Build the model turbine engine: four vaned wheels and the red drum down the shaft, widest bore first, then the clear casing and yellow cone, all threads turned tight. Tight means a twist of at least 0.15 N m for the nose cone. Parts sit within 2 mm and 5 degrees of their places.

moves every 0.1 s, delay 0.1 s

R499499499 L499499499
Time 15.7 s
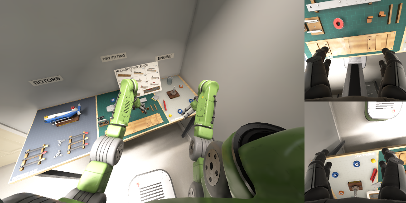C550 R573653349500600500402500478126t518426647i518574647m482574647r482426647e552611278 L470653352500600500598500522126t518574647i518426647m482426647r482574647e457606278

B502499501
B509495503
B518491505
B528486508
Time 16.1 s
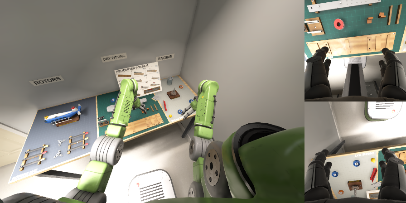C550 R573652350500600500402500478126t518426647i518574647m482574647r482426647e552611279 L470652353500600500598500522126t518574647i518426647m482426647r482574647e457606279

B537482511
R501502503 L501502503 B545477513
B550475514
B554473515
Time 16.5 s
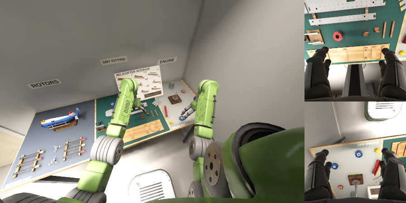C550 R573653349500600500402500478126t518426647i518574647m482574647r482426647e552611276 L470653353500600500598500522126t518574647i518426647m482426647r482574647e456606276

B556472517
B556472517
B556472517
B554473516
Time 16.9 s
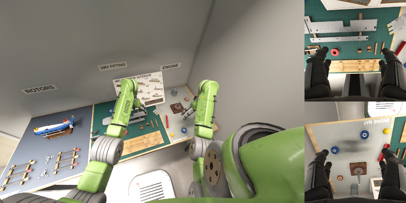C550 R573653349500600500402500478126t518426647i518574647m482574647r482426647e552611278 L470653352500600500598500522126t518574647i518426647m482426647r482574647e456606278

B550475515
B544478513
B537481511
B529485508
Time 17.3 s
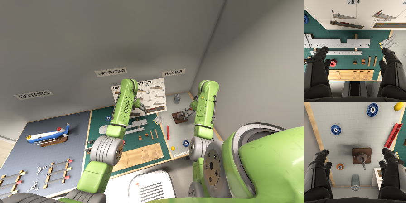C551 R573653348500600499402500478126t518426647i518574647m482574647r482426647e551611274 L470653352500600500598500522126t518574647i518426647m482426647r482574647e456606274

B520490506
B511495503
hold
hold
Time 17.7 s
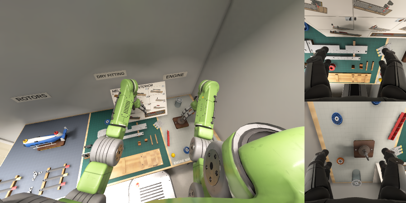C551 R573653348500600500402500478126t518426647i518574647m482574647r482426647e551611276 L470653351500600500598500522126t518574647i518426647m482426647r482574647e456606276

hold
hold
hold
hold
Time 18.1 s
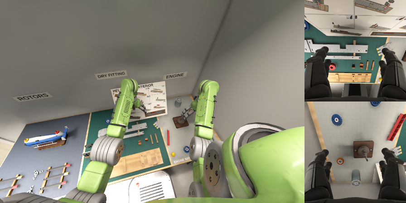C550 R573653349500600500402500478126t518426647i518574647m482574647r482426647e552611278 L470653353500600500598500522126t518574647i518426647m482426647r482574647e457606279

hold
hold
hold
hold
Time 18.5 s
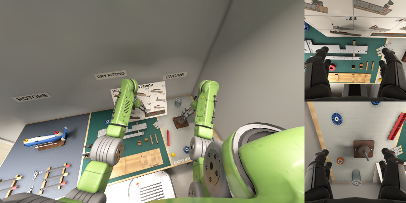C550 R573653349500600500402500478126t518426647i518574647m482574647r482426647e552611277 L470653352500600500598500522126t518574647i518426647m482426647r482574647e457606278

R502501504t500503500i500497500m500497500r500503500
R506505511t500509500i500491500m500491500r500509500
R512510521500499500500t500512500i500488500m500488500r500512500
R517514531t500510500i500489500m500489500r500511500
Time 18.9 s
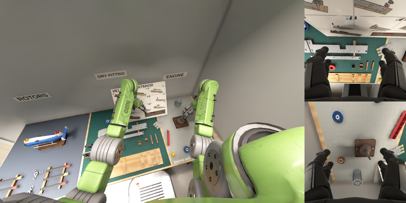C550 R575654352500600500403500478119t518432647i518567647m482567647r482433647e553612280 L470653352500600500598500522126t518574647i518426647m482426647r482574647e457606278

R522517539t500507500i500489500m500489500r500511500
R525520544501499500500t500506500i500489500m500489500r500511500
R526523545501498499500t500505500i500489500m500489500r500511500
R524526541t500506500i500489500m500489500r500511500
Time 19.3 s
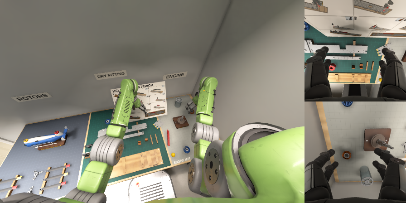C550 R584662368499600498403499476094t518443647i518553647m482553647r482447647e559612295 L470653352500600500598500522126t518574647i518426647m482426647r482574647e457606278

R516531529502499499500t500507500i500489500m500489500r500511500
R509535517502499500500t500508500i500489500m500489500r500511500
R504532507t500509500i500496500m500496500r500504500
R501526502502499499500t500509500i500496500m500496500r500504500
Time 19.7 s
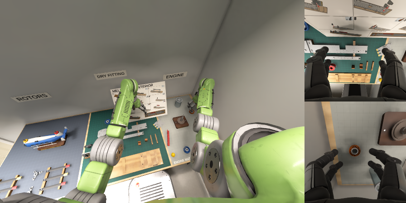C550 R591676379499600498403499474073t518452647i518541647m482541647r482459647e564612307 L470653352500600500598500522126t518574647i518426647m482426647r482574647e456606277

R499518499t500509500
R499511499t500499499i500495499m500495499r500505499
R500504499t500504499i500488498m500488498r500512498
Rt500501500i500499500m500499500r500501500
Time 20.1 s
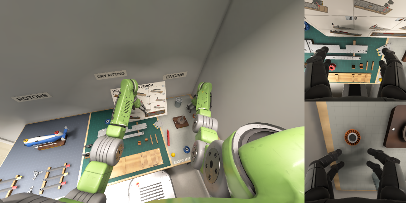C550 R591683380500600500404500474063t518458647i518537647m482537647r482463647e564615307 L470653352500600500598500522126t518574647i518426647m482426647r482574647e456606277

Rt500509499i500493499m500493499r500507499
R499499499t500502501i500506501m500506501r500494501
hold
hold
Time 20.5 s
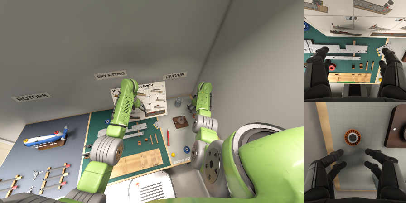C550 R591683380500600500404500474054t518464647i518534646m482534646r482466646e564615307 L470653352500600500598500522126t518574647i518426647m482426647r482574647e456606277

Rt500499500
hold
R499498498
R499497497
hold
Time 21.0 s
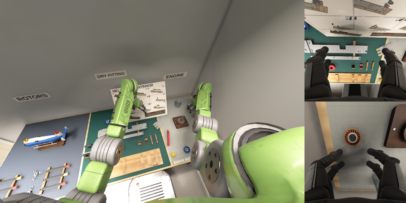C550 R591683380500600500404500474059t518462647i518538647m482538647r482462647e564615307 L470653352500600500598500522126t518574647i518426647m482426647r482574647e456606277

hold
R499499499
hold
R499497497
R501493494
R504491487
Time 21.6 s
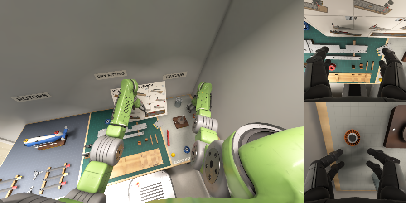C550 R591682379500600500404500474059t518462647i518538647m482538647r482462647e564615307 L470653352500600500598500522126t518574647i518426647m482426647r482574647e456606277

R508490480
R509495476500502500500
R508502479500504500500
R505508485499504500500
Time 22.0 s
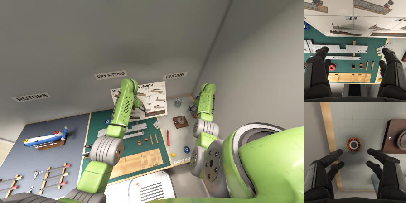C550 R594679373500600501403500474059t518462647i518538647m482538647r482462647e564617301 L470653352500600500598500522126t518574647i518426647m482426647r482574647e456606277

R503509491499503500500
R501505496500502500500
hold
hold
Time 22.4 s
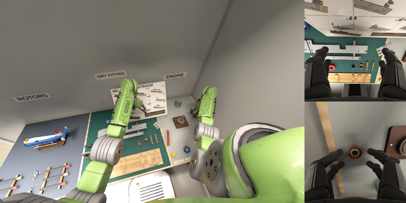C550 R595683369500600500402500479059t518462647i518538647m482538647r482462647e564620298 L470653352500600500598500522126t518574647i518426647m482426647r482574647e456606278

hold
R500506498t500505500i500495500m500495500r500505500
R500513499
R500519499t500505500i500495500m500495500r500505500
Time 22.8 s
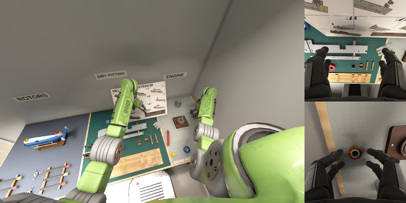C550 R596685369500600500402500479055t518464647i518536647m482536647r482464647e564620298 L470653352500600500598500522126t518574647i518426647m482426647r482574647e456606278

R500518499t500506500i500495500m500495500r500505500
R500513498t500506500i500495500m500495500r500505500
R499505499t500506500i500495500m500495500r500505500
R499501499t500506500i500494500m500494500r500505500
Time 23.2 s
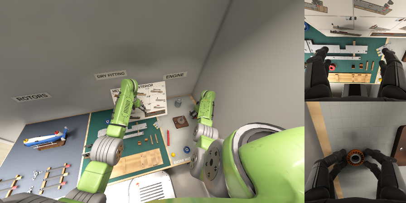C550 R596691369500600500402500479043t518472647i518531647m482531647r482470647e564622298 L470653352500600500598500522126t518574647i518426647m482426647r482574647e456606277

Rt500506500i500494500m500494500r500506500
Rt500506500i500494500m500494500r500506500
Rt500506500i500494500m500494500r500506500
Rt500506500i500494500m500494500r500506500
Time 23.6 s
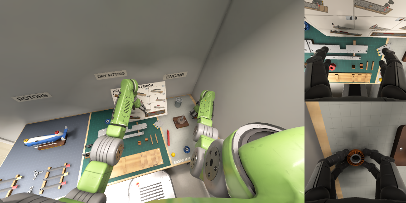C550 R596691369500600500402500479032t518478647i518526647m482525647r482475647e565622299 L470653352500600500598500522126t518574647i518426647m482426647r482574647e457606278

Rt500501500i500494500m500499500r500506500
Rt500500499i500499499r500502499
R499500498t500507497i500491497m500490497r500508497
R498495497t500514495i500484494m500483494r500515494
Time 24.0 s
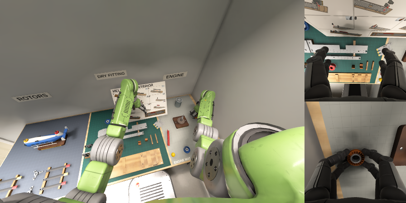C550 R596691369500600500402500479028t519479647i518524647m482524647r482479647e565622299 L470653352500600500598500522126t518574647i518426647m482426647r482574647e457606278

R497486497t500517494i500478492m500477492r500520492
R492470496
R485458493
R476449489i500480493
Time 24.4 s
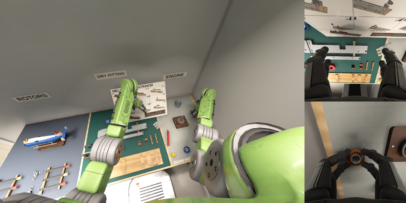C550 R594683368500600500402500479023t519482646i518522646m482522646r482480646e563621297 L470653352500600500598500522126t518574647i518426647m482426647r482574647e456606277

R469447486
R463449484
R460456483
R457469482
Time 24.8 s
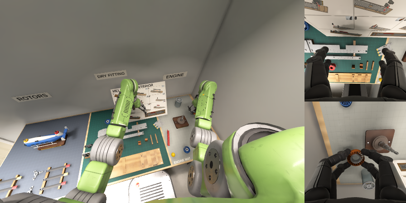C550 R581663363501600501402501479023t519482646i518522646m482522646r482480646e558617291 L470653352500600500598500522126t518574647i518426647m482426647r482574647e456606278

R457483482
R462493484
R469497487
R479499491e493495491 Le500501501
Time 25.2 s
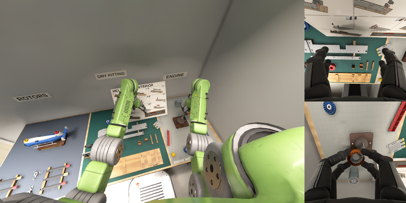C550 R566657357501600501402501479023t519482646i518522646m482522646r482480646e551616284 L470653352500600500598500522126t518574647i518426647m482426647r482574647e457606278

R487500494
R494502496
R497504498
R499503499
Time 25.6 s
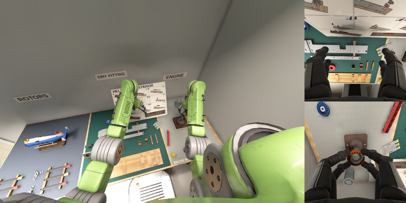C550 R561658355500600500402500479023t519482646i518522646m482522646r482480646e549616281 L470654352500600500598500522126t518574647i518426647m482426647r482574647e457607278

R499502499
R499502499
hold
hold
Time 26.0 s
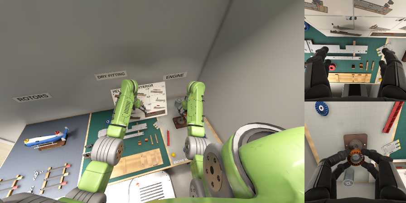C550 R561660355500600500402500479023t519482646i518522646m482522646r482480646e549617281 L470654352500600500598500522126t518574647i518426647m482426647r482574647e457607278

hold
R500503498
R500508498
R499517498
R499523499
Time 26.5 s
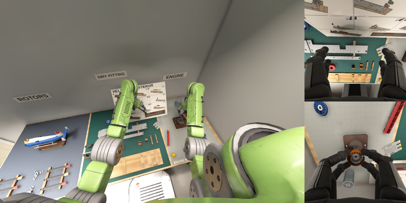C550 R561662355500600500402500479023t519482646i518522646m482522646r482480646e549618281 L470654352500600500598500522126t518574647i518426647m482426647r482574647e457607278

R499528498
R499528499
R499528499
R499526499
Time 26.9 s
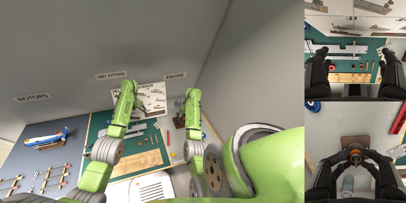C550 R561674355500600500402500479023t519482646i518522646m482522646r482480646e549623280 L470654352500600500598500522126t518574647i518426647m482426647r482574647e457607278

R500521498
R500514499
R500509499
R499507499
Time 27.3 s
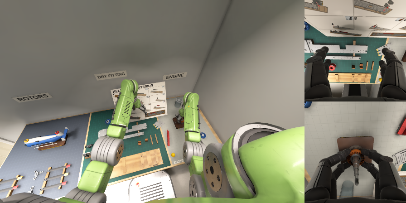C550 R561681355500600500402500479023t519482646i518522646m482522646r482480646e549627279 L470654352500600500598500522126t518574647i518426647m482426647r482574647e457607278

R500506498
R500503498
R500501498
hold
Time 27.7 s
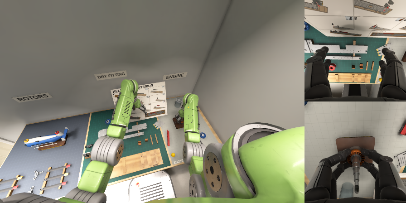C550 R561684355500600500402500479022t519483646i518521646m482522646r482480646e549628278 L470654352500600500598500522126t518574647i518426647m482426647r482574647e457607278

hold
R499500498500502500500t499507498i501490497m501489497r501510497 L493500495500499500500t500494500i500506500m500506500r500494500
Rt500501500i500499500m500499500r500501500 L484502491500497500500t500489500i500511500m500511500r500489500
Rt500499500i500501500m500501500r500499500 L469504484500494500500t500488500i500512500m500512500r500488500
R500499499500501500500t500499500i500501500m500501500r500499500 L456506478500492500500t500491500i500511500m500511500r500489500
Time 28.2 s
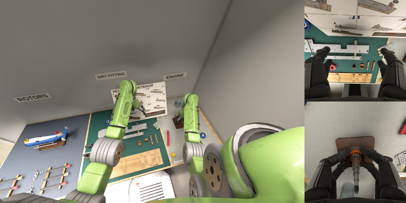C550 R561684355500600500402500481024t519482647i518522646m482523647r482480646e549628278 L467654351500600500597500524120t518568647i518432647m482432647r482568647e455608276

R500493499t500498500i500502500m500501500r500498500 L446508474500490500500t500494500i500511500m500511500r500489500
R499484499t500497500i500502500m500502500r500498500 L441509471500489500500t500495500i500511500m500511500r500489500
R499468499t500489500i500509500m500508500r500491500 L440509470500488500500t500495500i500511500m500511500r500489500
R499455499500499500500t500487500i500513500m500513500r500488500 L440509470500488501500t500493500i500511500m500511500r500489500
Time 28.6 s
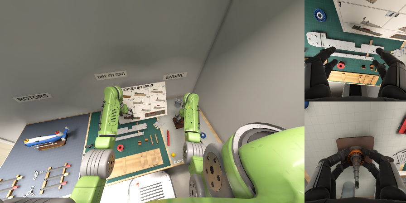C550 R561682355500600500402500482028t519480647i518524646m482525647r482477647e549628279 L450657343500600500594500535098t518558647i518444647m482444647r482556647e448612266

R496449498500498500500i500510500m500509500r500491500 L440508470499488501500t500492500i500511500m500511500r500489500
R490452496500498500500i500504500m500503500 L440509470499488501500t500492500i500510500m500510500r500490500
R476463493499497500500t499498500 L439509470500488501500t500492500i500505500m500505500r500495500
R462477488499496500500i500499500 L440510470500489501500t500491500i500503500m500503500r500496500
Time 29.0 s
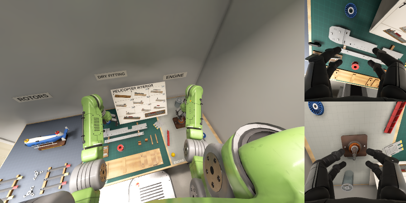C550 R559663354500600501402500480052t519467647i518535647m482535647r482467647e549620280 L423661330501600500586499552074t518549647i518459647m482459647r482541647e442615257

R449489483499495500500 L439509470499489500500t500496500i500501500m500501500r500499500
R442495481500495500500 L441509471499488500500i500508499m500508499r500492499
R438498480500496500500 L445508473500488501500t500498500i500501500m500501500r500499500
R438500480500496501500 L452507476500489501500t500497499i500503499m500503499r500497499
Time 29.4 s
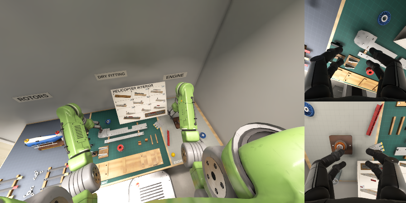C550 R540656349501600500403501474052t518466647i518534647m482535647r482467647e544618275 L398665318501600500576499565064t518542647i518462647m482462647r482537647e436616253

R439501480499496501500 L460505480500490501500t500496499i500497500m500497500r500503500
R439501480499495501500 L469504484500491501500t500498500i500498500m500498500
R439501479500495501500 L479503489500494501500
R440503478500495501500 L488501493499497501500
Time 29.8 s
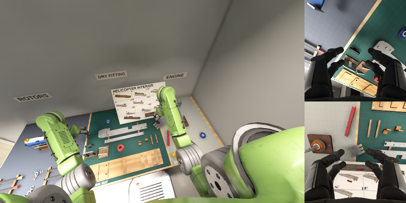C550 R515657341501600500405501468052t518466647i518534647m482535647r482467647e539619272 L381668310501600501566499576059t518538646i518463646m482463646r482537646e431617253

R443508475500496501500 L495500497
R444513471499496501500 L499499498500499501500
R446517469499496501500 L501499499
R447519469500495501500
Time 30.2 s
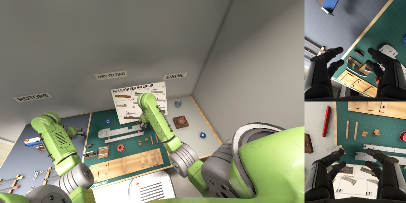C550 R494659333501600500407501463052t518466647i518534647m482535647r482467647e533622272 L378668309500600500563500577060t518538647i518463646m482463646r482537646e430617253

R447520468500495502500
R447519468500496502500
R448519468500496501500
R449519469500495501500
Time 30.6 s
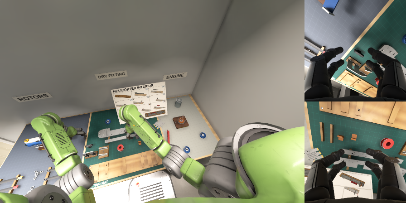C550 R469668319501600500410501457052t518466647i518534647m482535647r482467647e525628271 L378668309500600500563500578060t518538647i518463646m482463646r482538646e430617253

R454519472500495501500
R460519476500496502500
R469519481500497502500
R478518486500497502500
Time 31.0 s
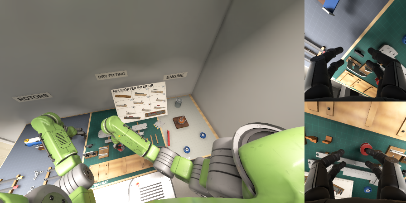C550 R450676307501600500413501451052t518466647i518534647m482535647r482467647e516631271 L378668309500600500563500578060t518538647i518463646m482463646r482538646e431617253

R488515492
R494510496500499501500
R498505498
hold
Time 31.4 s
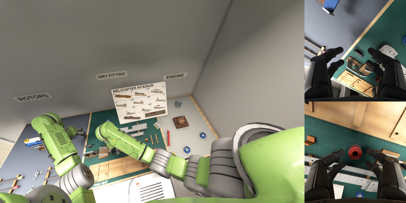C550 R444682304500600500414501449052t518466647i518534647m482535647r482467647e512632271 L378668309500600500563500578060t518538647i518463646m482463646r482538646e431617253

hold
hold
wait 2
R502499500
R503500500 L502498499
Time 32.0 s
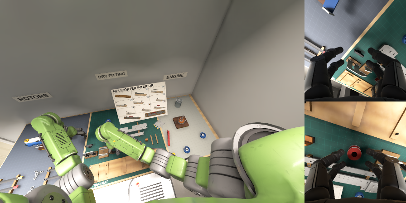C550 R443683303500600500414500448052t518466647i518534647m482535647r482467647e512633270 L378668309500600500563500578060t518538647i518463646m482463646r482538646e430617253

hold
hold
hold
R502505499t500506500i500495500m500494500r500505500 L502499500
R503511500
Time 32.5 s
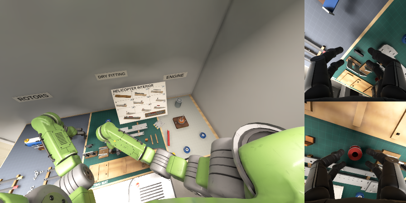C550 R444683303500600500414500448052t518466647i518534647m482535647r482467647e513633270 L378668308500600500563500578060t518538647i518463646m482463646r482538646e431617253

R503516500t500506500i500495500m500494500r500505500 L502499500
R502516500t500506500i500495500m500494500r500505500
R501511499t500506500i500495500m500494500r500505500
R501505499t500506500i500495500m500494500r500505500
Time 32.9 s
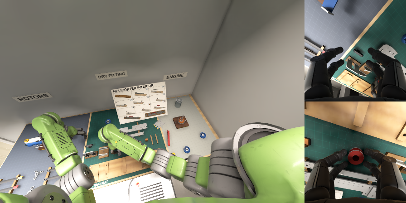C550 R444689304500600500414500448039t518473647i518529647m482528647r482472647e513634270 L379668309500600500563500578060t518538647i518463646m482463646r482538646e431617253

Rt500506499i500495500m500494499r500505500
Rt500506500i500495500m500494500r500505500
Rt500506500i500495500m500494500r500505500
Rt501500500i500495500m500499500r500505500
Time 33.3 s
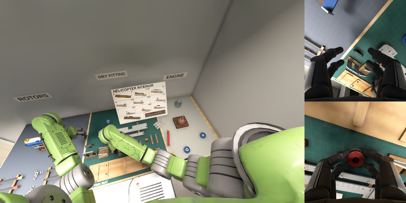C550 R444690303500600500414500448026t518481647i518523647m482522647r482478647e514635270 L379668309500600500563500578060t518538647i518463646m482463646r482538646e431617253

Rt500499499i500500499m500500499r500505500
Rt500505499i500496499m500493498r500504499
Rt500512496i500489496m500485495r500511496
Rt500515495i500481494m500479493r500517493
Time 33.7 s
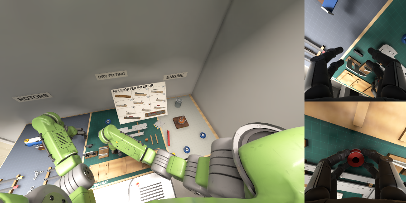C550 R444690303500600500414500448025t519481647i518522647m482521647r482481647e514635270 L378668309500600500563500578060t518538647i518463646m482463646r482538646e431617253

R501494499t500511496i500485495m500484494r500513495
R502485500 L502499500
R506472502t499511496 L507499504
R511463506 L514499510500501500500
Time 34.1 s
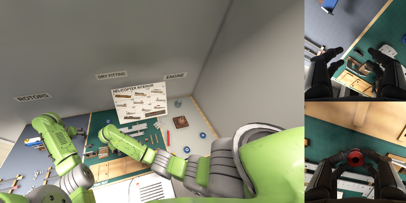C550 R445688303500600500414500448020t520483647i518519646m482518646r482483646e514634270 L379668309500600500563500578060t518538647i518463646m482463646r482538646e431617253

R524463513t499512495i500485495m500484494r500514495 L526499520
R537469521t499514495i500483494m500482493r500515494 L537499532500502500500
R547475527t499515494i500481493m500480492r500517493 L542499543500503500500
R551479530 L540499549
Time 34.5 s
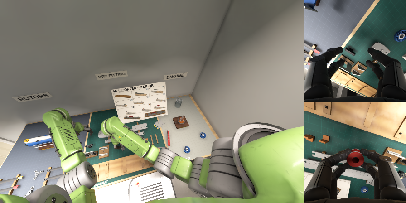C550 R453674309499600501414500448020t519483647i518519646m482518646r482483646e518632271 L388668317500600500564500577060t518538647i518463646m482463646r482538646e433617256

R552481530 L531499552501502500500
R553481530 L521499551501503500500
R552481530 L513499543
R553481530 L509498534501502500500
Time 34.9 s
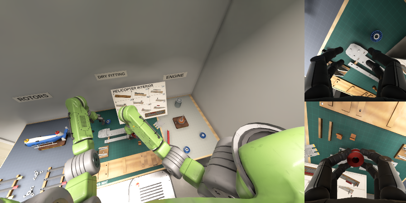C550 R473666320499600500414499448019t519484646i518519646m482518646r482483646e527629271 L400668337500600499567501574060t518538647i518463646m482463646r482538646e432616268

R553482529 L506499522
R554483528 L504498513
R556487526 L503499505501501500500
R558491523
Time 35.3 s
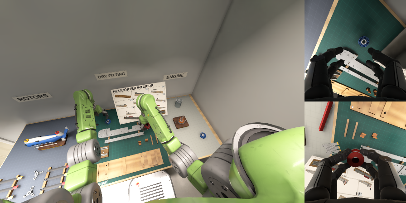C550 R494658332499600500414499448019t519484646i518519646m482518646r482483646e534623271 L403668348500600499568501573060t518538647i518463646m482463646r482538646e432613277

R560495521
R560498519
R561500518 L500499499
R561500518
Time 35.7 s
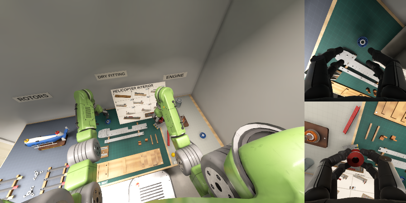C550 R518656341499600500414499448019t519484646i518519646m482518646r482483646e540620272 L403668349500600500569500572060t518538647i518463646m482463646r482538646e432613277

R560500518
R559499518
R553499515
R548499513i501481493m501480492r501516494
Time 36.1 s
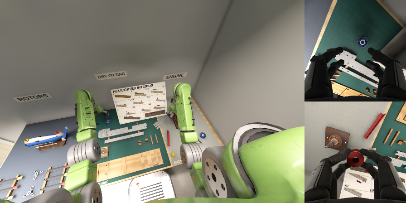C550 R541656349499600500414499448019t519484646i518519646m482518646r482483646e545618276 L403668348500600500569500572060t518538647i518463646m482463646r482538646e431613277

R538500510
R530500508
R520499505i501481493m501480492r501516494
R512499503i501481493m501480492r501516494
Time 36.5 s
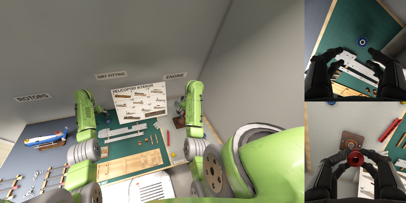C550 R558656354499600500414499448019t519484646i518519646m482518646r482483646e549617280 L403668348500600500569500572060t518538647i518463646m482463646r482538646e431613277

R506501501i501481493m501480492r501516494
R502503499t498515493i501481492m501480492r501516494
R500504499i501481492m501480492r501516494
R499503499i501481492m501480492r501516494
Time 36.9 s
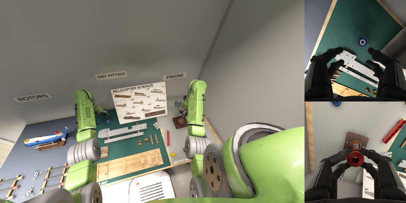C550 R561657355500600500414500448019t519484646i518519646m482518646r482483646e550617282 L403668348500600500569500572060t518538647i518463646m482463646r482538646e431613277

R499502499i502482493m502480492r502516494
R500501499i502482493m502480492r502516494
Ri502482493m502480492r502516494
Ri502482493m502480492r502516494
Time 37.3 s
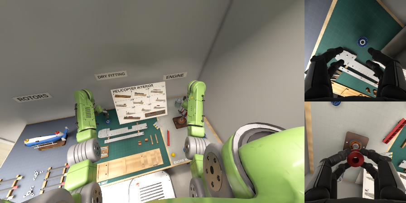C550 R561658355500600500414500448019t519484646i518519646m482518646r482483646e550618281 L403668348500600500569500572060t518538647i518463646m482463646r482538646e431613277

Ri502482493m502480492r502516494
Ri502482493m502480492r502516494
Ri502482493m502480492r502516494
Ri502482493m502480492r502516495
R499499498i502482493m502480492r502516495 L499500499
Ri502482493m502480492r502516494e499481497
Ri502482493m502480492r502516494
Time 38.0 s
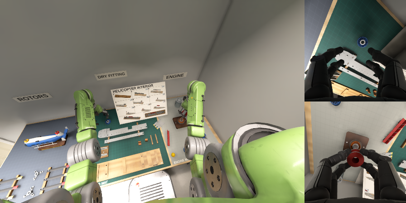C550 R561658355500600500414500448019t519484646i518519646m482518646r482483646e549618281 L403668348500600500569500572060t518538647i518463646m482463646r482538646e431613277

Ri502482493m502480492r502516494e499481498 L500499498
Ri502482493m502480492r502516494e499481498
Ri502482493m502480492r502516494e499481498
Ri502482493m502480492r502516494
Ri502482493m502480492r502516494
R500502499i502482493m502480492r502516494
R500505500i502482493m502480492r502516494
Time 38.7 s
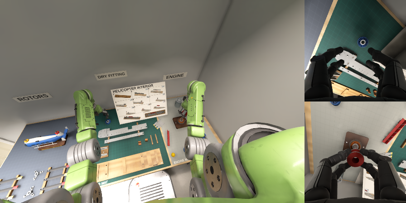C550 R561658355500600500414500448019t519484646i518519646m482518646r482483646e549618281 L403668348500600500569500572060t518538647i518463646m482463646r482538646e431613277

R500512501i502482493m502480492r502516494
R500520501i502482493m502480492r502516494
R500526499i502482493m502480492r502516494
R500527498i502482493m502480492r502516494
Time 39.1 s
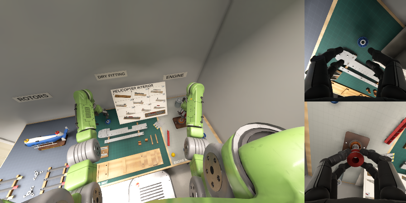C550 R561663355500600500414500448019t519484646i518519646m482518646r482483646e549621281 L403668348500600500569500572060t518538647i518463646m482463646r482538646e431613277

R500524499i502482493m502480492r502516494
R500518499i502482493m502480492r502516494
R500514499i502482493m502480492r502516494
R500512499i502482493m502480492r502516494
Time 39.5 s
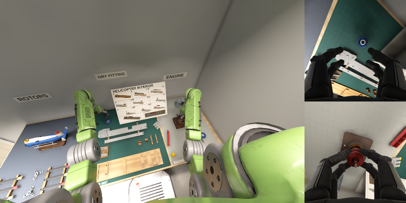C550 R561673355500600500414500448019t519484646i518519646m482518646r482483646e549626280 L403668348500600500569500572060t518538647i518463646m482463646r482538646e431613277

R500510499i502482493m502480492r502516494
R500508499i502482493m502480492r502516494
R500506499i502482493m502480492r502516494
R500505499i502482493m502480492r502516494
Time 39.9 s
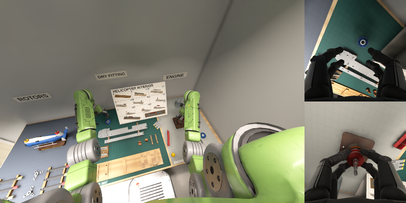C550 R561678355500600500414500448019t519484646i518519646m482518646r482483646e549628280 L403668348500600500569500572060t518538647i518463646m482463646r482538646e431613277

Ri502482493m502480492r502516494
Ri502482493m502480492r502516494
Rt499516494i502482493m502480492r502515494
Ri502482493m502480492r502515494
Ri502482493m502480492r502515494
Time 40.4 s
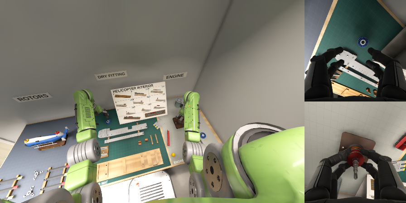C550 R561679355500600500414500448019t519484646i518519646m482518646r482483646e549629279 L403668348500600500569500572060t518538647i518463646m482463646r482538646e431613277

Rt499508497i501490497m501489496r501508497 L501502501
R500501499500501500500t500500499i500499500m500499500r500500501 L502506505
R500501499500502500500t500499500i500501500m500501500r500499500 L504514511
Rt500499500i500501500m500501500r500499500 L506523516
R500498500t500498500i500502500m500502500r500498500 L506527517
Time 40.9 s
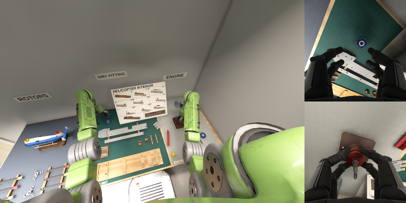C550 R561679355500600501414500449022t519482646i518520646m482519647r482482647e549629280 L404671351500600500569500572060t518538647i518463646m482463646r482538646e431614279

R500492502t500498500i500503500m500502500r500498500 L505526514
R498484509t499490500i500509500m500509500r500491500 L503521508
R494476520t499483500i500516500m500514500r500486500 L502514503
R490474535500500500500t499478499i500522499m500517500r500482500 L501507500
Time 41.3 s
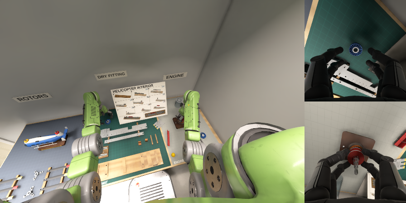C550 R560677356500600500414500450032t519478647i518526647m482523647r482478647e549628281 L406681356500600499569501572060t518538647i518463646m482463646r482538646e431615283

R488479547i500520499m500515500r500484500 L500503500
R492485554t500493500i500508500
R500487557500501500500i500499500
R507489553501501500500
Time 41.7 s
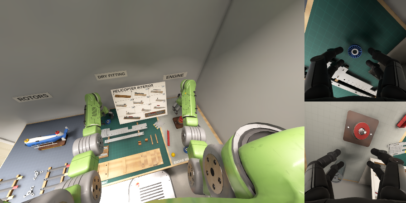C550 R557669374500600499413500450074t518457646i518547646m482540647r482460647e550620299 L406684357500600500569500572060t518538647i518463646m482463646r482538646e431616284

R512491545
R514496536502501500500
R512502527
R509506519
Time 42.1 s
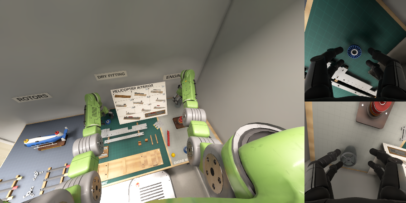C550 R560666393500600499413499451070t518457647i518543646m482542647r482458647e552609317 L406684357500600500569500572060t518538647i518463646m482463646r482538646e431616283

R505507511501501500500
R503505505
hold
L500499498
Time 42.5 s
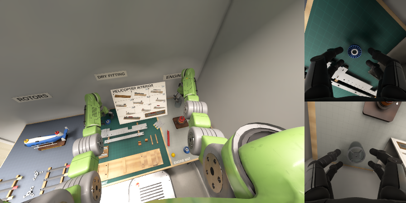C550 R563668399500600499412499452070t518457647i518543646m482542647r482458647e554604323 L406684357500600500569500572060t518538647i518463646m482463646r482538646e431616283

hold
hold
R498505499t500505500i500495500m500495500r500505500 L500506498t500495500i500505500m500505500r500495500
R496512499 L499514497
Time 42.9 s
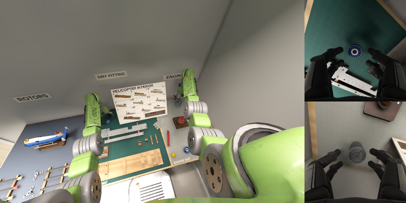C550 R563668399500600500412500452070t518457647i518543646m482542647r482458647e554605323 L406684357500600500569500572060t518538647i518463646m482463646r482538646e431616283

R496516499t500505500i500495500r500505500 L499519497t500495500i500505500m500505500r500495500
R498516499t500505500i500495500m500495500r500505500 L499519498t500495500i500505500m500505500r500495500
R499511498t500505500i500495500m500495500r500505500 L500513498t500495500i500505500m500505500r500495500
R500505498t500505500i500495500m500495500r500505500 L501507498t500495500i500505500m500505500r500495500
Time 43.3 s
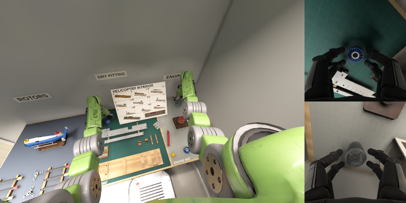C550 R562674400500600499412500452059t518463647i518538646m482537647r482463647e553606323 L406690356500600500569500572049t518532647i518468647m482468647r482532646e431618283

R500500498t500505500i500495500m500495500r500505500 Lt500495500i500505500m500505500r500495500
Rt500505500i500495500m500494500r500505500 Lt500495500i500505500m500505500r500495500
Rt500505500i500495500m500494500r500506500 Lt500495500i500505500m500505500r500495500
Rt500505500i500495500m500494500r500506500 Lt500495500i500505500m500505500r500495500
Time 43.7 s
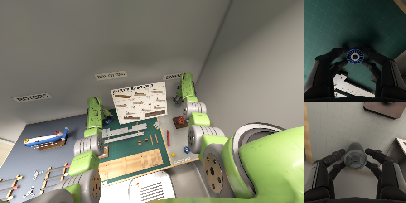C550 R562676400500600500412500452047t518469647i518532646m482531647r482469647e553606323 L406692356500600500569500572037t518526647i518473647m482473647r482527646e431619284

Rt500502500i500495500m500499500r500501500 Lt500494500i500505500m500505500r500495500
Rt500500499i500499500 Lt500495500i500505500m500505500r500495500
Rt500506498i500493498m500490497r500509497 Lt500499500i500505500m500501500r500495500
Rt500512497i500486496m500483495r500517495 L500501497t500497499i500504499m500504499r500497499
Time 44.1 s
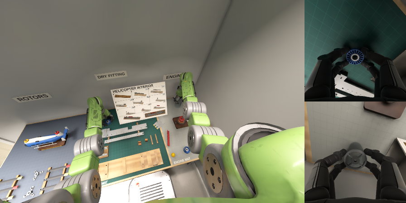C550 R562676400500600500412500452041t518471647i518529647m482530647r482470647e553606323 L406692356500600500569500572027t518521647i518478647m482476647r482522647e431619284

R500493499t500515496i500481494m500478493r500522493 L500496497t500491496i500511496m500512496r500490496
R500483499t500514496i500481494m500478493r500522493 L500488496t500486494i500518493m500519493r500482493
R500468498i500480494r500521494 L501474493t500486495i500520492m500520493r500481493
R499456497 L502463488
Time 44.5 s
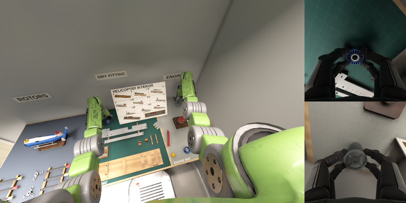C550 R562675400500600500412500452037t519474646i518528646m482528646r482473646e553606323 L406691356500600500569500572023t519519646i518480646m482478646r482521646e431619282

R499451496 L504455482i500518493
R498454495 L505452478m500517494
R496466489 L505455477
R492480483 L504461479
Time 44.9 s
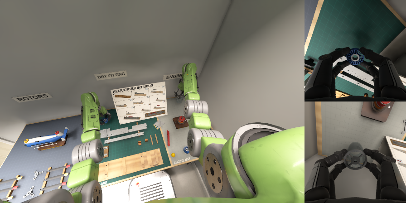C550 R562656399500600500412500452037t519474646i518527646m482528646r482473646e553601322 L407673350500600501569500572021t520517646i518481646m482480646r482520646e433617276

R487501471 L503469483
R482515461 L502476486
R476523453 L502484490
R471521450 L501489493
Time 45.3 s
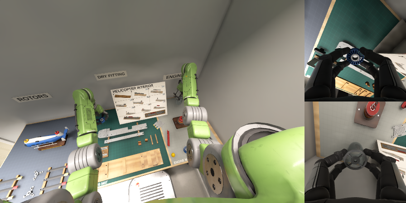C550 R557654389500600500412500452037t519474646i518527646m482528646r482473646e550607313 L409660343500600501569500572021t520517646i518481646m482480646r482520646e435613271

R464512450
R457501453
R453493456 L500500499
R453490457
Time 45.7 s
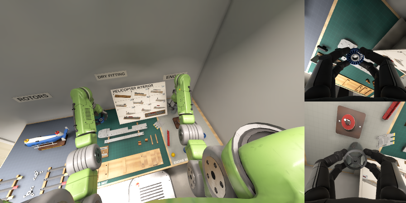C550 R545659372500600501412500452037t519474646i518527646m482528646r482473646e544617295 L409658342500600500569500572021t520517646i518481646m482480646r482520646e435612270

R454488456
R457488454
R466491447
R477494443
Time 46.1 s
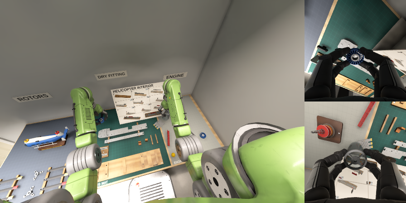C550 R524654352500600501412501452037t519474646i518527646m482528646r482473646e540618280 L409658342500600500569500572021t520517646i518481646m482480646r482520646e435612271

R488496444
R494497449
R498499458
R499500467
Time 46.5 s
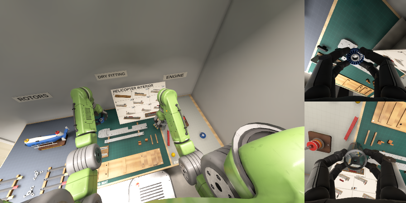C550 R518652331500600501412501452037t519474646i518527646m482528646r482473646e542618263 L409658342500600500569500572021t520517646i518481646m482480645r482520646e435612271

R500500478e507493481 Li501518493m501517494r501482493e500501501
R499500485 Li501518493m501517494r501482493
Li501518493m501517494r501482493
Li501518493m501517494r501482493
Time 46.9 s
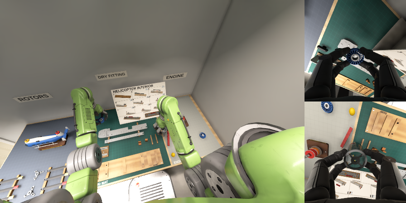C550 R517653321500600500412500452037t519474646i518527646m482528646r482473646e545617254 L409658342500600500569500572021t520517646i518481646m482480645r482520646e435612271

Li502518493m502517494r502482493
Li502518493m502517494r502482493
Li502518493m502517494r502482493
Li502518493m502517494r502482493 B498497494
Li502518493m502517494r502482493 B495492482
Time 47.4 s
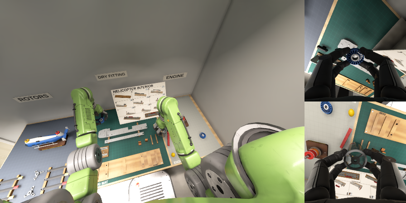C550 R517653320500600500412500452037t519474646i518527646m482528646r482473646e545617254 L409658342500600500569500572021t520517646i518481646m482480645r482520645e435612271

Lt498489495i502518493m502517494r502482493 B491486468
Li502518493m502517494r502482493 B487481456
Lt498489496i502518493m502517494r502482493 B483476446
Li502518493m502517494r502482493 B480471435
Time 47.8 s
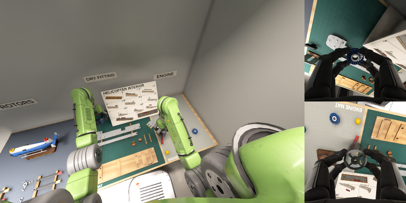C550 R518653320500600500412500452037t519474646i518527646m482528646r482473646e545617254 L410659341500600500569500572021t519518646i518481646m482479646r482520645e434612270

Li502518493m502517494r502482493 B478468428
R501499498 Li502518493m502517494r502482493 B476466422
Li502518493m502517494r502482493 B475465420
Li502518493m502517494r502482493 B474465418
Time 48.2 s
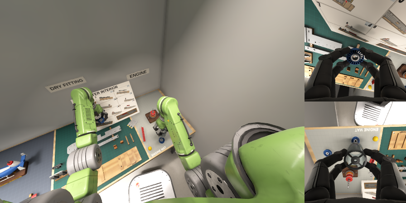C550 R517653320500600500412500452037t519474646i518527646m482528646r482473646e546617253 L409658341500600500569500572021t519518646i518481646m482479646r482520645e435612270

Ri501481494m501479494r501521494 Li502518493m502517494r502482493 B475466420
Li502518493m502517494r502482493 B476467423
Li502518493m502517494r502482493 B478469429
Li502518493m502517494r502482493 B481472436
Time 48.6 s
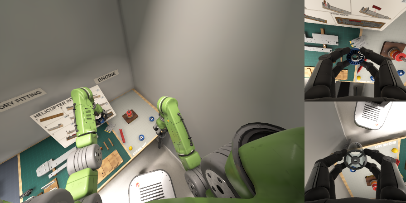C550 R517653320500600500412500452037t519474646i518527646m482528646r482473646e542617255 L409658342500600500569500572021t519518646i518481646m482479646r482520645e431612270

Li502518493m502517494r502482493 B484477447
Li502518493m502517494r502482493 B488482459
Li502518493m502517494r502482493 B491487470
Li502518493m502517494r502482493 B495493483
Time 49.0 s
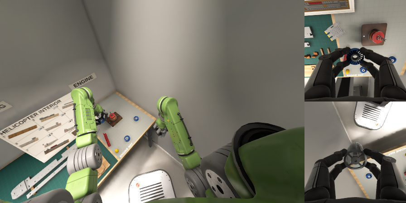C550 R516653320499600500412499452037t519474646i518527646m482528646r482473646e544617254 L409658342499600500569501572021t519518646i518481646m482479646r482520645e433612271

Ri501481494m501479494r501521494 Li502518493m502517494r502482493
Ri501481494m501479494r501521494 Li502518493m502517494r502482493
Ri501481494m501479494r501521493 Li502518493m502517494r502482493
Ri501481494m501479494r501521493 Li502518493m502517494r502482493
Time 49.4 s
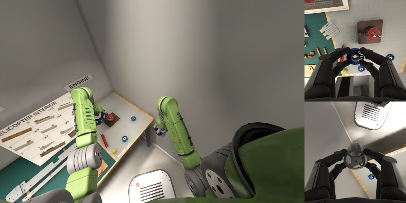C550 R517653320500600500412500452037t519474646i518527646m482528646r482473646e546617254 L409658342500600500569500572021t519518646i518481646m482479646r482520645e435612271

Ri501481494m501479494r501521493 Li502518493m502517494r502482493
Ri501481494m501479494r501521494 Li502518493m502517494r502482493
Ri501481494m501479494r501521494 Li502518493m502517494r502482493
Rt499514496i501481494m501479494r501521493 Li502518493m502517494r502482493
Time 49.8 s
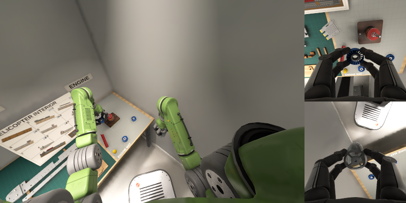C550 R517653320500600500412500452037t519474646i518527646m482528646r482473646e545617254 L409658342500600500569500572021t519518646i518481646m482479646r482520645e435612271

Ri501481494m501479494r501521493 Li502518493m502517494r502482493
Ri501481494m501479494r501521493 Li502518493m502517494r502482493
Ri501481494m501479494r501520494 L500499500i502518493m502517494r502482493
Ri501481494m501479494r501520494 L501499506i502518493m503517494r502482493
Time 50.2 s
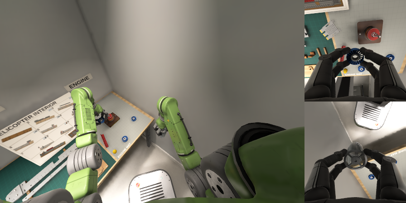C550 R517653320500600500412500452037t519474646i518527646m482528646r482473646e546617254 L409658342500600500569500572021t519518646i518481646m482479646r482520645e435612271

Ri501481494m501479494r501520494 L502499514i503518493m503517494r503482493
Ri501481494m501479494r501520494 L503499526i503518493m503517494r503482493
Ri501481494m501479494r501520494 L504500535i503518493m503517494r503482493
Ri501481494m501479494r501520494 L504499536i503518493m503517494r503482493
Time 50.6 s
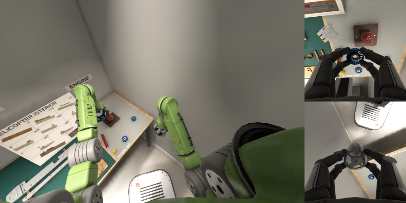C550 R517653320500600500412500452037t519474646i518527646m482528646r482473646e545617254 L410658350500600499569500572021t519518646i518481646m482479646r482520645e434611277

Ri501481494m501479494r501520494 L503499530i503518493m503517494r503482493
Ri501481494m501479494r501520494 L502498521i503518493m503517494r503482493
Ri501481494m501479494r501520494 L502499512i503518493m503517494r503482493
Ri501480494m501479494r501520494 L501501505i503518493m503517494r503482493
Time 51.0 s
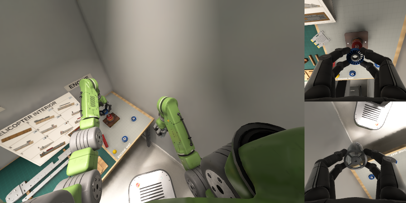C550 R517653320500600500412500452037t519474646i518527646m482528646r482473646e546617253 L411658361500600499569501572021t519518646i518481646m482479646r482520645e433607287

Ri501480494m501479494r501520494 L501503501i503518493m503517494r503482493
Ri501481494m502479494r501520494 L500504499i503518493m503517494r503482493
Ri501481494m502479494r502520494 L500503499i503518493m503517494r503482493
Ri501481494m502479494r502520494 L500502499i503518493m503517494r503482493
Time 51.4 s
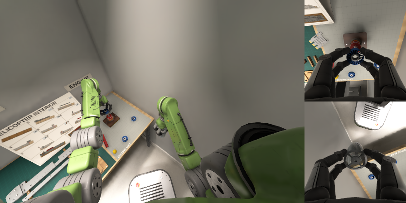C550 R517653320500600500412500452037t519474646i518527646m482528646r482473646e546617254 L411660362500600500569500572021t519518646i518481646m482479646r482520645e433607289

Ri501480494m502479494r502520494 Li503518493m503517494r503482493
Ri502480494m502479494r502520494 Li503518493m503517494r503482493
Ri502480494m502479494r502520494 Li503518493m503517494r503482493
Ri502481494m502479494r502520494 Li503518493m503517494r503482493
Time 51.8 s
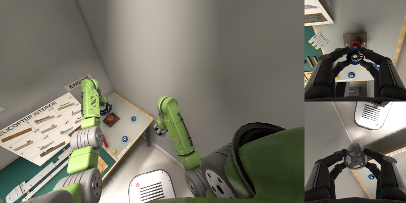C550 R517653320500600500412500452037t519474646i518527646m482528646r482473646e546617253 L411660362500600500569500572021t519518646i518481646m482479646r482520645e433607288

Ri502481494m502479494r502520494 Li503518493m503517494r503482493
Ri502480494m502479494r502520494 L501501499i503518493m503517494r503482493
Ri502480494m502479494r502520494 L501504499i503518493m503517494r503482493
Ri502480494m502479494r502520494 L502507499i503518493m503517494r503482493
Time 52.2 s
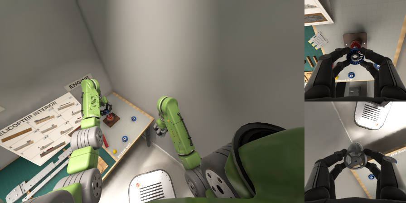C550 R517653320500600500412500452037t519474646i518527646m482528646r482473646e546617254 L411661362500600500569500572021t519518646i518481646m482479646r482520645e433607288

Ri502480494m502479494r502520494 L502512499i503518493m503517494r503482493
Ri502480494m502479494r502520494 L501517499i503518493m503517494r503482493
Ri502480494m502479494r502521494 L500520499i503518493m503517494r503482493
Ri502480494m502479494r502521494 L500519499i503518493m503517494r503482493e500513500
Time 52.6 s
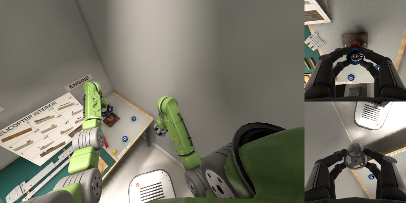C550 R517653320500600500412500452037t519474646i518527646m482528646r482473646e546617254 L412666362500600500569500572021t519518646i518481646m482479646r482520645e433610288

Ri502480494m502479494r502520494 L500515499i503518493m503517494r503482493e500512500
Ri502480494m502479494r502521493 L500512498i503518493m503517494r503482493e500508500
Ri502480494m502479494r502521493 L500507499i503518493m503517494r503482493e500502500
Ri502480494m502479494r502521493 L501507498i503518493m503517494r503482493
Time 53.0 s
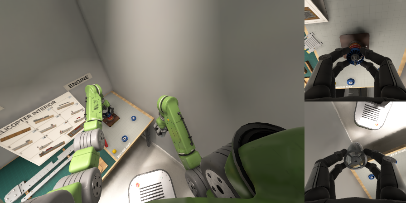C550 R517651320500600500412500452037t519474646i518527646m482528646r482473646e546615254 L411671362500600500569500572021t519518646i518481646m482480646r482520645e433612288

Ri502480494m502479494r502520494 L501506499i503518493m503517494r503482493
Ri502480494m502479494r502520494 L500504499i503518493m503517494r503482493
Ri502480494m502479494r502520494 L500502499i503518493m503517494r503482493
Ri502480494m502479494r502521493 Li503518493m503517494r503482493
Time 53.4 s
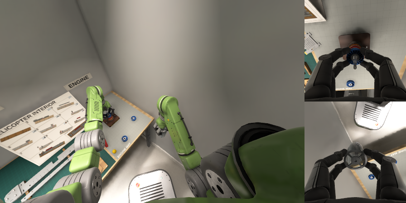C550 R517651320500600500412500452037t519474646i518527646m482528646r482473646e546616254 L411674362500600500569500572021t519518646i518481646m482480646r482520645e433613288

Ri502480494m502479494r502521493 Li503518493m503517494r503482493
Ri502480494m502479494r502520494 Li503518493m503517494r503482493
Ri502480494m502479494r502520494 Li503518493m503517494r503482493
Ri502480494m502479494r502520493 Lt499492497i502512496m502511497r502488496
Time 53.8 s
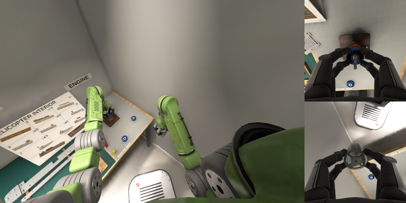C550 R517651320500600500412500452037t519474646i518527646m482528646r482473646e545616254 L411674362500600500569500572021t519518646i518481646m482480646r482520645e433613288

Ri502480494m502479494r502521493 L500500499500501500500t500498499i501503499m501503499r501497499
Ri502480494m502479494r502521493 L500500498500502500500t500501500i500499500m500499500r500501500
Ri502480494m502479494r502520494 Lt500501500i500499500m500499500r500501500
Ri502480494m502479494r502520494 L501498498t500502500i500499500m500499500r500501500
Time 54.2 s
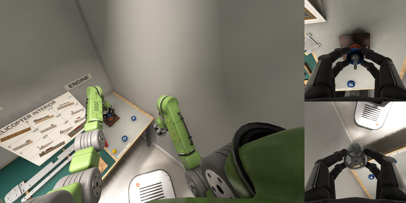C550 R517651320500600500412500452037t519474646i518527646m482528646r482473646e545616254 L411674362500600500570500571024t519520646i518480646m482478646r482522646e433613288

Ri502480494m502479494r502520494 L502493497t500502500i500498500m500498500r500502500
Ri502480494m502479494r502520494 L506488493t499508500i500493500m500493500r500507500
Ri502480494m502479494r502520494 L513485485t499515500i500485500m500487500r500515500
Ri502480494m502479494r502520494 L521488475t499519500i500481500m500486501r500515501
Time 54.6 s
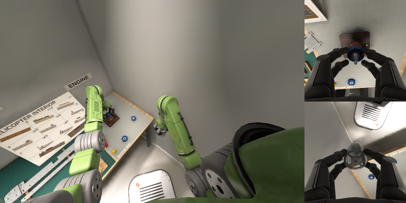C550 R517651320500600500412500452037t519474646i518527646m482528646r482473646e546616253 L412672361500600500570500571032t519524647i518476646m482475646r482525646e434613286

Ri502480494m502479494r502520494 L530497465t500512499i500488500m500491500r500509500
Ri502480494m502479494r502520494 L536506459t500503500i500496500m500496500r500503500
Ri502480494m502479495r502520494 L538511455499499500500t500498500
Ri502480494m502479495r502520494 L538511456
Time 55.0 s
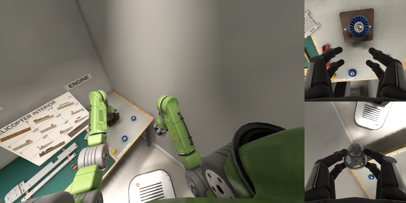C550 R517651320500600500412500452037t519474646i518527646m482528646r482473646e545616254 L425671347499600501570500571063t518540646i518461646m482463646r482538646e440619274

Ri502480494m502479494r502520494 L538512456
Ri502480494m502479494r502520494 L536513458499499499500
Ri502480494m502479494r502520494 L532513463
Ri502480494m502479494r502520494 L527514469500498500500
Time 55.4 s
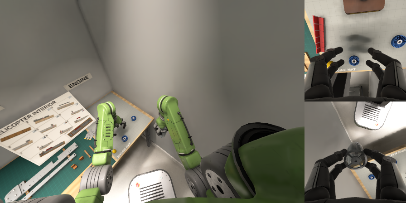C550 R517651320500600500412500452037t519474646i518527646m482528647r482473646e545616254 L439676329500600500569500572061t518538646i518462646m482463646r482538646e446626256

Ri502480494m502479494r502520494 L519515477
Ri502480494m502479494r502520494 L513515484499499499500
Ri502480494m502479494r502520494 L508512490
Ri502480494m502479494r502520494 L505508494
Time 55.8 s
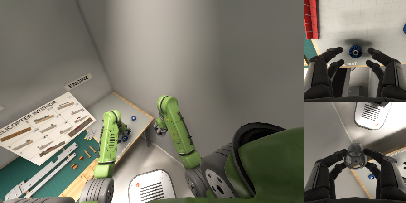C550 R517651321500600500412500452037t519474646i518527646m482528647r482473646e545616254 L447681321500600500568500573061t518538646i518462646m482463646r482538646e448630245

Ri502480494m502479494r502520494 L502503497500500500500
Ri502480494m502479494r502520494
Ri502480494m502479494r502520494
Ri502480494m502479494r502520494
Ri502480494m502479494r502520494 L500502499t500496500i500504500m500504500r500496500
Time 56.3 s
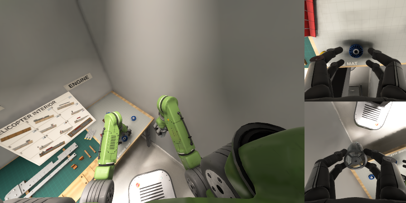C550 R517651321500600500412500452037t519474646i518527646m482528647r482473646e545616254 L447683320500600500568500573061t518538646i518462646m482463646r482538646e449630244

Ri502480494m502479494r502520494 L501508500t500495500i500505500m500505500r500495500
Ri502480494m502479494r502520494 L502514500t500495500
Ri502480494m502479494r502520494 L501518500t500495500i500505500m500505500r500495500
Ri502480494m502479494r502520494 L501518499t500495500i500505500m500505500r500495500
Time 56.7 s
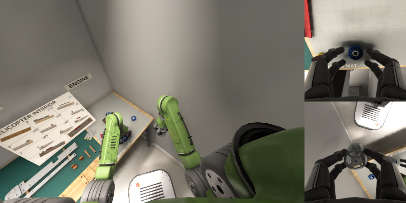C550 R517651321500600500412500452037t519474646i518527646m482528647r482473646e545616254 L448687320500600500568500573052t518533646i518466646m482467646r482533646e449631244

Ri502480494m502479494r502520494 L500512499t500495500i500505500m500505500
Ri502480494m502479494r502520494 L500505499t500495500i500505500m500505500r500496500
Ri502480494m502479494r502520494 L500501499t500495500i500505500m500505500r500496500
Ri502480494m502479494r502520494 Lt500495500m500505500r500496500
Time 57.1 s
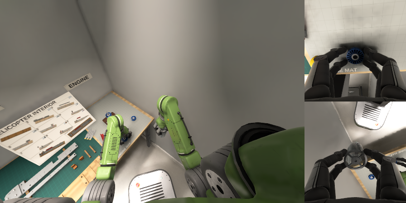C550 R517651321500600500412500452037t519474646i518527646m482528647r482473646e545616254 L448691321500600500568500573040t518527646i518471646m482472646r482529646e449633244

Ri502480494m502479494r502520494 Lt500495500i500505500m500505500r500496500
Ri502480494m502479494r502520494 Lt500495500i500504500m500505500r500496500
Ri502480494m502479494r502520494 Lt500495500i500504500r500496500
Ri502480494m502479494r502520494 Lt500495500i500504500m500505500r500496500
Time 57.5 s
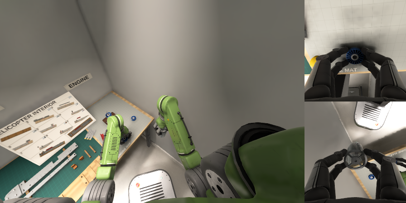C550 R517651321500600500412500452037t519474646i518527646m482528647r482473646e545616254 L448691321500600500568500573030t518521647i518475646m482476646r482524646e449633244

Ri502480494m502479494r502520494 Lt500501500i500500501m500499500r500496500
Ri502480494m502479494r502520494 L499500499t500501500i500499500m500499500r500496501
Ri502480494m502479494r502520494 L498494500t500497499i500503499m500503499r500499500
Ri502480494m502479494r502520494 L496485503t500491497i500511497m500511497r500491497
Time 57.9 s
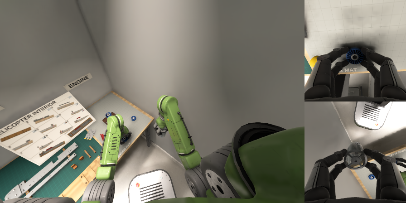C550 R517651321500600500412500452037t519474646i518527646m482528647r482473646e545616254 L448691321500600500568500573030t518522647i518476647m482476647r482521647e448633244

Ri502480494m502479493r502520494 L490472510t500486495i500518494m500519494r500484493
Ri502480494m502479493r502520494 L483463519t500485494i500521492m500521492r500480492
Ri502480494m502479494r502520494 L475460528t500486495i500520493m500519493r500482493
Ri502480494m502479494r502520494 L470461535
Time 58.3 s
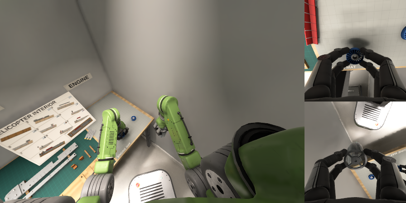C550 R517651321500600500412500452037t519474646i518527646m482528647r482473646e545616254 L443679326500600500568500573023t519518646i518479646m482480646r482519645e448630249

Ri502480494m502479494r502520494 L467462538i500518494r500484494
Ri502480494m502479494r502520494 L466463538
Ri502480494m502479494r502520494 L465465538
Ri502480494m502479494r502520494 L465470538
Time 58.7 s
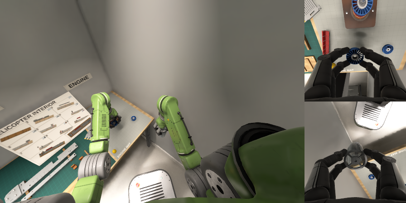C550 R517651320500600500412500452037t519474646i518527646m482528647r482473646e545616254 L431666340500600499568500573023t520518646i518479646m482480645r482518645e443620266

Ri502480494m502479494r502520494 L468479536
Ri502480494m502479494r502520494 L471488533
Ri502480494m502479494r502520494 L476494527
Ri502480494m502479494r502520494 L481498521
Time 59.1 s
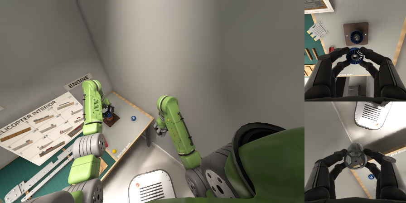C550 R517651320500600500412500452037t519474646i518527646m482528647r482473646e545616254 L418657355500600499568501573023t520518646i518479646m482480645r482518645e436610282

Ri502480494m502479494r502520494 L488499513
Ri502480494m502479494r502520494 L494501507
Ri502480494m502479494r502520494 L497502502
Ri502480494m502479494r502520494 L500504500
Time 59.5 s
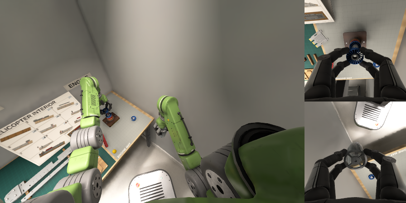C550 R517651320500600500412500452037t519474646i518527646m482528647r482473646e546616253 L412657362500600499568500573023t520518646i518479646m482480645r482518645e433606288

Ri502480494m502479494r502520494 L501504499t498487495i501518493m501517494r501485494
Ri502480494m502479494r502520494 L501503499i501518493m501517494r501485495
Ri502480494m502479494r502520494 L500502499i501518493m501517494r501485495
Ri502480494m502479494r502520494 Li501518494m501517494r501485495
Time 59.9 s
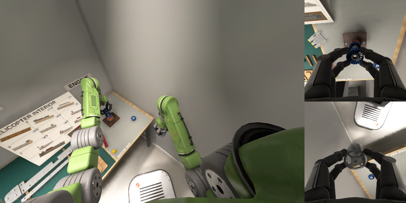C550 R517651320500600500412500452037t519474646i518527646m482528647r482473646e546616254 L412659362500600500568500573023t520518646i518479646m482480645r482518645e433607289

Ri502480494m502479494r502520494 Li501518494m501517494r501484495
Ri502480494m502479494r502520494 Li501518494m501517494r501484495
Ri502480494m502479494r502520494 Li502518493m502517494r502485494
Ri502480494m502479494r502520494 Li502518494m502517494r502485494
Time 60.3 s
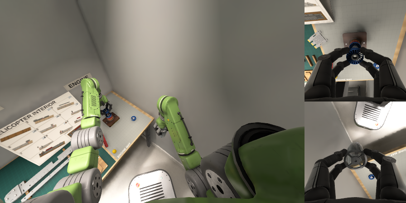C550 R517651320500600500412500452037t519474646i518527646m482528647r482473646e546616254 L412659362500600500568500573022t520518646i518480646m482480646r482519646e433607289

Ri502480494m502479494r502520494 L500501499i502518494m502518494r502484494
Ri502480494m502479494r502520494 L500504498i502517494m502518494r502484494
Ri502480494m502479494r502520494 L501509498i502517493m502518493r502484494
Ri502480494m502479494r502520494 L501516498i502517493m502518493r502484494
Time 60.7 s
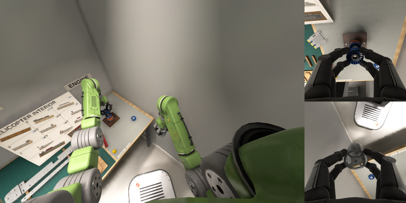C550 R517651320500600500412500452037t519474646i518527646m482528647r482473646e545616254 L412660362500600500568500573022t520518646i518480646m482480646r482519646e433608288

Ri502480494m502479494r502520494 L501520499i502517493m502518493r502484494
Ri502480494m502479494r502520494 L500518499i502517494m502518493r502484494
Ri502480494m502479494r502520494 L500512499t498487495i502517494m502518493r502484494
Ri502480494m502479494r502520494 L500508499i502517494m502518493r502484494
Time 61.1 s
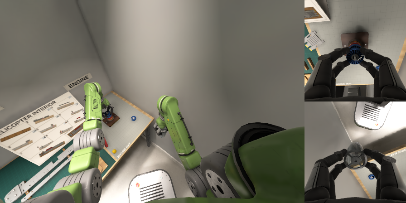C550 R517651320500600500412500452037t519474646i518527646m482528647r482473646e546616254 L412667362500600499568500573022t520518646i518480645m482480646r482519646e433611288

Ri502480494m502479494r502520494 L501507499i502517494m502518493r502484494
Ri502480494m502479494r502520494 L501506498i502516494m502518493r502484494
Ri502480494m502479494r502520494 L500503498i502517494m502518493r502484494
Ri502480494m502479494r502520494 Li502517494m502518493r502484494
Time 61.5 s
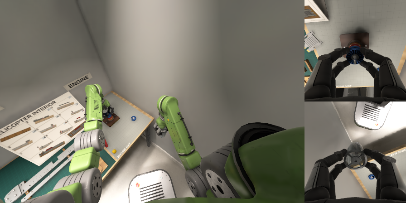C550 R517651320500600500412500452037t519474646i518527646m482528647r482473646e546616254 L412670362500600500568500573022t520518646i518480645m482480646r482519646e433612288

Ri502480494m502479494r502520494 Li502517494m502518493r502484494
Ri502480494m502479494r502520494 L501500498i503516494m503518493r503484494
Ri502480494m502479494r502520494 Li503516494m503518493r503484494
Ri502480494m502479494r502520494 Lt499491497i502511497m502512496r502490497
Ri502480494m502479494r502520494 L500500498500501500500t500498499i500503499m500503499r500497499
Ri502480494m502479494r502520494 L500500498500502500500t500501500i500499500m500499500r500501500
Ri502480494m502479494r502520494 Lt500501500i500499500m500498500r500501500
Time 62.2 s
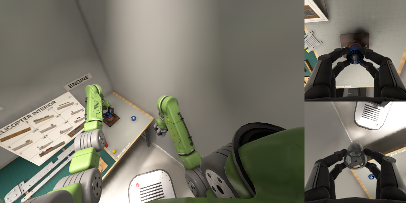C550 R517651320500600500412500452037t519474646i518527646m482528647r482473646e546616254 L412671362500600500568500573023t520518646i518480646m482480646r482520646e433613287

Ri502480494m502479494r502520494 L501498498t499502500i500498500m500498500r500501500
Ri502480494m502479494r502520494 L503492497t499502500i500498500m500498500r500502500
Ri502480494m502479494r502520494 L507487492t499508500i500493500m500493500r500507500
Ri502480494m502479494r502520494 L516485483t499515499i500485500m500488500r500513500
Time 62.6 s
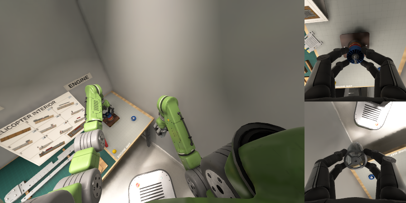C550 R517651320500600500412500452037t519474646i518527646m482528647r482473646e546616253 L412670361500600500569500572029t520522646i518477646m482477646r482522646e433612287

Ri502480494m502479494r502520494 L525489473t499519499i500483500m500486500r500514500
Ri502480494m502479493r502520494 L534498468500499500500t499513499i500490500
Ri502480494m502479493r502520494 L541507472t499503500i500497500
Ri502480494m502479494r502520494 L547513489499498500500t500498501m500498501
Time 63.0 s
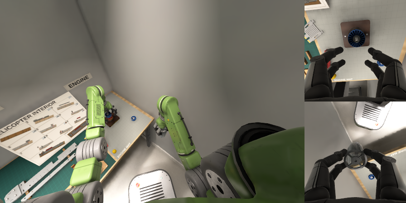C550 R517651320500600500412500452037t519474646i518527646m482528647r482473646e546615253 L419666354500600501569500572060t519539646i518463646m482466646r482534646e438616278

Ri502480494m502479494r502520494 L550515507499497500500t500497501
Ri502480494m502479494r502520494 L552516521499497500500
Ri502480494m502479494r502520494 L550516526500497499500
Ri502480494m502479493r502520494 L546515524501497499500
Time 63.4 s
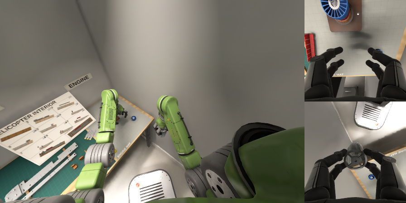C550 R517651321500600500412500452037t519474646i518527646m482528647r482473646e545616255 L438671352499600500566501575061t518538646i518462646m482462647r482537646e446620278

Ri502480494m502479493r502520494 L539515520501497499500
Ri502480494m502479494r502520494 L529516515501498499500
Ri502480494m502479494r502520494 L519516510501498499500
Ri502480494m502479494r502520494 L511513505501498500500
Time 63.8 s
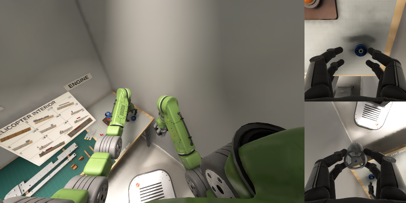C550 R517651320500600500412500452037t519474646i518527646m482528647r482473646e545616254 L456679362500600499563501577060t518538647i518462646m482462647r482537646e452619285

Ri502480494m502479493r502520494 L505508503
Ri502480494m502479493r502520494
Ri502480494m502479493r502520494
Ri502480494m502479494r502520494
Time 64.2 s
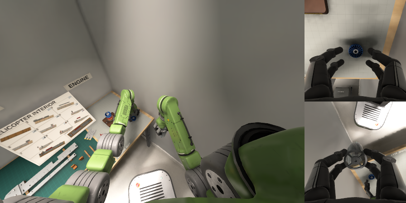C550 R517651320500600500412500452037t519474646i518527646m482528647r482473646e545616254 L460683364499600500562501579060t518538647i518462646m482462647r482537646e453619287

Ri502480494m502479494r502520494
Ri502480494m502479494r502520494 L500501499t500496500i500504500m500504499r500496500
Ri502480494m502479494r502520494 L500508500t500495500i500505500m500505499r500495500
Ri502480494m502479493r502520494 L500514500t500495500m500505500
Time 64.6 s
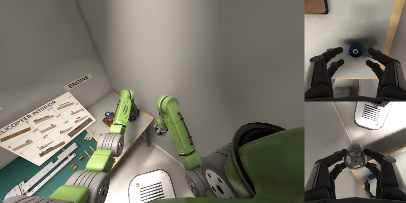C550 R517651320500600500412500452037t519474646i518527646m482528647r482473646e545616254 L460683364500600500562500579059t518537647i518462646m482463647r482537646e453619287

Ri502480494m502479493r502520494 L500518500t500495500i500505500m500505500r500495500
Ri502480494m502479494r502520494 L500517499t500495500i500504500m500505500r500495500
Ri502480494m502479494r502520494 L500512499t500495500i500504500m500505500
Ri502480494m502479494r502520494 Lt500495500i500504500m500505500r500495500
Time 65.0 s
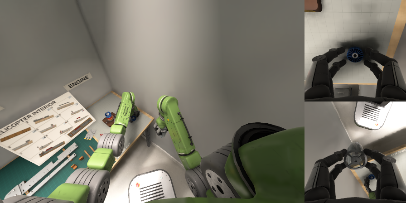C550 R517651320500600500412500452037t519474646i518527646m482528647r482473646e545616254 L460690364499600500562501578047t518531647i518468646m482469646r482531646e453621287

Ri502480494m502479493r502520494 L499501499t500495500i500504500m500504500r500496500
Ri502480494m502479493r502520494 Lt500495500i500504500m500505500r500496500
Ri502480494m502479493r502520494 Lt500495500i500504500r500496500
Ri502480494m502479494r502520494 Lt500495500i500504500m500504500r500496500
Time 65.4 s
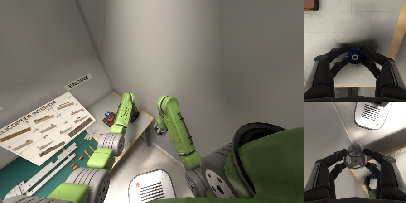C550 R517651320500600500412500452037t519474646i518527646m482528647r482473646e545616254 L460691364500600500562500579036t518524647i518473646m482474646r482527646e453621288

Ri502480494m502479494r502520494 Lt500495500i500504500m500504500r500496500
Ri502480494m502479494r502520494 Lt500498500i500504500m500501500r500496500
Ri502480494m502479494r502520494 L500501498t500501500i500504500m500499500r500496500
Ri502480494m502479493r502520494 L500499498i500499500r500496500
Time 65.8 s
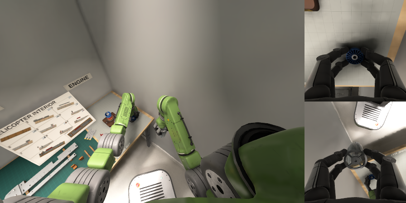C550 R517651320500600500412500452037t519474646i518527646m482528647r482473646e545616254 L460691364500600500562500578029t518521647i518476646m482476647r482523646e453621288

Ri502480494m502479493r502520494 L498494498t500497500i500501500m500502500r500499500
Ri502480494m502479493r502520494 L495485498t500491497i500509497m500511497r500491497
Ri502480494m502479494r502520494 L488473499t500486495i500518494m500518494r500484494
Ri502480494m502479494r502520494 L480464498t500486495i500520493m500521493r500481493
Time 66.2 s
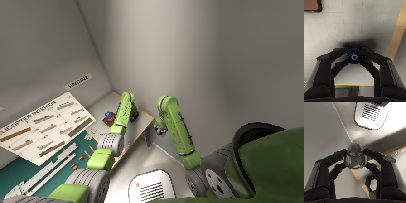C550 R517651320500600500412500452037t519474646i518527646m482528647r482473646e545616254 L459689364499600500562500578026t518519647i518477646m482476646r482520646e453621287

Ri502480494m502479494r502520494 L468460497m500518494r500482493
Ri502480494m502479494r502520494 L459460497
Ri502480494m502479493r502520494 L454461497
Ri502480494m502479493r502520494 L452462497
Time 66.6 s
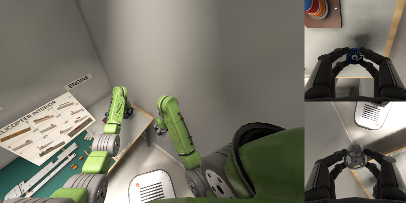C550 R517651320500600500412500452037t519474646i518527646m482528647r482473646e545616254 L450676363500600501562500578022t519517646i518480646m482479646r482519646e448617286

Ri502480494m502479493r502520494 L452465497
Ri502480494m502479494r502520494 L453469497
Ri502480494m502479494r502520494 L456478497
Ri502480494m502479494r502520494 L460487497
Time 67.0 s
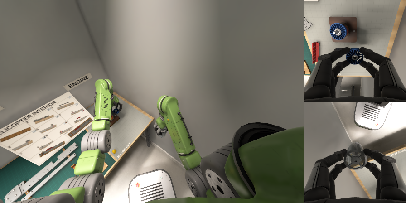C550 R517651320500600500412500452037t519474646i518527646m482528647r482473646e545616254 L428660363500600500562500578022t520517646i518479646m482479646r482519646e440610287

Ri502480494m502479494r502520494 L467495497
Ri502480494m502479493r502520494 L475499497
Ri502480494m502479493r502520494 L484500498
Ri502480494m502479493r502520494 L491500499
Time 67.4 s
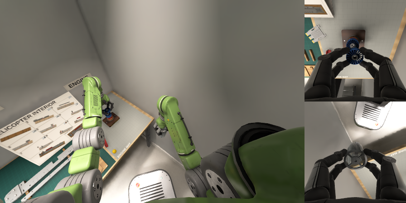C550 R517651320500600500412500452037t519474646i518527646m482528647r482473646e546616254 L414657362500600500562500578022t520517646i518479646m482479646r482519646e434607288

Ri502480494m502479494r502520494 L496502499
Ri502480494m502479494r502520494 L499503499
Ri502480494m502479494r502520494 L500503499
Ri502480494m502479493r502520494 L501503499
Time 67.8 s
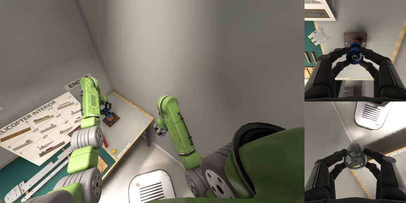C550 R517651320500600500412500452037t519474646i518527646m482528647r482473646e546616254 L411658362500600500562500578022t520517646i518479646m482479646r482518645e433607289

Ri502480494m502479493r502520494
Ri502480494m502479494r502520494 L501501499
Ri502480494m502479494r502520494 Li501518494m501516495r501483494
Ri502480494m502479494r502520494
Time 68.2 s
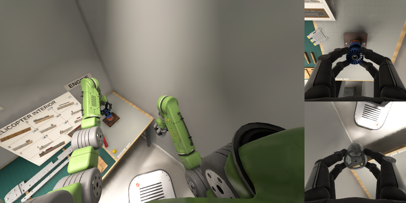C550 R517651320500600500412500452037t519474646i518527646m482528647r482473646e546616254 L412659362500600500562500579022t520517646i518479646m482479646r482518645e433608289

Ri502480494m502479493r502520494 Li501518494m501516495r501483494
Ri502480494m502479493r502520494 Lt498488495i501518493m501517494r501483494
Ri502480494m502479493r502520494 L500500499i501519493m501517494r501484494
Ri502480494m502479494r502520494 L500504499i501518493m501517494r501484494
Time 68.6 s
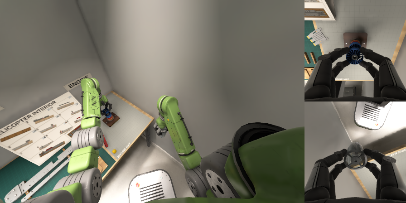C550 R517651320500600500412500452037t519474646i518527646m482528647r482473646e546616254 L412659362500600500562500579022t519517646i518479646m482479646r482518646e433608289

Ri502480494m502479494r502520494 L501506499i501518493m501517494r501484494
Ri502480494m502479494r502520494 L501505499i501518493m501517494r501484494
Ri502480494m502479493r502520494 L501503498i501518494m501517494r501484494
Ri502480494m502479493r502520494 L500505498i501518494m501517494r501484494
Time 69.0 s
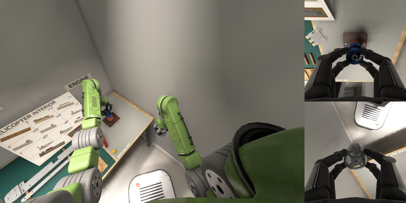C550 R517651320500600500412500452037t519474646i518527646m482528647r482473646e546616254 L412661362500600500562500578022t519518646i518479646m482479646r482518646e433609288

Ri502480494m502479494r502520494 L500508499i501518493m501517494r501484494
Ri502480494m502479494r502520494 L500510499i501518493m501517494r501484494
Ri502480494m502479494r502520494 L501509499i501518493m501517494r501484494
Ri502480494m502479493r502520494 L500508499i501518493m502517494r501484494
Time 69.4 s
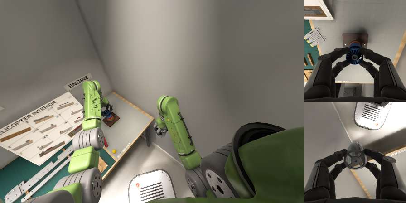C550 R517651320500600500412500452037t519474646i518527646m482528647r482473646e545616254 L412664362500600500562500579023t519518646i518479646m482479646r482518646e433610288

Ri502480494m502479493r502520494 L500506499i502518494m502517494r502483494
Ri502480494m502479493r502520494 L500506498i502518494m502517494r502483494
Ri502480494m502479494r502520494 L500504498i502518494m502517494r502482493
Ri502480494m502479494r502520494 Li502518494m502517494r502482493
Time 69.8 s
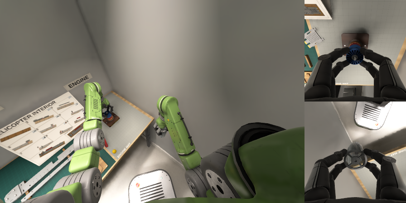C550 R517651320500600500412500452037t519474646i518527646m482528647r482473646e545616253 L412667362500600500562500579022t519518646i518480646m482479646r482519646e433612288

Ri502480494m502479494r502520494 Li502518493m502517494r502483493
Ri502480494m502479493r502520494 Li502518493m502517494r502483493
Ri502480494m502479493r502520494 Li502518493m502517494r502483493
R499499500i502480494m502479493r502520494 Lt499492497i501512496m501511496r501488496
R495498504i502480494m502479494r502520494 L500499498500501500500t500498499i500503499m500503499r500497499
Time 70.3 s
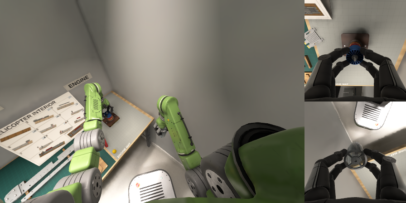C550 R517651320500600500412500452037t519474646i518527646m482528647r482473646e545616253 L412668362500600500562500578022t519518646i518480646m482479646r482519646e433612288

R489497510i502480494m502479494r502520494 L500499498500502500500t500501500i500499500m500499500r500501500
R479496520i502480494m502479494r502520494 Lt500501500i500499500m500499500r500501500
R470494529i502480494m502479493r502520494 L501498499t500501500i500498500m500498500r500501500
R463492536i502480494m502479493r502520494 L501493499t500502500i500497500m500497500r500501500
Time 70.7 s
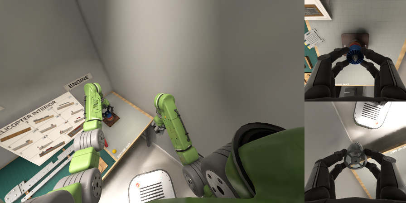C550 R513650325500600500412500452037t519474646i518527646m482528647r482473646e543615259 L411668362500600500563500577026t519520647i518478646m482477646r482521646e433612288

R459491539i502480494m502479493r502520494 L500484498t499508500i500492500m500492500r500506500
R456490540i502480494m502479494r502520494 L499473494t499509500i500491500r500508500
R454490538i502480494m502479494r502520494e468485544 L499469487i500495500m500496500r500506500e499494499
R451490533i502480494m502479494r502520494 L498476475t500502500i500499500m500500501
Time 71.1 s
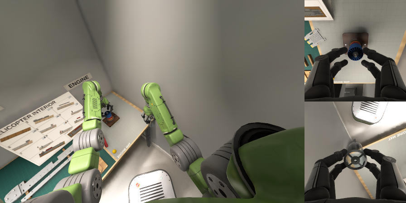C550 R497648340501600499412500452037t519474646i518527646m482528647r482473646e532612278 L412662361500600500563500577040t518527647i518472646m482471646r482526646e433610287

R449490528i502480494m502479493r502520494 L497489463
R447491524i502480494m502479493r502520494 L496505452m500501500
R448491521i502480494m502479493r502520494 L495515450
R453492518i502480494m502479494r502520494 L496520453
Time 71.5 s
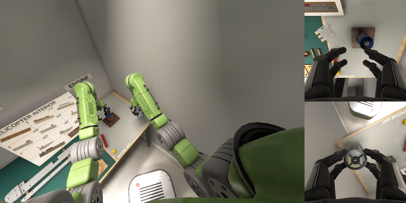C550 R476645353501600499412500452037t519474646i518527646m482528647r482473646e518606293 L410657348499600501563500577043t518529647i518470646m482471647r482529646e434614276

R460492516i502480494m502479494r502520494 L496519461
R469494513i502480494m502479494r502520494 L498517469
R477496510i502480494m502479493r502520494 L499512477
R485498506i502480494m502479493r502520494 L500507484
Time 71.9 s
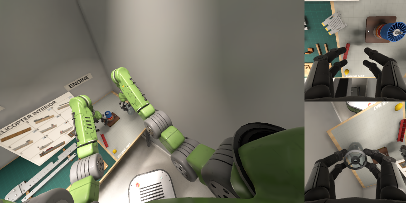C550 R461642360501600499412501452037t519474646i518527646m482528647r482473646e506600303 L408664333500600501563500577043t518529647i518470646m482471646r482529646e437621262

R491498502i502480494m502479494r502520494 L500504490
R497498500i502480494m502479494r502520494
Ri502480494m502479494r502520494 L501500498
Ri502480494m502479493r502520494
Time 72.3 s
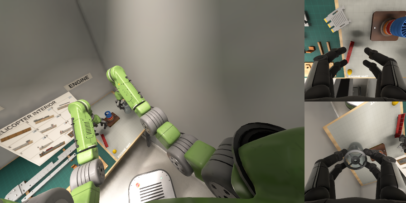C550 R454641362500600499412500452037t519474646i518527646m482528647r482473646e502598305 L408667328500600500563500577043t518529647i518470646m482471646r482529646e438623258

Ri502480494m502479493r502520494
Ri502480494m502479493r502520494
Ri502480494m502479494r502520494
R503499499i502480494m502479494r502520494 L502499499
Ri502480494m502479494r502520494
Ri502480494m502479493r502520494
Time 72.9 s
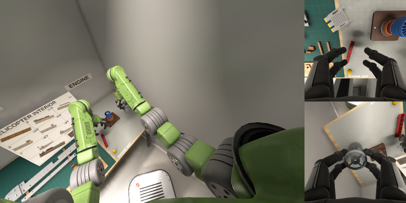C550 R454641362500600500412500452037t519474646i518527646m482528647r482473646e503599305 L408667328500600500563500577043t518529647i518470646m482471646r482529646e438622258

Ri502480494m502479493r502520494
Ri502480494m502479494r502520494
Ri502480494m502479494r502520494
Ri502480494m502479494r502520494 B504504507
R502499499i502480494m502479493r502520494 B514514523
Ri502480494m502479493r502520494 B524527542
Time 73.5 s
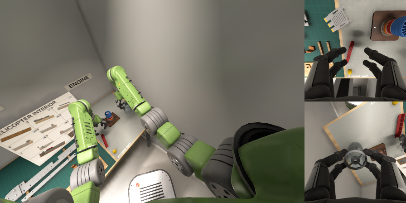C550 R454641362500600500412500452037t519474646i518527646m482528647r482473646e502599305 L408667328500600500563500577043t518529647i518470646m482471646r482529646e437623259

Ri502480494m502479493r502520494 B531535553
Ri502480494m502479494r502520494 B530534552
Ri502480494m502479494r502520494 B525527541
Ri502480494m502479494r502520494 B513514522
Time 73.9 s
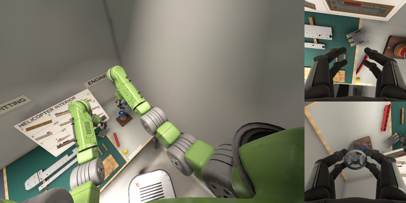C550 R453641363500600500412499452037t519474646i518527646m482528647r482473646e497599307 L407667328499600500563501577043t518529647i518470646m482471646r482529646e433623259

Ri502480494m502479493r502520494
Ri502480494m502479493r502520494
Ri502480494m502479494r502520494
Ri502480494m502479494r502520494
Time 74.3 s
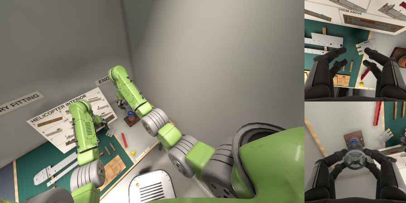C550 R457641361500600500412500452037t519474646i518527646m482528647r482473646e506599304 L410667327500600500563500577043t518529647i518470646m482471646r482529646e441622257

Ri502480494m502479494r502520494
Ri502480494m502479493r502520494
Ri502480494m502479493r502520494
Ri502480494m502479493r502520494
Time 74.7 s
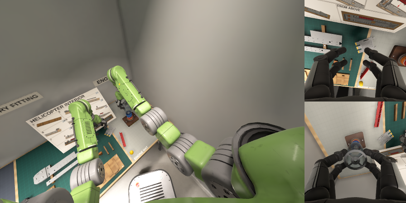C550 R454642363500600500412500452037t519474646i518527646m482528647r482473646e502599306 L407667328500600500563500577043t518529647i518470646m482471646r482529646e437623259

Ri502480494m502479494r502520494
Ri502480494m502479494r502520494
R502500499i502480494m502479494r502520494 L501499499
R501505500i502480494m502479493r502520494
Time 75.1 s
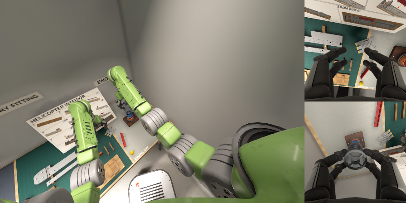C550 R455641362500600500412500452037t519474646i518527646m482528647r482473646e503599305 L408667328500600500563500577043t518529647i518470646m482471646r482529646e438623258

R501510499i502480494m502479493r502520494
R502516499i502480494m502479494r502520494
R502519498i502480494m502479494r502520494
R503521498i502480494m502479494r502520494
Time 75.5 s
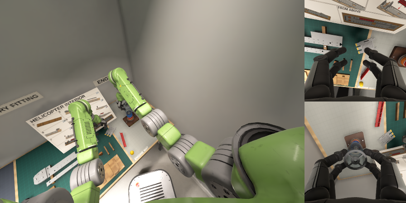C550 R455644362500600500412500452037t519474646i518527646m482528647r482473646e504601304 L408667328500600500563500577043t518529647i518470646m482471646r482529646e438622258

R503520498i502480494m502479493r502520494
R502521499i502480494m502479493r502520494
R501522499i502480494m502479494r502520494
R501522499i502480494m502479494r503520494
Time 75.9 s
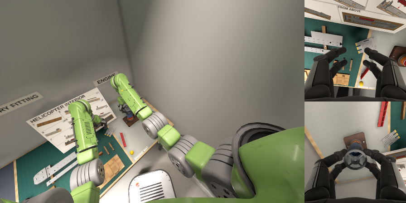C550 R455654362500600500412500452037t519474646i518527646m482528646r482473646e504606304 L408667328500600500563500577043t518529647i518470646m482471646r482529646e438623259

R501520499i502480494m502479494r503520494
R501517499i502480494m503479494r503520494
R502514499i502480494m503479494r503520494
R502510499i502480494m503479494r503520494
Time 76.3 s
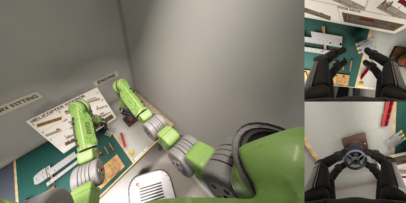C550 R455663362500600500412500452037t519474646i518527646m482528647r482473646e505610303 L408667328500600500563500577043t518529647i518470646m482471646r482529646e438622258

R502508499i502480494m503479494r503520494
R501506499i502480494m503479494r503520494
R502507499i502480494m503479494r503520494
R502508499i502480494m503479494r503520494
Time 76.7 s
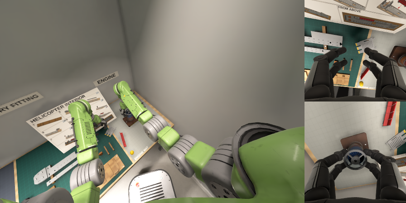C550 R455666362500600500412500452037t519474646i518527646m482528647r482473646e505612303 L408667328500600500563500577043t518529647i518470646m482471646r482529646e438623259

R502509499i503481494m503479494r503520494
Ri503481494m503479494r503520494
Ri503481494m503479494r503520494
hold
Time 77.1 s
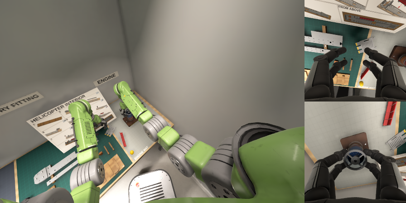C550 R455666363499600501412500452037t519474646i518527645m482527646r482473646e504612304 L408667328500600500563500577043t518529647i518470646m482471646r482529646e438623260

hold
R502500498
R502494499
R500494500
R499496500
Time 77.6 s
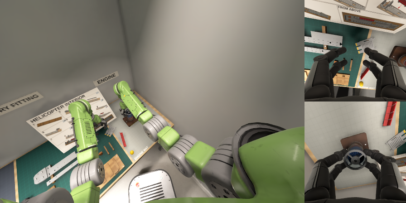C550 R455666362500600500412500452037t519474646i518527645m482528646r482473646e505611303 L408667328500600500563500577043t518529647i518470646m482471646r482529646e438622259

R500499498
R502501497
R502501498
R502501501
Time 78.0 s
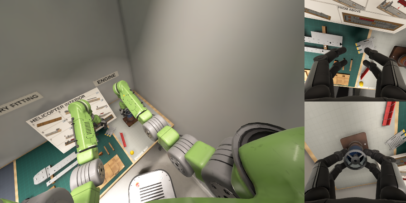C550 R455665362500600500412500452037t519474646i518527645m482528646r482473646e504611303 L408667328500600500563500577043t518529647i518470646m482471646r482529646e438622258

R501500502
R500500501
R500500499
R500500497
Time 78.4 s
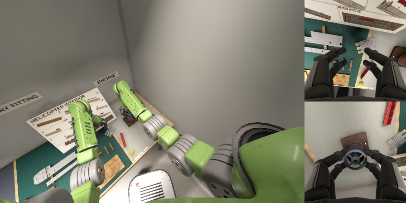C550 R455666363500600500412500452037t519474646i518527645m482528646r482473646e504611304 L408667328500600500563500577043t518529647i518470646m482471646r482529646e438622258

R501501497
R502500497
R503502498
R503504499
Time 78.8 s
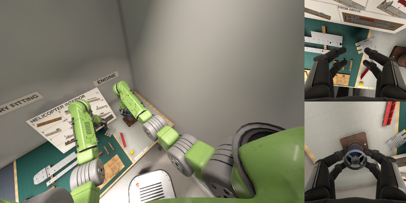C550 R455666362500600500412500452037t519474646i518527645m482528647r482473646e504611303 L408667328500600500563500577043t518529647i518470646m482471646r482529646e438622258

R503505499
R502504499
hold
hold
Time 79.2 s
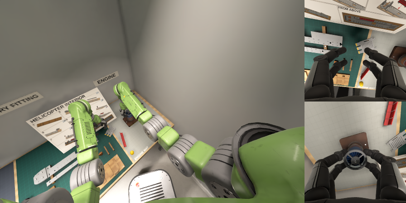C550 R455668362500600500412500452037t519474646i518527645m482528647r482473646e505612303 L408667327500600500563500577043t518529647i518470646m482471646r482529646e438622258

hold
R502497499
R502493499
hold
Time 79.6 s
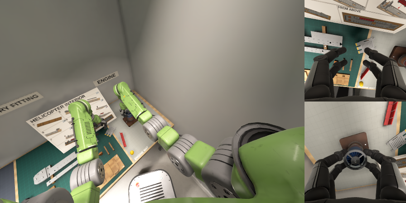C550 R455668362500600500412500452037t519474646i518527645m482528647r482473646e504612303 L408667328500600500563500577043t518529647i518470646m482471646r482529646e438622258

R502497500
R502501499
R502502498
R503502499
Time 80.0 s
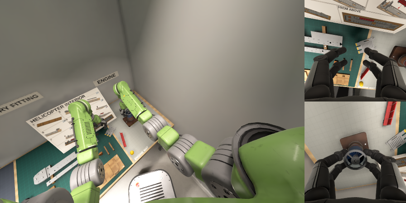C550 R455667362500600500412500452037t519474646i518527645m482528647r482473646e504611303 L408667328500600500563500577043t518529647i518470646m482471646r482529646e438622258

R503502500
R502501501
R501500501
R500500500
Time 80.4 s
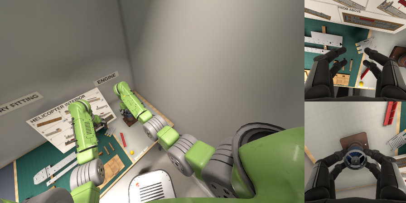C550 R455667362500600500412500452037t519474646i518527645m482528647r482473646e505611303 L408667328500600500563500577043t518529647i518470646m482471646r482529646e438622258

R500500499
R501500497t500511497i500484496m500481494r500518495
R502500497t500509498i500487498m500485496r500515496
R502501498
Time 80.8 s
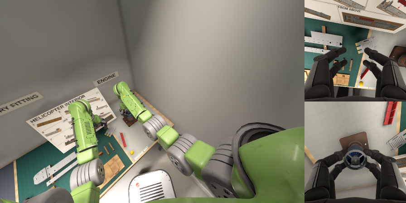C550 R454668362500600500412500452037t519474646i518527646m482528647r482473646e504611303 L408667328500600500563500577043t518529647i518470646m482471646r482529646e438622258

R502501499i500487497
Ri500486496m500484495
hold
hold
R502499500500501500500t500505499i500492498m500491498r500508498 L496499500
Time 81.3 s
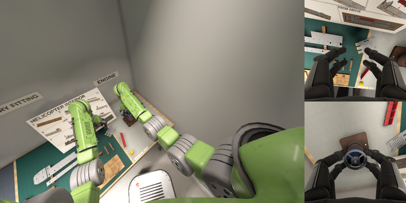C550 R455668362500600500412500452038t519474646i518528646m482528647r482473646e504612303 L408667328500600500563500577043t518529647i518470646m482471646r482529646e438623258

R502499499500502500500t500501500i500500501m500500501r500501500 L490499500
Rt500499500i500501500m500501500r500499500 L481499500
R501499499t500498500i500501500m500501500r500498500 L475499500
R501497499t500498500i500502500m500501500r500498500 L474499499
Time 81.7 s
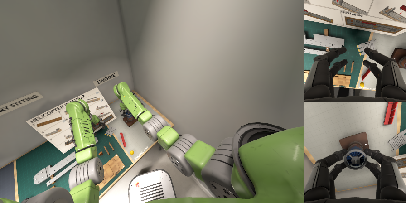C550 R455668362500600500412500453040t519473647i518529647m482530647r482472647e504612303 L404667328500600500563500577043t518529647i518470646m482471646r482529646e436622260

R501494499t500497500i500502500m500502500r500497500 L478499499
R502490498t500493500i500506500m500506500r500494500 L485498500
R502486497t500494500i500505500 L491498500
R502483495i500503500m500503500 L497499499
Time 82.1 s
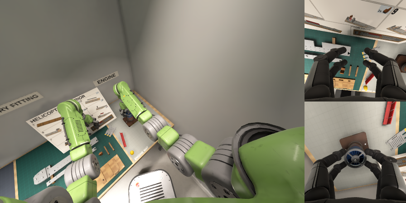C550 R455666362500600500411500454047t519469647i518532647m482532647r482469647e505611303 L394667328500600500563500577043t518529647i518470646m482471646r482529646e432621262

R502482492
R503485487
R504490482
R505497476
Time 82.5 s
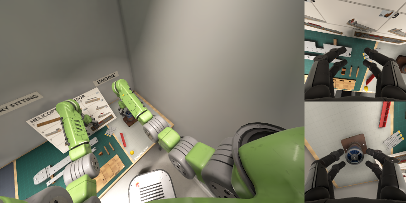C550 R455660359500600500412500453054t519465647i518535647m482535647r482465647e505611301 L393667328500600500563500577043t518529647i518470646m482471646r482529646e432620263

R505502471
R506505467
R506506466500499500500
R506507466500492500500
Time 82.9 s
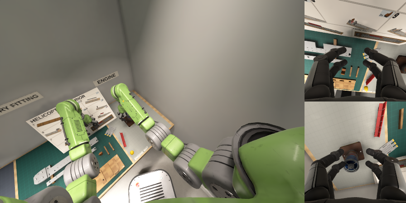C550 R457660348500600500411500454054t519465647i518535647m482535647r482465647e509616294 L393667328500600500563500577043t518529647i518470646m482471646r482529646e432620263

R506508466499484500500
R506508466499472499500
R506508466500462499500
R506508466500455500500
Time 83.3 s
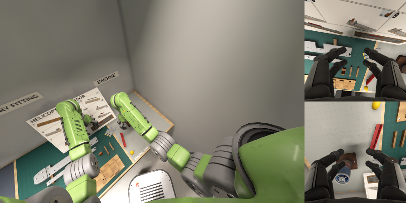C550 R459663335500600500424500435054t519465647i518535647m482535647r482465647e514621284 L393667328500600500563500577043t518529647i518470646m482471646r482529646e431621263

R506508465499451500500
R506508466499450500500
R506508466500449500500
R506508466500449500500e516498480 Le500501501
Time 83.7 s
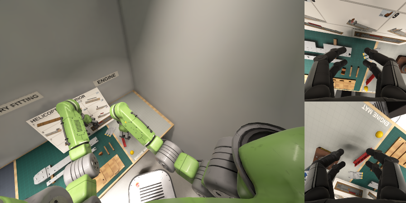C550 R461667321500600500480500402054t519465647i518535647m482535647r482465647e520623275 L393667328500600500563500577043t518529647i518470646m482471646r482529646e431621263

R506508466500450500500
R506508467499450500500
R506509469499449500500
R505510473500449500500
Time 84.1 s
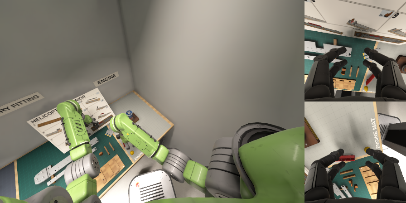C550 R462671309500600500542500409054t519465647i518535647m482535647r482465647e526624267 L393668328500600500563500577043t518529647i518470646m482471646r482529646e431622263

R504513477500449500500
R503514482500450500500
R503515487500449500500
R503516491500449500500
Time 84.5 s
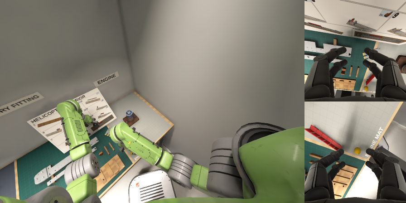C550 R464676298500600500595500468054t519465647i518535647m482535647r482465647e531624262 L393668328500600500563500577043t518529647i518470646m482471646r482529646e431622263

R502514495500451500500
R501511497500456500500
R501508498500462501500
R501506498500473501500
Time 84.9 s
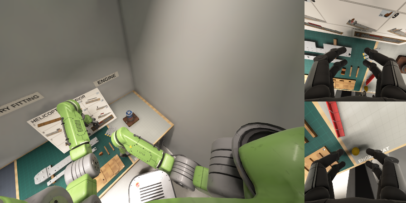C550 R464682296501600500594499535054t519465647i518535647m482535647r482465647e533624261 L393668328500600500563500577043t518529647i518470646m482471646r482529646e431622263

R501504499500484500500
hold
R501500499500498500500
hold
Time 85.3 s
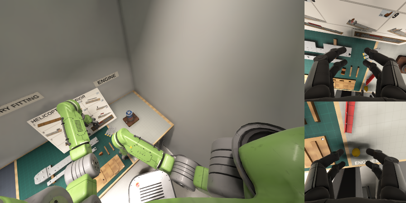C550 R464684295500600500581500559054t519465647i518535647m482535647r482465647e533623261 L393668328500600500563500577043t518529647i518470646m482471646r482529646e431622263

hold
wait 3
R500499500 L500499500
hold
hold
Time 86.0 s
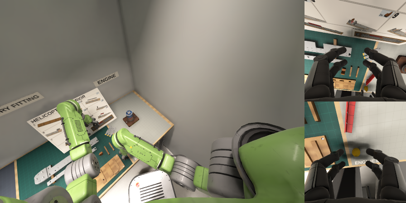C550 R464684295500600500581500559054t519465647i518535647m482535647r482465647e533623261 L393668329500600500563500577043t518529647i518470646m482471646r482529646e431622263

hold
R501506500t499503500i500497500m500497500r500503500
R502513502t499505500i500495500m500494500r500505500
R502518502t500505500i500495500r500505500
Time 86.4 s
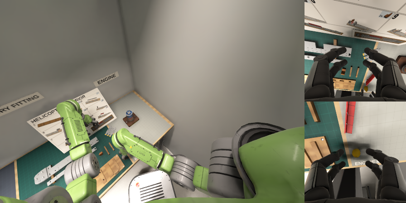C550 R464686296501600500581500559051t519466647i518534647m482534647r482466647e533624261 L393668329500600500563500577043t518529647i518470646m482471646r482529646e431622264

R502518501t500505500i500495500m500494500r500505500 L501499499
R502513500t500505500i500495500m500494500r500505500
R501506499t500505500i500495500m500494500r500505500
Rt500505500i500495500m500494500r500505500
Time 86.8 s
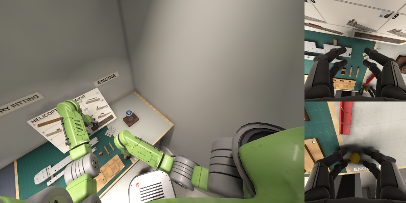C550 R464692296500600500581500559039t518473647i518528647m482527647r482472647e533626261 L393668329500600500563500577043t518529647i518470646m482471646r482529646e431622263

Rt500505500i500495500m500494500r500505500
Rt500505500i500495500m500494500r500505500
Rt500505500i500495500m500493499r500505500
Rt500505500i500495500m500493499r500505500
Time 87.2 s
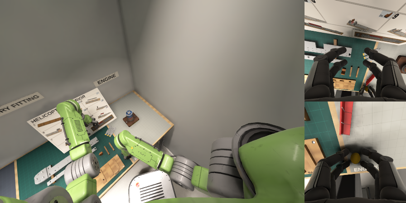C550 R464692296500600500581500559027t518479647i518522647m482520647r482478647e533626261 L393668329500600500563500577043t518529647i518470646m482471646r482529646e431622264

Rt500505500i500495500m500494500r500505500
Rt500505500i500495500m500495500r500505500
Rt500505500i500495500m500495500r500505500
Rt500505500i500495500m500494500r500505500
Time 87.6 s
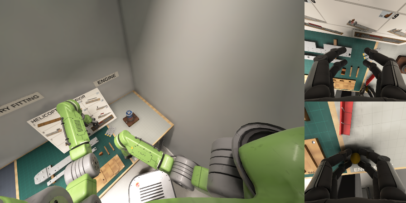C550 R464692296500600500581500559016t518485647i518517647m482514647r482483647e533626261 L393668329500600500563500577043t518529647i518470646m482471646r482529646e431622263

Rt500505500i500495500m500495500r500505500
Rt500505500i500495500m500495500r500506500
Rt500505500i500495500m500495500r500506500
Rt500505500i500494500r500506500
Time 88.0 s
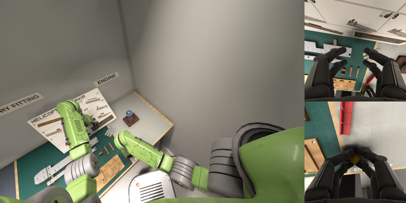C550 R464692296500600500581500559003t518491647i518511647m482508647r482489647e533626261 L393668329500600500563500577043t518529647i518470646m482471646r482529646e431622263

Ri500494500r500506500
Rt500504498i500494497m500493497r500507497
R501499500t500510495i500486493m500485493r500514493
R501494501t500514493i500481490m500480490r500519490
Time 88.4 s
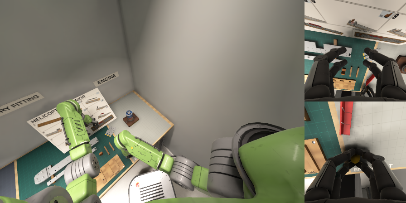C550 R464692296500600500581500559000t519494647i518507647m482506647r482493647e533626261 L393668329500600500563500577043t518529647i518470646m482471646r482529646e431622263

R500485504t500515493i500479489m500478488r500521489
R499473511
R497464521i500483491m500482490
R495459533500498500500t499510495i500486493m500485492r500515493
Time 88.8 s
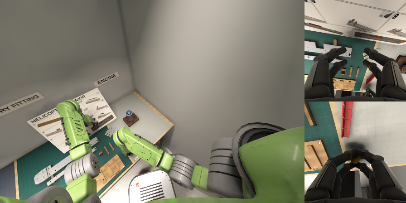C550 R464685300500600500581500559000t519497646i518504645m482502646r482496646e532624262 L393668329500600500563500577043t518529647i518470646m482471646r482529646e431622264

R494458542500496500500
R493459547500495500500
R493460548500494500500i500485492m500484491r500516491
R493465551500493500500m500484492r500516492
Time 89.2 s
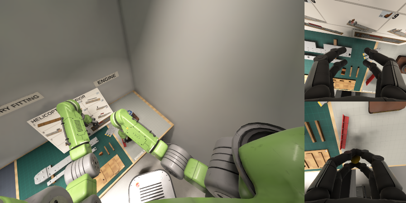C550 R461668317500600499577501563000t519497646i518504646m482502646r482496646e524616270 L393668329500600500563500577043t518529647i518470646m482471646r482529646e431622263

R493471553501493500500
R492481556501493500500
R492490557501493500500i500485493m500485492r500515492
R492497554501493500500i500486493
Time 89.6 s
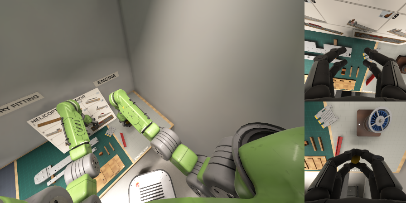C550 R458658336500600499571500570000t519497646i518504646m482502646r482496646e514606284 L393668328500600500563500577043t518529647i518470646m482471646r482529646e431622263

R493499547501493500500r500514492
R495500538501493501500t500509495m500486492
R497500529501494501500m500485492
R498501519t500510495i500484492m500484491r500516492
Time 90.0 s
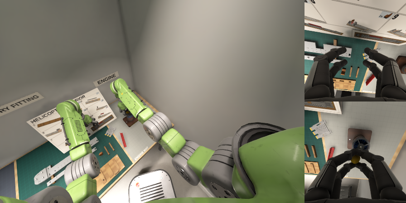C550 R455658357501600499563500577000t519498646i518504646m482502646r482496646e506599298 L393668328500600500563500577043t518529647i518470646m482471646r482529646e432622263

R499501511501498501500t499512494i500482491m500482490r500518491
R500503505
R501505501t499511495i500484492m500484491r500517492e499507502
R501505499t499508496i500488494m500488494r500512494
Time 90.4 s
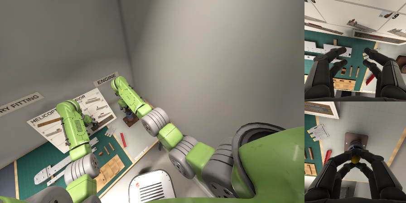C550 R454658362500600499561500579000t519498646i518504646m482502646r482496646e504597303 L393668328500600500563500577043t518529647i518470646m482471646r482529646e431622263

R502504498t499507497i500489495m500489495r500511495
R501501499t499505497i500492496m500492496r500508496
hold
hold
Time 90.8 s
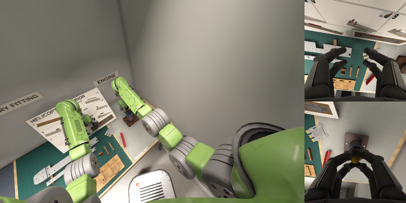C550 R454659362500600500561500579000t519497646i518504646m482502646r482496646e504598303 L393667328500600500563500577043t518529647i518470646m482471646r482529646e431621263

Rt500508496i500488494m500489494r500512494
Rt500509496i500487493m500487493r500514493
Ri500486493
R502500499500498500500i500487494
R502502499500490500500t499508496i500488495m500488494r500513494
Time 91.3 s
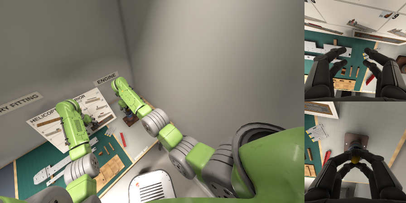C550 R454659362500600500561500579000t519497646i518504645m482502646r482496646e504598303 L393667328500600500563500577043t518529647i518470646m482471646r482529646e431621263

R502504500500481500500r500512494
R502505500500476500500i500489495m500489495
R502505499500476500500t499507497r500511495
R502504499501482500500
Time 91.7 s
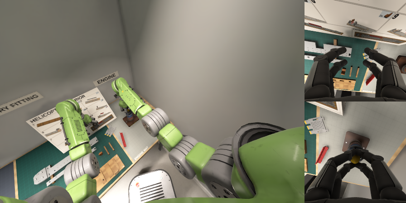C550 R454661362500600499542500591000t519498646i518504646m482502646r482496646e504598303 L393667328500600500563500577043t518529647i518470646m482471646r482529646e431621263

R501503499m500489494
R501501499500507501500i500490495m500491495r500510495
R501500499500522501500t500506497r500510496
R501500499500539500500t500507496m500490495r500511495
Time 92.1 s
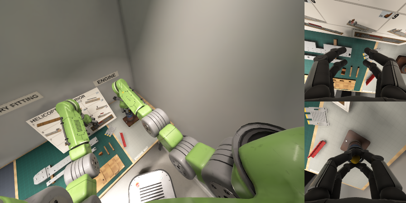C550 R454662362500600500531500595000t519497646i518505646m482503646r482496646e504598303 L393667328500600500563500577043t518529647i518470646m482471646r482529646e431621263

R501500499500551500500t500508496i500488495m500488495r500511495
R501500499500558500500t499509496i500488494m500487494r500512494
R501500499500559500500t499509495i500487493m500486493r500513493
R501500499500560500500t499508496i500489495m500488494r500511495
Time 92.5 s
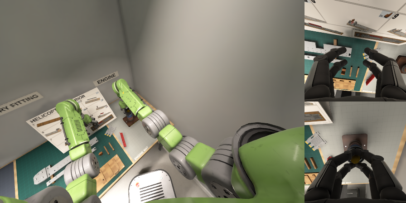C550 R454662362500600500582500557000t519497646i518504646m482504647r482497646e504601303 L393667328500600500563500577043t518529647i518470646m482471646r482529646e431621263

R501500499500559500500
R501500499500560500500t500509495i500487493m500485492r500513493
R501500499500560500500i500487494m500486493r500512494
R502500499500559500500i500486493m500485492r500513493
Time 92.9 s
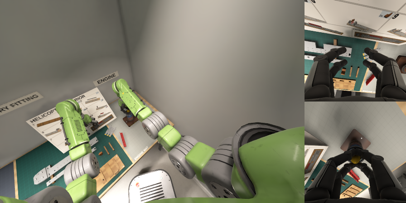C550 R454662362500600500597500477000t519497646i518504646m482504647r482497646e504604303 L393667328500600500563500577043t518529647i518470646m482471646r482529646e431621263

R501499499500559500500t499511495i500484492m500482491r500515492
R501499499500559500500t499512494i500484491m500482490r500516491
R501499499500559500500
R501499499500559500500t499510495i500486493m500484492r500514493
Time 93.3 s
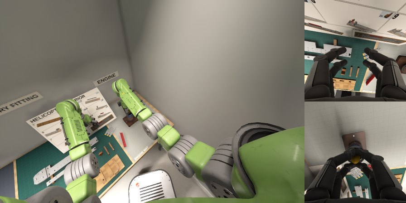C550 R454662362500600500557500418000t519497646i518504646m482504647r482497646e504608304 L393667328500600500563500577043t518529647i518470646m482471646r482529646e431621263

R501499499500560500500t500511495i500485493m500483491
R501499499500560500500i500485492
R501500499500560500500t500510495i500486493m500484492
R501499499500559500500t499509496i500488494m500486493r500511495
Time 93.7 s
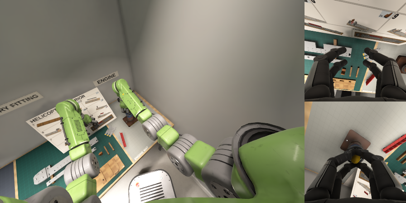C550 R454662362500600500468500405000t519497646i518504646m482504647r482497645e504610304 L393667328500600500563500577043t518529647i518470646m482471646r482529646e431621263

R501499499500559500500
R501499499500559500500
R502499499500560500500t499508496i500490495m500488494r500510495
R501499499500560500500
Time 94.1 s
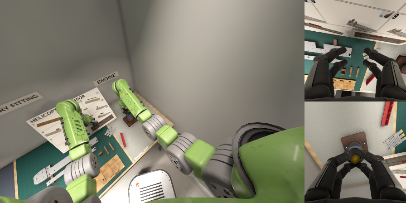C550 R454663362500600500408500460000t519496647i518504646m482504647r482497646e504612304 L393667328500600500563500577043t518529647i518470646m482471646r482529646e431621263

R501499499500560500500
R502499499500559500500i500489495r500511495
R502499499500559500500t500510495i500488494m500487493r500512494
R501499499500559500500t500510495i500487494m500486493
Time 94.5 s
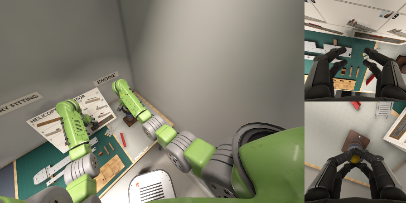C550 R454663362500600500409500542000t519496647i518504646m482504647r482497646e503613304 L393667328500600500563500577043t518529647i518470646m482471646r482529646e431621263

R501499499500559500500
R501499499501559500500t500511495m500485493r500513494
R501499499501555500500
R501499498500536500500t499510495m500486493r500512494
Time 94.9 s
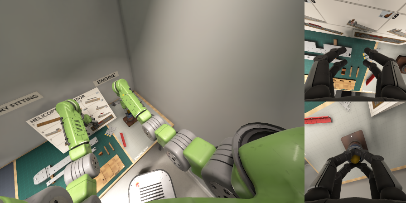C550 R454663362500600500470500595000t519496647i518504646m482504646r482497646e503614304 L393667328500600500563500577043t518529647i518470646m482471646r482529646e431621263

R501499499500515501500t499508496i500491495m500489494r500509495
Rt499506497i500493497m500491496r500507497
R501499499500500500500t500508496i500490495m500488494r500510495
Rt500510495i500487494m500486493r500513494
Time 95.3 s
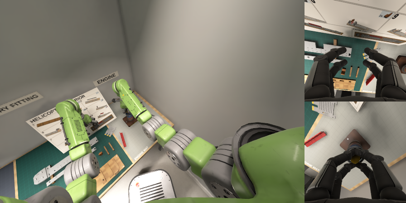C550 R454663362500600500502500600000t519496647i518504646m482504647r482497646e503615304 L393667328500600500563500577043t518529647i518470646m482471646r482529646e431621263

Rt500509496i500489495m500488494r500510495
Rt499507497i500491496m500490495r500508496
R501499499500498500500t499503498i500496498m500495497r500504498
R501499499500496500500t499495500i500504500m500504499r500495500
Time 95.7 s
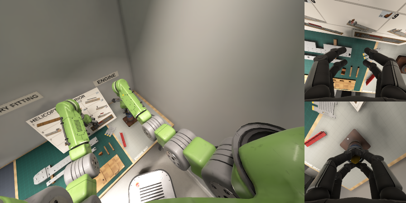C550 R454663362500600500501500600000t519496647i518504646m482504647r482497646e503615304 L393667328500600500563500577043t518529647i518470646m482471646r482529646e431621263

R501498499500489500500t500490500i500509501m500510500r500490501
R501498499500480500500t500489501i500511501m500512501r500488501
R501499499500463501500t500491500i500510501m500511501r500489501
R502500499500447501500t500497500i500504500m500505500r500494500
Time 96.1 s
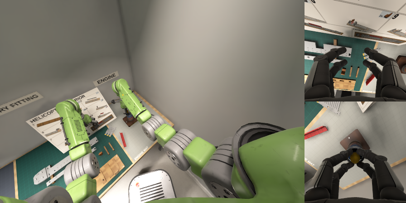C550 R454662362500600499480501598010t519487647i518512647m482513646r482488646e503614304 L393667328500600500563500577043t518529647i518470646m482471646r482529646e431621263

R502499499500439500500i500501500m500501500r500499500
R502499499501437500500t500501500m500499500
R501499499500437500500t500501500i500499500
R502500498500437500500r500501500
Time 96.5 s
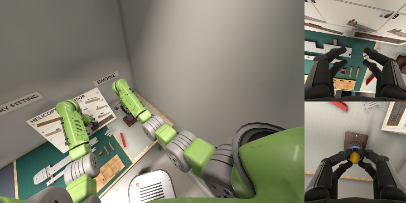C550 R454662362500600500413500550014t519485647i518515647m482515646r482485646e503614304 L393667328500600500563500577043t518529647i518470646m482471646r482529646e431621263

R501498499500436500500
R501499499500436500500
R501499499500436500500
R502500499500437500500
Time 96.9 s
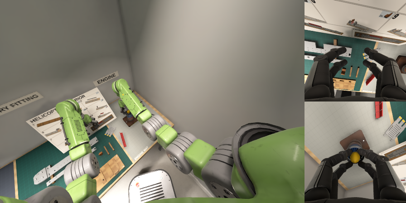C550 R454662362500600500407500463013t519486646i518514647m482515646r482485646e504612304 L393667328500600500563500577043t518529647i518470646m482471646r482529646e431621263

R502499499500437500500
R502499499500437500500
R501499499500436500500
R501499499500436500500
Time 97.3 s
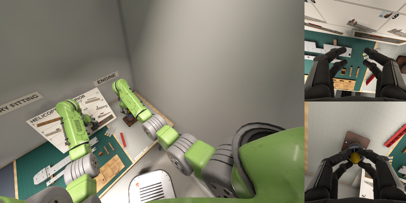C550 R454663362500600500470500405013t519486646i518514647m482515646r482485646e504611304 L393667328500600500563500577043t518529647i518470646m482471646r482529646e431621263

R501499499500437500500e500490500 Le499501501
R502499499500437500500
R501499499500436501500
R502500499500436501500
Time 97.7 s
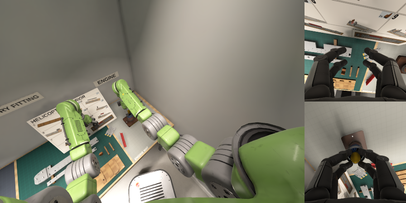C550 R454663362501600500555499417013t519486646i518514647m482515646r482485646e504608304 L393668328500600500563500577043t518529647i518470646m482471646r482529646e431622263

R502499499500437500500
R502499499500437500500
R501498499500436500500
R501499499500437501500
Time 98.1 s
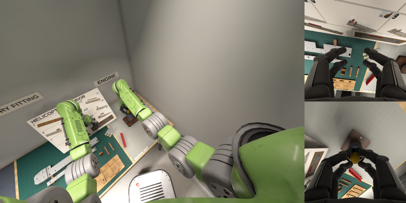C550 R454663362500600500600500491013t519486646i518514647m482515646r482485646e504606303 L393668328500600500563500577043t518529647i518470646m482471646r482529646e431622263

R501499499500437501500
R501499499500437500500
R502499499501437500500
R501499499500441500500
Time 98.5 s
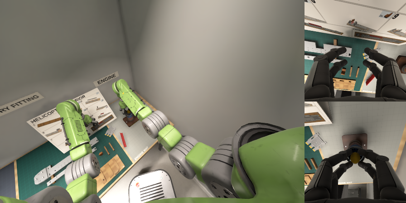C550 R454663362500600500570500572013t519486646i518514647m482515646r482485646e504602303 L393668328500600500563500577043t518529647i518470646m482471646r482529646e431622263

R502499499500461500500
R501498500500484501500
hold
hold
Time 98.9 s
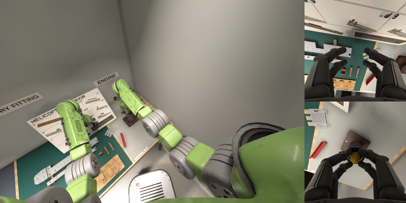C550 R454663362500600500530500595013t519486646i518514647m482515646r482485646e504600303 L393668328500600500563500577043t518529647i518470646m482471646r482529646e431622263

R501499499500502500500t500503500i500497500m500498500r500502500
R502499499500503500500t500505500i500495500m500495500r500504500
R502499498500507500500i500495500r500504500
R502499499500514500500t500505500i500495500m500495500r500504500e499497501 Le499501501
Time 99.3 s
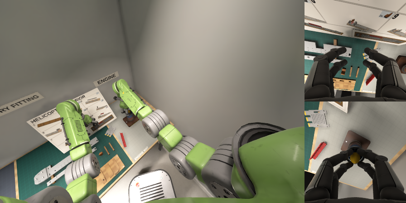C550 R454663362500600500533500594006t519489647i518511647m482512647r482488646e504600303 L393668328500600500563500577043t518529647i518470646m482471646r482529646e431622263

R501499499500531500500t500505500i500495500m500495500r500504500
R501499499500547500500t500505500i500495500m500495500r500504500
R501499499500557500500i500496500m500495500r500504500
R501499499500561500500t500501499i500498499m500498499r500502500
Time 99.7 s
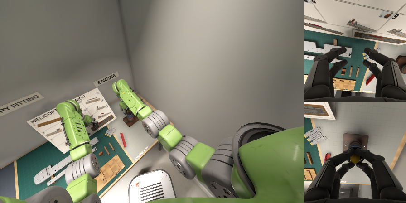C550 R454663362500600500567500575000t519493647i518507647m482508647r482492646e504601303 L393668328500600500563500577043t518529647i518470646m482471646r482529646e431623263

R501499499500562500500t500507497i500490496m500491496r500507497
R502499499500562500500t500512495i500483492m500484492r500514493
R501499499500563500500t500516493i500478489m500479489r500519490
R501499499500563500500
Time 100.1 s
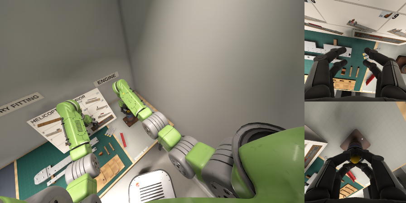C550 R454663362500600500599500487000t519494647i518505647m482506646r482494646e504605303 L393668328500600500563500577043t518529647i518470646m482471646r482529646e431623263

R501499499500563500500
R501499499500563500500
R501499499500563500500
R502499499500562500500
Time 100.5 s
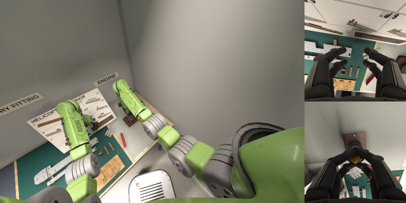C550 R454664362500600500553500415000t519495647i518506647m482505646r482495646e504608303 L393668328500600500563500577043t518529647i518470646m482471646r482529646e431623263

R502499499500563500500
R501499499500563500500
R501499499500563500500
R502499499500562500500
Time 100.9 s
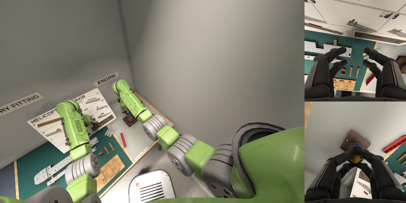C550 R454664362500600500478500402000t519495647i518505647m482505646r482495646e504611303 L393668328500600500563500577043t518529647i518470646m482471646r482529646e431623263

R501499499500562500500
R501498499500563500500
R502498499500563500500
R502499499500563500500
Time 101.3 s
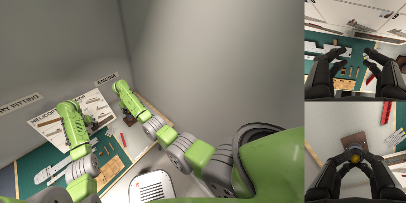C550 R454664362500600500406500465000t519495647i518505647m482505646r482495646e504613304 L393668328500600500563500577043t518529647i518470646m482471646r482529646e431623263

R501498499500562500500i500479488e499502502 Le500495501
R501498499500562500500
R502498499500563501500
R502498499500563501500
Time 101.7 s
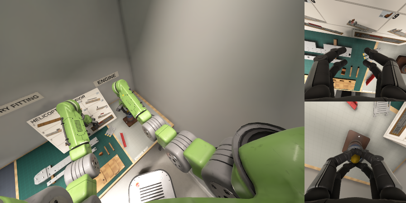C550 R454663362501600500408501539000t519495647i518505647m482505646r482495646e503614304 L393668328500600500563500577043t518529647i518470646m482471646r482529646e432621263

R501499499500563500500
R501499499500559500500
R501498499501539500500
hold
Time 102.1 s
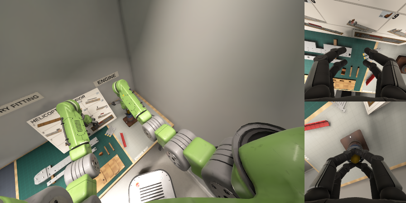C550 R454663362500600500478500598000t519495647i518505647m482505646r482495646e503615304 L393668328500600500563500577043t518529647i518470646m482471646r482529646e431621263

Rt500513494i500482491m500483492r500515493
Rt500511495i500485492m500486493r500512494
hold
Rr500513494
hold
R501498498
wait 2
R501498499500492500500m500486493
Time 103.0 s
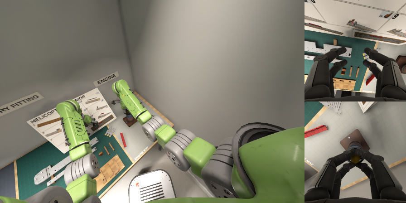C550 R454663362500600500484500599000t519495647i518506647m482505646r482494646e503615304 L393668328500600500563500577043t518529647i518470646m482471646r482529646e431621263

R502497499500481500500t499506496i500490495m500491495r500508496
R502497499500463500500t499497499i500500498m500501499r500499499
R501498499500449500500t500491499i500507499m500508500r500493500
R501500499499441500500t500490501i500509501m500509501r500492501
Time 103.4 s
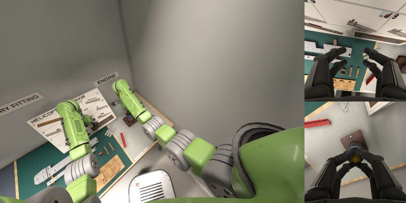C550 R454663362500600500458500591000t519495646i518505646m482506646r482493646e503615304 L393668328500600500563500577043t518529647i518470646m482471646r482529646e431621263

R502500499500438500500i500507501
R502500499500438500500
R502500499500438500500r500499500
R501498499500438500500
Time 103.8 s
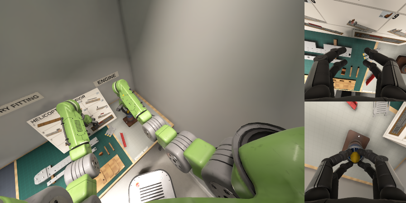C550 R455663362500600500404500529012t519486647i518513647m482514647r482486647e504614304 L393668328500600500563500577043t518529647i518470646m482471646r482529646e431621263

R502499499500438500500
R501499499500438500500
R501499499500438500500
R501499499500438500500
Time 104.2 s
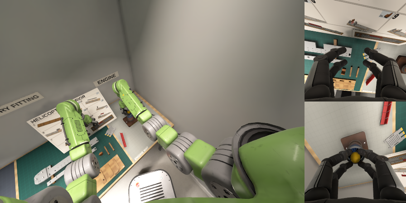C550 R454663362500600500416500445012t519485647i518514647m482514647r482486647e504612304 L393668328500600500563500577043t518529647i518470646m482471646r482529646e431621263

R502500499500438500500
R502499499500438500500
R501499499500438500500
R501499499500438500500
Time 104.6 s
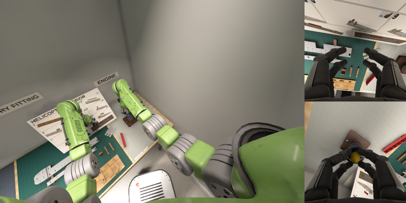C550 R455663362500600500488500401012t519485647i518514647m482514647r482486647e504610304 L393668328500600500563500577043t518529647i518470646m482471646r482529646e431621263

R501499499500438500500
R502499499500438501500
R502499499500438501500
R502499499500438500500
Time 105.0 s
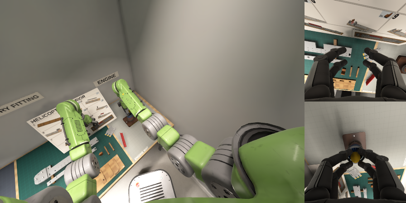C550 R454663362500600500568500427012t519485647i518514647m482514647r482486647e504608304 L393668328500600500563500577043t518529647i518470646m482471646r482529646e431621263

R501499499500438500500
R501499499500438500500
R501499499500439501500
R501499499500439501500
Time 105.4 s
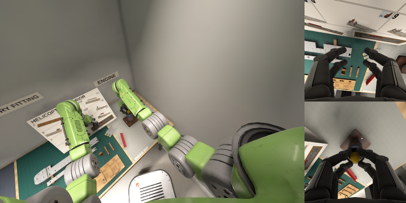C550 R454663362500600500600500506012t519485647i518514647m482514647r482486647e504605303 L393668328500600500563500577043t518529647i518470646m482471646r482529646e431621263

R502499499500438500500
R502499499500438500500
R502499499500442500500
R501499499500462501500
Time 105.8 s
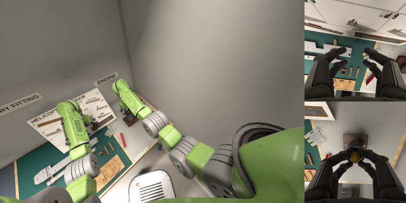C550 R454663362501600500569500573012t519485647i518514647m482514647r482486647e504602303 L393668328500600500563500577043t518529647i518470646m482471646r482529646e431621263

R501499499
hold
R502499499500500500500
hold
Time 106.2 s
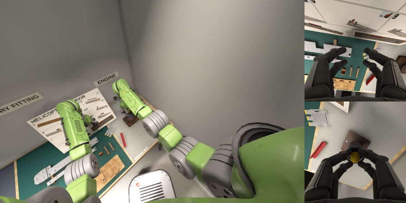C550 R454663362500600500530500595012t519485647i518514647m482514647r482486647e505601303 L393668328500600500563500577043t518529647i518470646m482471646r482529646e431621263

hold
R501500499500501500500t500503500i500497500m500496500r500503500
R501500499500503500500t500506500i500495500m500494500r500505500
R501500499500508500500i500495500r500505500
R501499499501515500500t500506500i500494500m500494500r500505500
R501499499501530500500t500506500i500494500m500494500r500505500
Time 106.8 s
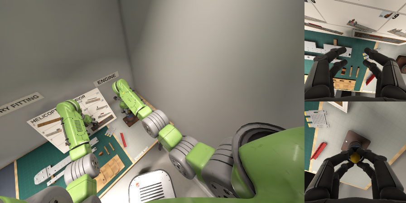C550 R454663362500600499535500594004t519490647i518510647m482510647r482490647e504601303 L393668328500600500563500577043t518529647i518470646m482471646r482529646e431621263

R501500499500546500500r500505500e499500501 Le499501501
R501500499500557500500t500504497i500494496m500493496r500506497
R501499499500561500500t500509496i500487494m500486494r500512495
R501499499500562500500t500515493i500480490m500479489r500519490
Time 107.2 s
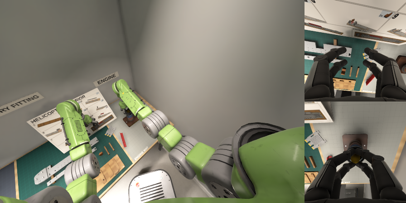C550 R454663362500600500574500568000t519494648i518507648m482507648r482493647e504602303 L393668328500600500563500577043t518529647i518470646m482471646r482529646e431622263

R502498499500563500500t500516492i500478489m500477488r500520489
R502499499500563500500
R501499499501563500500t500514493i500479489m500479489r500520490
R501498499501563500500
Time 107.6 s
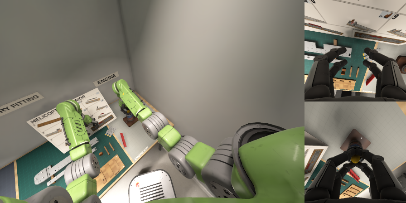C550 R454664362500600499597500476000t519495647i518506647m482505647r482495646e504606303 L393668328500600500563500577043t518529647i518470646m482471646r482529646e431622263

R501498499500563500500
R501499499500562500500r500519490
R501499499500562500500i500480490m500480489r500518490
R501498499500563500500
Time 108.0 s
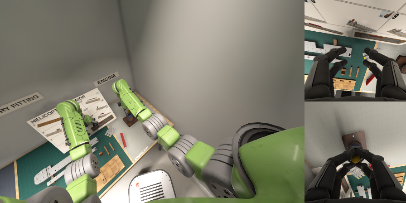C550 R454664362500600500543500410000t519495647i518506647m482506647r482495646e504609303 L393668328500600500563500577043t518529647i518470646m482471646r482529646e431622263

R501498499500563500500
R501499499500563500500
R501499499500563500500
R501498499500563500500
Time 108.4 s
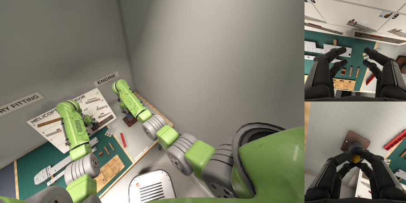C550 R454664362500600500468500405000t519495647i518506647m482506647r482495646e504611304 L393668328500600500563500577043t518529647i518470646m482471646r482529646e431622263

R501498499500563500500
R501499499500562500500r500518491
R501499499500563500500
R501498499500563500500m500480490
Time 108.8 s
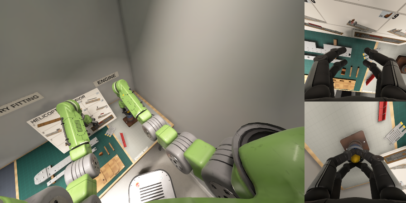C550 R454664362500600500403500475000t519495647i518506647m482506647r482495646e504613304 L393668328500600500563500577043t518529647i518470646m482471646r482529646e431622263

R501498499500563500500t499513493i500481490
R501499499501563500500
R501499499501563500500m500481490
R502498499500563500500
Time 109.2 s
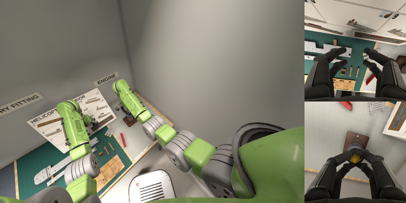C550 R454664362500600499413500550000t519495647i518506647m482505647r482495646e503614304 L393668328500600500563500577043t518529647i518470646m482471646r482529646e431622263

R501498499500559500500m500480489
R501499499500538500500t500514493i500480489
hold
hold
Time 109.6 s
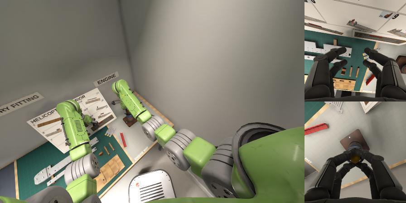C550 R454664362501600500482500598000t519495647i518506647m482505647r482495646e503615304 L393668328500600500563500577043t518529647i518470646m482471646r482529646e431622263

Rt500512494i500483491m500483491r500516492
hold
R501498499500492500500t500507496i500489494m500489494r500510495
R501498499500481501500t500498499i500500498m500500498r500499498
R501498499500463501500t500491500i500507500m500508500r500492500
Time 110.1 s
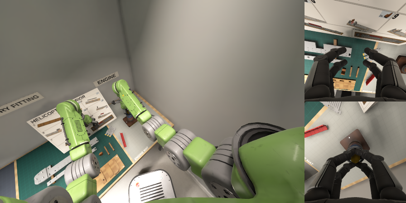C550 R454664362501600500481501598000t519495647i518506647m482506647r482495647e503615304 L393668328500600500563500577043t518529647i518470646m482471646r482529646e431622263

R501498499500448500500i500508500m500509500r500492500
R502499499500441500500
R502499499500439500500
R502500499500438500500m500501500
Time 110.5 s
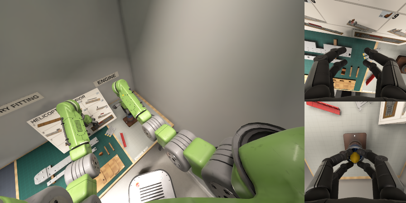C550 R454663362500600500426500567010t519487647i518513646m482513647r482487646e503614304 L393668328500600500563500577043t518529647i518470646m482471646r482529646e431622263

R501500499500438500500
R501499499500438500500
R502498499500438500500
R502499499500437500500
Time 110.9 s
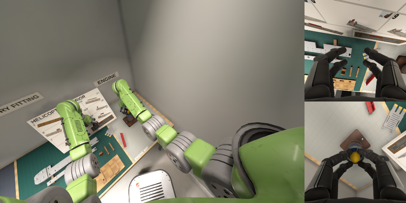C550 R454663362500600500401500486012t519486647i518514646m482514647r482486646e503613304 L393668328500600500563500577043t518529647i518470646m482471646r482529646e431622263

R502500499500437501500
R501499499500439501500
R501499499500439500500
R501499499500438500500
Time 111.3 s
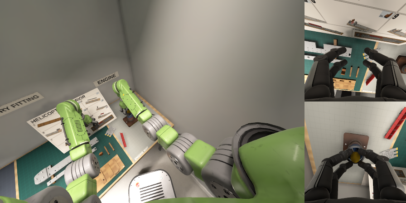C550 R454663362500600500439500421012t519486647i518514646m482514647r482486646e504612304 L393668328500600500563500577043t518529647i518470646m482471646r482529646e431622263

R501499499500438500500
R502499499501439500500
R502499499500438500500
R502499499500438500500
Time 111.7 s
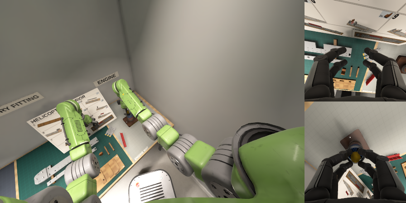C550 R454663362500600500531500405012t519486647i518514646m482514647r482486646e504609304 L393668328500600500563500577043t518529647i518470646m482471646r482529646e431622263

R501498499500438501500
R501499498500438501500
R501500499500438500500
R501499499500438500500
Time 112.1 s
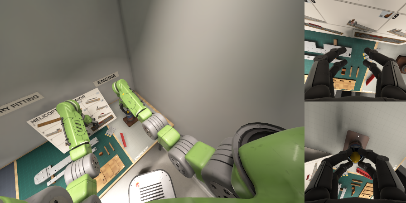C550 R454663362500600500593500463012t519486647i518514646m482514647r482486646e504607303 L393668328500600500563500577043t518529647i518470646m482471646r482529646e431622263

R501499499500438500500
R502499499500438501500
R502499499500439501500
R502499499500439500500
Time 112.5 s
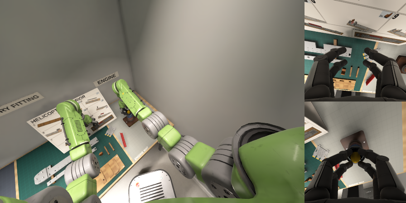C550 R454663362500600500588500547012t519486647i518514646m482514647r482486646e504604303 L393668328500600500563500577043t518529647i518470646m482471646r482529646e431622263

R502499499501442500500
R501499499500462500500
R501499499500485500500
hold
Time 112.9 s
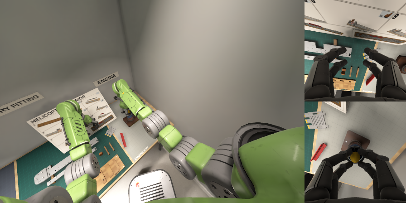C550 R454663362500600500533500594012t519486647i518514646m482514647r482486646e504601303 L393668328500600500563500577043t518529647i518470646m482471646r482529646e431622263

hold
R502500499500501501500t500503500i500497500m500497500r500502500
R502500499500503501500t500505500i500495500m500495500r500505500
R502500500500507500500m500495500
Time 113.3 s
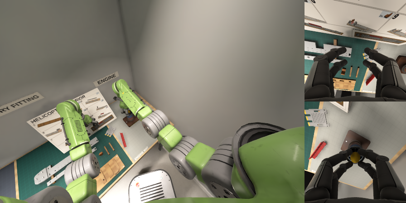C550 R454663362500600500531500595011t519487647i518514646m482514647r482486646e504601303 L393668328500600500563500577043t518529647i518470646m482471646r482529646e431622263

R501499500500514500500t500505500i500495500m500495500r500505500
R501499499500531500500t500505500i500495500m500495500r500505500
R501500499500547500500i500495500m500495500r500502500
R501499499500557500500t500503498i500496498m500495498r500504498
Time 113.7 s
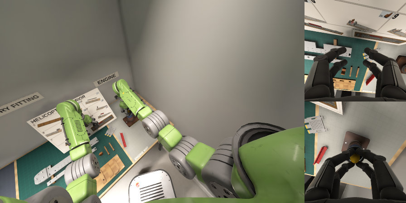C550 R454663363500600500552500586000t519493647i518508647m482508647r482492647e504602303 L393668328500600500563500577043t518529647i518470646m482471646r482529646e431622263

R501499499500561500500t499509496i500488494m500487494r500512495
R501499499500562500500t499514493i500481490m500480490r500519491
R501499499500562500500t500515493i500480490m500480489r500520490
R501499499500563500500
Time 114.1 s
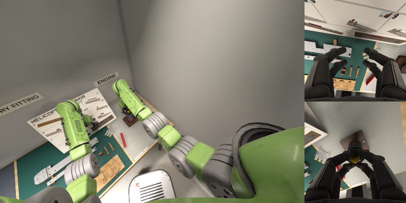C550 R454664362500600500595500530000t519494646i518506646m482506646r482494646e504605303 L393668328500600500563500577043t518529647i518470646m482471646r482529646e431622263

R502498499500563500500
R502499499500563500500
R501499499500563500500
R501499499500563499500
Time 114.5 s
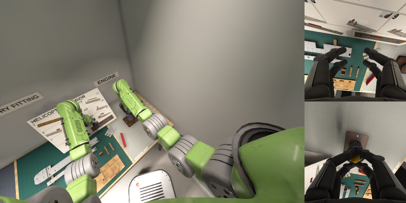C550 R454664362500600499577500437000t519495646i518506646m482506646r482495646e504608303 L393668328500600500563500577043t518529647i518470646m482471646r482529646e431622263

R501499499500563500500
R501499500500562500500
R502499499500563500500
R502499499500563500500
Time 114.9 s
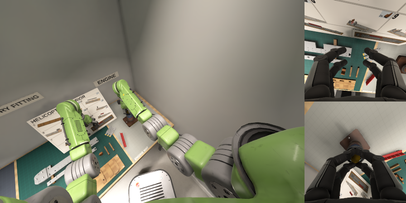C550 R454664362500600500500500400000t519496646i518506646m482506646r482495646e504611304 L393668328500600500563500577043t518529647i518470646m482471646r482529646e431622263

R501499499500562500500
R501499499500562500500
R501499499500563500500
R502498499500563500500
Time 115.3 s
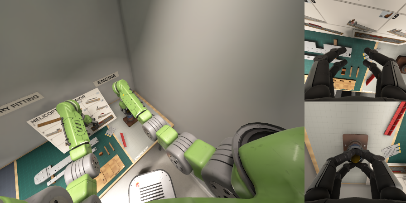C550 R454664362500600500430500428000t519495646i518506646m482506646r482495646e504613304 L393668328500600500563500577043t518529647i518470646m482471646r482529646e431622263

R502499499500563500500
R501499499500563500500
R501498499500562500500
R502498499500562500500
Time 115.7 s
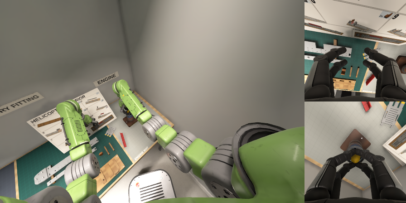C550 R455664362500600500402500519000t519495646i518506646m482506646r482495646e504614304 L393668328500600500563500577043t518529647i518470646m482471646r482529646e431622263

R502499499500563500500
R501499499500563500500
R501499499500559500500
R502499499500539500500
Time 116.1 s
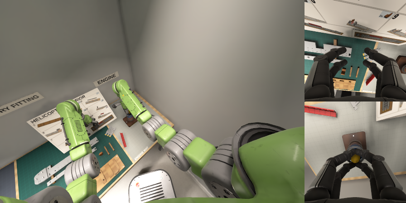C550 R455664362501600500443501582000t519495646i518506646m482506646r482495646e503615304 L393668328500600500563500577043t518529647i518470646m482471646r482529646e431622263

hold
Rt499511494i500483491m500483491r500515492
Rt499509495i500486493m500486493r500513494
R501498499501500501500
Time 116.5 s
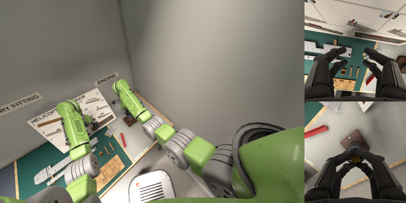C550 R455664362501600499485501599000t519495646i518506646m482506646r482495646e503615304 L393668328500600500563500577043t518529647i518470646m482471646r482529646e432622263

hold
R501499499500496500500t500507496i500489494m500488494r500510495
R501499499500490500500t500498499i500500498m500499498r500500498
R501498499500476500500t500487500i500512500m500512500r500488500
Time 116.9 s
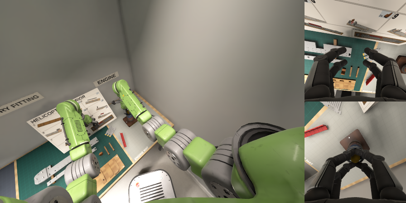C550 R454664362500600500483500599000t519495646i518506646m482506646r482495646e503615304 L393668328500600500563500577043t518529647i518470646m482471646r482529646e431622263

R502498499500457500500t500484501i500516501m500516501r500484501
R502499499500443500500m500514501
R502500499500439500500
R501499500500438500500
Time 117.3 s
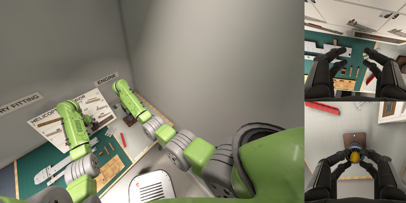C550 R455663362500600500427500569025t519479647i518520647m482520647r482480647e504615304 L393668328500600500563500577043t518529647i518470646m482471646r482529646e431622263

R501499501500437500500
R501499502500438500500m500501500
R499500503500438500500
R497499503500438500500
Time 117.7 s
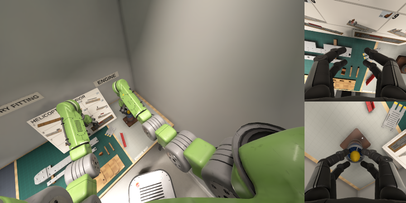C550 R454663364500600500401500488028t519478647i518522647m482522647r482478647e503613305 L393668328500600500563500577043t518529647i518470646m482471646r482529646e431622263

R495499502500438500500
R493498499500438500500
R492499497500437501500
R494499494500438501500
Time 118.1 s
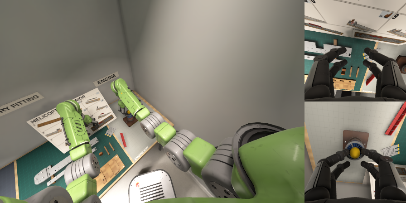C550 R451663364500600500446500416028t519478647i518522647m482522647r482478647e502609306 L393668328500600500563500577043t518529647i518470646m482471646r482529646e431622263

R498499491500438500500
R502499489501438500500
R504499490500438500500
R506499491500438500500
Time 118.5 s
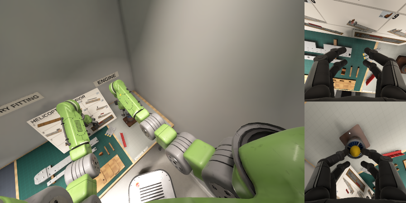C550 R450663361500600500530500404028t519478647i518522647m482522647r482478647e501609304 L393668328500600500563500577043t518529647i518470646m482471646r482529646e432622263

R507499492500438500500
R509500493500438500500
R510499495500438500500
R511499497500437500500
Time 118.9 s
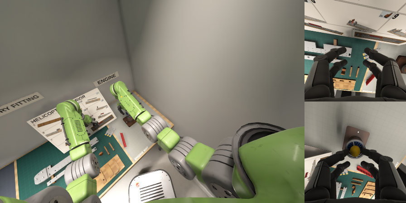C550 R453663358500600500592500461028t519478647i518522647m482522647r482478647e504609301 L393668328500600500563500577043t518529647i518470646m482471646r482529646e431622263

R511499499500438500500
R510499501500438500500
R509499503500438500500
R509500505500437500500
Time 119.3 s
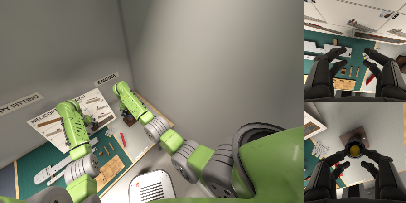C550 R456663359500600500589500546028t519478647i518522647m482522647r482478647e506608300 L393668328500600500563500577043t518529647i518470646m482471646r482529646e431622263

R507499507500438500500
R505499506500451500500
R503499503500474500500
hold
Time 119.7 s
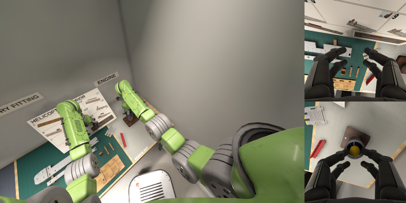C550 R459663361500600500533500595028t519478647i518522647m482522647r482478647e507604301 L393668328500600500563500577043t518529647i518470646m482471646r482529646e431622263

hold
hold
R501499498500502500500t500506500i500494500m500495500r500506500
hold
R501499499500502500500t500506500m500495500
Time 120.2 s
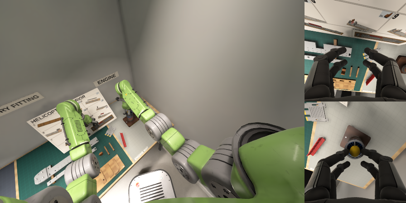C550 R459663361500600500531500595026t519479647i518521647m482521647r482479647e508604301 L393668328500600500563500577043t518529647i518470646m482471646r482529646e431622263

Rt500500499i500499500m500495500r500506500
Rm500495500r500506500
Rm500495500r500506500
Ri500499499m500495500r500506500
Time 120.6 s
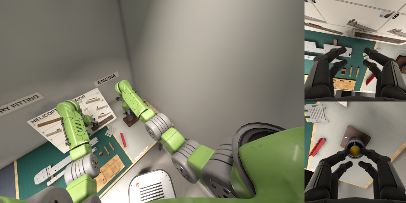C550 R459663361500600500533500594023t519481647i518520648m482516647r482485647e507604301 L393668328500600500563500577043t518529647i518470646m482471646r482529646e431622263

Rm500495500r500506500
Rt500501500m500494500r500506500
Rm500494500
R501499499500502500500i500498499m500499499r500502499
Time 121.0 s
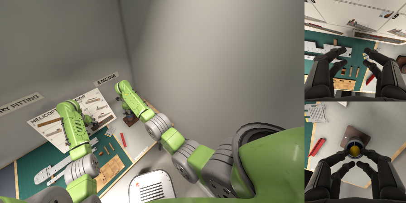C550 R459663361500600500533500594023t519480647i518519647m482509647r482493647e507604301 L393668328500600500563500577043t518529647i518470646m482471646r482529646e431622263

R501499498500506500500t500511496i500484494m500486492r500515492
R501499497500514500500t500521491i500471486m500473483r500528482
R500499495500524500500t500527486i500463479m500465476r500535474
R498499494500539500500i500464480
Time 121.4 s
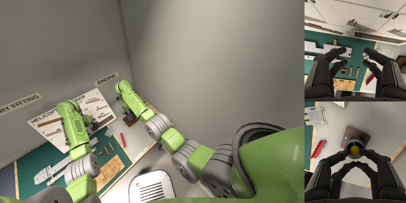C550 R458663361500600500542500591019t519482646i518517646m482506645r482496646e507605301 L393668328500600500563500577043t518529647i518470646m482471646r482529646e431622263

R496499493500551500500r500534476
R494499494500557500500
R493499495501557500500t500525488
R493499497501558500500
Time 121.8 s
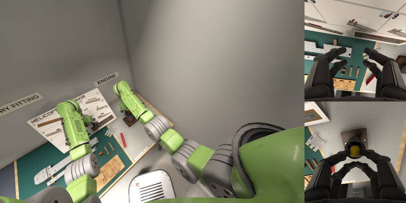C550 R457663359500600500583500556017t519483646i518517646m482506645r482496645e506607300 L393668328500600500563500577043t518529647i518470646m482471646r482529646e431622263

R492499499500558501500
R492499501500558501500
R493499502500557500500
R494499504500558500500
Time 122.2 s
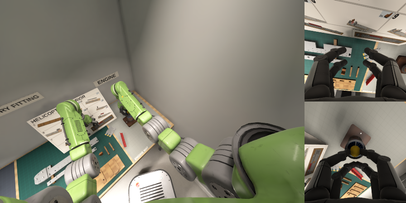C550 R453663358500600500595500469017t519483646i518517646m482506645r482496645e504609301 L393668328500600500563500577043t518529647i518470646m482471646r482529646e431622263

R495499505500558500500
R496499506501558500500
R498499507501558500500
R499499508501558500500
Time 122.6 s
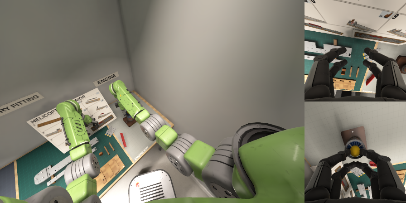C550 R450664360501600500543499410017t519483646i518517646m482506645r482496645e502609303 L393668328500600500563500577043t518529647i518470646m482471646r482529646e431622263

R501499508500558501500
R503499508500558501500
R505499508500558500500
R506499507500558500500
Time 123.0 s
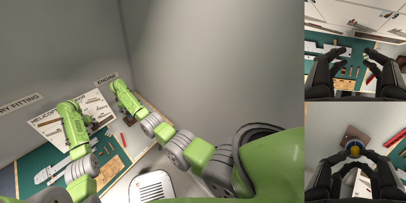C550 R450664364500600500463500407017t519483646i518517646m482506645r482496645e501609306 L393668328500600500563500577043t518529647i518470646m482471646r482529646e431622263

R508499506501558500500
R509498504501557500500
R509499502500557500500
R510499501500558500500
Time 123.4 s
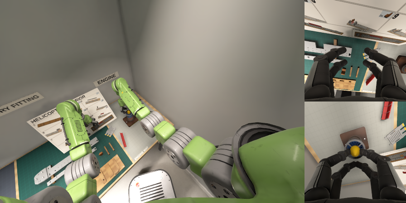C550 R453664367500600500407500462017t519483646i518517646m482506645r482496645e502610307 L393668328500600500563500577043t518529647i518470646m482471646r482529646e431622263

R510499499500558500500
R510499497500558500500
R509499496500557500500
R508499495500550500500
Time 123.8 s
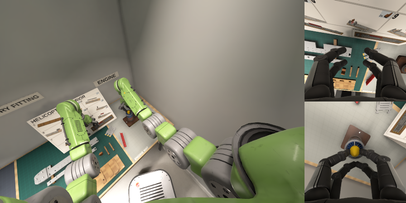C550 R456664367500600500405500532017t518483646i518516646m482506645r482496645e504613307 L393668328500600500563500577043t518529647i518470646m482471646r482529646e431622263

R506499495500540500500
R504499496500526500500
R503500498500514500500i500467482m500467478
R503501498500507500500t501521491i500473487m500472483r500528482
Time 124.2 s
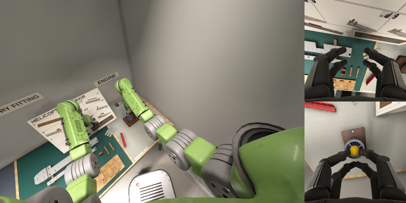C550 R458663365500600500443500582015t518483646i518514645m482506645r482496645e505615305 L393668328500600500563500577043t518529647i518470646m482471646r482529646e431622263

R503501498500506499500t501516493i500479491m500477488r500523487
R502501498500506499500t501512495i499485494m500483492r500517491
R502502498500506500500t501507497i499492497m500489495r500511495
R503502499500504500500t501504499i499496499m500493497r500507497
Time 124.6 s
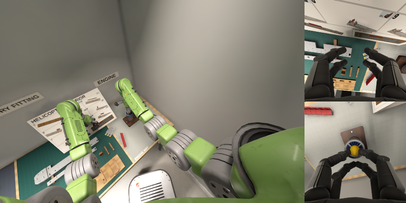C550 R458663365500600500454500589015t518483646i518514645m482506646r482496646e505616305 L393668328500600500563500577043t518529647i518470646m482471646r482529646e431622263

R503502499499503500500
R502502498499503499500i499496499
R501502498500503499500i499495499
R501502498500503500500i499495499
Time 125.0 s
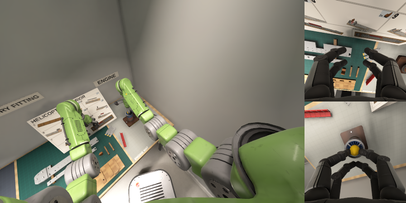C550 R458663365500600500459500591017t518482646i518515646m482507646r482495646e505616305 L393668328500600500563500577043t518529647i518470646m482471646r482529646e431622263

R502502498500502500500i499495499
Ri499496499
Ri499495498
Ri499495498
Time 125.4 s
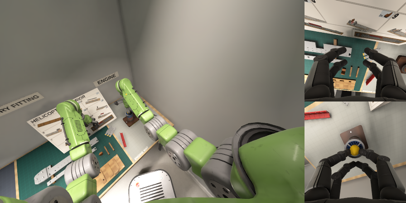C550 R458663365500600500462500592017t518482646i518515646m482507646r482495646e505616305 L393668328500600500563500577043t518529647i518470646m482471646r482529646e431622263

Ri499495499
R501502498500501500500i499496499
R501502497500507500500i499495499
R502502496500514500500i498495499
R502502496500518499500i498495499
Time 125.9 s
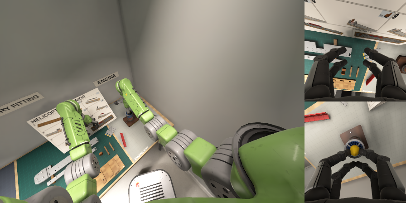C550 R458663364499600500465500594017t518482646i518515646m482507646r482495646e506616305 L393668328500600500563500577043t518529647i518470646m482471646r482529646e431622263

R502502496500518499500t500506498i498494498m500492496r500509496
R501502496500516500500t500507497i498492497m500490495r500510495
R502502497500513500500t501508497i498491497m500489495r500512495
R502502497500510500500t501509497i498491497m500488495r500512494
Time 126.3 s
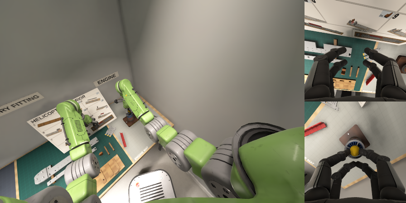C550 R458663363499600500491500600017t518482646i518516646m482507646r482495646e506617304 L393668328500600500563500577043t518529647i518470646m482471646r482529646e431622263

R503502498500508499500i498490497r500513494
R503502498t500509497i498490497
Ri498490496m500487494
R502502499499500500500i498490496
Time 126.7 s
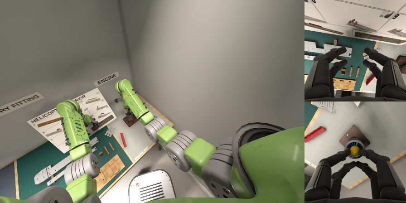C550 R459663363500600501500499600016t518483646i518515646m482507646r482496646e506618304 L393668328500600500563500577043t518529647i518470646m482471646r482529646e431622263

Ri498490496
R503502499i498490497
Rt500507498i498493498m500490496r500510496
R504503498t500502499i499497499m500497498r500503498
R505505498500499499500t500499500i500501500m500501500r500499500
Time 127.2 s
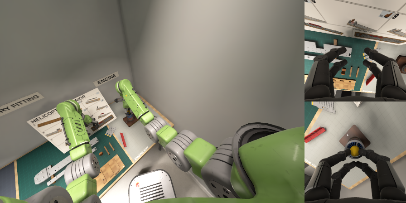C550 R459663363499600500501500600016t518483646i518515646m482507646r482495646e506618304 L393668328500600500563500577043t518529647i518470646m482471646r482529646e431622263

Rt500499500i500501500m500501500r500499500
R504504499500498499500t500498500i500501500m500502500r500498500
Rt500498500i500501500m500502500r500498500
R502502499500498499500t500495500i500505500m500507500r500493500
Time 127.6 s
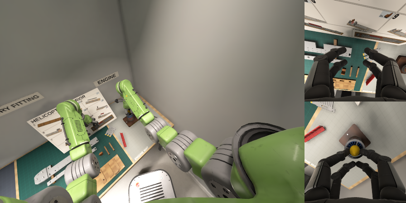C550 R459664363500600500500500600022t518480646i518518646m482509646r482494647e506618304 L393668328500600500563500577043t518529647i518470646m482471646r482529646e431622263

R502501499500497499500t500494500i500507500m500512500r500487500
R501500499500495500500r500487500
R501499499500491500500t500499500i500502500r500490500
R501499501500485500500t500503500i500498500
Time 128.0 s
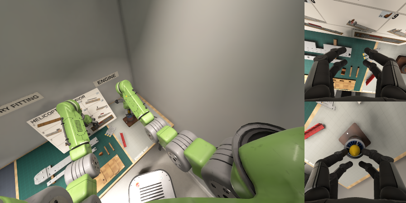C550 R459664363501600500497500600032t518475646i518523646m482516646r482485646e506618303 L393668328500600500563500577043t518529647i518470646m482471646r482529646e431622263

R500499504500469500500t500504500m500502500
R499499506500452500500
R497499506499443500500
R495499506499442500500
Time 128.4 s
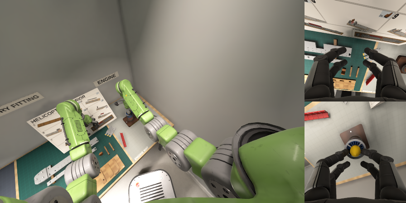C550 R459664364501600500455500590029t518477646i518522646m482522646r482478646e506616305 L393668328500600500563500577043t518529647i518470646m482471646r482529646e431622263

R494499505500441501500
R494499503500445501500
R496498501500464500500
R499498499500486500500
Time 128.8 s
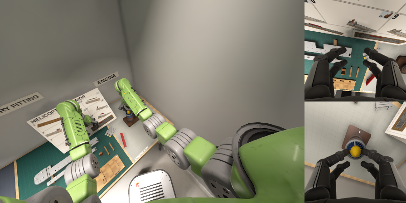C550 R456664367500600500404501529028t518478646i518522646m482522646r482478646e504612307 L393668328500600500563500577043t518529647i518470646m482471646r482529646e431622263

hold
R502500499
hold
Rt500502500i500499500m500498500r500502500
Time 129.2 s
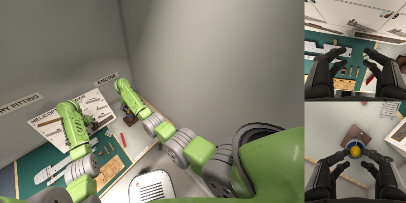C550 R456664367501600500401501517028t518478646i518522646m482522646r482478646e503612307 L393668328500600500563500577043t518529647i518470646m482471646r482529646e431622263

Rt500504500i500496500m500496500r500505500
hold
Rt500504500m500496500r500505500
Rt500504500i500502500m500496500r500505500
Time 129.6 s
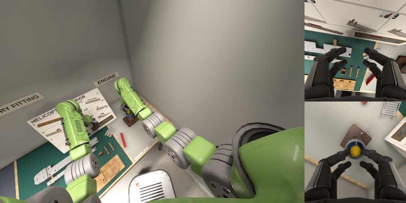C550 R456664367501600500402501517024t518481646i518521646m482519646r482481647e503612307 L393668328500600500563500577043t518529647i518470646m482471646r482529646e431622263

Rt500499500i500502500m500496500r500505500
Rm500496500r500505500
Rm500496500r500505500
Rm500496500r500505500
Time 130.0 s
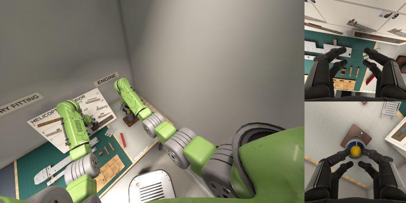C550 R456664367501600500402501517025t518481646i518522646m482515646r482487647e503612307 L393668328500600500563500577043t518529647i518470646m482471646r482529646e431622263

Rm500496500r500505500
Rm500496500r500505500
Rm500496500r500505500
Rm500496500
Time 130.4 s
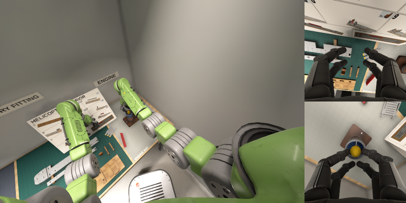C550 R456664367501600500402501517026t518480646i518522646m482510646r482492647e503612307 L393668328500600500563500577043t518529647i518470646m482471646r482529646e431622263

Rm500496500
Rm500497500
Rt500510496i500485495m500486493r500516492
Rt500502500i500498500m500497499r500502499
Ri500499500m500496499r500504498
Rt500510496i500484494m500482491r500518490
Rt500521490i500470486m500469481r500531480
R502499499500501500500t500525487i500464480m500464474r500537473
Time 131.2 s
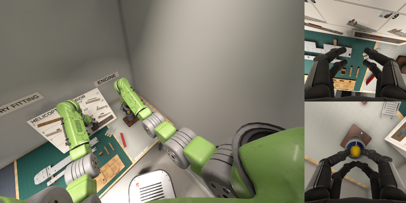C550 R456664367501600500402501517020t518483646i518519646m482506646r482496646e503612307 L393668328500600500563500577043t518529647i518470646m482471646r482529646e431622263

R503498498500511500500i500465481r500536474
R505498498500521500500m500464475
R506498497500527500500
R506498497501527500500
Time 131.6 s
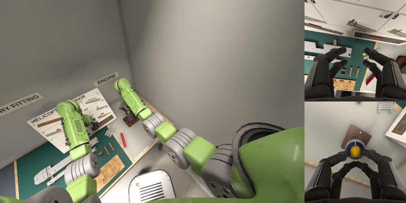C550 R456664366501600499407501535019t517484645i518519645m482506646r482496646e504612307 L393668328500600500563500577043t518529647i518470646m482471646r482529646e432622263

R505498498501525500500
R504499496500521501500
R503498495499516500500
R502498495500512500500
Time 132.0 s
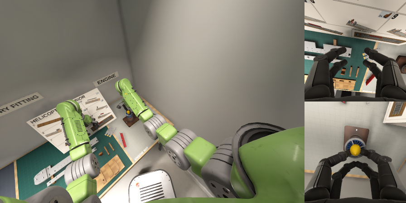C550 R458664366500600500423500564018t517485645i518518645m482506646r482496646e505614305 L393668328500600500563500577043t518529647i518470646m482471646r482529646e431622262

R500499496500507500500
hold
hold
hold
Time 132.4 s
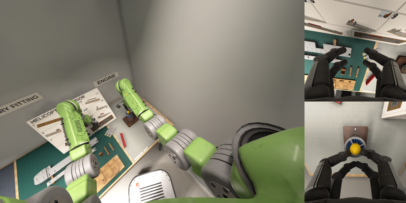C550 R458664366501600501429500570016t517485645i518517645m482506646r482496646e505615305 L393668328500600500563500577043t518529647i518470646m482471646r482529646e431622262

R500499498500500500500
Ri499467482
Rt501522489i499468483
hold
Rt501519491i499473487m500469480r500532479
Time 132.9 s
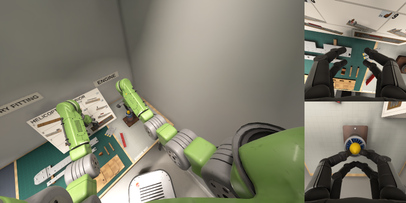C550 R459665367501600501429500571014t518486645i518516645m482506646r482496646e505615306 L393668328500600500563500577043t518529647i518470646m482471646r482529646e431622262

R498498495499498501500t500508497i499488496m500486493r500514493
R496498494499496501500t500499500i500500501m500501500r500499500
R496498494499495500500t500499500i500501500m500502500r500498500
R496497494t500499499i500501499m500503499r500497499
R498494495t500499500i500500499m500503500r500497500
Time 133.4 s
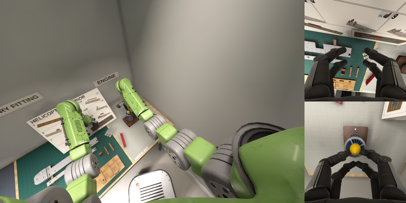C550 R458664366501600500427500568020t517483645i518519646m482508647r482494647e505614305 L393668328500600500563500577043t518529647i518470646m482471646r482529646e431622262

R500488497t500497500i500502499m500505500r500495500
R503477497500500501500t501488501i500511501m500516501r500484501
R505465496t501483501i500517501m500522500r500476500
R510461491500501500500i500514501m500519500r500478500
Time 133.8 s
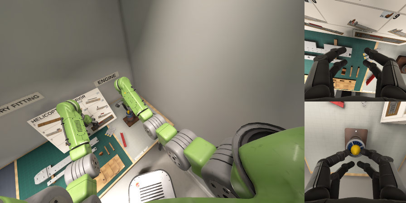C550 R458659365501600500426500567028t518478646i518523645m482514646r482488647e505613306 L393668328500600500563500577043t518529647i518470646m482471646r482529646e432622263

R514463484500502500500t500494501i500507501m500512500
R516472480t500500501i500501500m500505500r500495500
R515479481499501499500t500502500i500498500
R512487485499501499500
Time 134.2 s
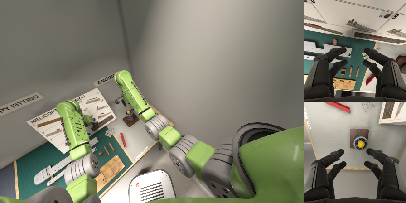C550 R462645360499600501428499569054t518466647i518536647m482533647r482467647e507611303 L393668328500600500563500577043t518529647i518470646m482471646r482529646e431622263

R508492490
R505497495
R503498498
hold
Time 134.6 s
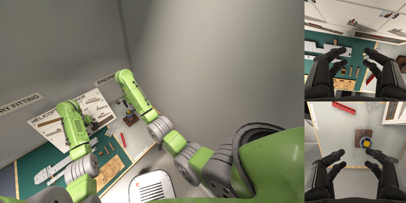C550 R465642356500600500428500570050t518467646i518534646m482533647r482467647e510607300 L393668328500600500563500577043t518529647i518470646m482471646r482529646e431622263

hold
hold
hold
R502500499
R503500499
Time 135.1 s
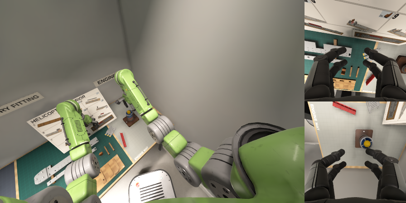C550 R465642356500600500428500570050t518467646i518534646m482533647r482467647e510607299 L393668328500600500563500577043t518529647i518470646m482471646r482529646e431622263

hold
hold
hold
R496503504500494500500t500504500i500496500m500496500r500505500
R490509511500486500500t500505500i500495500m500495500e492497511
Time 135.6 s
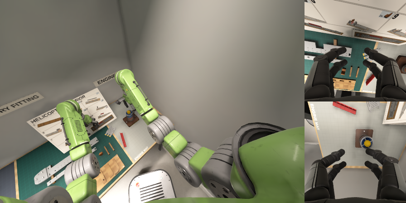C550 R466642356500600500428500570050t518467646i518534646m482533647r482467647e510607299 L393668328500600500563500577043t518529647i518470646m482471646r482529646e431622263

R482518519500474500500i500495500m500495500r500505500e487491515
R477526524500463501500t500505500i500495500m500495500r500505500e485489518
R478531520500453502500i500495500m500495500
R483533512501448502500t500504499i500494499m500494499r500506499
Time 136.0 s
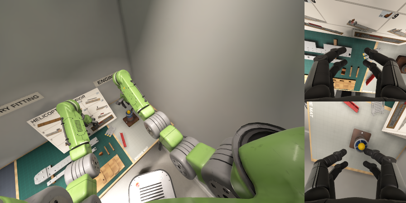C550 R459648363501600499409501542040t518473646i518528647m482528647r482473647e505603305 L393668328500600500563500577043t518529647i518470646m482471646r482529646e431622263

R489529504501450502500t500511497i500484495m500484495r500516495
R493524500501457501500t500502499i500497499m500497499r500503499
R496515498501469501500t500498501i500503501m500504501r500496501
R498510498500481501500t500494502m500508503
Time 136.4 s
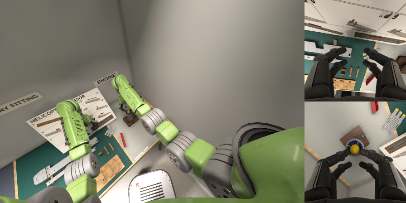C550 R453660366500600499403500476020t518481645i518517644m482517644r482484644e502603307 L393667328500600500563500577043t518529647i518470646m482471646r482529646e432621263

R500504499500491501500
hold
hold
hold
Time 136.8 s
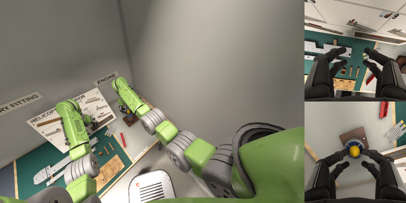C550 R452663366500600499409499459032t518476646i518524646m482524647r482476646e502603307 L393667328500600500563500577043t518529647i518470646m482471646r482529646e431621263

Rt500502500i500498500m500497500r500502500
R502499499t500505500i500496500m500495500r500504500
Rm500495500r500504500
Rt500505500i500496500m500495500r500504500
R502499499t500505500i500496500m500495500r500504500
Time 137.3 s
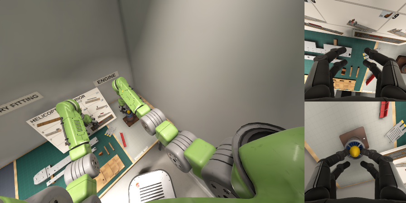C550 R453663366500600499409499460026t518479646i518521646m482520647r482479646e502603307 L393667328500600500563500577043t518529647i518470646m482471646r482529646e431621263

Rt500499500i500496500m500495500r500504500
Rt500499500i500501500m500495500r500504500
Rm500495500r500504500
R502499499500502500500m500495500r500504500
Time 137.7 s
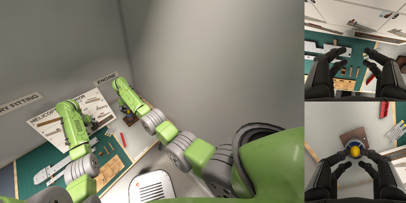C550 R453663366500600499409499460023t518480647i518520647m482516647r482483646e502603307 L393667328500600500563500577043t518529647i518470646m482471646r482529646e431621263

R502499499500504500500m500494500r500504500
R503499500500509500500m500494500r500504500
R503499500500514500500m500494500r500504500
R504499500500516500500m500495500r500504500
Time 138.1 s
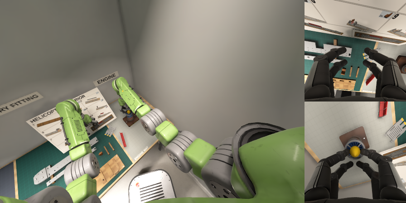C550 R453663366500600499407499463025t518480647i518521646m482510647r482487646e502604307 L393667328500600500563500577043t518529647i518470646m482471646r482529646e431621263

R504499499500517500500r500505500
R504500499500517500500r500505500
R504499499500517500500r500505500
R504499499500516500500t500507498i500492498m500490495r500508496
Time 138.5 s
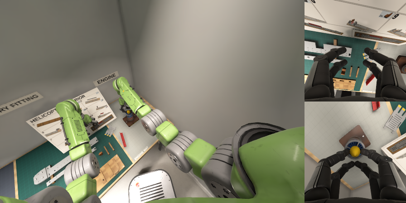C550 R454663367500600499401499489025t518480647i518521646m482505647r482491647e503605307 L393667328500600500563500577043t518529647i518470646m482471646r482529646e431621263

R504499499500516500500t500517493i500478491m500476486r500521487
R504500499500512500500t500526488i500466482m500464475r500533477
R503500499500508500500t500526487i500464481m500463473r500535476
R503499499500506500500i500465481
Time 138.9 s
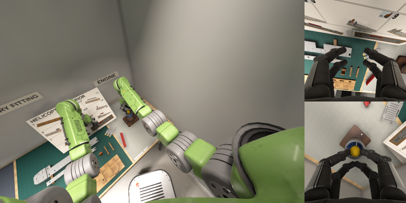C550 R455663367499600499400500508019t518483646i518518646m482504646r482494646e504606307 L393667328500600500563500577043t518529647i518470646m482471646r482529646e431621263

R502499499500506500500
R502500499500506500500
R503499499500507500500
R503499499500510500500
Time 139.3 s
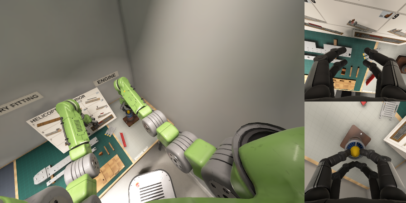C550 R455663367500600499402500518017t518484646i518517645m482503646r482494646e504606307 L393667328500600500563500577043t518529647i518470646m482471646r482529646e431621263

R504500499500514500500
R504499499501517500500
R504499499501517500500
R503500499500512500500
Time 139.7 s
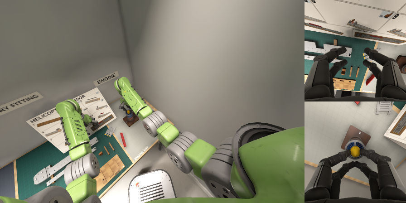C550 R456663366499600499406500535017t517484646i518517645m482503646r482494646e504608307 L393667328500600500563500577043t518529647i518470646m482471646r482529646e431621263

R503500499500507500500
R502500499500505500500
R501499500500499500500
hold
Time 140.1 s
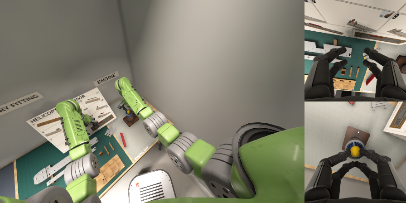C550 R457663366499600499411500545017t516484646i518517645m482503646r482494646e505608306 L393667328500600500563500577043t518529647i518470646m482471646r482529646e431621263

Ri499466482
Rt502524488i498466482
Ri498466482
Rt501518492i499475488m500473483r500525485
R502500499500499500500t500505498i500492497m500491496r500508496
R502499499500498500500t500499500i500501500m500501500r500499500
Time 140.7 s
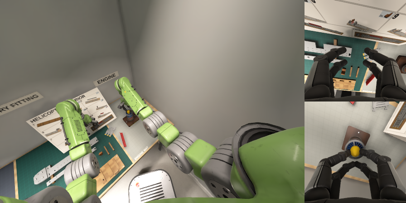C550 R456663366499600499409500542017t517484646i518517645m482503646r482494646e505608307 L393667328500600500563500577043t518529647i518470646m482471646r482529646e431621263

R502499499500498500500t500499500i500501500m500501500r500499500
R502497499t500498500i500501500m500502500r500499500
R501493499t500498500i500501500m500502500r500499500
R502486498t501494500i500506500m500507500r500492500
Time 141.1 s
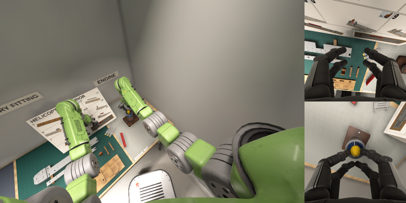C550 R457662366499600499408500540022t516481646i518520646m482506647r482491646e505608306 L393667328500600500563500577043t518529647i518470646m482471646r482529646e431621263

R503473496t501488500i500512500m500518499r500482500
R506463493500501500500t501484501i500516501m500525500r500478501
R510460487500502500500t501489501i500511501m500521500
R514466482500502500500t501496500i500505500r500490500
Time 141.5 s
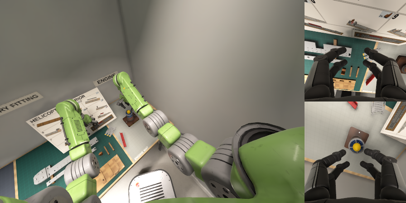C550 R458651365499600499409499541048t517468646i518532646m482524647r482474647e505605306 L393667328500600500563500577043t518529647i518470646m482471646r482529646e431621263

R516474480500502500500t501501500i500499500
R515482482
R511489487
R507494492499501499500
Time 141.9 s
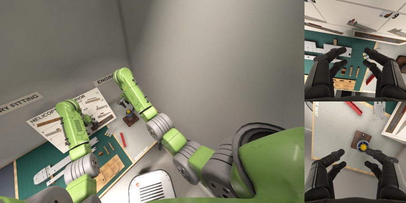C550 R463641358499600500410499543050t519467647i518533646m482533647r482467647e509603301 L393667328500600500563500577043t518529647i518470646m482471646r482529646e431621263

hold
hold
hold
hold
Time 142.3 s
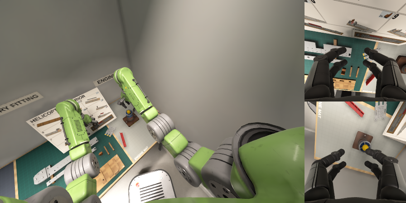C550 R464640356499600499410500544050t519467647i518533646m482533647r482467647e510603299 L393667328500600500563500577043t518529647i518470646m482471646r482529646e431621263

hold
hold
hold
hold
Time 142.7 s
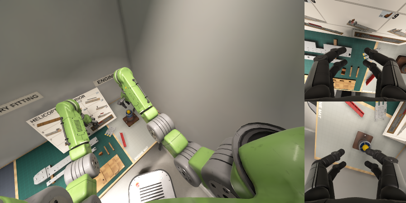C550 R464640356499600499410500544050t519467647i518533646m482533647r482467647e510602300 L393667328500600500563500577043t518529647i518470646m482471646r482529646e431621263

hold
hold
hold
hold
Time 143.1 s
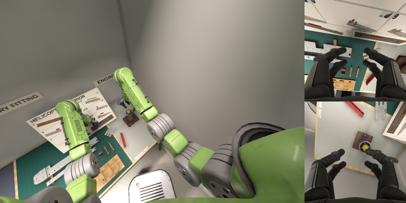C550 R464640356500600499410500544050t519467647i518533646m482533647r482467647e510602299 L393667328500600500563500577043t518529647i518470646m482471646r482529646e431621263

done
